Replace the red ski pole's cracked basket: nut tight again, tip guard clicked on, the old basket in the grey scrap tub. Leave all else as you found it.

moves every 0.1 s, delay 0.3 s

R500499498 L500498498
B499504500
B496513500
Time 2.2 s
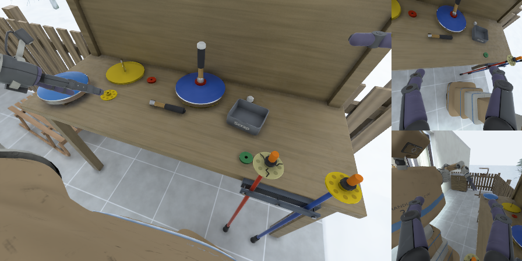C552 R556527290400507501501504600126t500426646i500574647e624537230 L426574337553573543583464458126t500575646i500426647e367531257

B491525500
B488535501
L494501500 B487540501
B486541501
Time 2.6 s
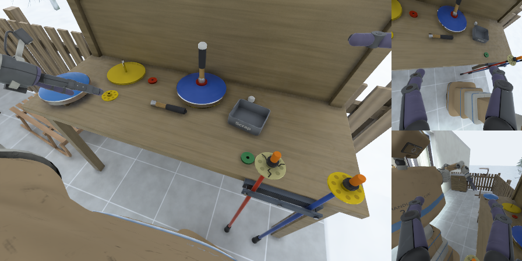C552 R555528290400507501501504600126t500426646i500574647e624537230 L425574337553573543583464458126t500575646i500426647e367531257

B488535501
B491526500
B495515500
hold
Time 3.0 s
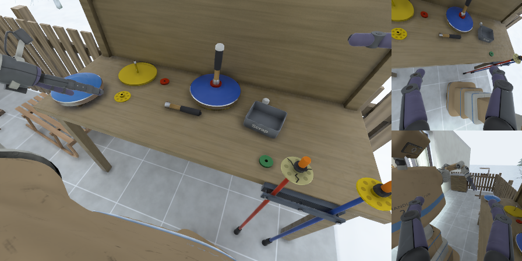C552 R555527290400507501501504600126t500426646i500574647e627537229 L426574337554573542583463458126t500575646i500426647e370531256

hold
hold
hold
R497498499 L498499499t500499500i500501500
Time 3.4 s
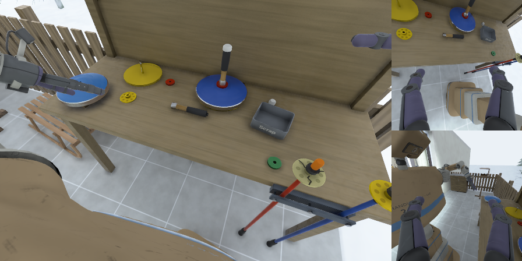C552 R557527290400507501501504600126t500426646i500574647e625536229 L427574337553573542583464458126t500575646i500426647e368531257

L505499500498499499500t500488500i500512500
L514499501495497498500i500512500
L526500502490495497500t500489500i500511500
L536501504486492495500t500493500i500511500
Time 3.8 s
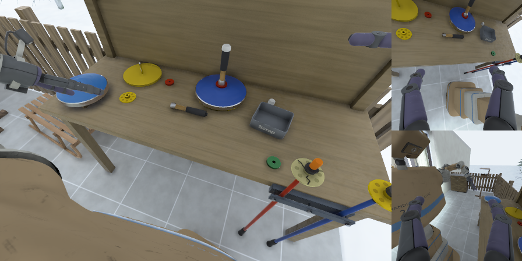C552 R556527290400507500501504600126t500426646i500574647e625536230 L426574337553573542583463459126t500574646i500427647e367531257

L545502504481489494500t500494500i500511500
L551503503478486493500t500495500i500511500
L553505500476484492500t500494500i500511500
L554506497475481492500t500493500i500511500
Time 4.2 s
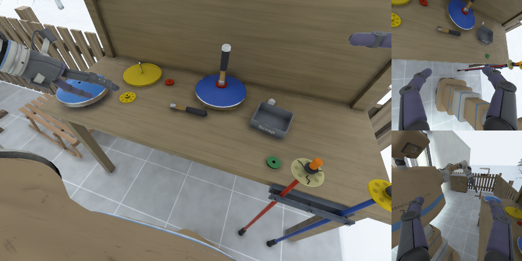C552 R556527290400507501501504600126t500426646i500574647e624536230 L438575339554577534584452474099t500559647i500443647e367530269

L554506494474479492500t500492500i500511500
R500499497 L553507492474478493500t500492500i500511500
L553509490472477493500t500492500i500512500
L552509488471475494500t500492500i500512500e539513541
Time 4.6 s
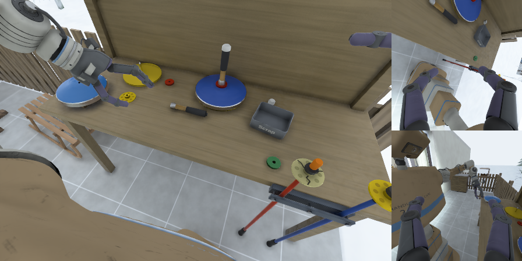C552 R556527290400507501501504600126t500426646i500574647e624536229 L461578339556581519579441515078t500551646i500456647e375532296

L550509486470474495500t500493500i500505500e539510536
L549509484470474496500t500489500i500505500
L547510483469473496500t500488500
L545510483468472497500t500497499i500507498
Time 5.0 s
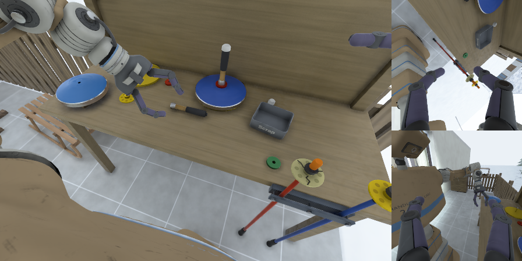C552 R555528290400507501501504600126t500426646i500574647e624537229 L483583335559580505560451563055t500541646i500469647e390538316

L543510483468472498500t500488496i500521493
L542510482468472499500t500494499i500507499
L540509482468472500500t500487498i500512497
L538509482467472501500t500503502i500488503
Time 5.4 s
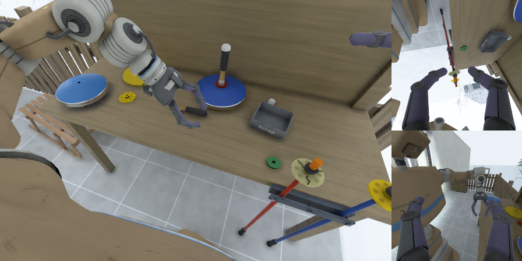C552 R555527290400507501501504600126t500426646i500574647e624537229 L504587328563577493526487596040t500532646i500475646e405543327

L537508483467472502500
L536507483467472503500
L534506484467472504500i500495501
L532506485467472504500
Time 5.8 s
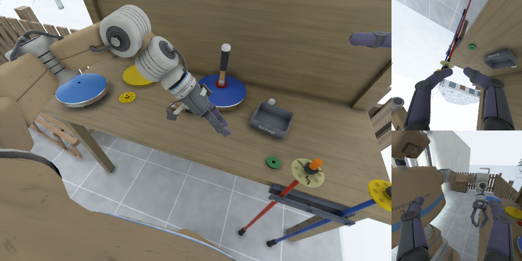C552 R555527289400507501501504600126t500426646i500574647e624537229 L521592321567572484486534593026t500524645i500481645e419551331

L531505485466471505500
L529504486467472505500
L528504487466472506500
L526503488466473506500
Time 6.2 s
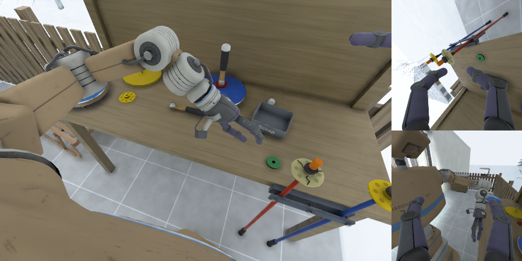C552 R555527289400507501501504600126t500426646i500574647e624537229 L536595314571567478451570552038t500528646i500473646e432559332

L525501489466473507500
L525500490466472507500
L523499492467472507500
L522499493466472508500
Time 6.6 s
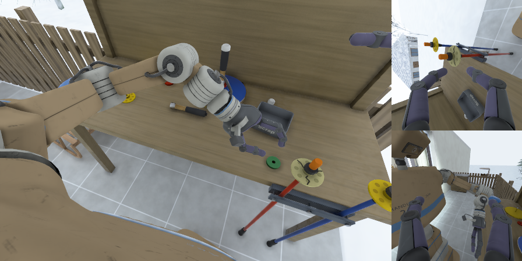C552 R555527289400507501501504600126t500426646i500574647e624537229 L548597309575561475435575489038t500528646i500473646e443566329

L521498494465472509500
L519496496467472508500
L515496497471475507500
L512496498475479506500e514502494
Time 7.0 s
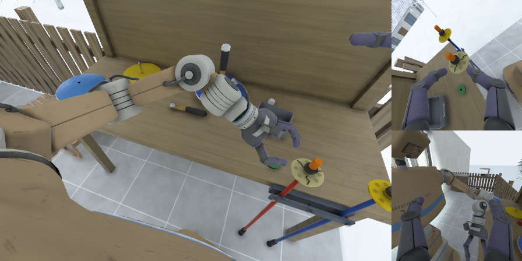C552 R555527289400507501501504600126t500426646i500574647e624537229 L559597306578558476444546431038t500528646i500473646e452572325

L508496499482485504500
L505497500488490503500
L501497499495495502500
hold
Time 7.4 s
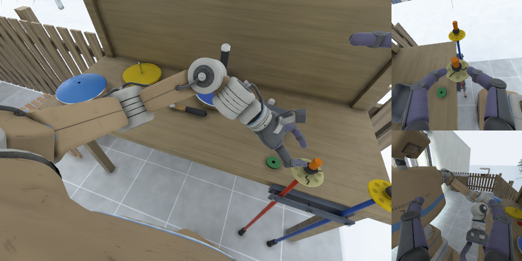C552 R555527289400507501501504600126t500426646i500574647e624537229 L566596305579557479470508405038t500528646i500473646e459575322

hold
L499499500500500499500
hold
hold
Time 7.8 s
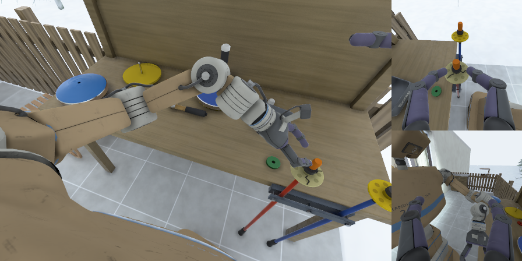C552 R555527289400507501501504600126t500426646i500574647e624537229 L567596305579558480476500403038t500528646i500473646e461575321

hold
hold
L497498499
L496497498
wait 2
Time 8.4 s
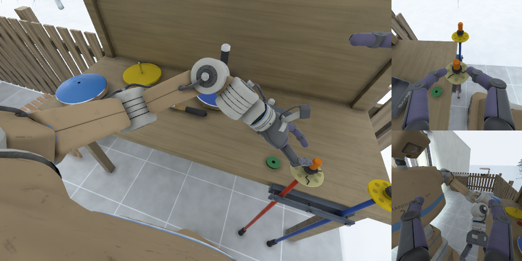C552 R555527289400507501501504600126t500426646i500574647e624537229 L567596305580557480476500403038t500528646i500473646e461575321

L501501499t500497500i500502500
L504503498t500495499i500507499
L507507497t500498500i500502500
L510510496t500493498i500509498
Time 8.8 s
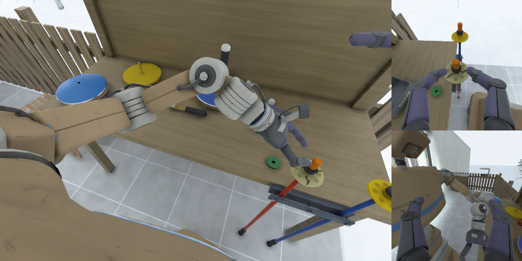C552 R555527289400507501501504600126t500426646i500574647e624537229 L566595305580557480476500403038t500528646i500473646e460575321

L513512496t500501501i500498501
L514513496
L512511496i500496501
L508508497t500501500
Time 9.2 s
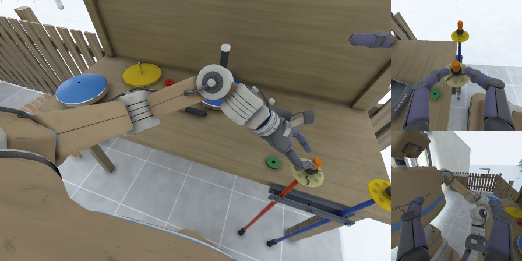C552 R555527289400507501501504600126t500426646i500574647e624537229 L571599304580557480476500403026t500522645i500479645e463576319

L504504498
L501501499
L499500499
hold
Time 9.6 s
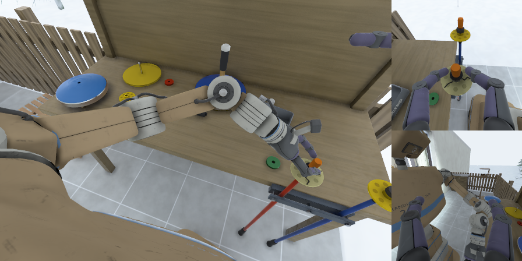C552 R555527289400507501501504600126t500426646i500574647e624537229 L576604303580557480476500403032t500525646i500476647e467578316

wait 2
Lt500495500i500505500
hold
Lt500495500i500505500
Lt500495500i500505500
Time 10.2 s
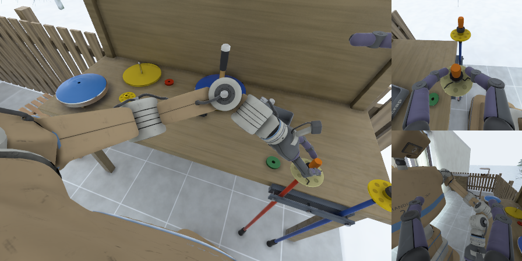C552 R555527289400507501501504600126t500426646i500574647e624537229 L576605303580557480476500403032t500525646i500476647e467578316

Lt500495500i500505500
Lt500495500i500505500
Lt500497500i500500499
Lt500490496i500516494
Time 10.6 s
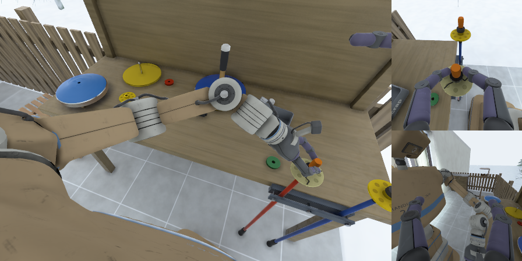C552 R555527289400507501501504600126t500426646i500574647e624537229 L576605303580557480476500403021t500519646i500481647e467578316

Lt500480490i500530485
Lt500472484i500541475
Lt500473484i500540475
Lt500472484i500541474
Li500541473
L499497499500500500500
hold
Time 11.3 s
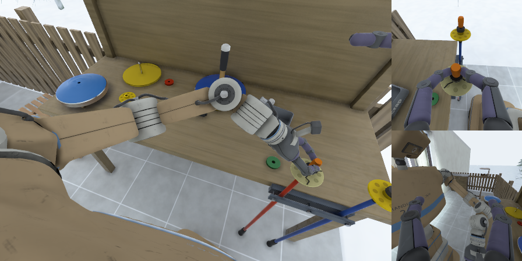C552 R555527289400507501501504600126t500426646i500574647e624537229 L576605303580557480476500403012t500513645i500484646e467578316

hold
R499503499500500498500t500512500i500488500 L499496499t500471483i500543471
R501508500499500495500 L499493499
R503515502499499492500t500511499i500489499 L499488499
R505522504499499488500t500507499i500490499 L498483499
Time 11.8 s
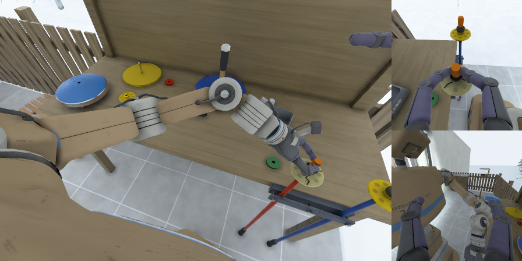C552 R555528289400507501501504600126t500426646i500573647e624537229 L576605303579557480476500403012t500513645i500484646e467578316

R507527505499499484500t500506500i500489500 L494484501500499500500
R508531505499499482500t500506500i500488500 L489485503500498501500
R508532506500498481500t500506500i500488500 L480490506500496500500
R508530506500498481500t500507500i500488500 L472499510500494500500
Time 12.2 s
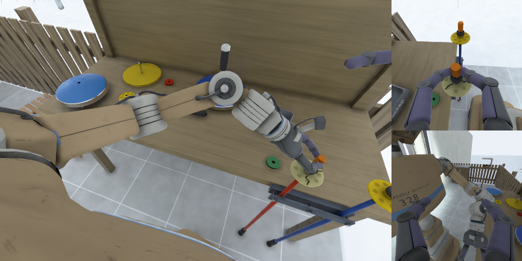C552 R558536291402521499500505600100t500441646i500557646e623530230 L576601303580557480476500403011t500513645i500485646e468576317

R507529506501498480500t500507500i500488500 L466512515499491500500
R507529505501498480500t500508500i500488500 L465522519498489500500e460518499
R507527504501498480500t500508500i500489500 L469530522498488499500
R507527504502498480500t500508500i500495500 L474536524498486499500
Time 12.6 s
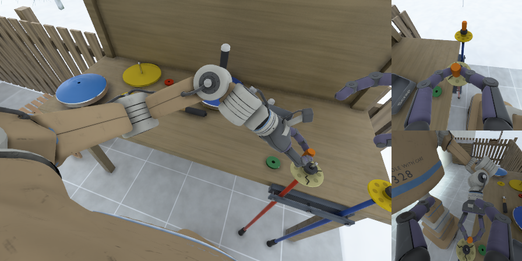C552 R563551294411546496499506600077t500449646i500543647e617517234 L567598306581557486484500401011t500513645i500485646e462577319

R506527504502498481500t500508500i500495500 L481540525498485499500
R506526503502498481500t500511500 L486541525498484499500
R506525503502498481500t500503500i500493499 L490543525499483499500
R506524504503497481500t500513498i500478494 L492543525500483499500e492517480
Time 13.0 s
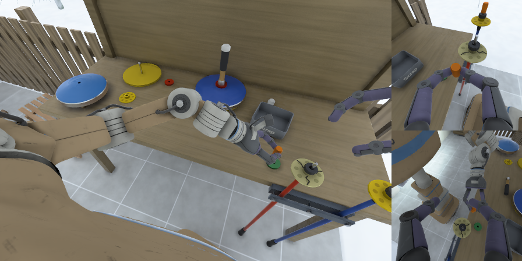C552 R567564296428569495497504600057t500459646i500532647e611509238 L556613317583556500502496400011t500513645i500485646e446587316

R506524504503497481500t500504499i500495499 L493543524501483501500e498515481
R506524503503497481500t500515497i500486496 L493543523502482502500e504514480
R506523503502497482500t500498501i500512503 L494540519503483502500e509512481
R506523503503497482500 L494538516503485502500e512510483
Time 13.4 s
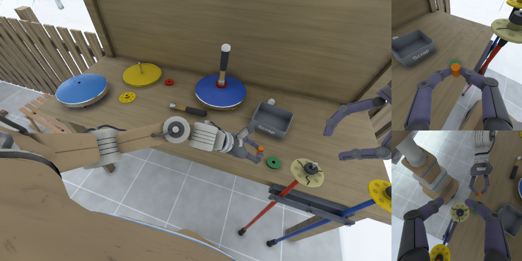C552 R571575299450586496494502600033t500470645i500519644e605506242 L551632329581556519526494404011t500513645i500485646e438595307

R506524503503497481500 L495533511503489501500e514508486
R505522503503497481500 L498526507503492501500e514505489
R504519502502497484500 L499519502
R504516502502498487500 L500512500
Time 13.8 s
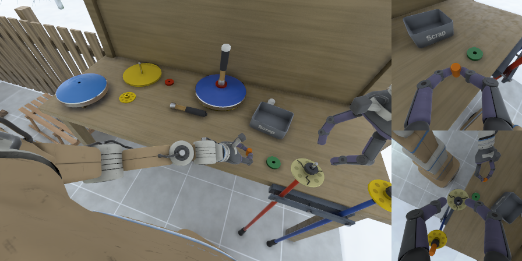C552 R575586301474597497490500599039t500471646i500526646e599504246 L548649337573558537547498412011t500513645i500485646e441600299

R502511501502499490500 L501506499
R501506499501499494500 L500502499
R501502498
hold
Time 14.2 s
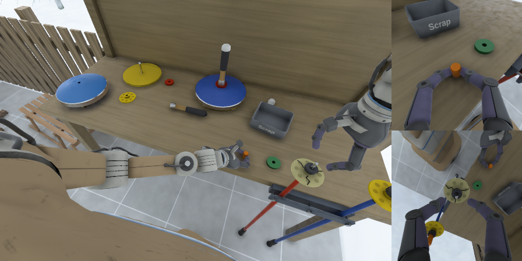C552 R577595302496600499486500599043t500470646i500529647e593505250 L548657339570557542551500414011t500513645i500485646e444602296

R500499499
Re496498501
L500499499
hold
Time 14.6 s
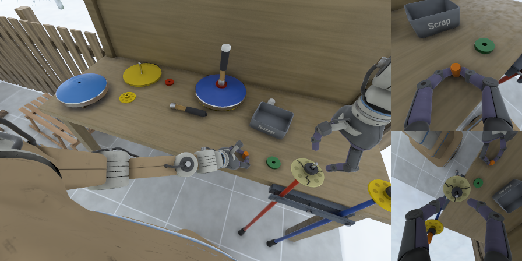C552 R578596303500600500485500599043t500470646i500529647e591506252 L548658339570557542551500414011t500513645i500485646e445602295

R499499498500501500500i500499500 Lt500478488i500535480
R500503499500508500500t500504499i500493498 L500500499t500492497i500513495
R500508499500515500500t500501500i500499500 Lt500501500i500499500
R500513498500519500500t500505499i500492498 Lt500503500i500497500
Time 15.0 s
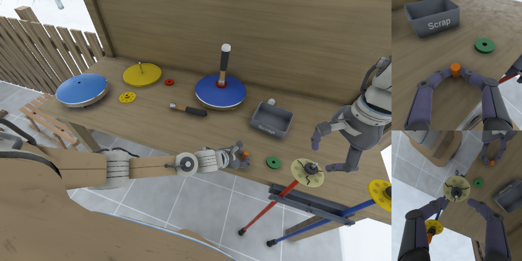C552 R578596303500600500485500599043t500470646i500529647e590505251 L548658339570557542551500414011t500513645i500485646e445602295

R500515499501519499500t500500501i500502501 Lt500504500i500496500
R501518499501520499500e507522506 L500500499t500513500i500488500
R500518498500519500500 L500498499t500514500
R500517498500519500500 L498493497t500509500i500493500
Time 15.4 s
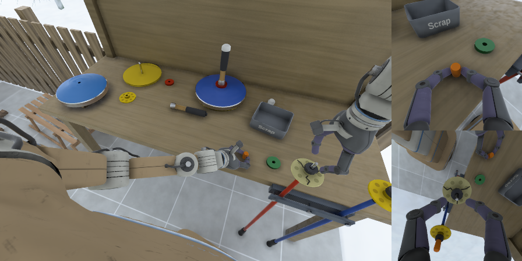C552 R578601303500600500508500600034t500473645i500524645e592508253 L548658339570557542551500414017t500516645i500482646e445602295

R499514498500519500500 L495487496
R499510498500520500500 L491478494
R500506499500518500500 L489472493
R500503499501511500500 L488470493
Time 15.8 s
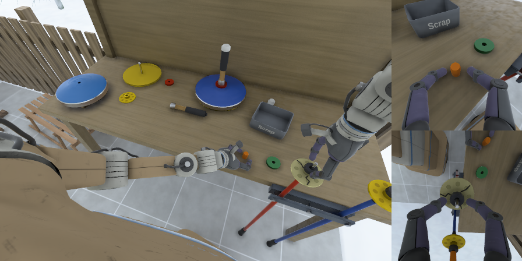C552 R578609302500600500536500593039t500472646i500527647e594516254 L547657338570557542551500414040t500529645i500472646e444602295

L489472493e485497506
L492478494e489497506
L495486496e495498504
L498493497
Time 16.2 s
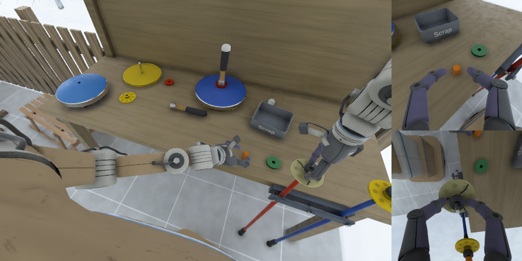C552 R578612302500600500554500584039t500472646i500527647e595520255 L543646336570557542551500414040t500529646i500472646e437602296

hold
hold
hold
hold
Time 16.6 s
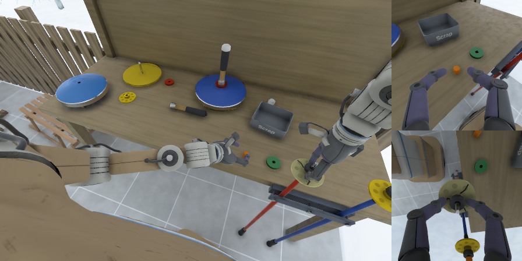C552 R578611303500600500554500584039t500472646i500527647e595520255 L541641335570557542551500414040t500529646i500472646e433601297

R499498498
R499497497 L501499499
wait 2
L500498499
hold
Rt500511500i500489500
R500500498t500508498i500489497
Rt500504500i500499500
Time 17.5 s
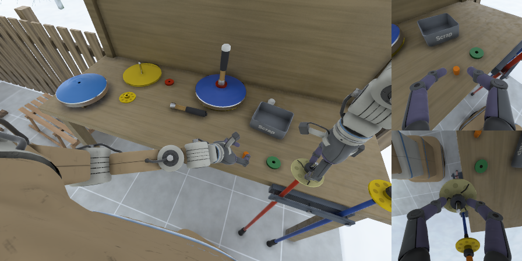C552 R578611302500600500554500584039t500472646i500527647e596520255 L541641335570557542551500414040t500529646i500472646e433601297

Rt500505498i500491497
Rt500517494i500474490
Rt500528486i500458478
R499499498500490500500t500530484i500454473
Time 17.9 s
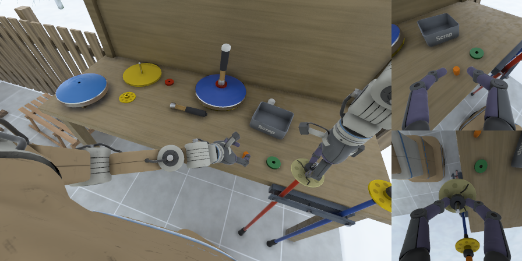C552 R578611302500600500554500584028t500479646i500524646e595520255 L541641335570557542551500414040t500529646i500472646e433601297

R499499498500469500500
R499498498500452500500t500527486i500457475e492489501
R499498498500447500500t500521490i500464482
R499498499500446500500t500524488i500460479
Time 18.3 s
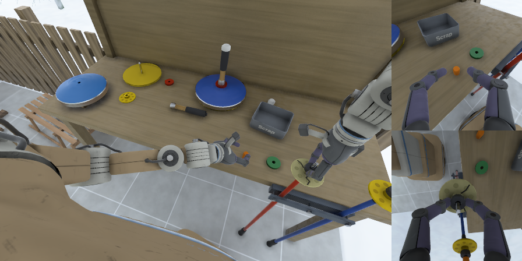C552 R578611302500600500544500590023t500483645i500522646e595520255 L541641335570557542551500414040t500529646i500472646e433601297

R499498499500445500500t500527486i500457475
R498498499500445500500t500529484i500455473e496498502
R498498499500446500500
R498498499500446500500e499503502
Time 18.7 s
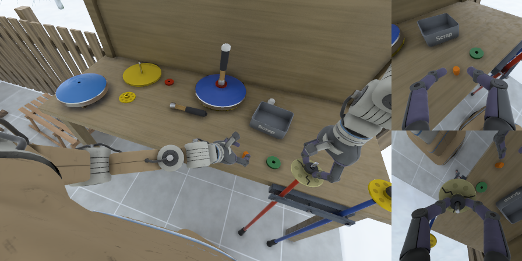C552 R578611302500600500467500595023t500482645i500522646e593515255 L541641335570557542551500414040t500529646i500472646e433601297

R497498499500446500500i500456474e499505502
R497498499500445500500
R497498499500446500500e498501501
R497498499500444500500e499504502
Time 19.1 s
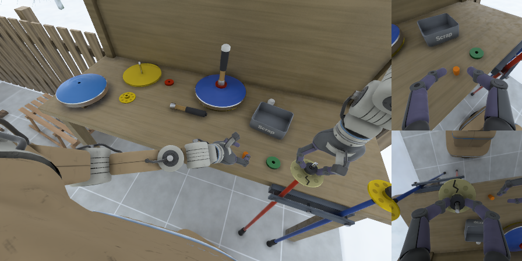C552 R578611302500600500409500542022t500481645i500521646e592514254 L541641335570557542551500414040t500529646i500472646e433601297

R497498499500445501500
R497498499500446501500e497501502
R496498499500446500500e499504502
R496498498500446500500e499503502
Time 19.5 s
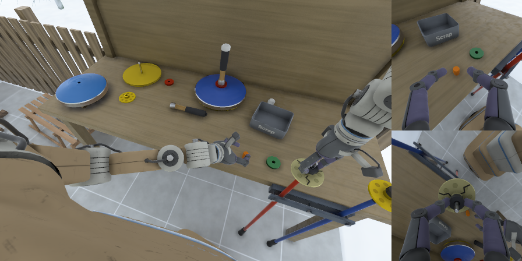C552 R579611302500600500407500463022t500481645i500520646e592514254 L541641335570557542551500414040t500529646i500472646e433601297

R496498498500445500500e497501502
R496498498500446500500e498503502
R496498498500445501500e498502502
R496498498500445501500e497501502
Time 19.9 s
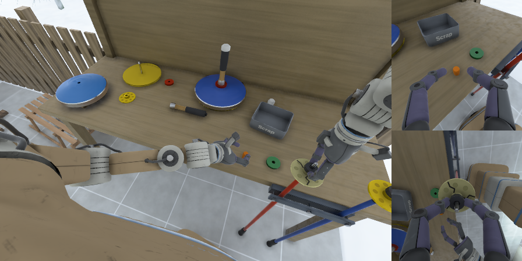C552 R579611302500600500462500408022t500480645i500520646e592514254 L541641335570557542551500414040t500529646i500472646e433601297

R496498497500446500500e498502502
R496498497500446500500e498503502
R497498497500445500500e497501502
R497498497500445500500e497501502
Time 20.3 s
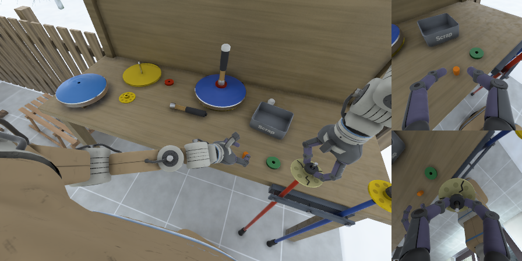C552 R578611302500600500540500408022t500481645i500520646e592514254 L541641334570557542551500414040t500529646i500472646e433601297

R497498497500445501500e498502502
R498498497499445501500
R498498497500446500500e494495501
R498498497500446500500
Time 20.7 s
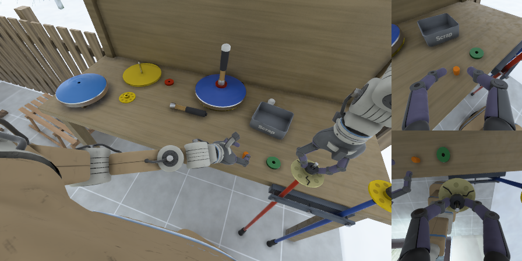C552 R578611302501600500594500466022t500481645i500520646e592514254 L541641334570557542551500414040t500529646i500472646e433601297

R499498497500445500500
R499498497500455500500
R499498497500477500500
hold
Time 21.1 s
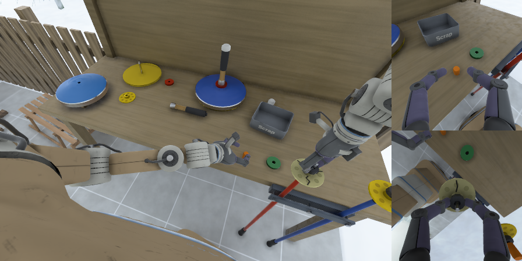C552 R578611302500600500590500544022t500481645i500521646e590511254 L541641334570557542551500414040t500529646i500472646e433601297

hold
R500499498500500500500
hold
hold
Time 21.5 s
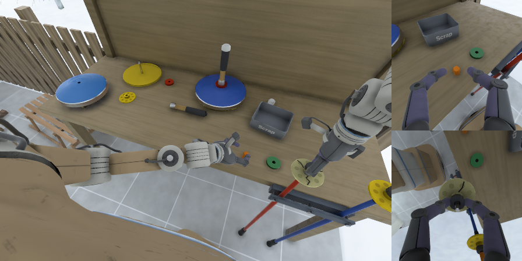C552 R578610302501600500572499570022t500481645i500521646e588509254 L541641335570557542551500414040t500529646i500472646e433601297

hold
R500499498500500500500
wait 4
R500498498500503500500t500516494i500476490
R499498498500507501500t500499500i500499500
R499498498499508501500t500498500i500502500
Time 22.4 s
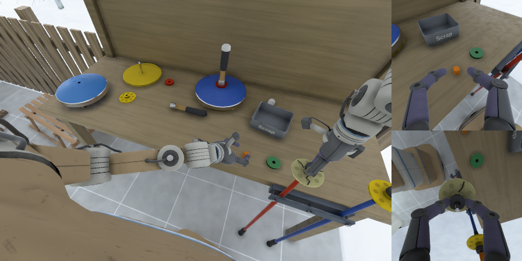C552 R578611303501600500571499570022t500481645i500520646e588509255 L541641335570557542551500414040t500529646i500472646e433601297

R499498498500510500500t500496500i500503500
R499499498500526500500t500496500i500503500
R500499498500544500500
R501499498500552500500
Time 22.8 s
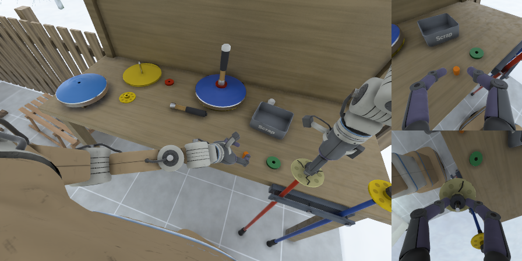C552 R578610302500600500578500563028t500479645i500524647e588509255 L541641335570557542551500414040t500529646i500472646e433601297

R501499499500554500500
R500499499500554500500
R500498499500555500500t500499501
R499498498500554500500t500498501i500501500
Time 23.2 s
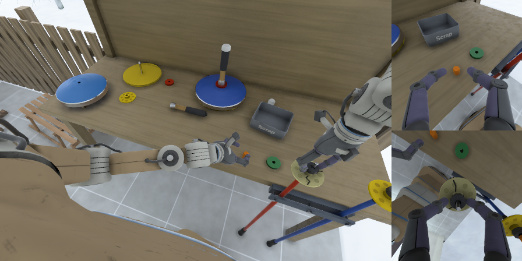C552 R578610302500600500600500506034t500476645i500526647e591512255 L541641335570557542551500414040t500529646i500472646e433601297

R500499498500553500500t500498501
R500499499500555499500t500498500
R500499498500555500500
R500499498500554500500
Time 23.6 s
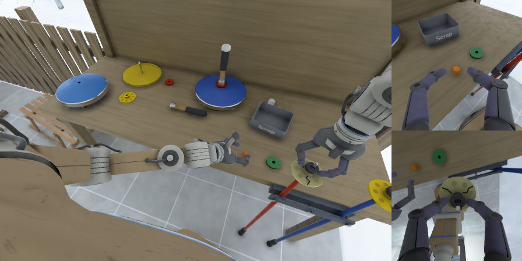C552 R578610302499600500573500432036t500474646i500527647e594517255 L541641335570557542551500414040t500529646i500472646e433601297

R500499498500554500500e499505502
R499499499500553500500e496498502
R499498499500553500500
R500499498500554500500e499502501
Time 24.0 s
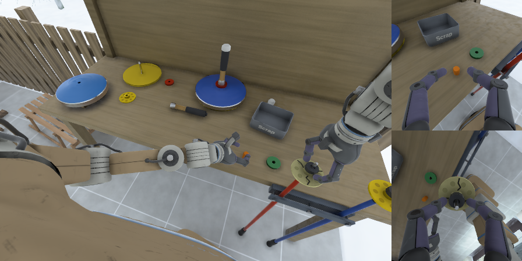C552 R578610302500600500501500400038t500473646i500527647e597522255 L541641335570557542551500414040t500529646i500472646e433601297

R500499498500553500500e497497501
R499498498500553500500
R500499498500554500500e498500501
R500499498500553500500
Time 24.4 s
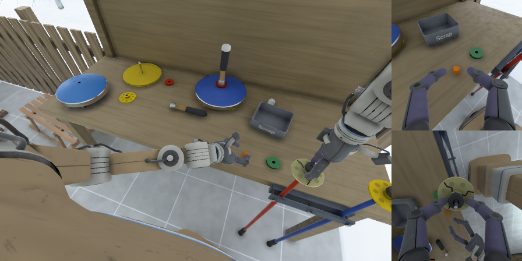C552 R578610302500600500429500429038t500473646i500527647e597522255 L541641335570557542551500414040t500529646i500472646e433601297

R500498499500554500500e497500502
R500499498500555500500e497500502
R499499499500554500500e498500501
R500499498500554501500e499502501
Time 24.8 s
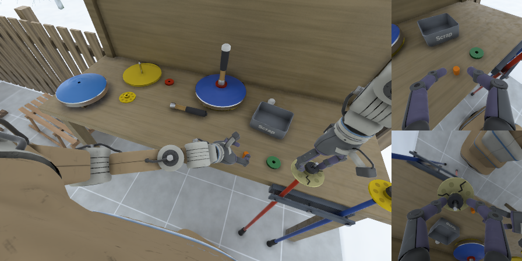C552 R578610302500600500400500500038t500473646i500527647e596521255 L541641335570557542551500414040t500529646i500472646e433601297

R500499498500553500500e499502501
R500499498500553500500e499502501
R500499499500554500500e498500501
R500498499500554500500e498500501
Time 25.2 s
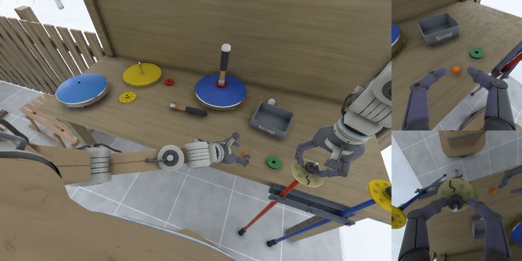C552 R578610302500600500431500573038t500473646i500527647e596521255 L541641335570557542551500414040t500529646i500472646e433601297

R500498498500555500500e499502501
R500499498500553500500e500504501
R500499499500550500500
R499499499500532500500
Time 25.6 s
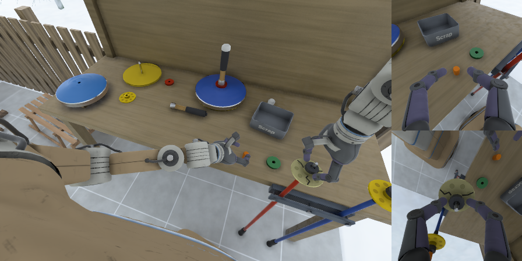C552 R578610303500600500504500600038t500473646i500527647e596521255 L541641335570557542551500414040t500529646i500472646e433601297

R500499498500512500500
hold
hold
R499499498t500506500i500494500
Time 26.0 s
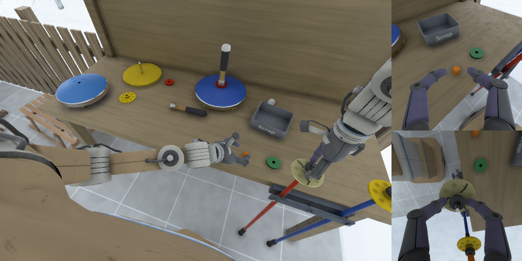C552 R578610303500600499558500581038t500473646i500527647e596524255 L541641335570557542551500414040t500529646i500472646e433601297

R499500498t500502500i500496499
Rt500510497i500484495
Rt500505500i500499500
Rt500503501i500501501
R499498498500496500500t500504499i500489497
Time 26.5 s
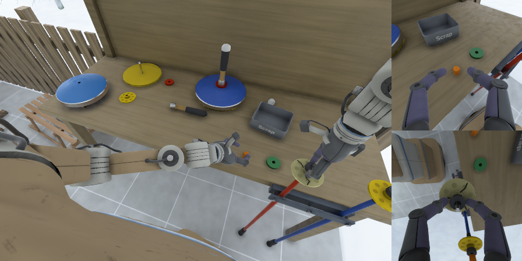C552 R578611302500600500559500581032t500476646i500525647e596524255 L541641335570557542551500414040t500529646i500472646e433601297

R500499498501477500500t500514494i500473489
R500499499501457500500t500522489i500462481e496490500
R500498498500447500500
R500498498500446500500t500523489i500464482
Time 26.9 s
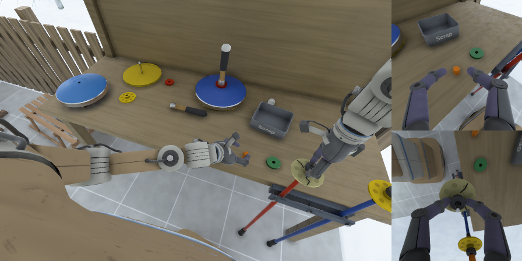C552 R578611302500600500557500582028t500480646i500524647e596524255 L541641335570557542551500414040t500529646i500472646e433601297

R501498499500446500500
R501498499500445500500
R500498499501446500500e493488500
R500498500501445500500
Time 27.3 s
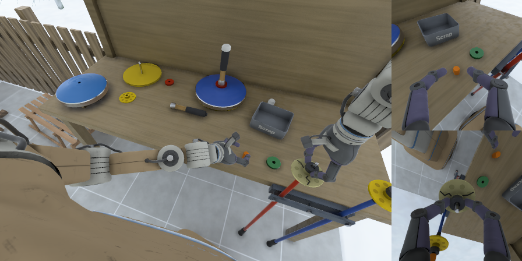C552 R578611302500600500491500600023t500480645i500520646e595519255 L541641335570557542551500414040t500529646i500472646e433601297

R500497500500446500500
R499497501500446500500e496498501
R499498501501446500500
R498498501501446501500e500502501
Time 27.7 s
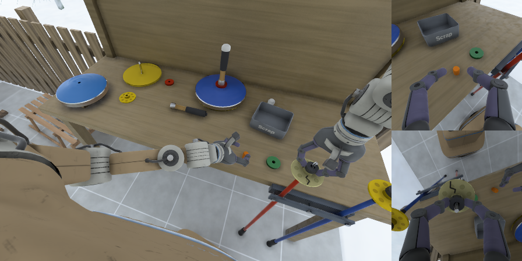C552 R578611302500600500421500561023t500480645i500520645e593515255 L541641335570557542551500414040t500529646i500472646e433601298

R498497501500445500500t500524489i500466483e500505502
R497497501500446500500
R496498501501445500500e498500501
R496498500501446501500e499501501
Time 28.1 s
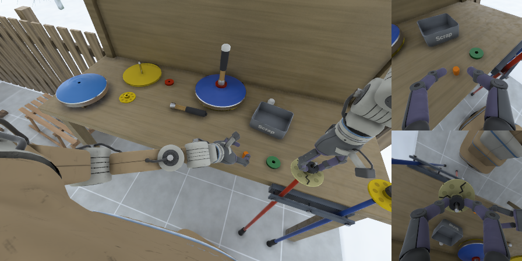C552 R579610302500600500401500486023t500480645i500520645e592513255 L541641335570557542551500414040t500529646i500472646e433601298

R496497500500445501500e499502501
R495497500500444501500e498502502
R495498499500445500500e498502502
R495498499500445500500e497501502
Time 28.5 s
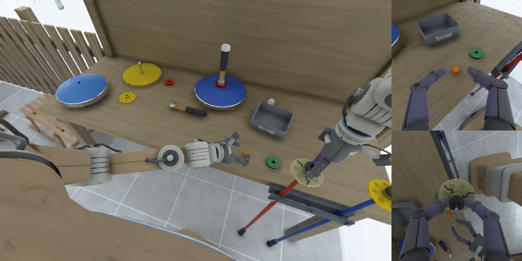C552 R579610302500600500441500420023t500480645i500520646e592513254 L541641335570557542551500414040t500529646i500472646e433601297

R494497498500446501500e497501502
R495497498500445501500e499502501
R495498497500444501500e499502501
R495497496500445500500e497501502
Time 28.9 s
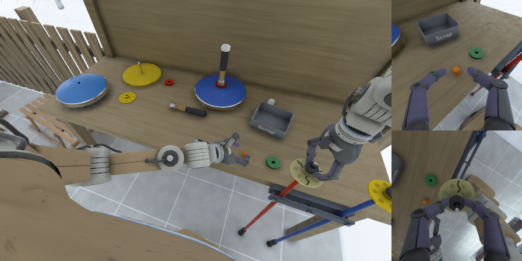C552 R579610302501600500518500402023t500480645i500520646e592514254 L541641334570557542551500414040t500529646i500472646e433601297

R495497496500446500500e497501502
R496497496499446500500e498501501
R497496496499445501500e497499501
R497496495499445501500
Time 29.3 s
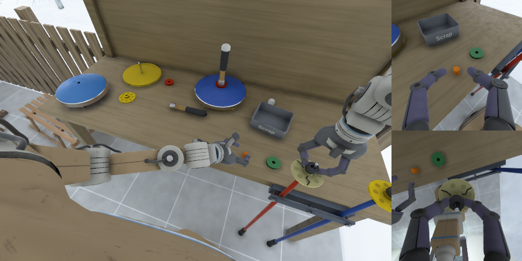C552 R579610303500600500584500445024t500480645i500520646e592513254 L541641334570557542551500414040t500529646i500472646e433601297

R498496495500445500500
R499495496500449500500
R500495496500468500500
R500496496500488500500
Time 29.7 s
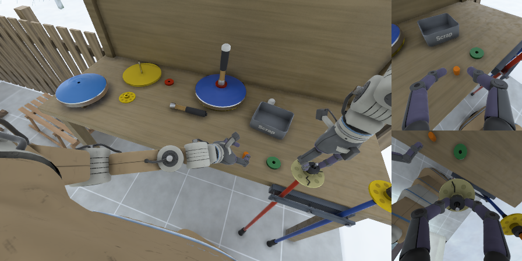C552 R578610303500600500598500522024t500481645i500521646e591512254 L541641334570557542551500414040t500529646i500472646e433601296

hold
hold
R500499498500500500500
hold
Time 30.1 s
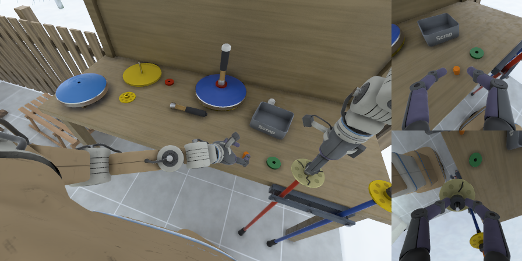C552 R578609302501600501575499566023t500481645i500521646e589509254 L541641334570557542551500414040t500529646i500472646e433601297

hold
hold
R500499499500500500500
hold
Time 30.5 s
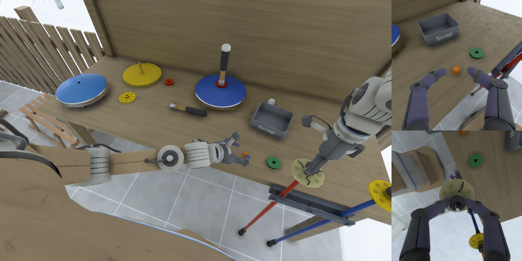C552 R578610303501600501574499567023t500481645i500521646e589509254 L541641334570557542551500414040t500529646i500472646e433601297

hold
hold
R500498498500501500500t500521491i500466483
R500497497500504500500t500511496i500482494
R501495496499507501500t500499500i500500501
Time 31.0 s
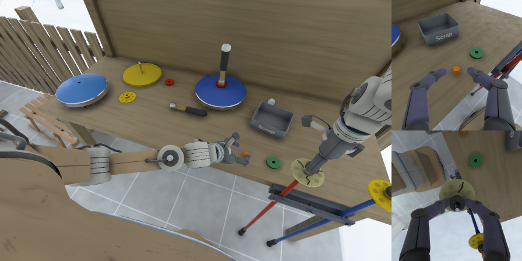C552 R578610303501600501574499567023t500481645i500521646e588509255 L541641335570557542551500414040t500529646i500472646e433601297

R500495496499508501500t500498500i500502500
R500497497500510500500t500496499i500503499
R500498497500526500500t500497500i500502499
R500498498500544500500i500501499
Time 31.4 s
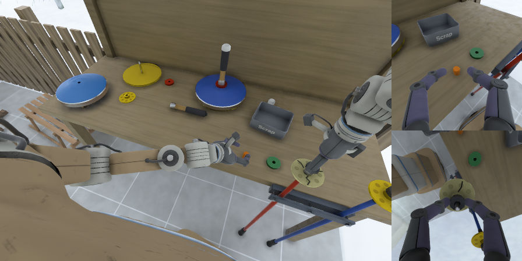C552 R578609303500600500579500562027t500479645i500523647e589509254 L541641335570557542551500414040t500529646i500472646e433601297

R500499499500552500500t500499500
R500499499500554500500t500499500i500501500
R500499498500555500500t500499500
R500499498500555500500
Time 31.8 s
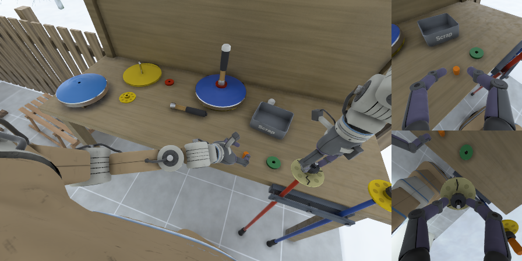C552 R578609303500600500598500520033t500476645i500526646e591511254 L541641335570557542551500414040t500529646i500472646e433601297

R500499498500553500500t500498500
R500499498500553500500t500498501
R500499499500554500500t500498501
R500499499500554500500
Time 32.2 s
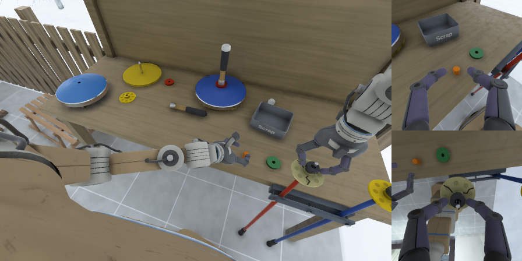C552 R578609302500600500582500443035t500475645i500526646e594516254 L541641335570557542551500414040t500529646i500472646e433601297

R499499498499554500500e498504502
R499499498499554500500e496499502
R499498499500554500500
R500499499500553499500e499502501
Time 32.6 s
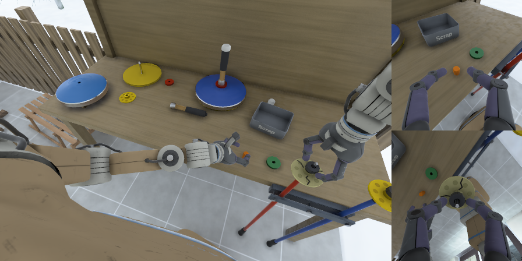C552 R578609302499600500517500401037t500473646i500526647e596521254 L541641335570557542551500414040t500529646i500472646e433601297

R500500498500553500500e498499501
R499499498500553500500e498499501
R500498498500554500500e498500501
R500499498500555500500
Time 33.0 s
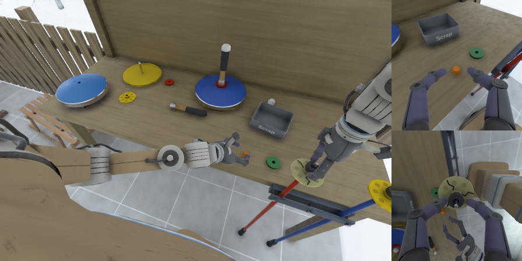C552 R578609303500600500441500419037t500473646i500526647e596521255 L541641335570557542551500414040t500529646i500472646e433601297

R500499498500554500500e499502501
R500499499500553500500e497497501
R499498499500554500500e496498502
R499498498500554500500e498500501
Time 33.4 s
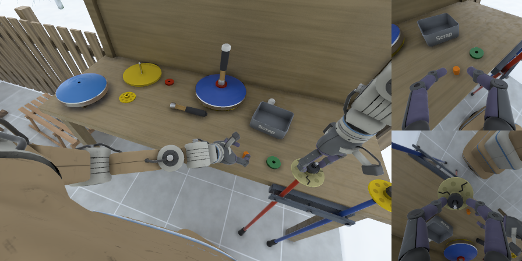C552 R578609302500600500401500486037t500473646i500526647e596521255 L541641335570557542551500414040t500529646i500472646e433601297

R500499498500554500500e499502501
R501499498500554500500e499502501
R500499499500553500500e498500501
R500499499500554500500
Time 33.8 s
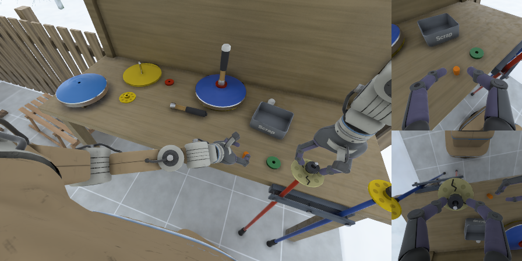C552 R578609302500600500421500562037t500473646i500526647e596520255 L541641335570557542551500414040t500529646i500472646e433601297

R499499499500554500500e498500501
R500499498500553500500
R500498498500553500500
R500499498500551500500
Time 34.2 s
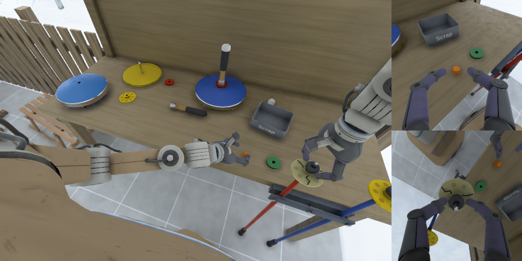C552 R578609303500600500490500599037t500473646i500526647e596521255 L541641335570557542551500414040t500529646i500472646e433601297

R500499498500531500500
R500499498500512500500
hold
hold
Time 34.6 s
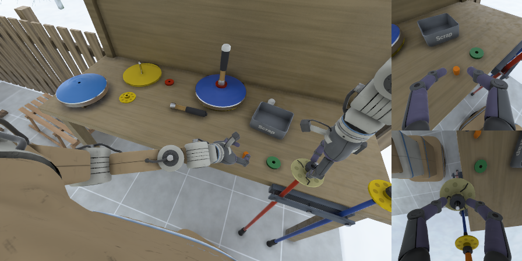C552 R578609303500600500559500581037t500473646i500526647e596523255 L541641335570557542551500414040t500529646i500472646e433601297

R499499499t500506500i500494500
R499500499t500503499i500496499
Rt500511497i500484495
Rt500505500i500501500
Rt500500501i500501501
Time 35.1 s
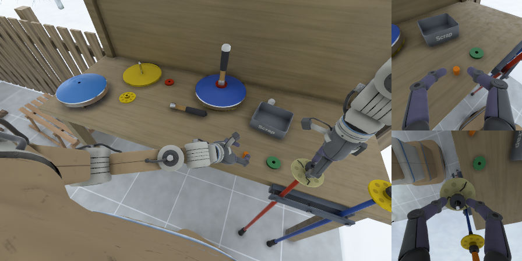C552 R578609302500600499562500578035t500474646i500526647e597524255 L541641335570557542551500414040t500529646i500472646e433601297

R500498498501496500500t500506498i500487496e499497500
R500499498501478500500t500516493i500471488e497492500
R500499498500458500500t500523489i500463481
R500498498500448500500i500465483
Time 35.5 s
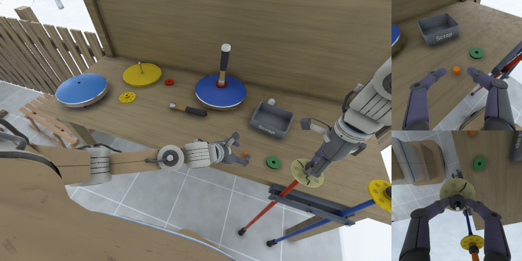C552 R578609302500600499562500578028t500479646i500524646e596524255 L541641335570557542551500414040t500529646i500472646e433601297

R500498498500446500500t500523490i500464482
R499498499500446500500
R499498499500446500500i500465483
R499498499501446500500e493488500
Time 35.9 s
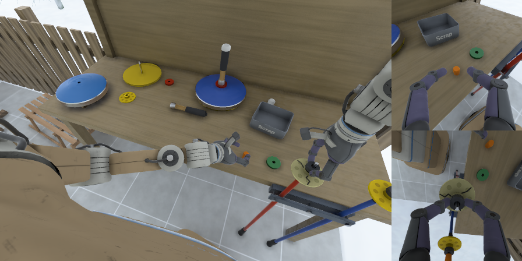C552 R578609302500600500515500599023t500480645i500520645e596520255 L541641335570557542551500414040t500529646i500472646e433601297

R499498499501446500500
R499498499500446500500
R499498500500445500500
R498498500500445500500e498499501
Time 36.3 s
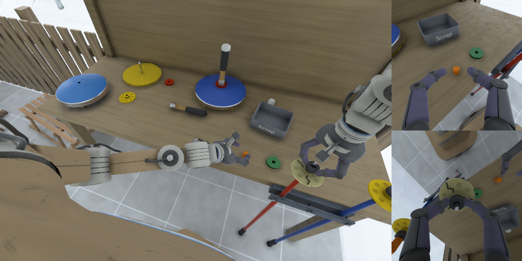C552 R578609302500600500439500579023t500480645i500520646e594516255 L541641335570557542551500414040t500529646i500472646e433601297

R498498500500445500500
R498498500500445501500e499501501
R497498500500446501500e500504501
R497498500501445500500
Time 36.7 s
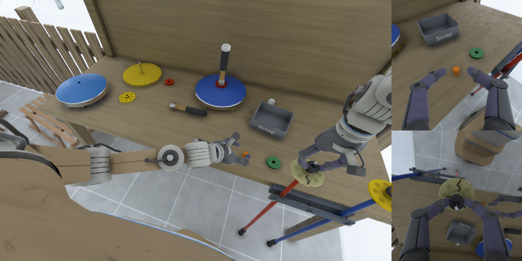C552 R578609302500600500401500511023t500480645i500519646e592513254 L541641335570557542551500414040t500529646i500472646e433601297

R497498500501446500500e499501501
R497498499500445500500
R496498499500446501500e498502502
R496498499500445501500e499504502
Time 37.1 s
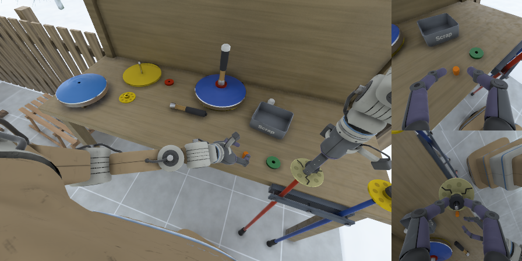C552 R579609302500600500423500436023t500480645i500519646e592512254 L541641335570557542551500414040t500529646i500472646e433601297

R496498499500446501500e499504502
R496498498500446500500e498503502
R496498498500446500500e497501502
R496498498500445500500e497501502
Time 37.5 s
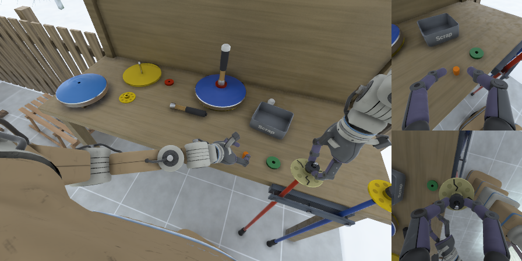C552 R579609302500600500493500400023t500480645i500519646e592512254 L541641335570557542551500414040t500529646i500472646e433601297

R496498497500444500500e498502502
R496498497500445501500e499502501
R497497497500445501500e499501501
R497497497500446500500e498501502
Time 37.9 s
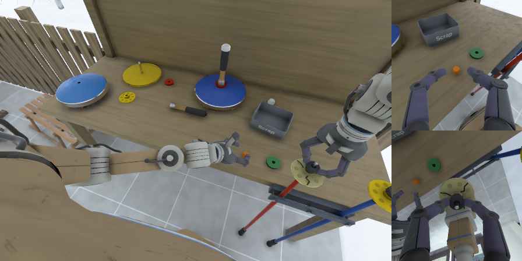C552 R579609303500600500567500426023t500480645i500520646e591512254 L541641334570557542551500414040t500529646i500472646e433601297

R497497497500446500500
R498496497500445500500
R498496497500449500500
R499496497500467500500
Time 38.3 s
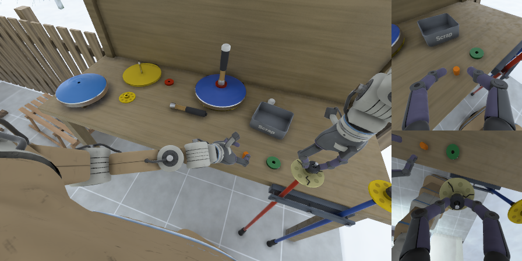C552 R578609303500600500600500497023t500480645i500520646e591512254 L541641334570557542551500414040t500529646i500472646e433601297

hold
hold
hold
R500499498500500500500
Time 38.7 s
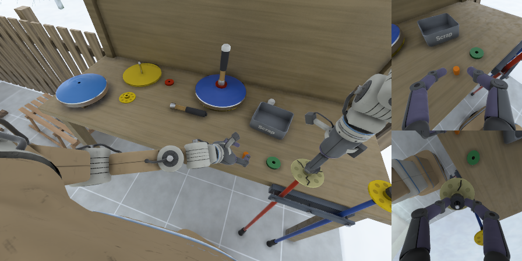C552 R578608302501600500580499561023t500481645i500521646e589509254 L541641334570557542551500414040t500529646i500472646e433601297

hold
R500498498
hold
R500499499500500500500
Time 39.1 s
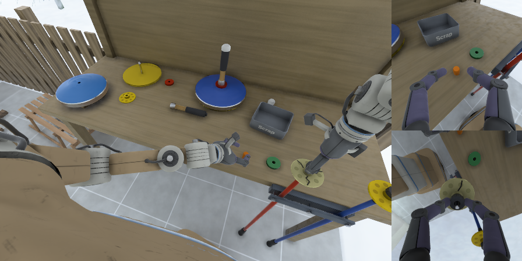C552 R578609303500600500578499563023t500481645i500520646e589509254 L541641334570557542551500414040t500529646i500472646e433601297

hold
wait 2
R500497498500504500500t500517493i500474488
R499496497500507500500t500505499i500492498
R499496497499507500500t500499500i500501500
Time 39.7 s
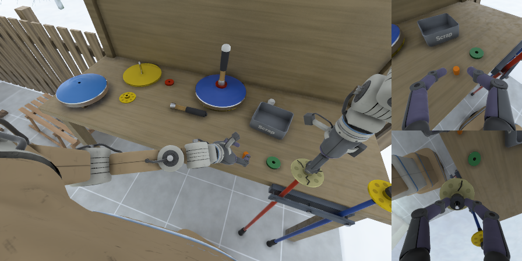C552 R578609303501600500578499563023t500481645i500520646e589509254 L541641335570557542551500414040t500529646i500472646e433601297

R499496497499510501500t500497500i500503500
R500497498500527501500t500495499i500504499
R500498498501544500500t500494500i500504499
R500499498500553499500
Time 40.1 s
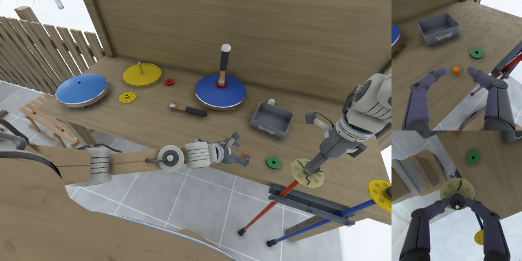C552 R578608302501600500582500557026t500480646i500522647e589509254 L541641335570557542551500414040t500529646i500472646e433601297

R501500498500555500500i500502500
R500500499500556500500i500501500
R500499499500555500500i500499500
R499499499500554500500i500499500
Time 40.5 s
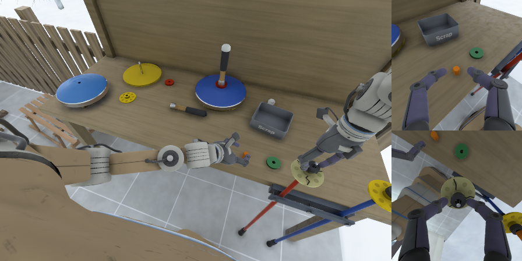C552 R578608302500600500600500504037t500474645i500527646e592512254 L541641335570557542551500414040t500529646i500472646e433601297

R499499498500555500500
R500499498500555500500
R500499498500554500500e499504502
R500499498499554500500
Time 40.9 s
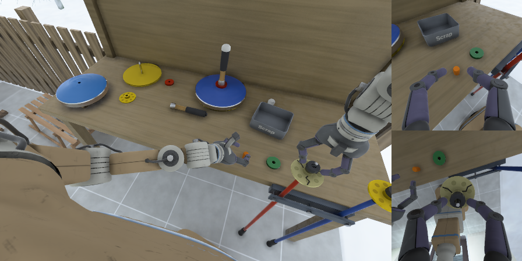C552 R578608303500600500571500430037t500473646i500527646e595517254 L541641335570557542551500414040t500529646i500472646e433601297

R499499499500555500500t500499500e497501502
R500499499500556500500e498500501
R500498498500554500500
R500499498500555500500e499501501
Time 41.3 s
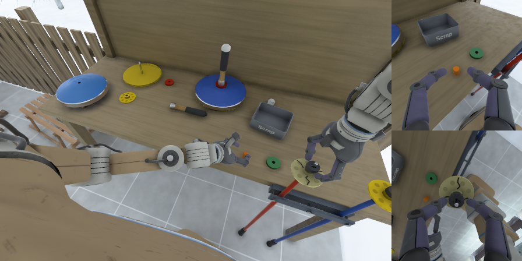C552 R578608302500600500498500400037t500473646i500527646e596520254 L541641335570557542551500414040t500529646i500472646e433601297

R500500498499555500500
R499499499500554500500e497500502
R499499498500555500500e497498501
R500498498500555500500e498499501
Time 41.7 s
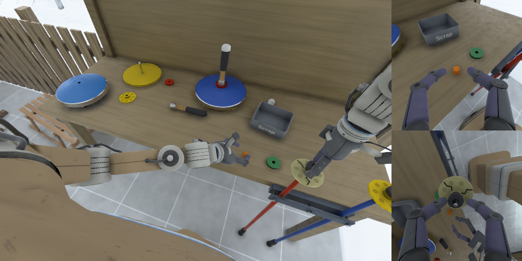C552 R578608302500600500425500433038t500472646i500527646e596520254 L541641335570557542551500414040t500529646i500472646e433601297

R500499498500555500500e499502501
R500499499500555500500e498500501
R500499498500555500500
R500499498500555500500e499501501
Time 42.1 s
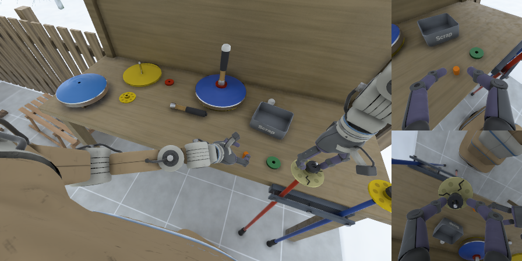C552 R578608302500600500400500508038t500472646i500527646e596520254 L541641335570557542551500414040t500529646i500472646e433601297

R500500498500555500500
R499498499500554500500e497501502
R500499498500552500500e498500501
R500499498500532500500
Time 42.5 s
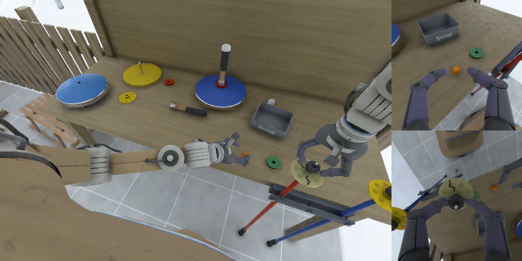C552 R578609302500600500438500579038t500472646i500527646e596520255 L541641335570557542551500414040t500529646i500472646e433601297

R500499498
hold
hold
Rt500511500i500489500
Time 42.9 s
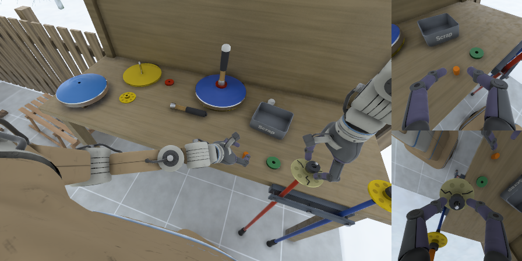C552 R578609302500600500500500600038t500472646i500527646e596520255 L541641335570557542551500414040t500529646i500472646e433601297

R500499499t500505499i500491498
Rt500502500i500497500
Rt500503499i500494498
Rt500514496i500480493
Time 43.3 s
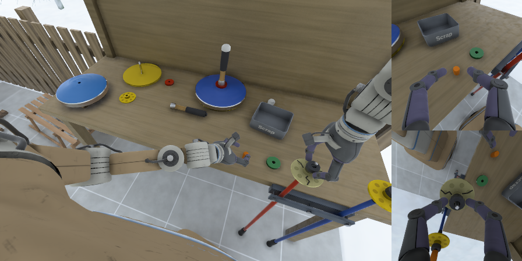C552 R578609302500600500502500600029t500477646i500523647e596520255 L541641335570557542551500414040t500529646i500472646e433601297

R500499498500497500500t500523491i500468485
R500499498500478500500t500525489i500464482
R500499498501457500500
R500498498501447500500i500465482e494488500
R500498499500445500500
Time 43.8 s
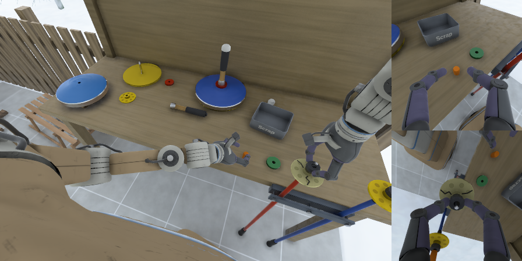C552 R578609303500600500500500600023t500480645i500520646e596520255 L541641335570557542551500414040t500529646i500472646e433601297

R499499499500445500500
R499498499500445500500
R499498500500444500500
R499498500500445500500
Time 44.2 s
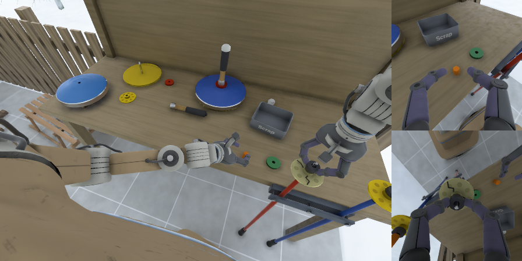C552 R578609302500600500434500575023t500480645i500519646e594516255 L541641335570557542551500414040t500529646i500472646e433601297

R498498500501445501500e498499501
R498498500501444501500e501503501
R498498500500444500500e500503501
R497498500500445500500
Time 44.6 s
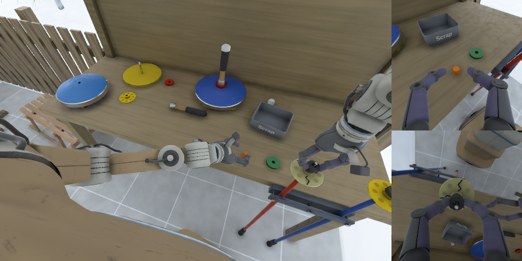C552 R578609302500600500400500503023t500480645i500519646e591512254 L541641335570557542551500414040t500529646i500472646e433601297

R496498500500445500500e499502501
R496498499501445501500e499503502
R496498499500444501500e499502501
R496498499500445500500e498502502
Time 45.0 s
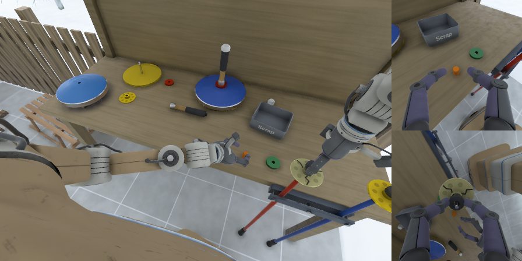C552 R579609302500600500430500429023t500480645i500519646e591512254 L541641335570557542551500414040t500529646i500472646e433601297

R496498499500443500500e498503502
R496498498500444501500e498502502
R496498498500445501500e498502502
R496498498500444500500e498502502
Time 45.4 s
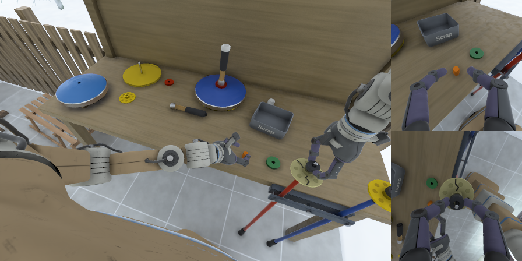C552 R579608302500600500503500400023t500480645i500519646e592512254 L541641335570557542551500414040t500529646i500472646e433601297

R496498497500444500500e496500502
R496498497500444500500e497500501
R497497497500445500500e499502501
R497497497499445501500
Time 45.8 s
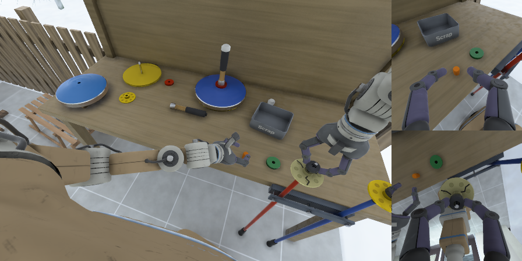C552 R579608303500600500576500435023t500480645i500519646e592512254 L541641334570557542551500414040t500529646i500472646e433601297

R498497497499444501500
R499497498500449500500
R499498498500467500500
hold
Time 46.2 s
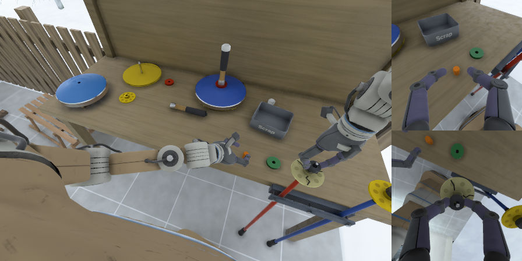C552 R578607302500600500599500512023t500480645i500520646e591511254 L541641334570557542551500414040t500529646i500472646e433601297

hold
hold
R500496498 L501495496500501500500
R500492498 L503490492500504500500
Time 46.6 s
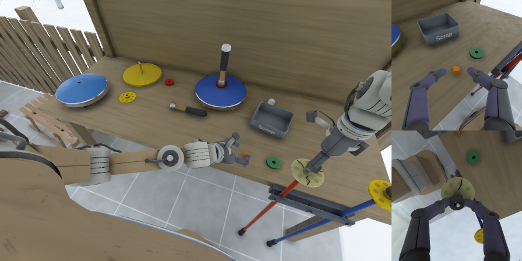C552 R578607302500600499581500558023t500480645i500520646e589508254 L541641335570557542551500414040t500529646i500472646e433601297

R501485497 L506482487500508500500
R502480493 L509475483500511500500
R504478484501502500500 L513469478500514500500
R508478475501504500500 L516467476500517500500e511488519
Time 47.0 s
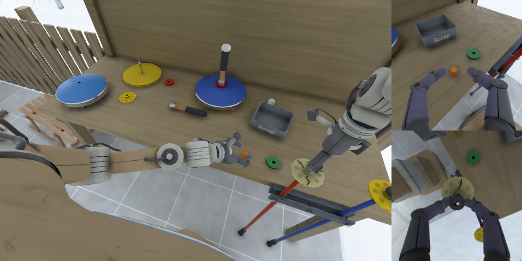C552 R578605302500600499582500558023t500480645i500520646e589507253 L542638333572557539548500412040t500529646i500472646e433601298

R514480464500505500500 L519467475500519501500e518485523
R517483455499506500500 L521468477500519501500e523483523
R519485450499507500500 L522470478500519501500
R518486450500507500500 L522472479500518501500
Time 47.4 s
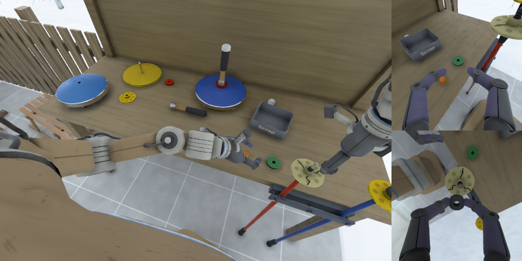C552 R581596295500600501584499554023t500480645i500520646e593500247 L548626324579557523528500404040t500529646i500472646e435598303

R516488453500507500500e530498462 L522474479500518500500
R513490460499506500500e525503467 L521476480499518500500
R510492471499504500500 L519479482499517500500
R506494483499503500500 L515483485499513500500
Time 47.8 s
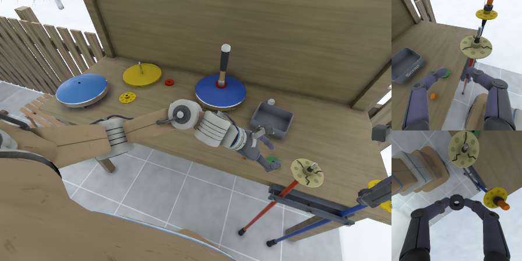C552 R588591275500600501589499546023t500480645i500520646e605493231 L558614314582558502502501400040t500529646i500472646e445591311

R502497491 L510488490499509500500
R499498497 L506492494499506500500
L502496497
L500498498
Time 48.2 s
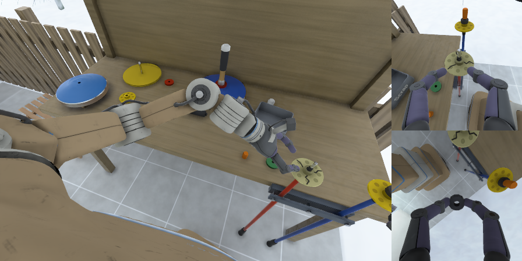C552 R592588264500600501591499541023t500480645i500520646e613493219 L565606307580558484480500402040t500529646i500472646e457583316

hold
hold
hold
hold
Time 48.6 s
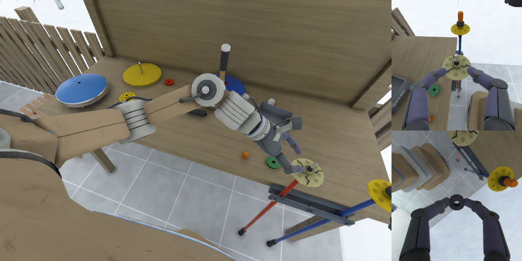C552 R592588264500600500591500541023t500480645i500520646e613493218 L567605305579558480476500403040t500529646i500472646e460581317

R498499500 L498499500
hold
R498498500 L498498500
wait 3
L501501499t500499500i500503499
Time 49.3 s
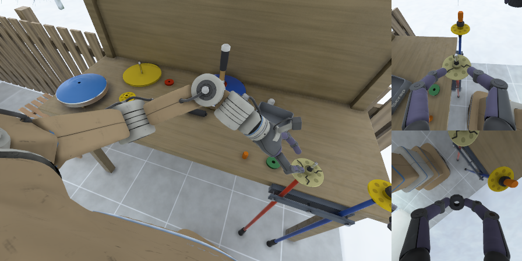C552 R592588264500600500591500541023t500480645i500520646e613493219 L567605306579558480476500403040t500529646i500472646e460581317

L503503498t500492499i500513497
L507507497t500497500i500505499
L511510496t500490498i500514497
L514512496501500499500t500503501i500494502
L514512496
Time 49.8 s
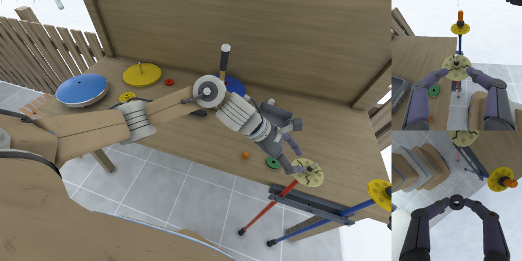C552 R592588264500600500591500541023t500480645i500520646e613493219 L568606305579558480476500403030t500525645i500478645e460581317

L512511496
L509507497
L505504498
L501501498
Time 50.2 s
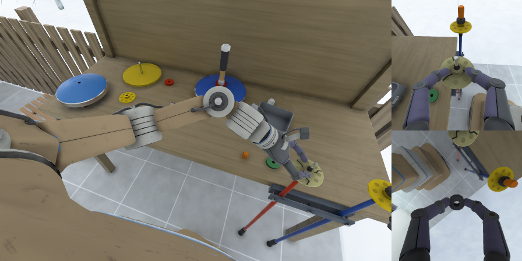C552 R592588264500600500591500541023t500480645i500520646e613493219 L574612304580557480476500403033t500526646i500476646e464583314

L499500499
hold
hold
Lt500494500i500506500
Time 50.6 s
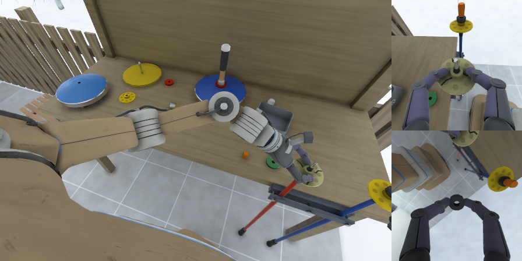C552 R592588264500600500591500541023t500480645i500520646e613493219 L577614303580557481476500403036t500527646i500474647e467583312

Lt500488500i500512500
Lt500496500i500503500
Lt500494498i500510497
Lt500488495i500519492
Lt500481492i500528487
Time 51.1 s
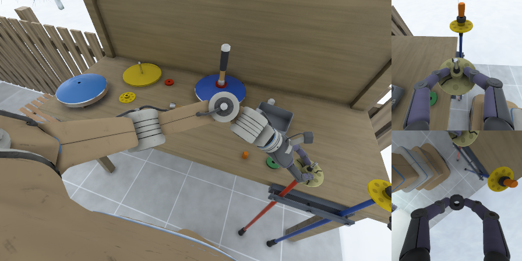C552 R592588264500600500591500541023t500480645i500520646e613493219 L577614303580557481476500403023t500519646i500480647e467583312

hold
Lt500482493i500527488
hold
hold
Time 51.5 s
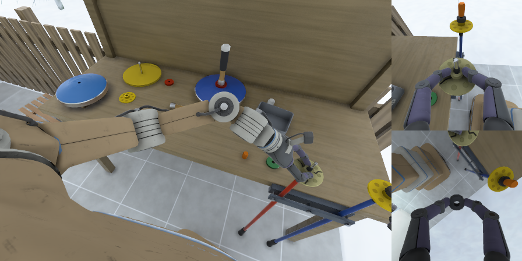C552 R592588264500600500591500541023t500480645i500520646e613493219 L577614303580557481476500403018t500518645i500483646e467583312

hold
L498496499
L498493499
L498487500
L499482500
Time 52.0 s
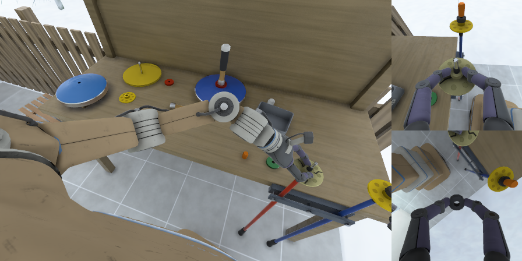C552 R592588264500600500591500541023t500480645i500520646e613493219 L577614303580557481476500403018t500517645i500483646e467583312

L499477500
L498473499
L498470499e506483509
L499469499
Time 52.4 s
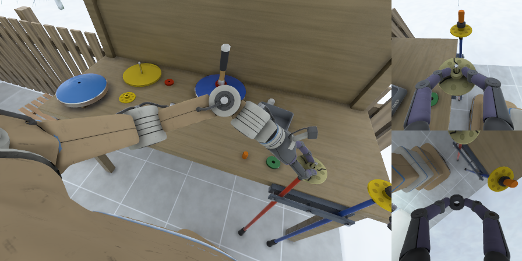C552 R592588264500600500591500541023t500480645i500520646e613493219 L577609303580557481476500403018t500517645i500482646e467582313

L499471499
L499474499
L498479499
L498486499
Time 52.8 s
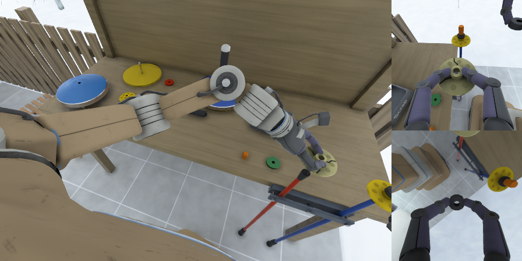C552 R592588264500600500591500541023t500480645i500520646e613493219 L577597303580557481476501403018t500517645i500482646e470576316

L499492500
hold
hold
L498498499
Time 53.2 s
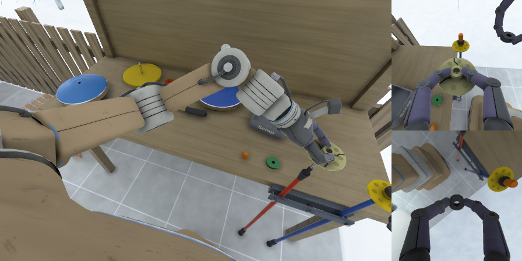C552 R592588264500600500591500541023t500480645i500520646e613493219 L577590303580557481476500403018t500517645i500482646e472572318

B500500499
B504496491
B511490475
B518484458
B524479446
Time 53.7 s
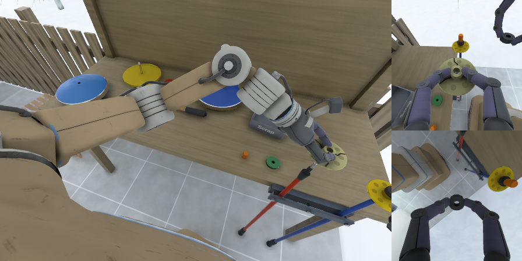C552 R592588264500600500591500541023t500480645i500520646e613493219 L577589303580557481476500403018t500517645i500482646e472571318

B527475438
R500499498 L500499498 B528474434
B527475437
B524478444
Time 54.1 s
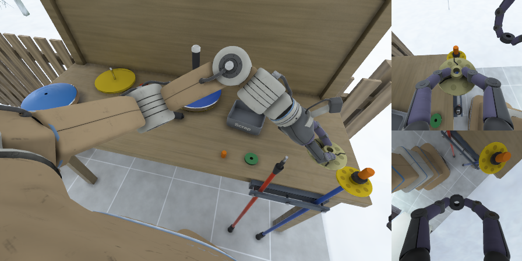C552 R593588264500600500591500541023t500480645i500520646e612493221 L577589303580557481476500403018t500517645i500482646e469571316

B519482456
B511489473
hold
hold
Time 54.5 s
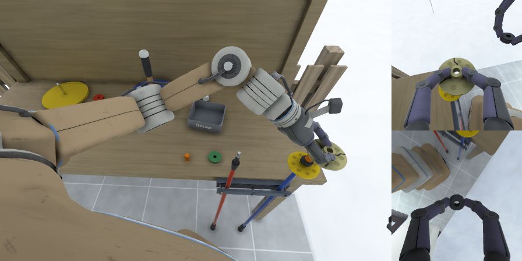C552 R592588264500600501591500541023t500480645i500520646e611493220 L576590303580557481476500403018t500517645i500482646e468571317

hold
hold
hold
hold
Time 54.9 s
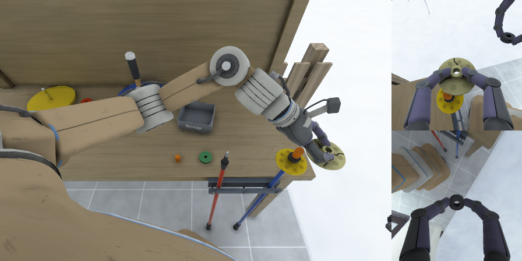C552 R591588264500600501591499541023t500480645i500520646e612493219 L576589303580557481476501403018t500517645i500482646e471572318

hold
hold
hold
hold
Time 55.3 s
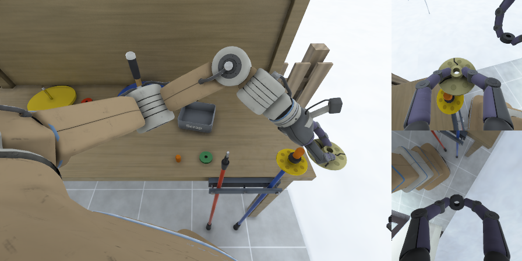C552 R592588264500600500591500541023t500480645i500520646e612493219 L577590303580557481476500403018t500517645i500482646e472571318

L495498504
L491497510499499500500
L485496520498497501500
L479496529497496502500
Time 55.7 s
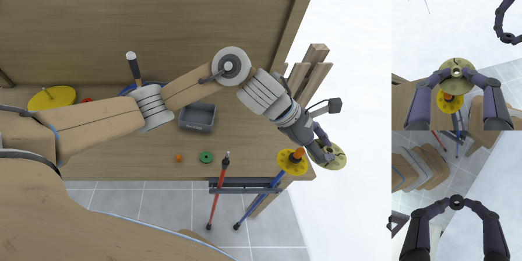C552 R592588264500600500591500541023t500480645i500520646e613493219 L577590303580557481476500403018t500517645i500482646e472571318

L473498538497494502500
L470500543497492502500
L469504544498490503500
L469508543498487503500
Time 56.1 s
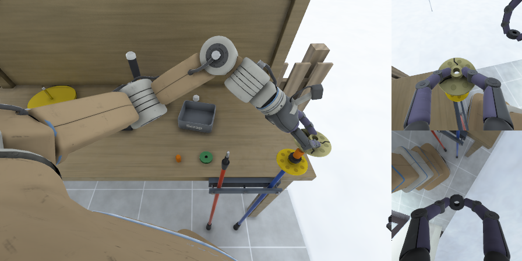C552 R592588264500600500591500541023t500480645i500520646e613493219 L570589313579558483481497402018t500517645i500482646e467570321

L471512541499485503500
L471516541501484504500
L471520539502483504500
L472524537501482503500
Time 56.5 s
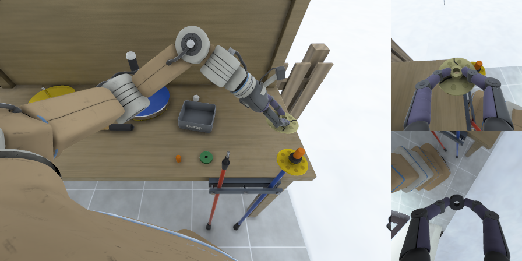C552 R592588264500600500591500541023t500480645i500520646e613493219 L557592333579561494497493400018t500517645i500482646e456570325

L471525536501481503500
L471526534502482504500
L471527532502484504500e481508496
L470528532501484503500e482507495
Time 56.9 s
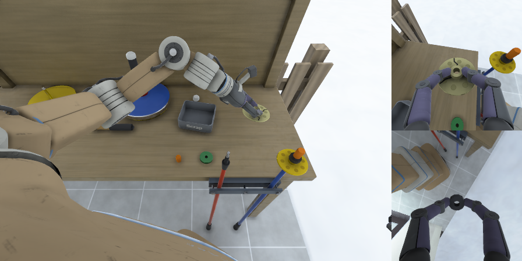C552 R592588264500600500591500541023t500480645i500520646e613493219 L545602350575565514523495403018t500517645i500482646e446574325

L469527532501485503500e484507495
L468527531500487503500
L466527531500488503500
L466524531500490503500
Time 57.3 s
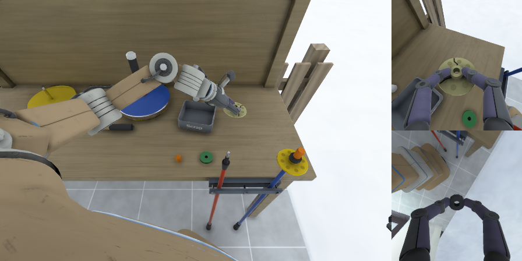C552 R592588264500600500591500541023t500480645i500520646e613493219 L532614365566568532546498411018t500517645i500482646e437578323

L464524531499491504500
L464522530498492503500
L466519527498494503500
L471516523499495503500
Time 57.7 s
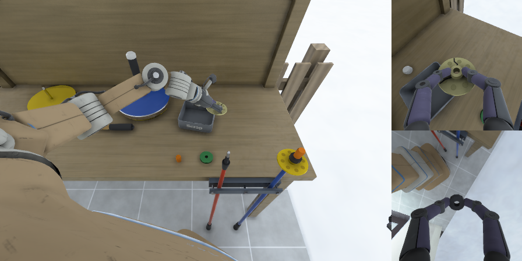C552 R592588264500600500591500541023t500480645i500520646e613493218 L518626380556571541560500420018t500517645i500482646e431580321

L480510516499497502500
L488505509
L495501503500499501500
hold
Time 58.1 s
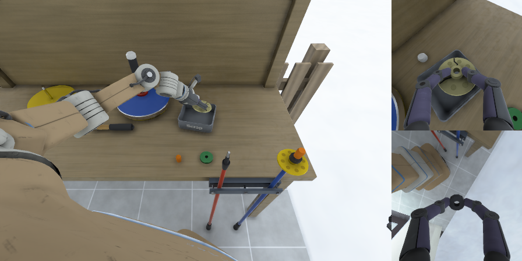C552 R592588264500600500591500541023t500480645i500520646e613493218 L504635391550575544566500425018t500517645i500482646e429579321

L500498498
hold
hold
hold
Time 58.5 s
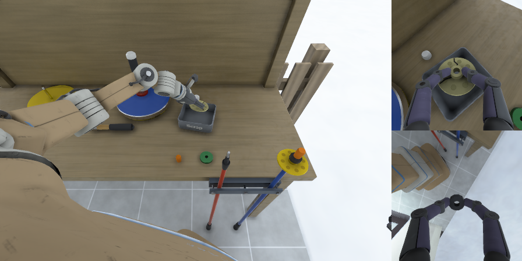C552 R592588264500600500591500541023t500480645i500520646e613493218 L502636393548576544567500426018t500517645i500482646e429578322

hold
hold
L501497498
hold
L501498498
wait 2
L500502498e502497502
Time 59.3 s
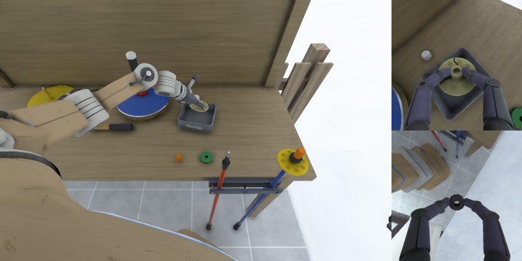C552 R592588264500600500591500541023t500480645i500520646e613493218 L503635393548576544567500426018t500517645i500482646e429578322

L500507498
L499513499
L499520499
L499525499
L499528498
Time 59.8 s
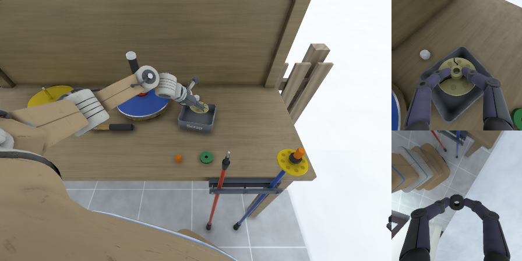C552 R592588264500600500591500541023t500480645i500520646e613493218 L503638393548576544567500426018t500517645i500482646e430578322

L500524498
L500520499
L500514499
L499509498
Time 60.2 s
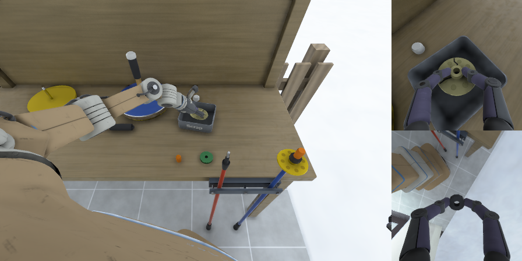C552 R592588264500600500591500541023t500480645i500520646e613493218 L502650393548576544567500426018t500517645i500482646e433581320

L499505498
L499503498
hold
hold
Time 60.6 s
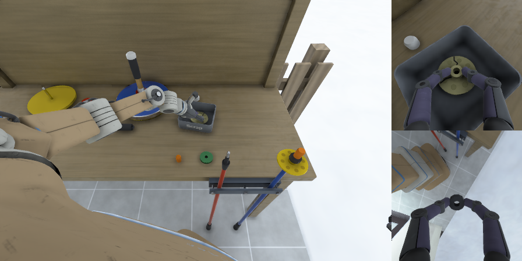C552 R592588264500600500591500541023t500480645i500520646e613493218 L502656393549576544567500426018t500517645i500482646e437583319

hold
L500497499t500491497i500515495
Lt500501500i500501500
L500497498t500502500i500498500
L500497498t500504500i500496500
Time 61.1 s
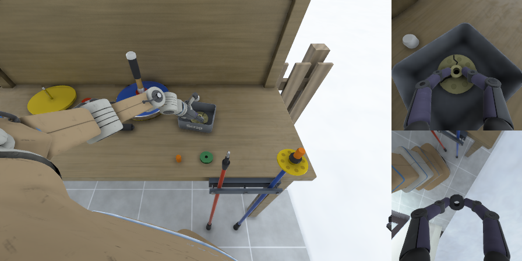C552 R592588264500600500591500541023t500480645i500520646e613493219 L502657393548576544567500426018t500517645i500482646e438583319

L499493498t500506500i500494500
L498487497t500506500i500494500
L496478496i500496500
L496468495t500501500
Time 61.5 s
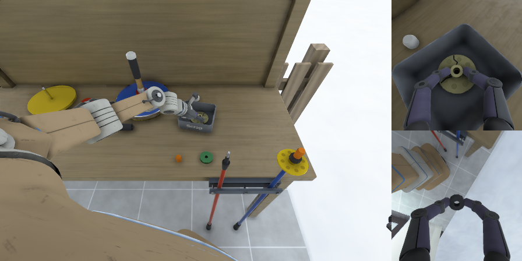C552 R592588264500600500591500541023t500480645i500520646e613493219 L503656393548576544567500426024t500520646i500480647e438583319

L496458495e481489506
L496454495
L497454497
L499459498
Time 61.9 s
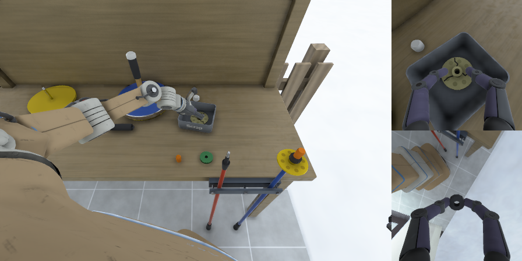C552 R592588264500600500591500541023t500480645i500520646e613493218 L501648392548576544567500426035t500526646i500475647e431582319

L499468499
L500479499
L500490499
L500496499
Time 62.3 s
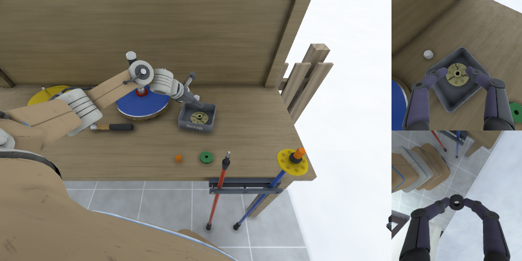C552 R592588264500600500591500541023t500480645i500520646e613493219 L500630391548576544567501426034t500526646i500474647e425577322

hold
hold
hold
B497505503
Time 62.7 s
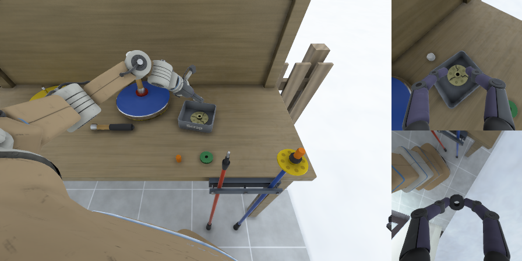C552 R592588264500600500591500541023t500480645i500520646e613493219 L500625391548576544567500426034t500526646i500474647e425575323

B491514508
B484523514
B479531518
B474538522
B472542525
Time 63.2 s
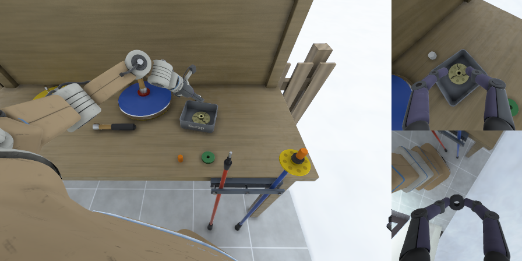C552 R592588264500600500591500541023t500480645i500520646e611493218 L500625391548576544567501426034t500526646i500474647e423575323

B470544526
B470544526
B471542525
B474538523
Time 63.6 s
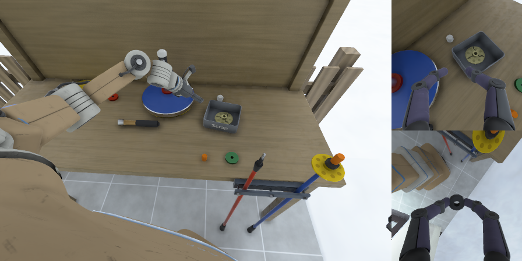C552 R592588264500600500591499541023t500480645i500520646e613493218 L500625391548576544567500426034t500526646i500474647e425575323

B479531518
B486522513
B492512508
hold
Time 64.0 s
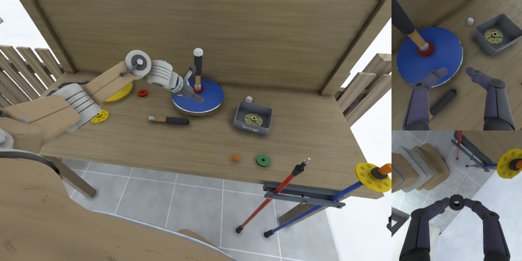C552 R592588264501600500591499541023t500480645i500520646e614493218 L501625391549576544567500426034t500526646i500474647e426575323

hold
hold
hold
hold
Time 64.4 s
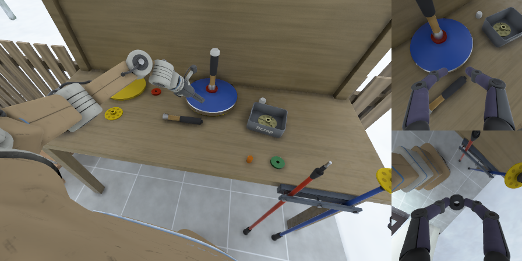C552 R593588264500600500591500541023t500480645i500520646e615493218 L501625391548576544567500426034t500526646i500474647e427575323

hold
hold
hold
L495499498500498500500
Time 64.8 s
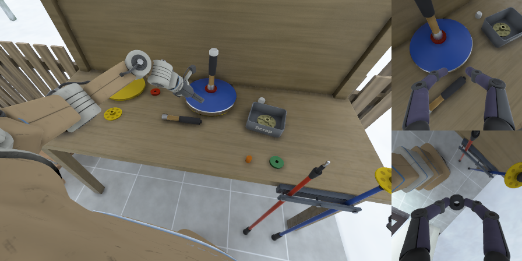C552 R592588264500600500591499541023t500480645i500520646e613493218 L500625391548576544567500426034t500526646i500474647e425575323

L487501498501495500500
L476504498501491500500
L467506498501488499500
L459508499502485499500e479517479
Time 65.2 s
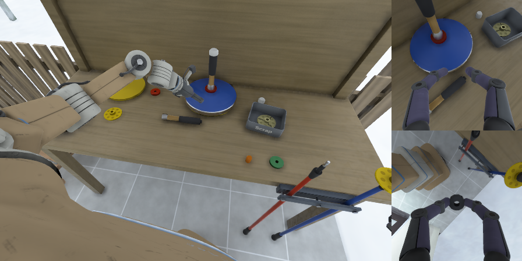C552 R592588264500600500591500541023t500480645i500520646e613493218 L499625391548576544568500427034t500526646i500474647e424576323

L452510499502481500500e481525471
L449511499502480500500e484526468
L450511499503480500500e487524468
L451511499503481500500e492522468
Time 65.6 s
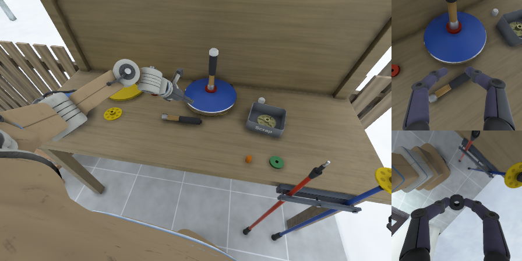C552 R592588264500600500591500541023t500480645i500520646e613493218 L486628391540574553579501439034t500526646i500474647e415580317

L450511499502481500500e492517471
L450511499502480500500e489510476
L452510499503480500500e492508479
L450510500503480500500e492506481
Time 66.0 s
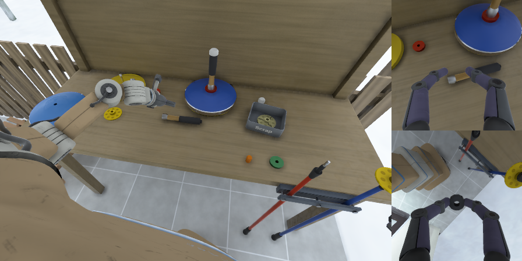C552 R592588264500600500591500541023t500480645i500520646e613493219 L464633392524573565593502464034t500526646i500474647e409590303

L451510500502480500500e491502487
L451511500502480500500e491499492
L450511500503480500500e492498494
L450510500503481501500e498501494
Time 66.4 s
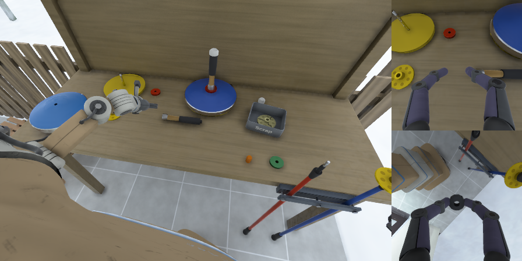C552 R592588264500600500591500541023t500480645i500520646e613493219 L442639392504571571600501492034t500526646i500474647e405594293

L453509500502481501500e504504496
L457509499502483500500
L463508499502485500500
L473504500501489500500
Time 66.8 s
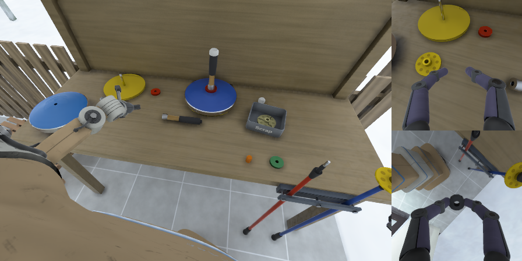C552 R592588264500600500591500541023t500480645i500520646e613493219 L420644392484569571598501521034t500526646i500474647e402594289

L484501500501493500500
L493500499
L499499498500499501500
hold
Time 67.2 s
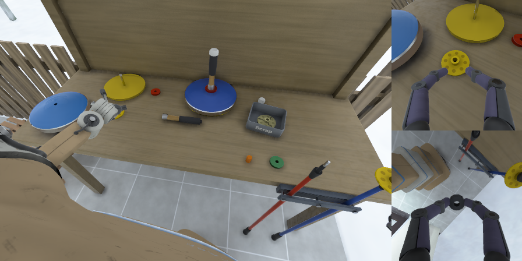C552 R592588264500600500591500541023t500480645i500520646e614493219 L403648393470568567591500541034t500526646i500474647e403595289

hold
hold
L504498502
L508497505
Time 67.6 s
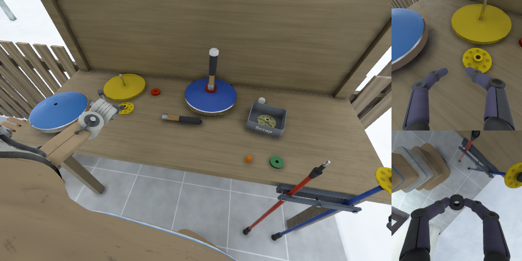C552 R592588264500600500591500541023t500480645i500520646e613493219 L401648392467567566590500544034t500526646i500474647e403594289

L514498509
L518498512
L519497514501500500500
L518497512
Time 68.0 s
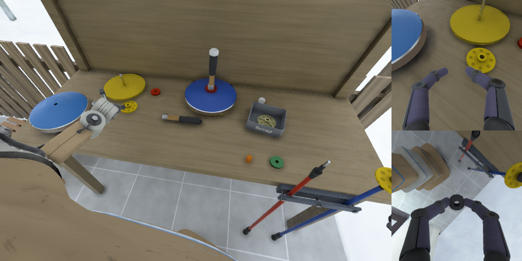C552 R592588264500600500591499541023t500480645i500520646e614493219 L403648394467567566590500544034t500526646i500474647e404595290

L513498508
L508498504
L504497502
hold
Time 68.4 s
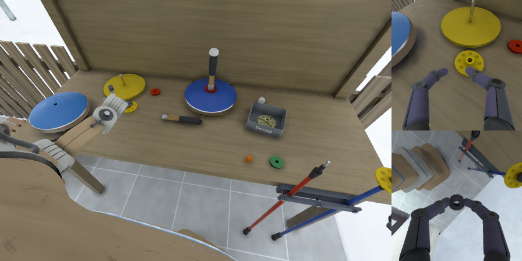C552 R592588264500600500591500541023t500480645i500520646e613493219 L410648400467567567590500544034t500526646i500474647e410595296

hold
hold
L503498501e501497505
L506498503
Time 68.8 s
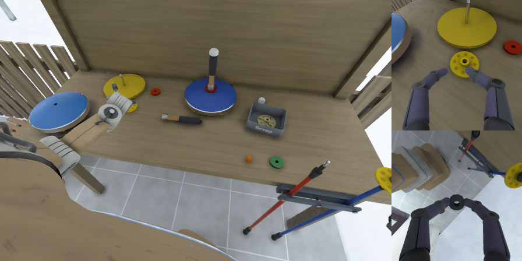C552 R592588264500600500591499541023t500480645i500520646e613493219 L413648401467567567590500544034t500526646i500474647e412595298

L508497505
L510498505
L509498505
L507498504
L504498501
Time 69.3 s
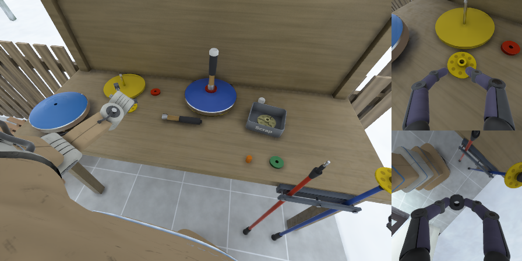C552 R592588264500600500591499541023t500480645i500520646e613493219 L415648403467567567590500544034t500526646i500474647e414594300

hold
hold
L499500500t500502500i500498500
L498503503
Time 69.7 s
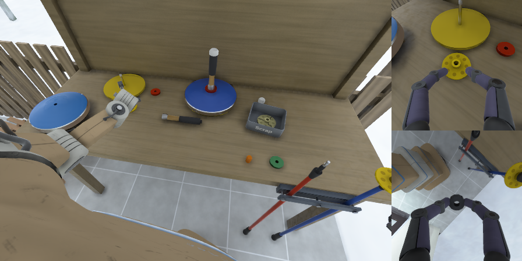C552 R592588264500600500591500541023t500480645i500520646e613493219 L417648405467567567590500544034t500526646i500474647e416594302

L497507506
L496510509
L495512511500500499500
L495514512
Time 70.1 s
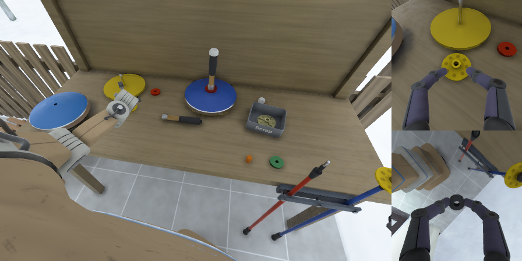C552 R592588264500600500591499541023t500480645i500520646e613493219 L417649406467567567590500544037t500527646i500473647e417593303

L495512510
L496508506
L498503502
L500500500
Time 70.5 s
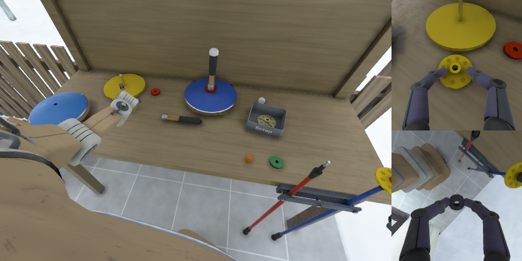C552 R592588264500600500591499541023t500480645i500520646e613493219 L415656412468567567590499544038t500527646i500473647e423591309

L500498499
L500498499
hold
hold
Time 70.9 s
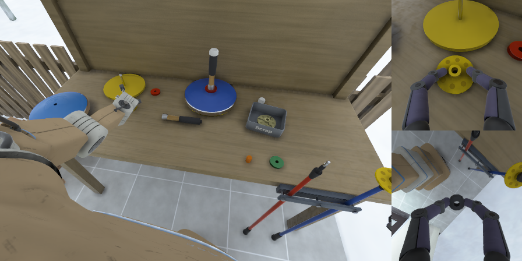C552 R592588264500600500591499541023t500480645i500520646e613493219 L414658414468567567590499544038t500527646i500473647e428588313

hold
hold
L499497497
hold
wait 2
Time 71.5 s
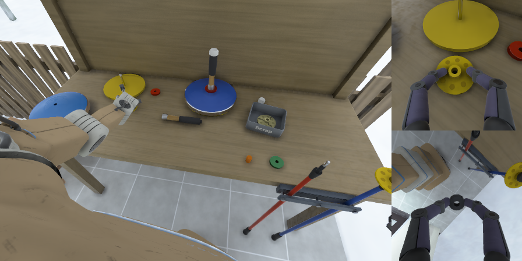C552 R592588264500600500591500541023t500480645i500520646e613493219 L414658414468567567590499544038t500527646i500473647e428588314

Lt500489500i500512500
hold
Lt500489500i500512500
Lt500496499i500508498
Lt500490495i500518492
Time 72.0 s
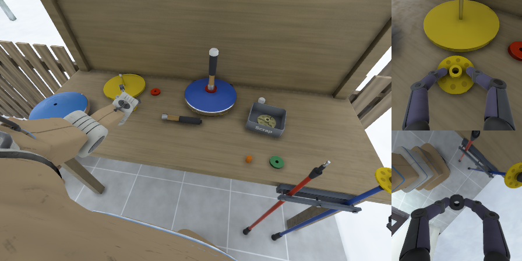C552 R592588264500600500591500541023t500480645i500520646e613493219 L413658413468567567590499544034t500525646i500474647e428588313

Lt500483492i500527486
Lt500482491i500527486
Lt500481492i500527487
hold
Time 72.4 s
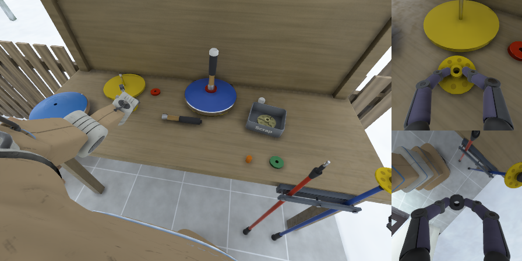C552 R592588264500600500591500541023t500480645i500520646e613493219 L413658413468567567590499544019t500518646i500482647e428588313

hold
L500494498
L501489498
L505484498501502501500
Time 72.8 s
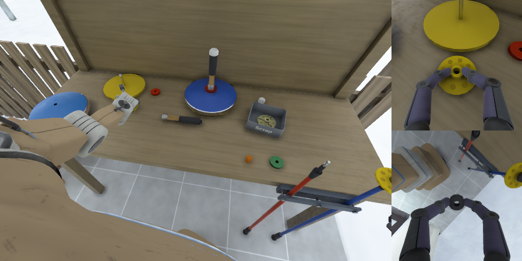C552 R592588264500600500591500541023t500480645i500520646e613493219 L414658413468567567590499544018t500517645i500483646e428588313

L511480498502504502500
L521478497504507502500
L530477496505510503500e488505489
L537479494506514504500e487504490
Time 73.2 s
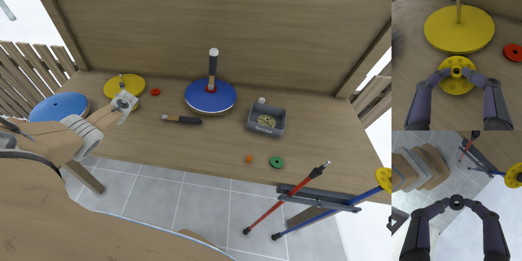C552 R592588264500600500591500541023t500480645i500520646e613493218 L415654413468566568591500542018t500517645i500483646e425590311

L542479492506517504500
L543478489506518504500
L540477487505518503500
L538476484504518503500e484498493
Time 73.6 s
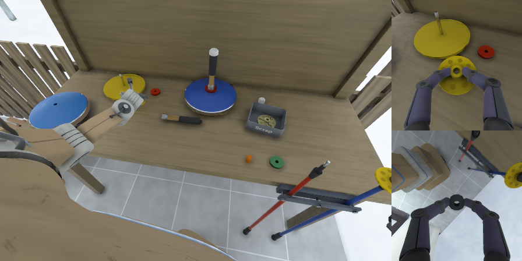C552 R592588264500600500591500541023t500480645i500520646e613493219 L429645412478560577596502526018t500517645i500483646e419592306

L536475482503518502500e483495494
L535475480502519502500e483495494
L535474477502519502500e483494495
L535474475501519501500e484493497
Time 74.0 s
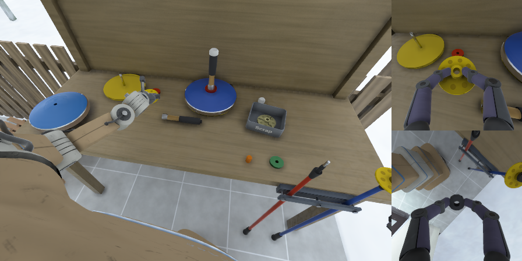C552 R592588264500600500591500541023t500480645i500520646e613493219 L447635407496554584600506501018t500517645i500483646e413593301

L534474474500519501500
L535475472500519501500
L536475469499520501500
L536476468499519501500e494491507
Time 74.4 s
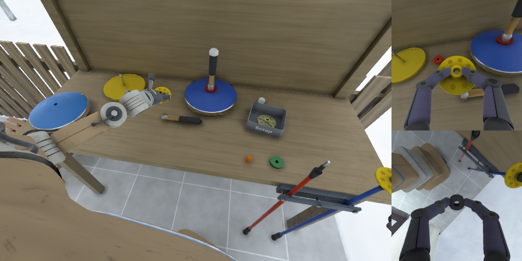C552 R592588264500600500591500541023t500480645i500520646e613493219 L462625397518552583596509473018t500517645i500483646e405590299

L536477468499519500500e498490510
L537480469498518500500e503493512
L538481467498518501500
L539481466498518501500
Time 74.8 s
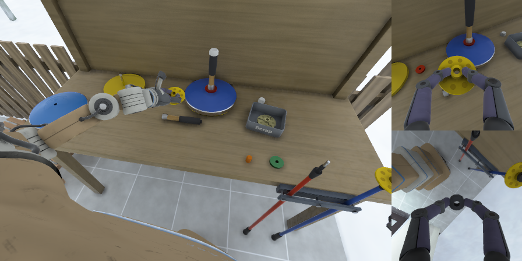C552 R592588264500600500591500541023t500480645i500520646e613493219 L479615383540553575585510448018t500517645i500483646e401587299

L539483467498518501500
L540484468498517501500
L540485467498517501500
L541486467498517501500
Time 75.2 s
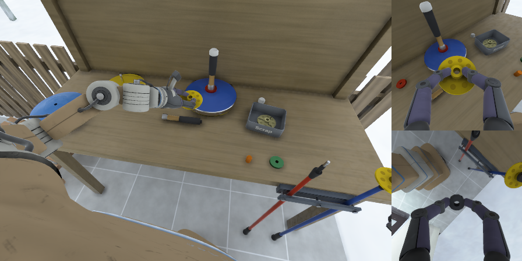C552 R592588264500600500591500541023t500480645i500520646e613493219 L495608369557555561568510427018t500517645i500483646e404585304

L542487467498516501500
L542488467498515501500
L542489467498515501500
L542491468498515502500
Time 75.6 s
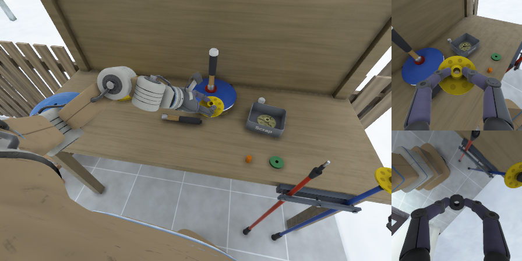C552 R592588264500600500591499541023t500480645i500520646e613493219 L513602355569557544548509413018t500517645i500483646e414584312

L543491468498515502500
L543492469498514502500
L543492469498514502500
L544493468498514502500
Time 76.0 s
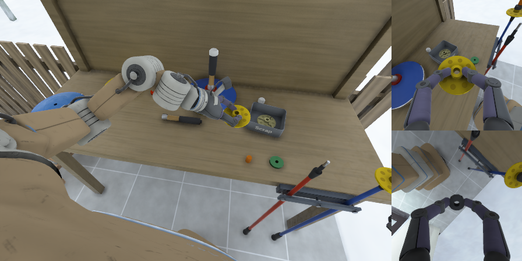C552 R592588264500600500591499541023t500480645i500520646e613493219 L532599341575560527528508404018t500517645i500483646e430583319

L544494468498514502500
L544494469498514502500
L544495470498513501500
L544495470498513501500
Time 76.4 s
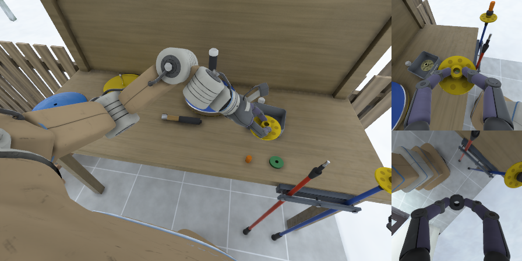C552 R592588264500600500591499541023t500480645i500520646e613493219 L551597327577563509507506400018t500517645i500483646e449579321

L543496471498512502500
L540498473498511502500
L536501476498510501500
L527504482499508501500
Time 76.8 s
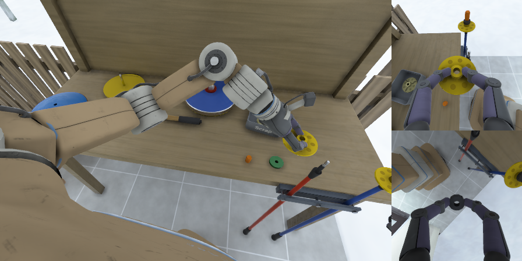C552 R592588264500600500591499541023t500480645i500520646e613493219 L570595314575565492487503401018t500517645i500483646e467573319

L516505489500505500500
L507505495
L501504498
hold
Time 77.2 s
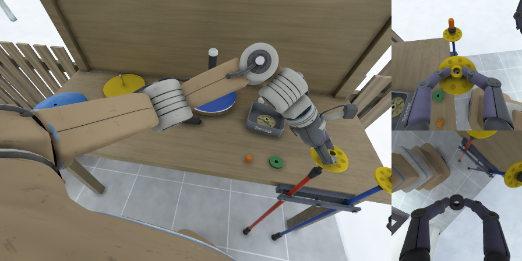C552 R592588264500600500591500541023t500480645i500520646e612493219 L585597305571567480473500404018t500517645i500483646e482565314

hold
L498499500
hold
hold
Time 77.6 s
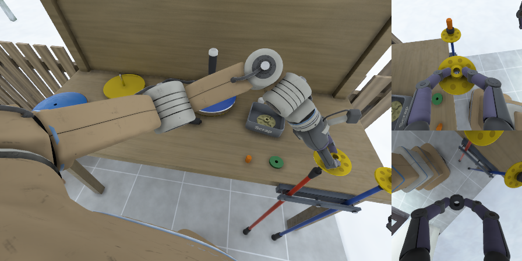C552 R592588264500600500591500541023t500480645i500520646e613493219 L586599304571567480473500404018t500517645i500483646e484565312

hold
hold
hold
L496499500
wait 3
L498499500
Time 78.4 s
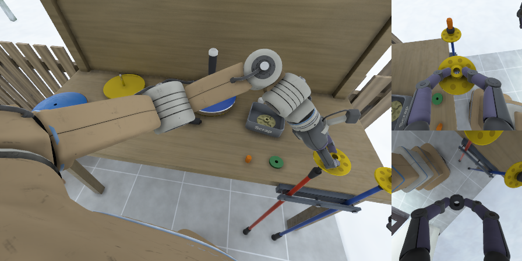C552 R592588264500600500591500541023t500480645i500520646e613493219 L586599304572567480473500404018t500517645i500483646e484565313

hold
L498501500
L498503499
L498504499
L498503500
L498503500
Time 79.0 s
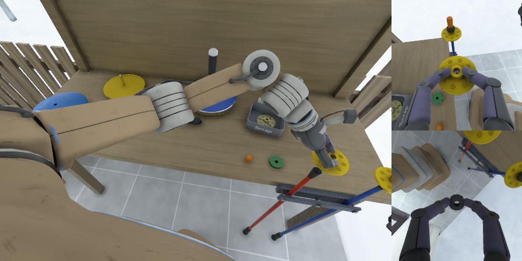C552 R592588264500600500591500541023t500480645i500520646e613493219 L585600305571567480473500404018t500517645i500483646e483566313

L498504499
L498504499
L498504499
L498504499
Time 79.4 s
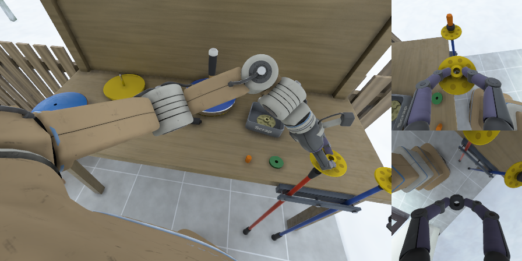C552 R592588264500600500591500541023t500480645i500520646e613493219 L585602305572567480473500404018t500517645i500483646e483567312

L498504499
L498504499
L498504500
L498504500
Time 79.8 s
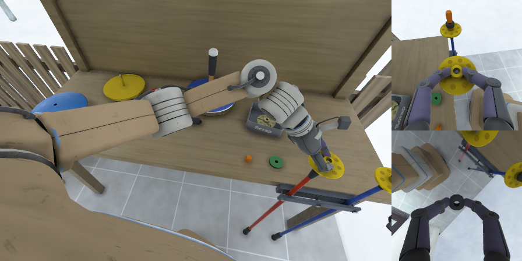C552 R592588264500600500591500541023t500480645i500520646e613493219 L585604305571567480473500404018t500517645i500483646e483568312

L498504499
L498504499
L499503500
L499503500
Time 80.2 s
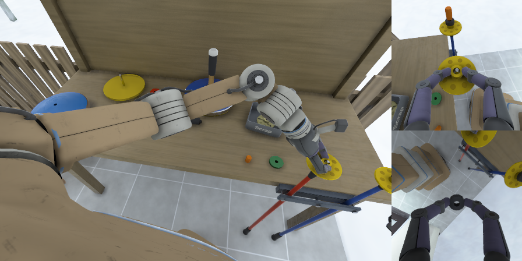C552 R592588264500600500591500541023t500480645i500520646e613493219 L585607305571567480473500404018t500517645i500483646e482569311

L498503499500500500500
L498504499e500497502
L498504499e501497502
L498504500
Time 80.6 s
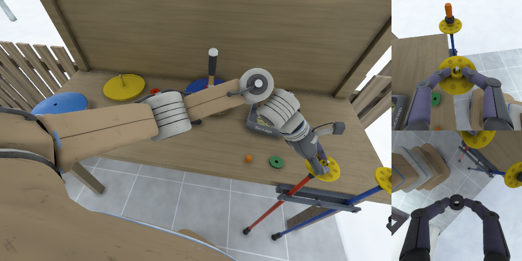C552 R592588264500600500591500541023t500480645i500520646e613493219 L586609305571567480473500404018t500517645i500483646e482570311

L497504499
L498503499
L498504500
L498504500
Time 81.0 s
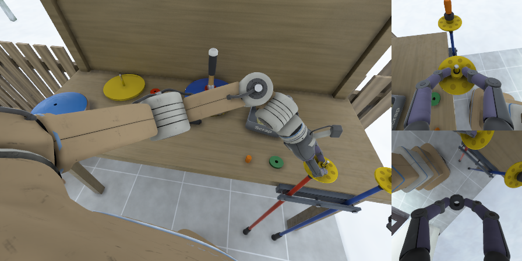C552 R592588264500600500591500541023t500480645i500520646e613493219 L585612305571567480473500404018t500517645i500483646e482570311

L498504499
L498504499
L498504499
L498503499
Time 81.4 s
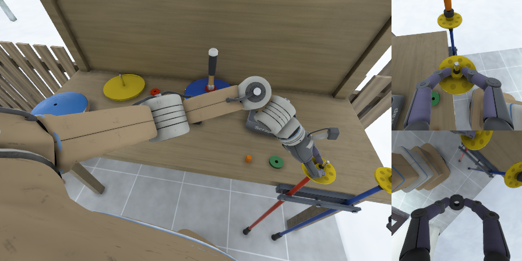C552 R592588264500600500591500541023t500480645i500520646e613493219 L585614305571567480473500404018t500517645i500483646e481571311

L498498499
hold
hold
hold
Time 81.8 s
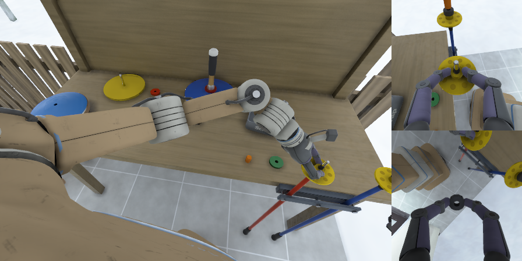C552 R592588264500600500591500541023t500480645i500520646e613493219 L586615305572567480473500404018t500517645i500483646e481572311

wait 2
Lt500485494i500522491
L498497500t500494498i500509497
Lt500501500i500499500
R498499500 Lt500503500i500497500
R498500504 L495495500t500505500i500496500
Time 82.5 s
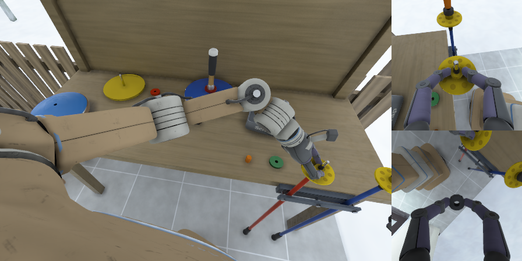C552 R592588264500600500591500541023t500480645i500520646e613493219 L585615305571567480473500404018t500517645i500483646e481572311

R497501510500501500500 L491491501t500508500i500492500
R495503520500503500500 L484487504i500494500
R495505529500504500500 L478485506499499500500t500503501
R494507538500504500500 L472489510499498499500
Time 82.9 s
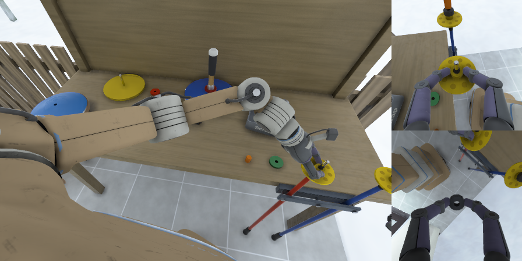C552 R592588265500600500591500541023t500480645i500520646e612493220 L585614305571567480473500404024t500521645i500480647e481572311

R493509544501504500500 L468497514499496499500
R492510547501505500500 L466510517499493498500
R493510546501505499500 L465523519498491497500
R494509541501505499500 L466531521498490495500
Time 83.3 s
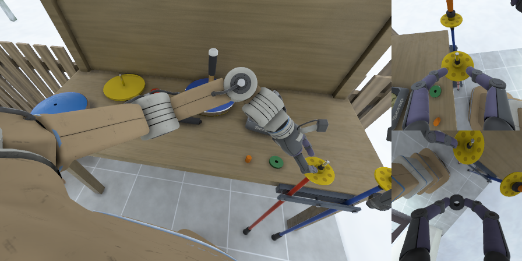C552 R590591277500600500593500536023t500480645i500520646e608496230 L577609308572567481474500403036t500527646i500474647e474574315

R495506533501504500500 L468534522498488494500
R496504523501503500500 L470537522498487494500
R498502514 L472539521499486495500e462521482
R499500506 L473540520500485496500
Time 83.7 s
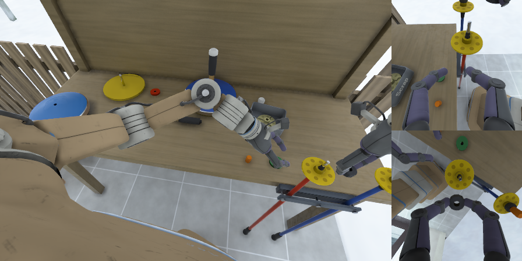C552 R588596296500600499596500529023t500480645i500520646e598503245 L563618316577563488487498401036t500526646i500474647e457585314

L474538518501485498500t500501500
L476534515502487500500
L478529513503489501500
L485520509502492501500
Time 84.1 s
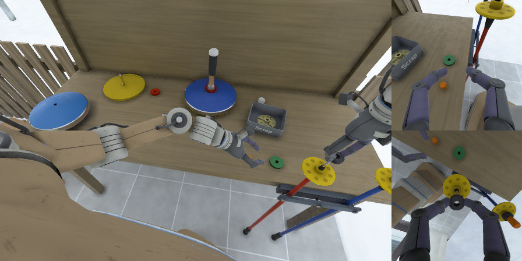C552 R587597304500600500596500527023t500480645i500520646e593506251 L551635326582557503507496400036t500526646i500474647e440595306

L490512505502495501500
L496505501
hold
R500499498
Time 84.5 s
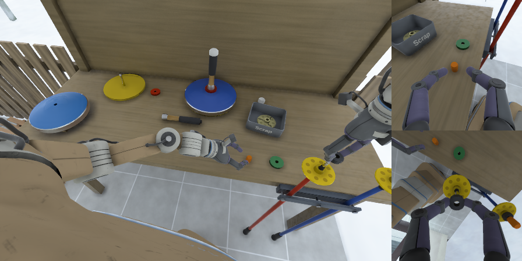C552 R587597304500600500596500527023t500480645i500520646e593506251 L542647333580557517522499403037t500527646i500474647e433600299

L500498499
hold
hold
R500499498 L501498499
R501499497 L502498499
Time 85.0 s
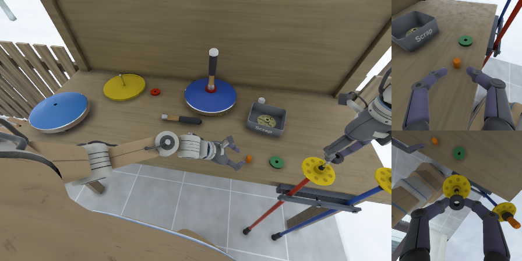C552 R587597304500600500596500527023t500480645i500520646e593506251 L541649333580557520524500403037t500527646i500474647e433600298

hold
hold
hold
R500504499500495500500
R499509499500491500500
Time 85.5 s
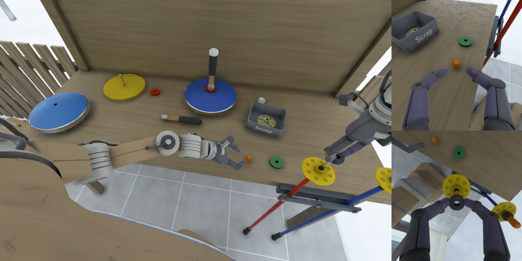C552 R588597303500600500596500527023t500480645i500520646e594506250 L541649333580557520524500403037t500527646i500474647e433600299

R499513499500489500500
R499515499500488500500
R500516499500488500500
R500514498501488500500
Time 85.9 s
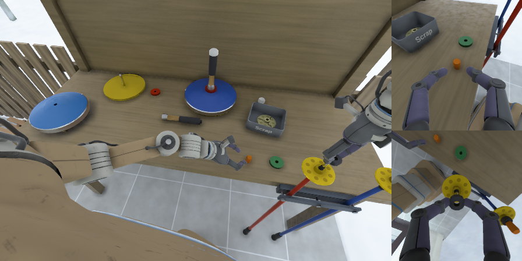C552 R588600304500600500594500535023t500480645i500520646e593507251 L541649333580557520524500403037t500527646i500474647e433600299

R500511498501488500500
R500508498500489500500
R500503498500493500500
R501500497
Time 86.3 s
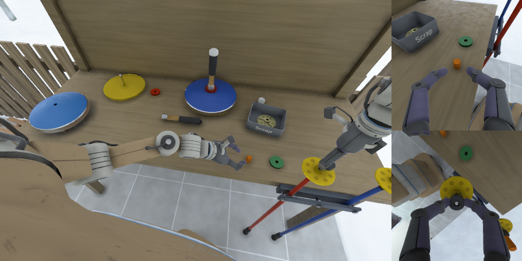C552 R587607304500600500586500551023t500480645i500520646e593510253 L541649333580557520524500403037t500527646i500474647e433600298

hold
hold
R501500497500522500500
R501500497500544500500
R501500497500553500500
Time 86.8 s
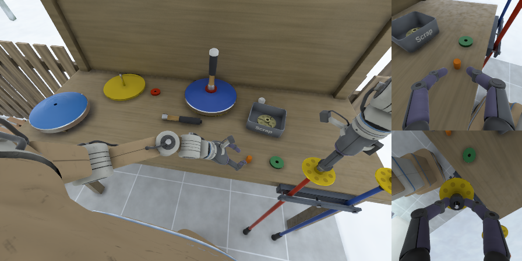C552 R587609304500600500581500559023t500480645i500520646e593511253 L541649333580557520524500403037t500527646i500474647e433600298

R501500497499554500500
R500500497499555500500
R500500496500554500500
R500500496500554500500
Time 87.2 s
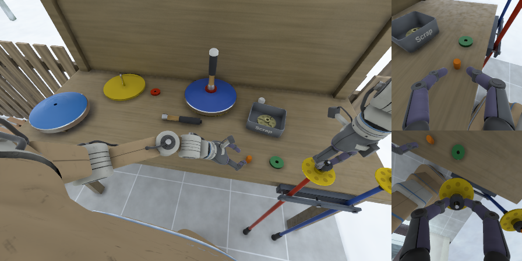C552 R587609304500600501599500513023t500480645i500520646e595514253 L541649333580557520524500403037t500527646i500474647e433600298

R499500497500553500500
R499500497500555500500
R499500497500554500500e500508502
R498500497500554501500e498503502
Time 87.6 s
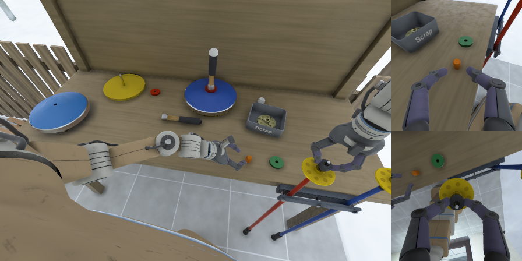C552 R588609304500600500579500439023t500480645i500520646e597518253 L541649333580557520524500403037t500527646i500474647e433600298

R498500498500553501500e497500502
R498500498499553500500
R498500498499554500500e497504503
R498500499500554500500e497501502
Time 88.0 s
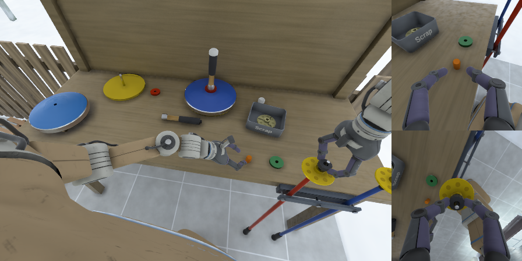C552 R588609304500600500512500401023t500480645i500520646e598521253 L541649333580557520524500403037t500527646i500474647e433600299

R498500499500554500500e498500501
R498500499500554500500
R499500500500554500500e498501501
R499500500500553500500
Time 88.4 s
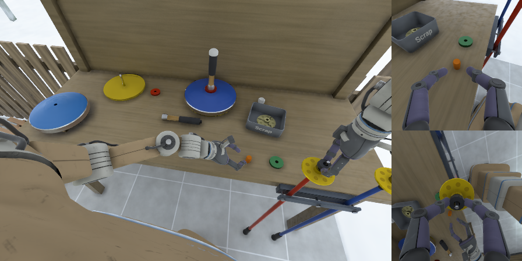C552 R588609304500600500438500421023t500480645i500520646e598521254 L541649334580557520524500403037t500527646i500474647e433600299

R499500500500555500500e499502501
R499500500501555500500e499500501
R500500500501555500500e499501501
R500500500500554500500e499503501
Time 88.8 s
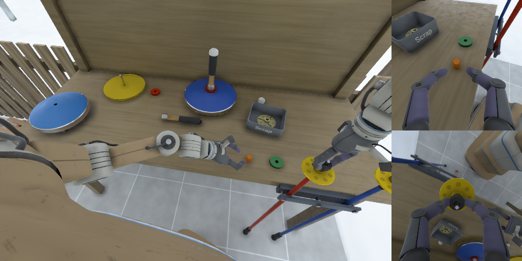C552 R588609304500600499401500487023t500480645i500520646e598522254 L541649334580557520524500403037t500527646i500474647e433600299

R500500500500555500500e499503501
R501500500500554500500e499501501
R501500500500554500500e499499500
R501500499500554500500e498499501
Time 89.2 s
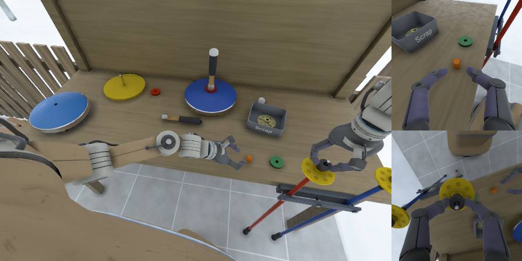C552 R587609304500600500421500562023t500480645i500520646e598522254 L541649334580557520524500403037t500527646i500474647e434600299

R502500499500555500500
R502500499500555500500e501506501
R502500498500551499500e499502501
R502499498500532499500
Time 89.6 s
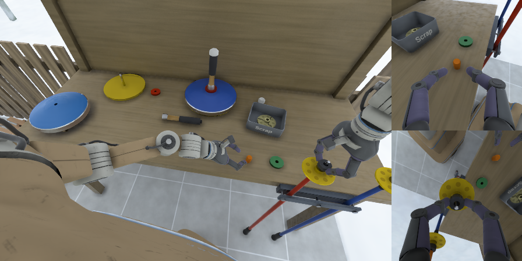C552 R587609304499600500487500599023t500480645i500520646e598521254 L541649334580557520524500403037t500527646i500474647e434600299

R502499498500513500500
hold
hold
R500499498500500500500
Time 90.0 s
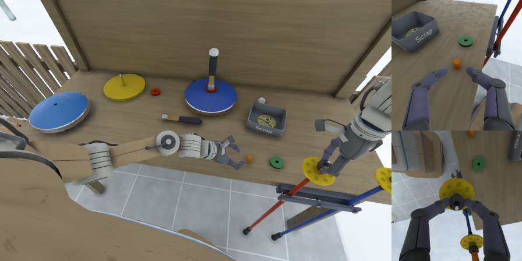C552 R587609304500600500551500586023t500480645i500520646e598522254 L541649334580557520524500403037t500527646i500474647e434600299

hold
hold
hold
R500499498
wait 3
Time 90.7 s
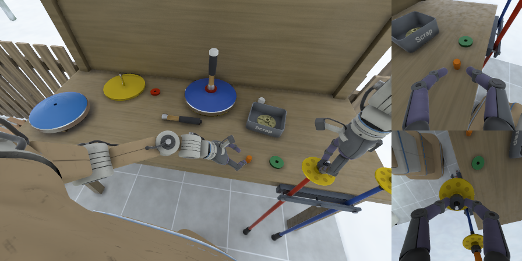C552 R587609304499600500552500585023t500480645i500520646e598522254 L541649333580557520524500403037t500527646i500474647e433600299

R501499498500498500500t500518493i500475489
R502499497500495500500t500505498i500492498
R502500497500494500500t500499500i500501500
R501500497500490499500t500497500i500503500
R501500498500474500500t500496500i500504500
R501500498500457500500
R500499498501450500500t500497500
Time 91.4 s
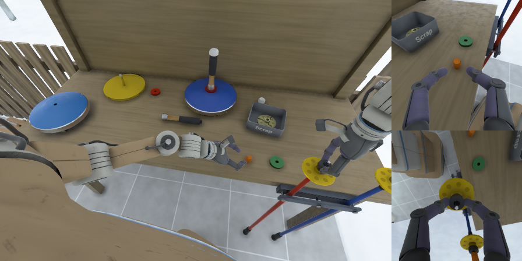C552 R587609304499600500547500588025t500479645i500521646e599522254 L541649333580557520524500403037t500527646i500474647e433600299

R500498498501448500500t500499500i500502500e495489500
R500498498500447500500t500499500i500502500
R499498498500447500500t500499500
R499499498500448500500e496499502
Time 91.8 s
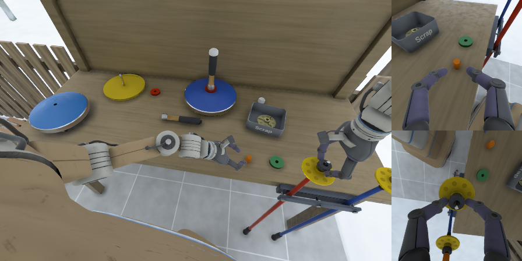C552 R587610304500600500495500600033t500475645i500524646e597520253 L541649333580557520524500403037t500527646i500474647e433600299

R500499499500448500500i500501500
R500499499500447500500e498503502
R500498498500447500500t500499500
R500499498500447500500e499502501
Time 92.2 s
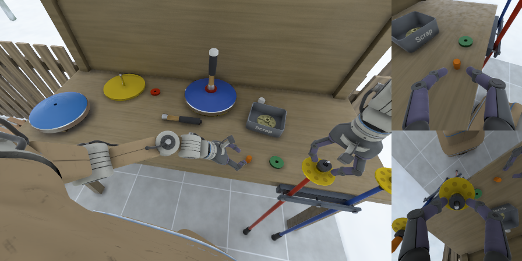C552 R587610304500600500426500568036t500473645i500526646e596516253 L541649333580557520524500403037t500527646i500474647e433600299

R500498498500447500500e499503502
R500499498500448500500e499503502
R500499499500448500500
R499499498500448500500e498501501
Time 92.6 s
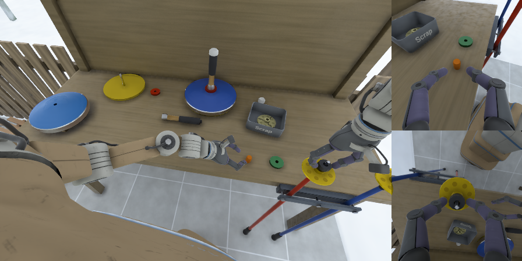C552 R587609304500600500400500496037t500473645i500527646e595516253 L541649333580557520524500403037t500527646i500474647e433600299

R499498498500447500500e500504501
R500499498500447500500
R500499499500447500500e499502501
R500499499501446500500
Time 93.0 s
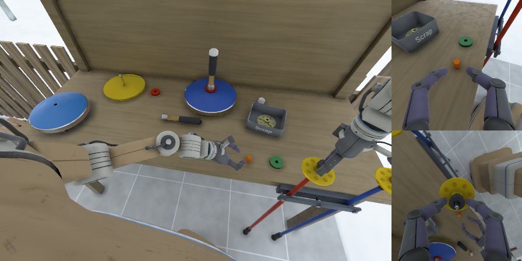C552 R587610304500600500431500427038t500472645i500527646e595516254 L541649333580557520524500403037t500527646i500474647e433600299

R500499498500447500500e499501501
R500498498500448500500e499502501
R500498498500448500500e500503501
R500499498500447500500e500503501
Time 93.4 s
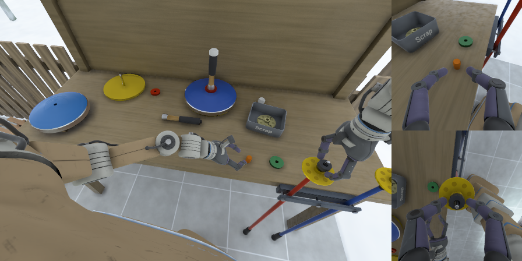C552 R587610304500600500504500400038t500472645i500527646e595515253 L541649333580557520524500403037t500527646i500474647e433600299

R500499499500447500500
R500499499500447500500e498501501
R499498498500448500500e500503501
R499499498500447501500
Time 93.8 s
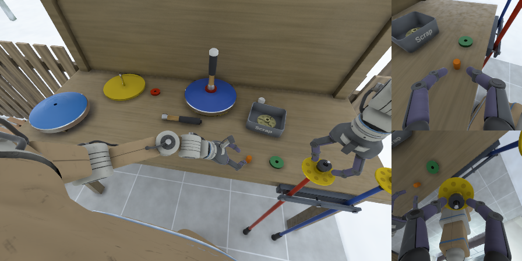C552 R587610304500600500572500431038t500472645i500527646e596516253 L541649333580557520524500403037t500527646i500474647e433600299

R500499499500447501500
R500499498500447500500
R499499498501452500500
R500498498501470500500
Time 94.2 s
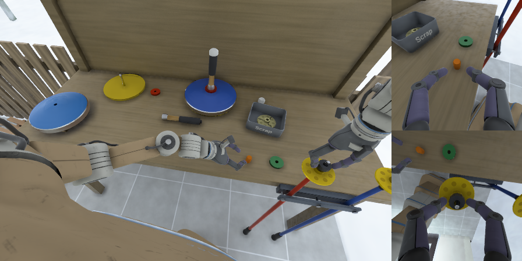C552 R587610304500600500600500502038t500472645i500527646e595515253 L541649333580557520524500403037t500527646i500474647e433600299

R500498498500489500500
hold
R500499499
Rt500505500i500495500
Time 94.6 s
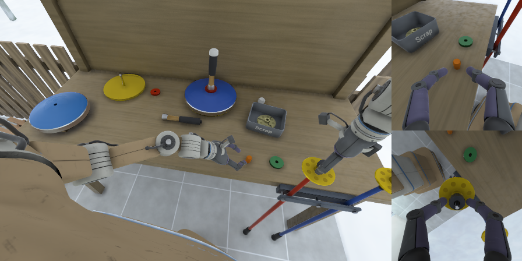C552 R587610304500600500578500563038t500472645i500527646e593512253 L541649333580557520524500403037t500527646i500474647e433600299

Rt500502500i500497499
R500500498t500509498i500485496
Rt500504501i500496501
Rt500500501i500502501
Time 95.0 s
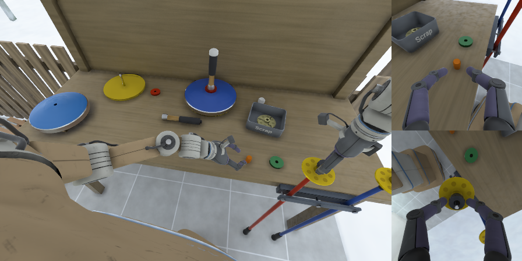C552 R587610304500600500577500564036t500473645i500526646e593512253 L541649333580557520524500403037t500527646i500474647e433600299

Rt500507498i500488497
R500500499500504500500t500517493i500473489
R500500499500522500500t500524489i500464482
R500499498500541500500
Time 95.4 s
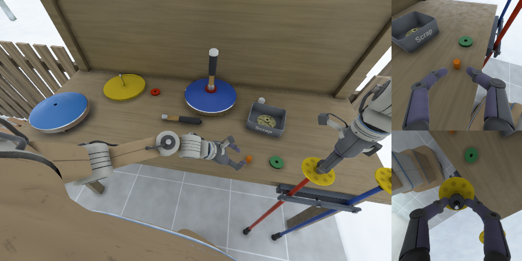C552 R587610304500600500577500564029t500477646i500523647e593512253 L541649333580557520524500403037t500527646i500474647e433600299

R500499498500551500500t500525489i500465482
R500499498500553500500
R500499498500554500500
R500499498500553500500
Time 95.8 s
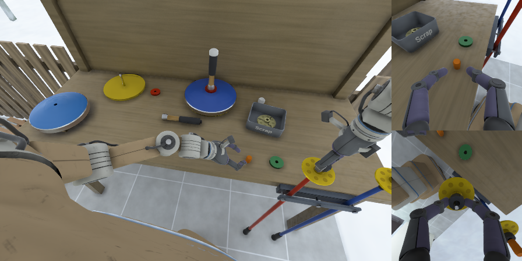C552 R587610304500600500593500537024t500479645i500520646e594513253 L541649333580557520524500403037t500527646i500474647e433600299

R500499499500554500500
R500499499500554500500
R500499498500553500500
R500499498500553500500
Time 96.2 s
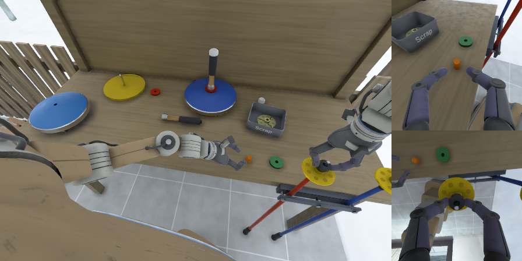C552 R587610304500600500592500461024t500479645i500520646e597518253 L541649333580557520524500403037t500527646i500474647e433600298

R500499498500554500500e499506502
R500499498500552500500e497500502
R500498498500553500500e495498503
R500499498500553500500
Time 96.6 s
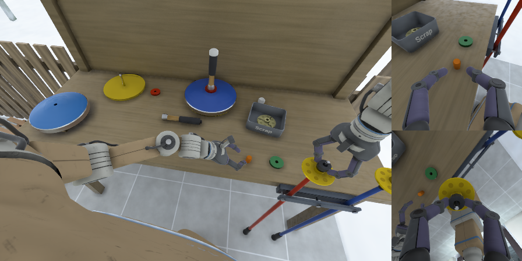C552 R587610304500600500536500407024t500479645i500520646e599523254 L541649333580557520524500403037t500527646i500474647e433600299

R500499498500554500500e498503502
R500498498500553500500e497500502
R500498498500552500500e497500502
R500499498500554500500e497500502
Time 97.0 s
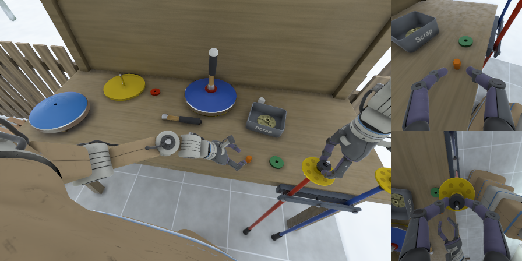C552 R587610304500600500460500408024t500479645i500520646e599523254 L541649333580557520524500403037t500527646i500474647e433600298

R500499498500553500500e497500502
R500498498500552500500
R500498498500553500500e497501502
R500499498500554500500e496498502
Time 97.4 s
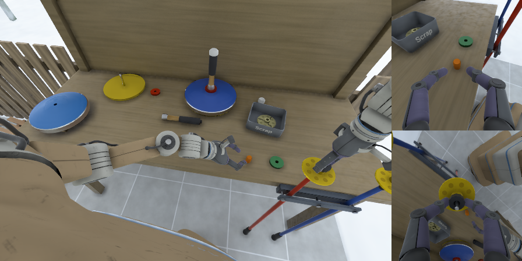C552 R587611304500600500407500464024t500479645i500520646e598522254 L541649333580557520524500403037t500527646i500474647e433600298

R500498498500554500500
R500498498500554500500e498502502
R500499498500554500500e497500502
R500498498500553500500e498500501
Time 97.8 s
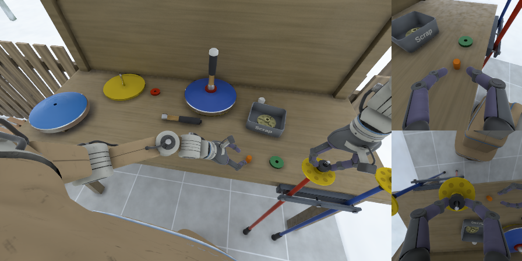C552 R587610304500600500408500540024t500479645i500520646e598522254 L541649333580557520524500403037t500527646i500474647e433600298

R500498498500553500500e498500501
R500498498500553500500e499502501
R500498498500553500500e499502501
R500498498500550500500
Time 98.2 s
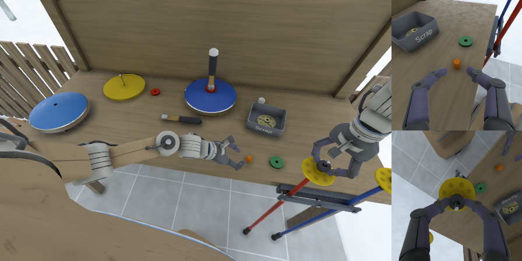C552 R587611304500600500464500593024t500479645i500520646e598523254 L541649333580557520524500403037t500527646i500474647e433600298

R500498498500531500500
R500498498500512500500
hold
hold
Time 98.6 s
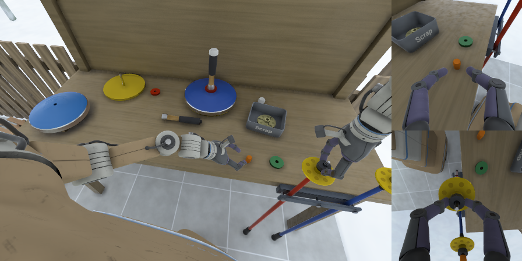C552 R587611304500600500539500592024t500479645i500520646e599523254 L541649333580557520524500403037t500527646i500474647e433600298

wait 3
R500497498
hold
hold
R500497498501498500500t500518493i500472488
R500497498501495500500t500506498i500490497
R500497498500493500500t500499500i500501500
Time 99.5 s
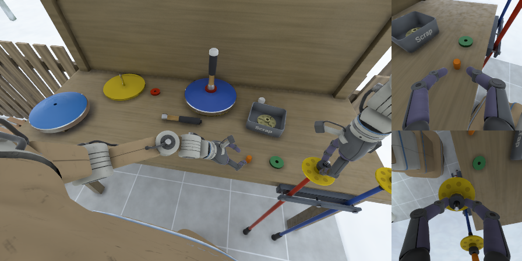C552 R587611304500600500548500588024t500479645i500520646e599524254 L541649333580557520524500403037t500527646i500474647e433600298

R500498498500490500500t500497500i500503500
R499498498500474500500t500497500i500503500e495494502
R499498498500457500500
R499498499500449500500i500502500
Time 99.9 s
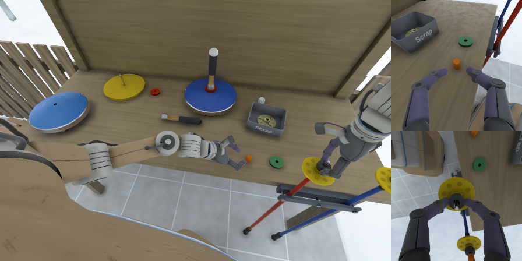C552 R587610304500600500541500591028t500477646i500522646e599524253 L541649333580557520524500403037t500527646i500474647e433600298

R500499498500448500500t500498500i500503500
R500499498500448500500e492488501
R500499498500448500500
R500498498500447500500t500499500e495497502
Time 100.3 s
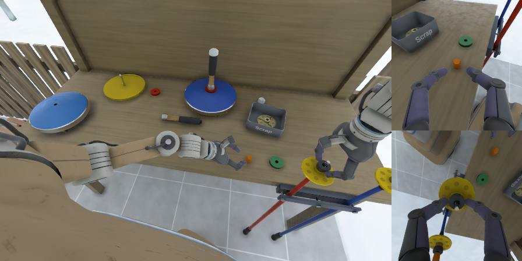C552 R587610304500600500480500598033t500475645i500524646e598521254 L541649333580557520524500403037t500527646i500474647e433600299

R500498499500447500500e499504502
R500499499500447500500
R500499498500447500500e497500502
R499499498500447500500e498502502
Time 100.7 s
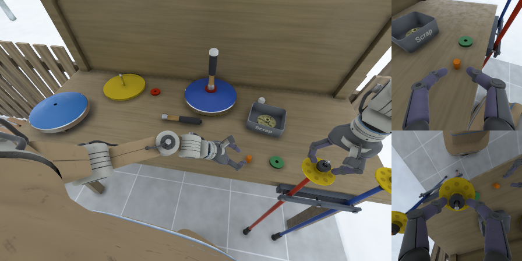C552 R588610304500600500417500555037t500473645i500527646e596516253 L541649333580557520524500403037t500527646i500474647e433600299

R500499498500448500500e499504502
R500498499500448500500
R500498498500447500500e498500501
R499498498500447500500e499502501
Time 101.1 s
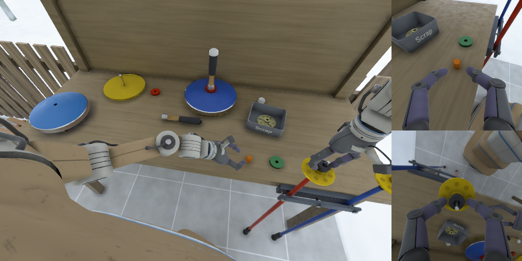C552 R587610304500600500402500480037t500473645i500527646e596516254 L541649333580557520524500403037t500527646i500474647e433600299

R500499498500448500500
R500499499500447500500e499502501
R499498498500447500500
R500499498500448500500e500503501
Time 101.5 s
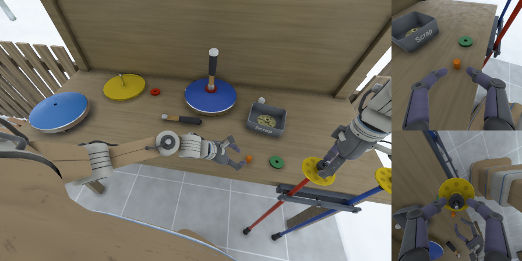C552 R587610304500600500445500417037t500473645i500527646e595516254 L541649333580557520524500403037t500527646i500474647e433600299

R500499498500448500500e501503500
R500499499500447500500e500504501
R500498499500447500500
R500499498500446500500e498500501
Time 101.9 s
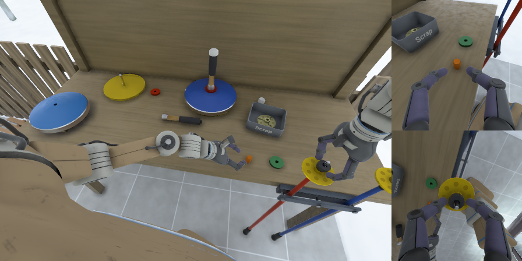C552 R587610304500600500520500402037t500473645i500527646e595516254 L541649333580557520524500403037t500527646i500474647e433600299

R500498498500447501500e501502500
R500498498500448501500e501502500
R500499499501447500500
R500499499501447500500
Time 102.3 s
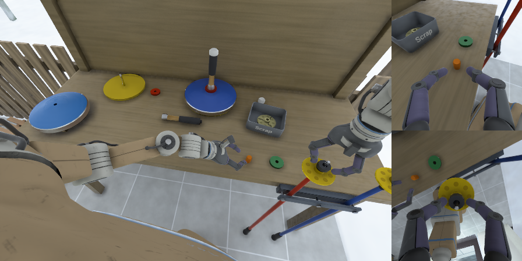C552 R587610304501600500583499445037t500473645i500527646e595516254 L541649333580557520524500403037t500527646i500474647e433600299

R499498498500448500500
R499499498500448500500
R499499499500451500500
R500498498500469500500e491493502
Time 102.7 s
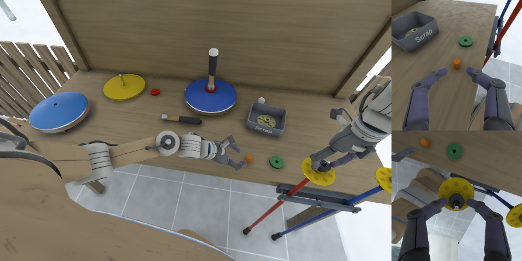C552 R588610304500600500598500520037t500473645i500527646e595514253 L541649333580557520524500403037t500527646i500474647e433600299

R500498498500489500500
hold
R500499499
hold
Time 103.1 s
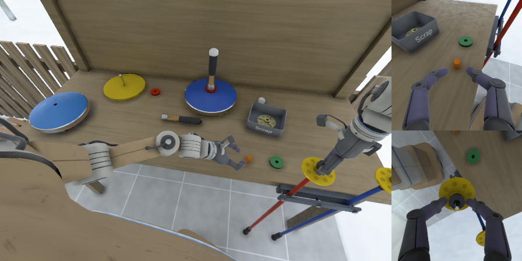C552 R587610304500600500572500570037t500473645i500527646e591510254 L541649333580557520524500403037t500527646i500474647e433600299

Rt500505500i500495500
R500499498t500501500i500497500
R500500498t500509498i500485496
Rt500504500i500496500
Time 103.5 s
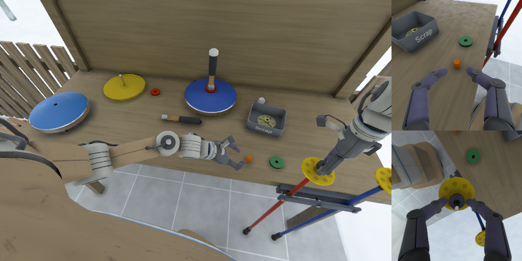C552 R587610304500600500572500570037t500473645i500527646e591510254 L541649333580557520524500403037t500527646i500474647e433600298

Rt500503501i500502501
Rt500505499i500491498
R500499498501503500500t500514494i500476490
R500499499501522500500t500523489i500464481
R500499499500542500500i500465482
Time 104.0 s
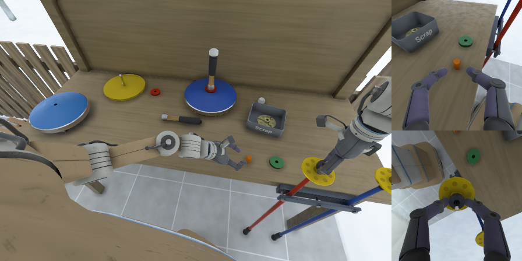C552 R587610304500600500572500570028t500478646i500522646e591510254 L541649333580557520524500403037t500527646i500474647e433600299

R500499499500551500500t500523490i500465482
R499499499500553500500e509517501
R500499498500553500500
R500499499500553500500
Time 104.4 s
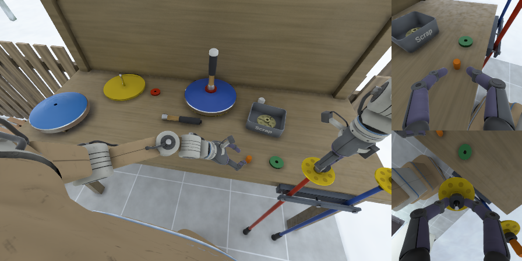C552 R587611304500600500594500535023t500480645i500519645e592512254 L541649333580557520524500403037t500527646i500474647e433600299

R500499499500554500500 L500498499
R500498498500552500500
R500499498500554500500
R500499499500553500500
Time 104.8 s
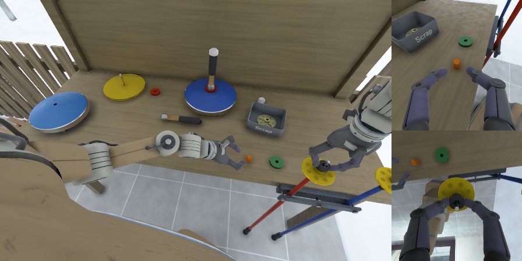C552 R587610304500600500591500458023t500480645i500519645e596517254 L541649333580557520524500403037t500527646i500474647e433600299

R500498498500554500500e500507502
R500498498500552500500e497503503
R500499499500552499500e496502503
R500498498500554499500e496502503
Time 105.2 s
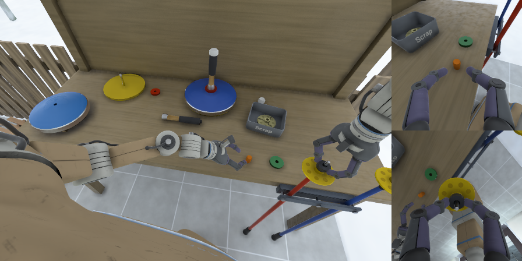C552 R587611304500600500533500406023t500480645i500519645e598522254 L541649333580557520524500403037t500527646i500474647e433600299

R500498498500553500500e497501502
R500499498500553501500e497500502
R500498498500554500500e497500502
R500498498500554500500e498503502
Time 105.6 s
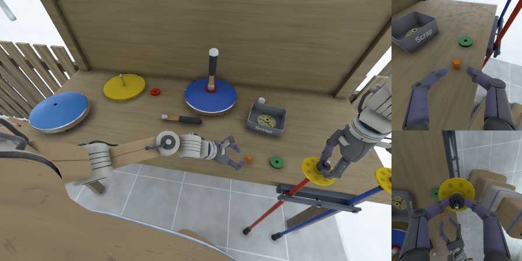C552 R587611304501600500457500410023t500480645i500519645e598523254 L541649333580557520524500403037t500527646i500474647e433600298

R500499498500553500500e498500501
R500498498500553500500
R500498498500554500500e498502502
R500498498500553500500e498499501
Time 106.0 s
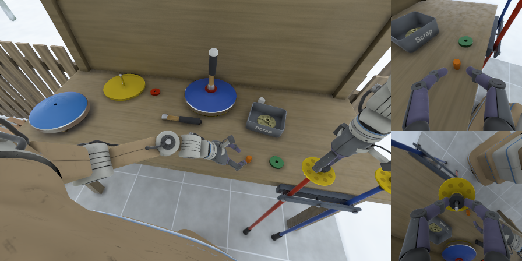C552 R587611304500600500406500467023t500480645i500519645e598523254 L541649333580557520524500403037t500527646i500474647e433600298

R500498498500554500500
R500498498500554500500e499502501
R500498498500554500500e498499501
R500498498500554500500e498499501
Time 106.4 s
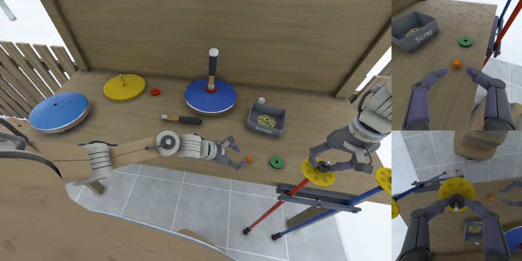C552 R587611304500600500410500544023t500480645i500519645e598523254 L541649333580557520524500403037t500527646i500474647e433600298

R500498498500554500500e498500501
R500498498500554500500e498500501
R499498498500554500500
R499498498500549500500e502506500
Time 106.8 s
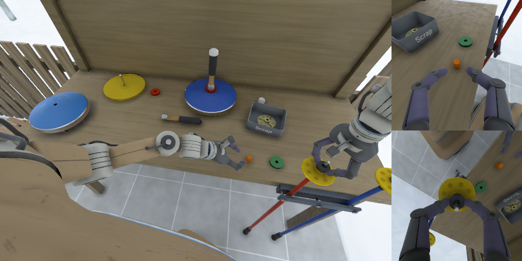C552 R587611304500600500468500595023t500480645i500519645e598523254 L541649333580557520524500403037t500527646i500474647e433600298

R500498498500531500500
R499498498500512500500
hold
hold
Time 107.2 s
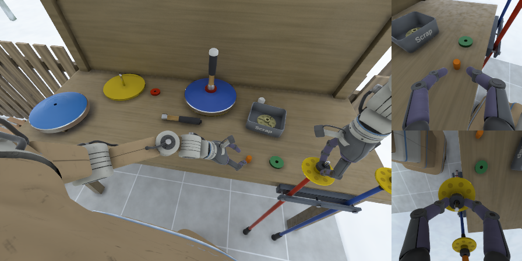C552 R587611304500600500540500592023t500480645i500519645e599524254 L541649333580557520524500403037t500527646i500474647e433600298

R500498498500497500500t500518493i500473488
R500498498500495500500t500506498i500490497
R499498498501493500500t500499500i500501500
R499498498501490500500t500497500i500503500
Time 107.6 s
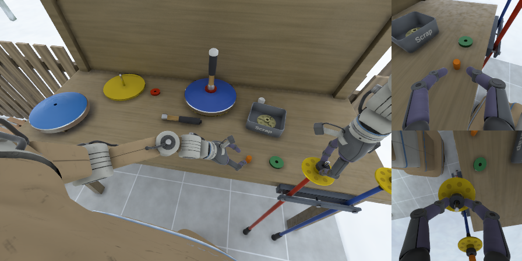C552 R587611304500600500544500590023t500480645i500520645e599525254 L541649333580557520524500403037t500527646i500474647e433600298

R500498498500474500500t500496500i500503500
R500499499500456500500
R499499499500448500500e493491502
R499499498500447500500i500501500
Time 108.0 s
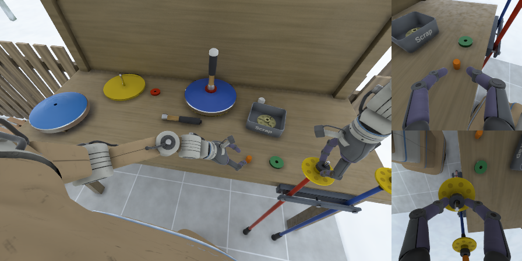C552 R587611304500600500530500595029t500477645i500523646e599524253 L541649333580557520524500403037t500527646i500474647e433600298

R500498498500446500500t500499500i500502500
R500498498500446500500i500503500
R500499498500447500500t500498501
R500499498500447500500e497498501
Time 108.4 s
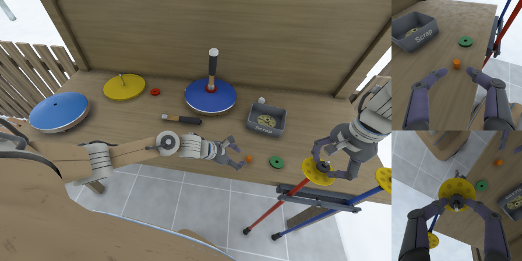C552 R587611304500600500456500590033t500475645i500524646e597520254 L541649333580557520524500403037t500527646i500474647e433600298

R500499499500446500500
R500499499500447500500e498501501
R499498498501447500500
R500499498500447500500i500500501e499502501
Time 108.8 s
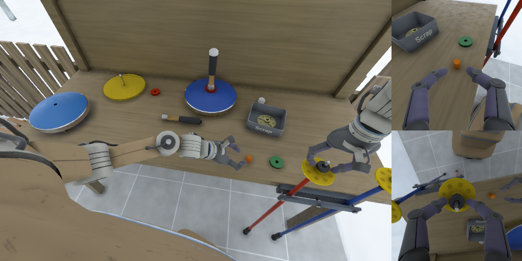C552 R587611304500600499405500531037t500473646i500527646e596517254 L541649333580557520524500403037t500527646i500474647e433600299

R500498498500447500500
R500499498500447500500e499504502
R500499499500447500500e500504501
R500499499500447500500e500504501
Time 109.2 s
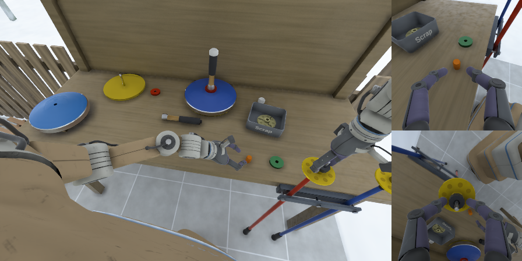C552 R587611304500600499411500455038t500472646i500527647e595517254 L541649333580557520524500403037t500527646i500474647e433600299

R500498498500447500500
R500499498500447500500e498500501
R499499499501447500500e499501501
R500499498501446500500e500502501
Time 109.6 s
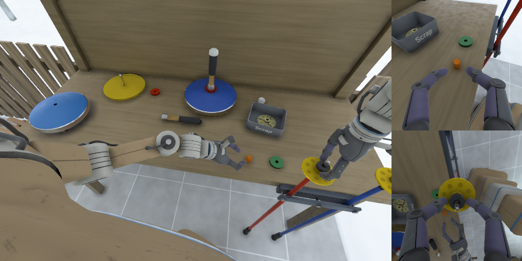C552 R587611304500600500470500405038t500472646i500527647e596517254 L541649333580557520524500403037t500527646i500474647e433600298

R501498498500447500500e500501500
R500499498500446500500e499504502
R499499498500446500500
R500499498500446500500e499502501
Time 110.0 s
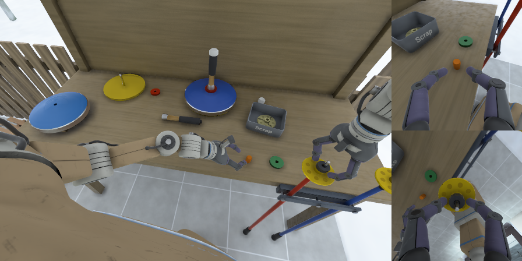C552 R587611304500600500546500411038t500472646i500527647e596516254 L541649333580557520524500403037t500527646i500474647e433600299

R500498498500446500500e500504501
R500499499500447500500
R500499499500446500500
R500498498500447500500
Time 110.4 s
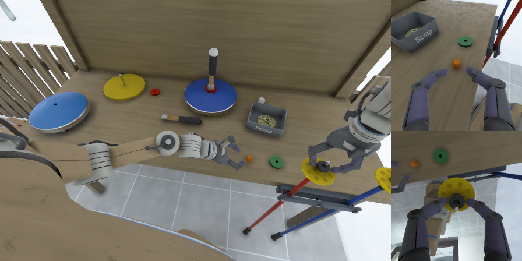C552 R587611304500600500596500471038t500472646i500527647e596516254 L541649333580557520524500403037t500527646i500474647e433600299

R499498499501448501500
R499499499501455500500e484484502
R499499498500473500500
R499497497500489500500
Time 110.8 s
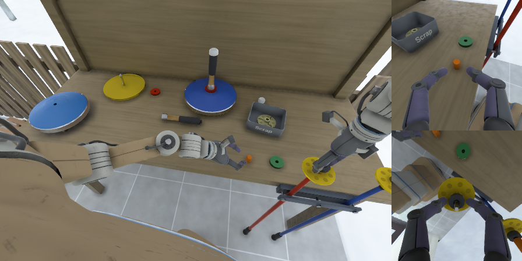C552 R587611304500600500588500548038t500473646i500527647e594514254 L541648333580557520524500403037t500527646i500474647e433600299

hold
hold
hold
hold
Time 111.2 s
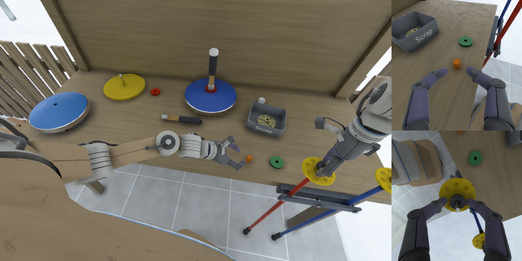C552 R587611304500600500566500575038t500473646i500527647e590509254 L541649333580557520524500403037t500527646i500474647e433600299

hold
R500500499
hold
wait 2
R499499498t500509500i500494500
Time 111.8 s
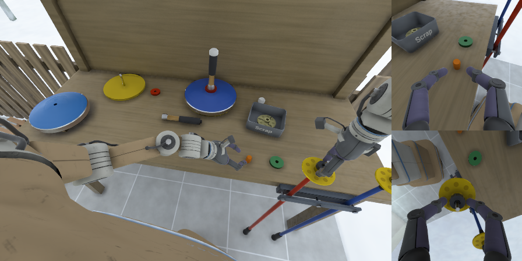C552 R587611304500600500567500575038t500473646i500527647e590509254 L541649333580557520524500403037t500527646i500474647e433600299

R499500498t500511500
Rt500506500i500494500
Ri500497499
Rt500512495i500480493
R500499499500504500500t500524489i500465483
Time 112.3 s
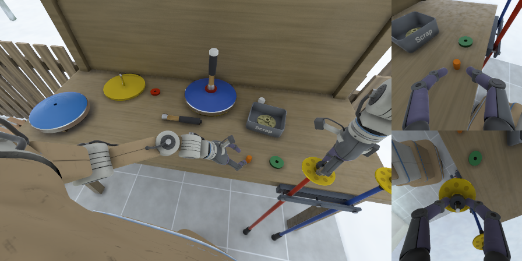C552 R587611304500600500567500574027t500479647i500524647e590509254 L541649333580557520524500403037t500527646i500474647e433600299

R500499499500523500500t500530484i500457475
R500499499500544500500i500459476
R500499499500554500500t500529485i500458476e512517501
R500498498500557500500t500530484i500457475
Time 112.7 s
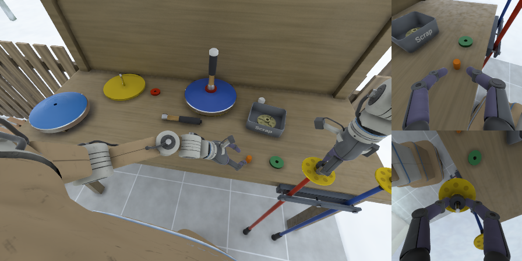C552 R587612304500600500572500570024t500481646i500521646e590509254 L541649333580557520524500403037t500527646i500474647e433600299

R500498498500557500500t500530484i500456474
R500499498500557500500
R500498497500556500500
R500498497500555500500
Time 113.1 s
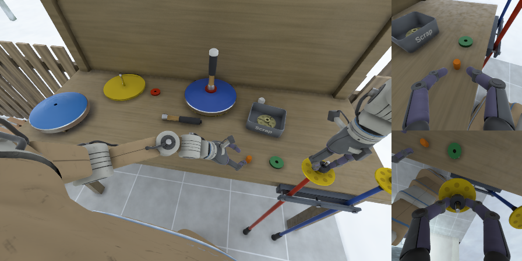C552 R587612304500600500600500499023t500481645i500521646e594515254 L541649333580557520524500403037t500527646i500474647e433600298

R499499497500550500500
R499498497500545500500
R499498497499541500500
R499498497499540500500
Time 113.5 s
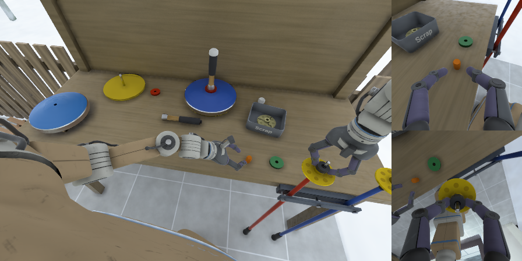C552 R587612304500600500567500426023t500481645i500521646e597520253 L541649333580557520524500403037t500527646i500474647e433600298

R498498497500540500500
R498498497500539500500e499503501
R498498497500534500500
R498498497500530500500i500458475e497501502
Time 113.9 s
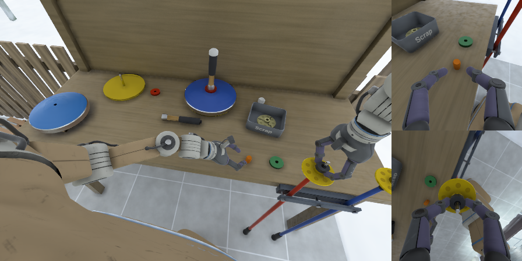C552 R587612304501600500512499401023t500481645i500521646e598523254 L541649333580557520524500403037t500527646i500474647e433600298

R498498497500529500500e498499501
R498498497500528500500e496498502
R497498497500527500500
R497498497500527501500e497500502
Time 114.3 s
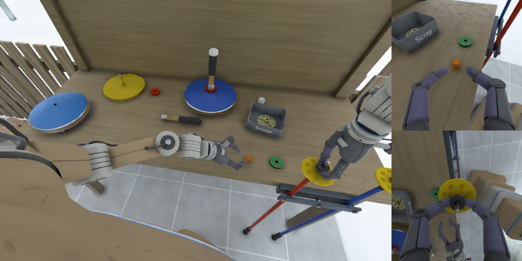C552 R587612304500600500462500407023t500481645i500521646e598524254 L541649333580557520524500403037t500527646i500474647e433600298

R497498498500528501500
R497498498500528500500
R497498498500527500500e497501502
R497498498500527500500
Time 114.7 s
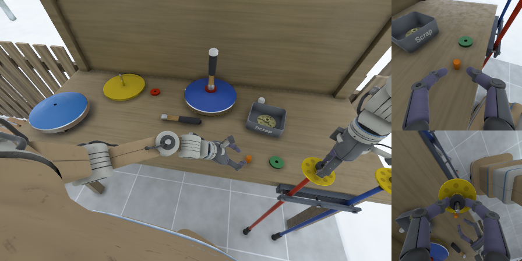C552 R587612304500600500428500431023t500481645i500521646e598524254 L541649333580557520524500403037t500527646i500474647e433600298

R497498498500527500500e498500501
R497498498500528501500e496498502
R497498499500528500500
R497498499500528500500
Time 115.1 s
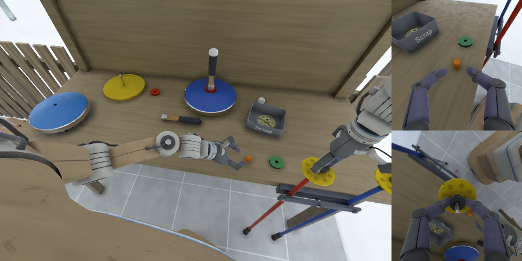C552 R587612304500600500406500466023t500481645i500521646e598524254 L541649333580557520524500403037t500527646i500474647e433600298

R497498499500528500500e498500501
R497498499500528501500
R497498499500528500500
R498498499501528500500e498499501
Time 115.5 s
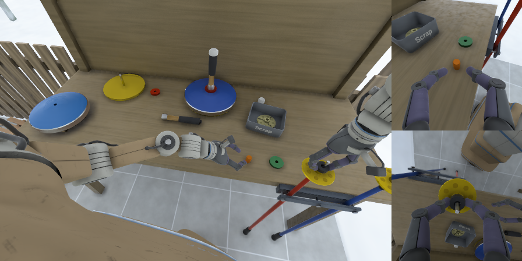C552 R587612304500600499400500507023t500481645i500521646e598525254 L541649333580557520524500403037t500527646i500474647e433600298

R498498499501528500500
R498498499500528500500e497500502
R498498500500528500500e495499503
R499499499500493500500e499503501
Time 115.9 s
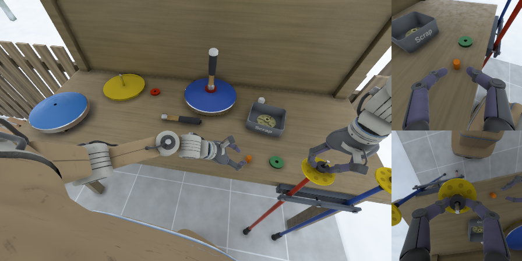C552 R587612303500600500412500548023t500481645i500521646e598524254 L541649333580557520524500403037t500527646i500474647e433600298

R500499499
hold
hold
hold
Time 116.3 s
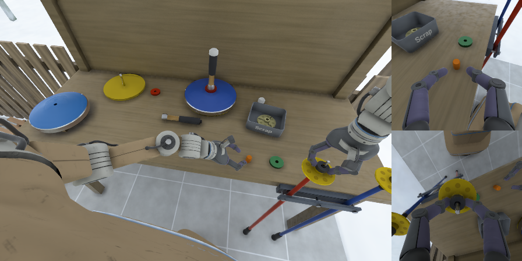C552 R587612304500600500418500557023t500481645i500521646e599524254 L541649333580557520524500403037t500527646i500474647e433600299

R500498499501507500500i500457474e498498501
R500498499501513500500
R499499499500510500500
hold
R500498499t500532483i500456473
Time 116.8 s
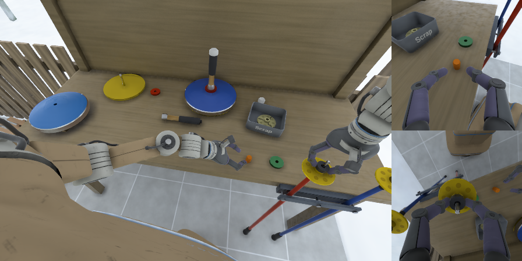C552 R587612304500600500419500559023t500481645i500521646e599524254 L541649333580557520524500403037t500527646i500474647e433600299

hold
Rt500525488i500464482 Lt500498499i500502499
Rt500509497i500487496 L502500499t500498500i500501500
R500497499t500499500i500501500 L504503500
Rt500497500i500503500 L508506501
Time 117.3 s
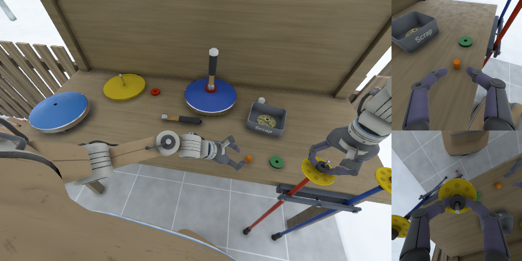C552 R588612304500600500424500565023t500481645i500521646e599524254 L541649333580557520524500403037t500527646i500474647e433600299

Rt500495500i500504500 L512509501
R500496498t500490500i500509500 L515512502
R499494498e497493500 L515512502
R499489498t500495500i500505500e497492500 L512510502
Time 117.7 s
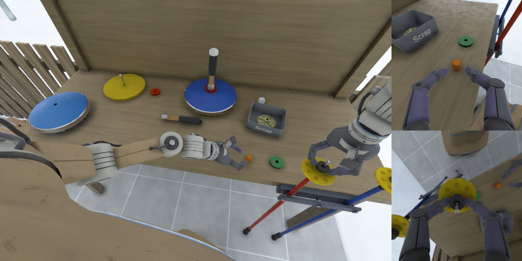C552 R588612304500600500424500566030t500477646i500524647e599524254 L544651334580557520524500403034t500525646i500475647e436600299

R499484498i500501500e497492500 L509507501
R500481498e496487499 L505504500
R500479498e494483498 L503501500
R499479498
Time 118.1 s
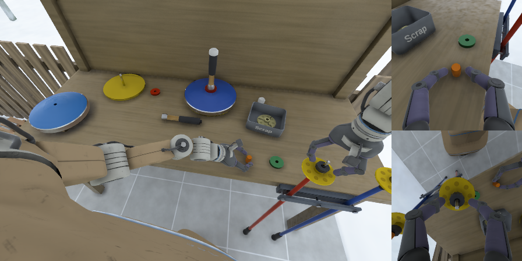C552 R587609304500600500425500566046t500469646i500531647e598522253 L550657335580557519524500403034t500525646i500475647e444600298

R499482498
R499487499
R500492499
R500496498
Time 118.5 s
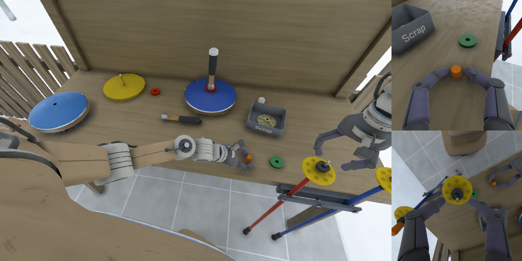C552 R587600304500600500425500566045t500469646i500531647e597515252 L551657336580557520524500403034t500525646i500475647e446600299

hold
hold
hold
hold
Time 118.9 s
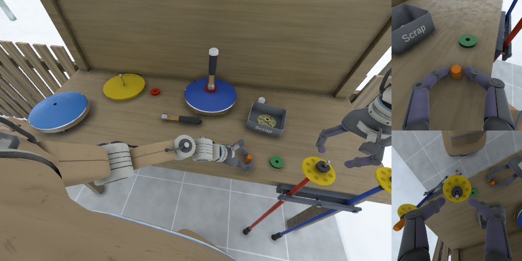C552 R587598304500600500425500566045t500469646i500531647e597513252 L551657336580557520524500403034t500525646i500475647e446600299

Lt500494500i500505500
hold
Lt500494500i500505500
Lt500494500i500505500
Lt500494500i500505500
Lt500494500i500505500
Lt500498499i500501499
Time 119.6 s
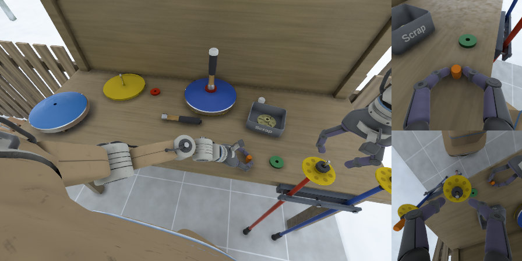C552 R587598304500600500425500566045t500469646i500531647e597513252 L551657336580557520524500403024t500519646i500479647e446600299

Lt500489495i500516493
Lt500480489i500531484
Lt500472484i500541475
hold
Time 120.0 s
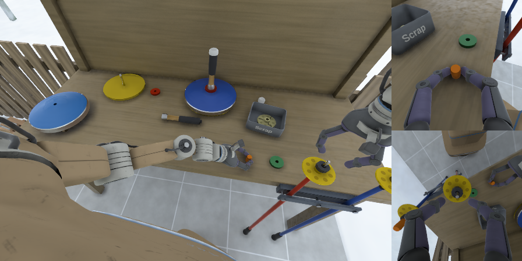C552 R587598303500600500425500566045t500469646i500531647e597513252 L551657336580557520524500403016t500515647i500481647e446600299

Lt500478489i500533483
Lt500484493i500524489
Lt500487494i500521491
hold
Rt500494500i500506500
R501497494t500488500i500512500 L499496499
R503496488500499500500 L500491498
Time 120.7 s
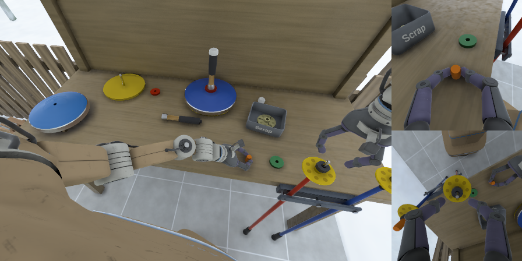C552 R587598303500600500425500566045t500469646i500531647e597513252 L551657336580557520524500403013t500513645i500484646e446600299

R507493479501497500500t500493500e515488485 L502484495500501499500
R510491469501496500500e521484477 L505477492501504499500
R513489460500495500500e525486471 L508470487501507498500
R516488455500494500500 L512464483501510497500
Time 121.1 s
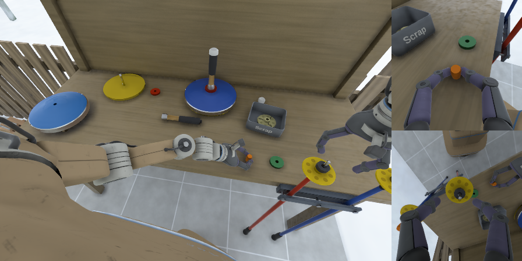C552 R589597300500600500424500565066t500458646i500541647e599512250 L551655335580557519524500403013t500513645i500484646e446600298

R517487452499493500500 L514460481501513496500
R516488454499493500500 L514459482501515496500t500483492i500525488
R514489459499494500500 L514457482501516497500t500484493i500523490
R511490465499495500500 L514455483501516498500t500481491i500528487e516479524
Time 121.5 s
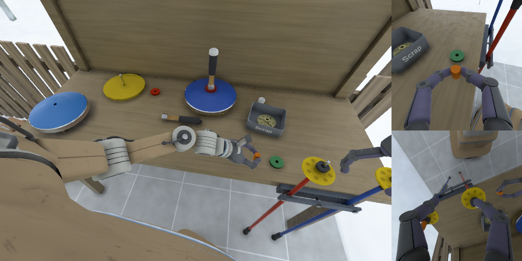C552 R595593284500600501419499559069t500457646i500543647e610506236 L556642329583554511512501401013t500513645i500484646e444599301

R507492476 L517455483500514500500t500478489i500532483
R504495485499498500500 L519456483500512501500t500476487i500536480
R502497492 L524458481500510502500t500473484i500539476
L527460480500508502500t500474485i500538477
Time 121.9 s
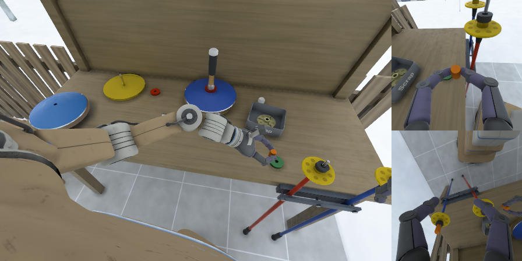C552 R600589268500600501414499552069t500457646i500543647e619503221 L562624322586551493490503400013t500513645i500484646e448593309

L529464478500506503500t500477488i500534481
L530465477499505503500t500483492i500527487
L527473479499503503500t500487494i500521491
L523480482500502502500
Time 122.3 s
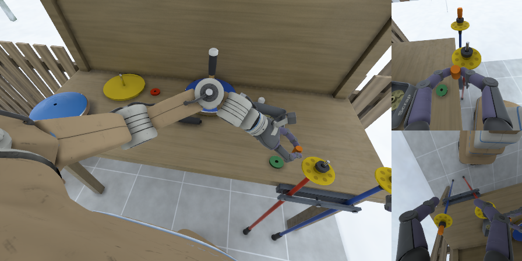C552 R601588265500600500414500550069t500457646i500543647e621503217 L573607314583554482477502403012t500513645i500484646e461583315

L516489487500501502500
L509496492
L503500496
L500502498
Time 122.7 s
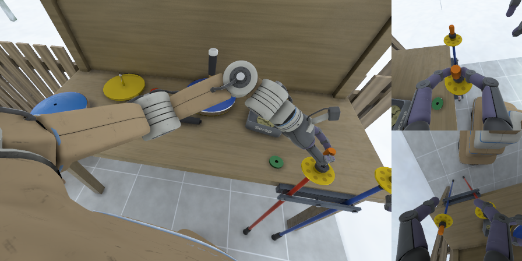C552 R601588265500600500414500550069t500457646i500543647e620503217 L584598305579557478473500404013t500514645i500484646e476573314

hold
hold
hold
hold
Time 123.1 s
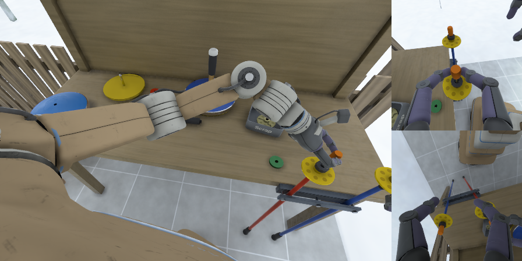C552 R601588265500600500414500550069t500457646i500543647e620503217 L586598304579558478473500404013t500514645i500484646e479572313

hold
R497498500 L496499500
hold
hold
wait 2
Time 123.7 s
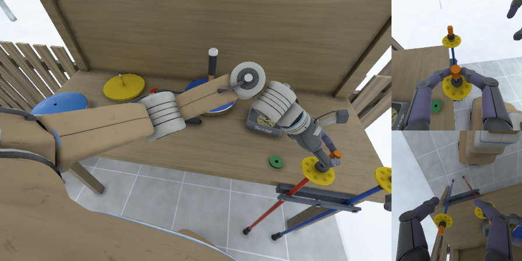C552 R601588265500600500414500550069t500457646i500543647e620503217 L586599304579557478473500404013t500514645i500484646e479572313

hold
L498499499
L498501499
L498503499
L498504500
L498503500
L498503499
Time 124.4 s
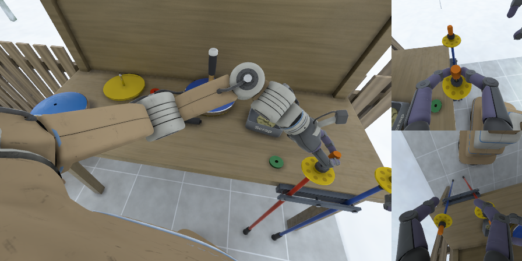C552 R601588265500600500414500550069t500457646i500543647e620503217 L586599304579557478473500404013t500514645i500484646e478572313

L498504499
L498504499
L498503500
L498503500
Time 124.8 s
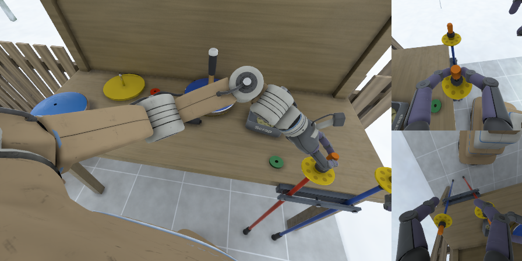C552 R601588265500600500414500550069t500457646i500543647e620503217 L586601304579557478473500404013t500514645i500484646e478573312

L498504499
L498504499
L498503499
L498503499
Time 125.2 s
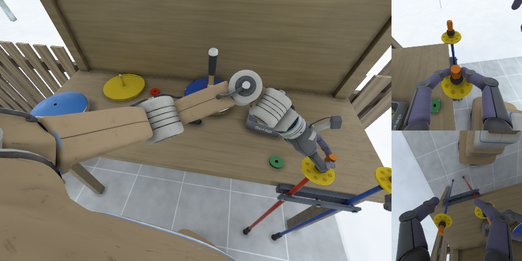C552 R601588265500600500414500550069t500457646i500543647e620503217 L586603304579557478473500404013t500514645i500484646e478574312

L498503499
L498503500
Lt500483492i500525488
L498498499t500480491i500530485
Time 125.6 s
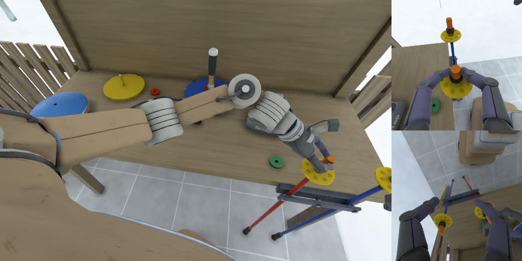C552 R601588265500600500414500550069t500457646i500543647e620503217 L586605304579557478473500404013t500514645i500484646e477575311

hold
hold
Lt500480490
hold
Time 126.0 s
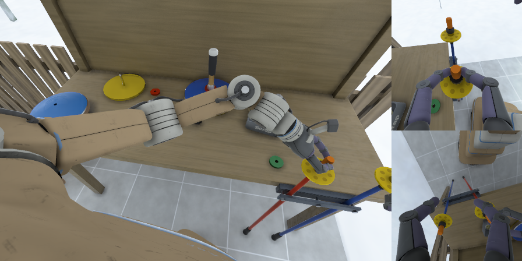C552 R601588266500600500414500550069t500457646i500543647e620503217 L586605304579557478473500404013t500513645i500484646e477575312

hold
L498502500t500486494i500521491
L498505500t500487494
L498508500t500485493i500523489
L498510500t500482491i500528486
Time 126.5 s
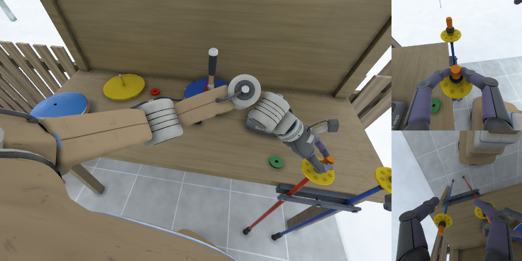C552 R601588265500600500414500550069t500457646i500543647e620503217 L586605304579557478473500404012t500513645i500484646e477575311

L498512499t500478489i500531483
L498513499t500476487i500535480
Lt500473485i500538477
Lt500471482i500542473
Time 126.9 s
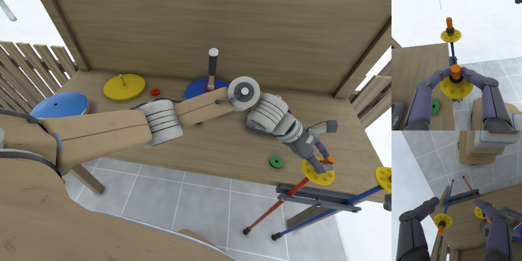C552 R601588266500600500414500550069t500457646i500543647e621503218 L586606304580556478473500404012t500513645i500484645e477576311

L497512500
Lt500471483
hold
L497508500
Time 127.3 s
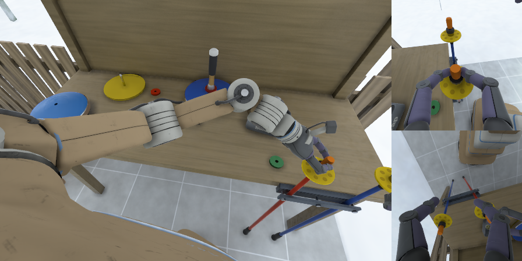C552 R601588266500600500414500550069t500457646i500543647e621503218 L587607304580556478473500404011t500512644i500484645e478576311

L497504500
L498500500
L497497500
L497496499
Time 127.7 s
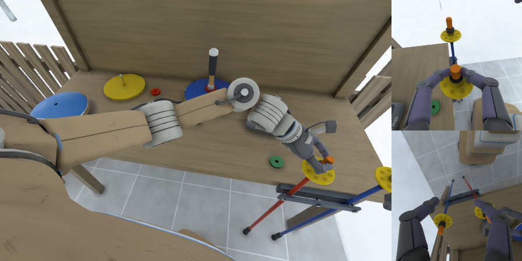C552 R601588266500600500414500550069t500457646i500543647e621503218 L586606304580556478473500404011t500512644i500484645e478576311

hold
hold
L498498500t500477488i500533482
L498499500t500492497i500513496
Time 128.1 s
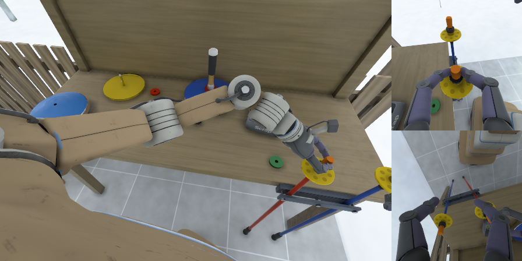C552 R601588266500600500414500550069t500457646i500543647e620503217 L586606304579558478473500404012t500513645i500484645e477576311

Lt500501500i500499500
Lt500503500i500497500
L498499499t500504500i500496500
L497498499t500519500i500482500
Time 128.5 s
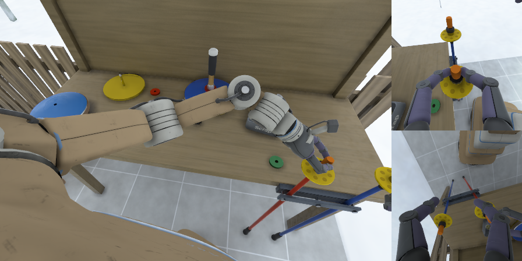C552 R601588265500600500414500550069t500457646i500543647e620503217 L586606304579557478473500404013t500514645i500484646e477576311

L494496500t500524500i500479500
L489492502t500518500i500484500
L482486504i500493500
L476481506
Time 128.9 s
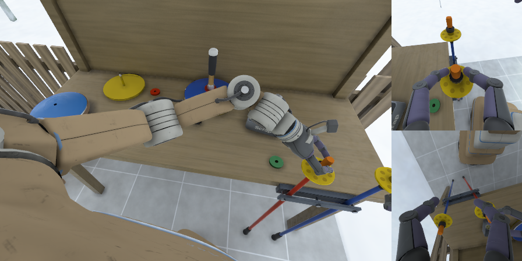C552 R601588265500600500414500550069t500457646i500543647e620503217 L585606304579557478473500404036t500526646i500473646e477576311

L470478507
L467475509
L470477508
L475480506
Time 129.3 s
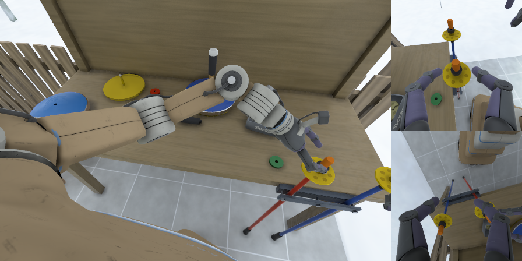C552 R601588265500600500414500550069t500457646i500543647e620503217 L578600306579557478473500404059t500539646i500462646e472577314

L482486504
L488491502
L494495501
hold
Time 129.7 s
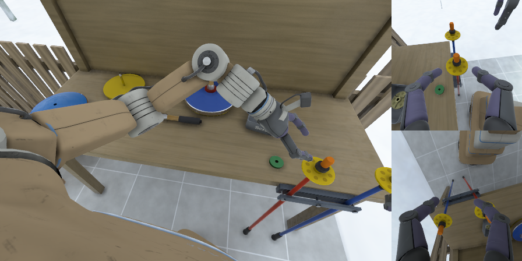C552 R601588265500600500414500550069t500457646i500543647e621503217 L566591310579557478473500404060t500539646i500462646e465576319

hold
hold
hold
hold
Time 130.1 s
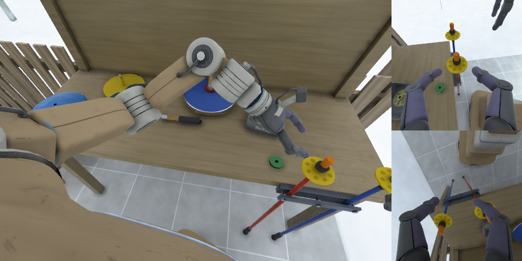C552 R601588265500600500414500550069t500457646i500543647e620503217 L564590310579557478473500404060t500539646i500462646e463575320

hold
hold
hold
hold
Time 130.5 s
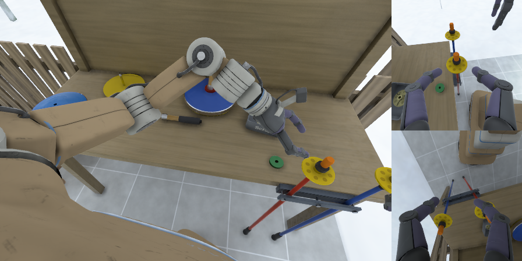C552 R601588265500600500414500550069t500457646i500543647e620503217 L564590310579557478473500404060t500539646i500462646e463575320

hold
hold
hold
hold
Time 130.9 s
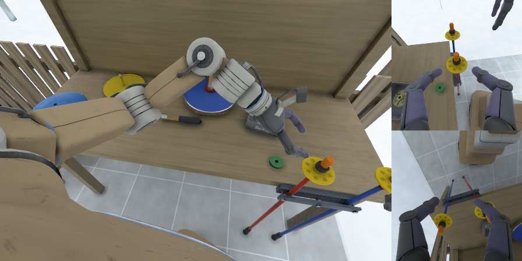C552 R601588265500600500414500550069t500457646i500543647e620503217 L564590310579557478473500404060t500539646i500462646e463575320

done
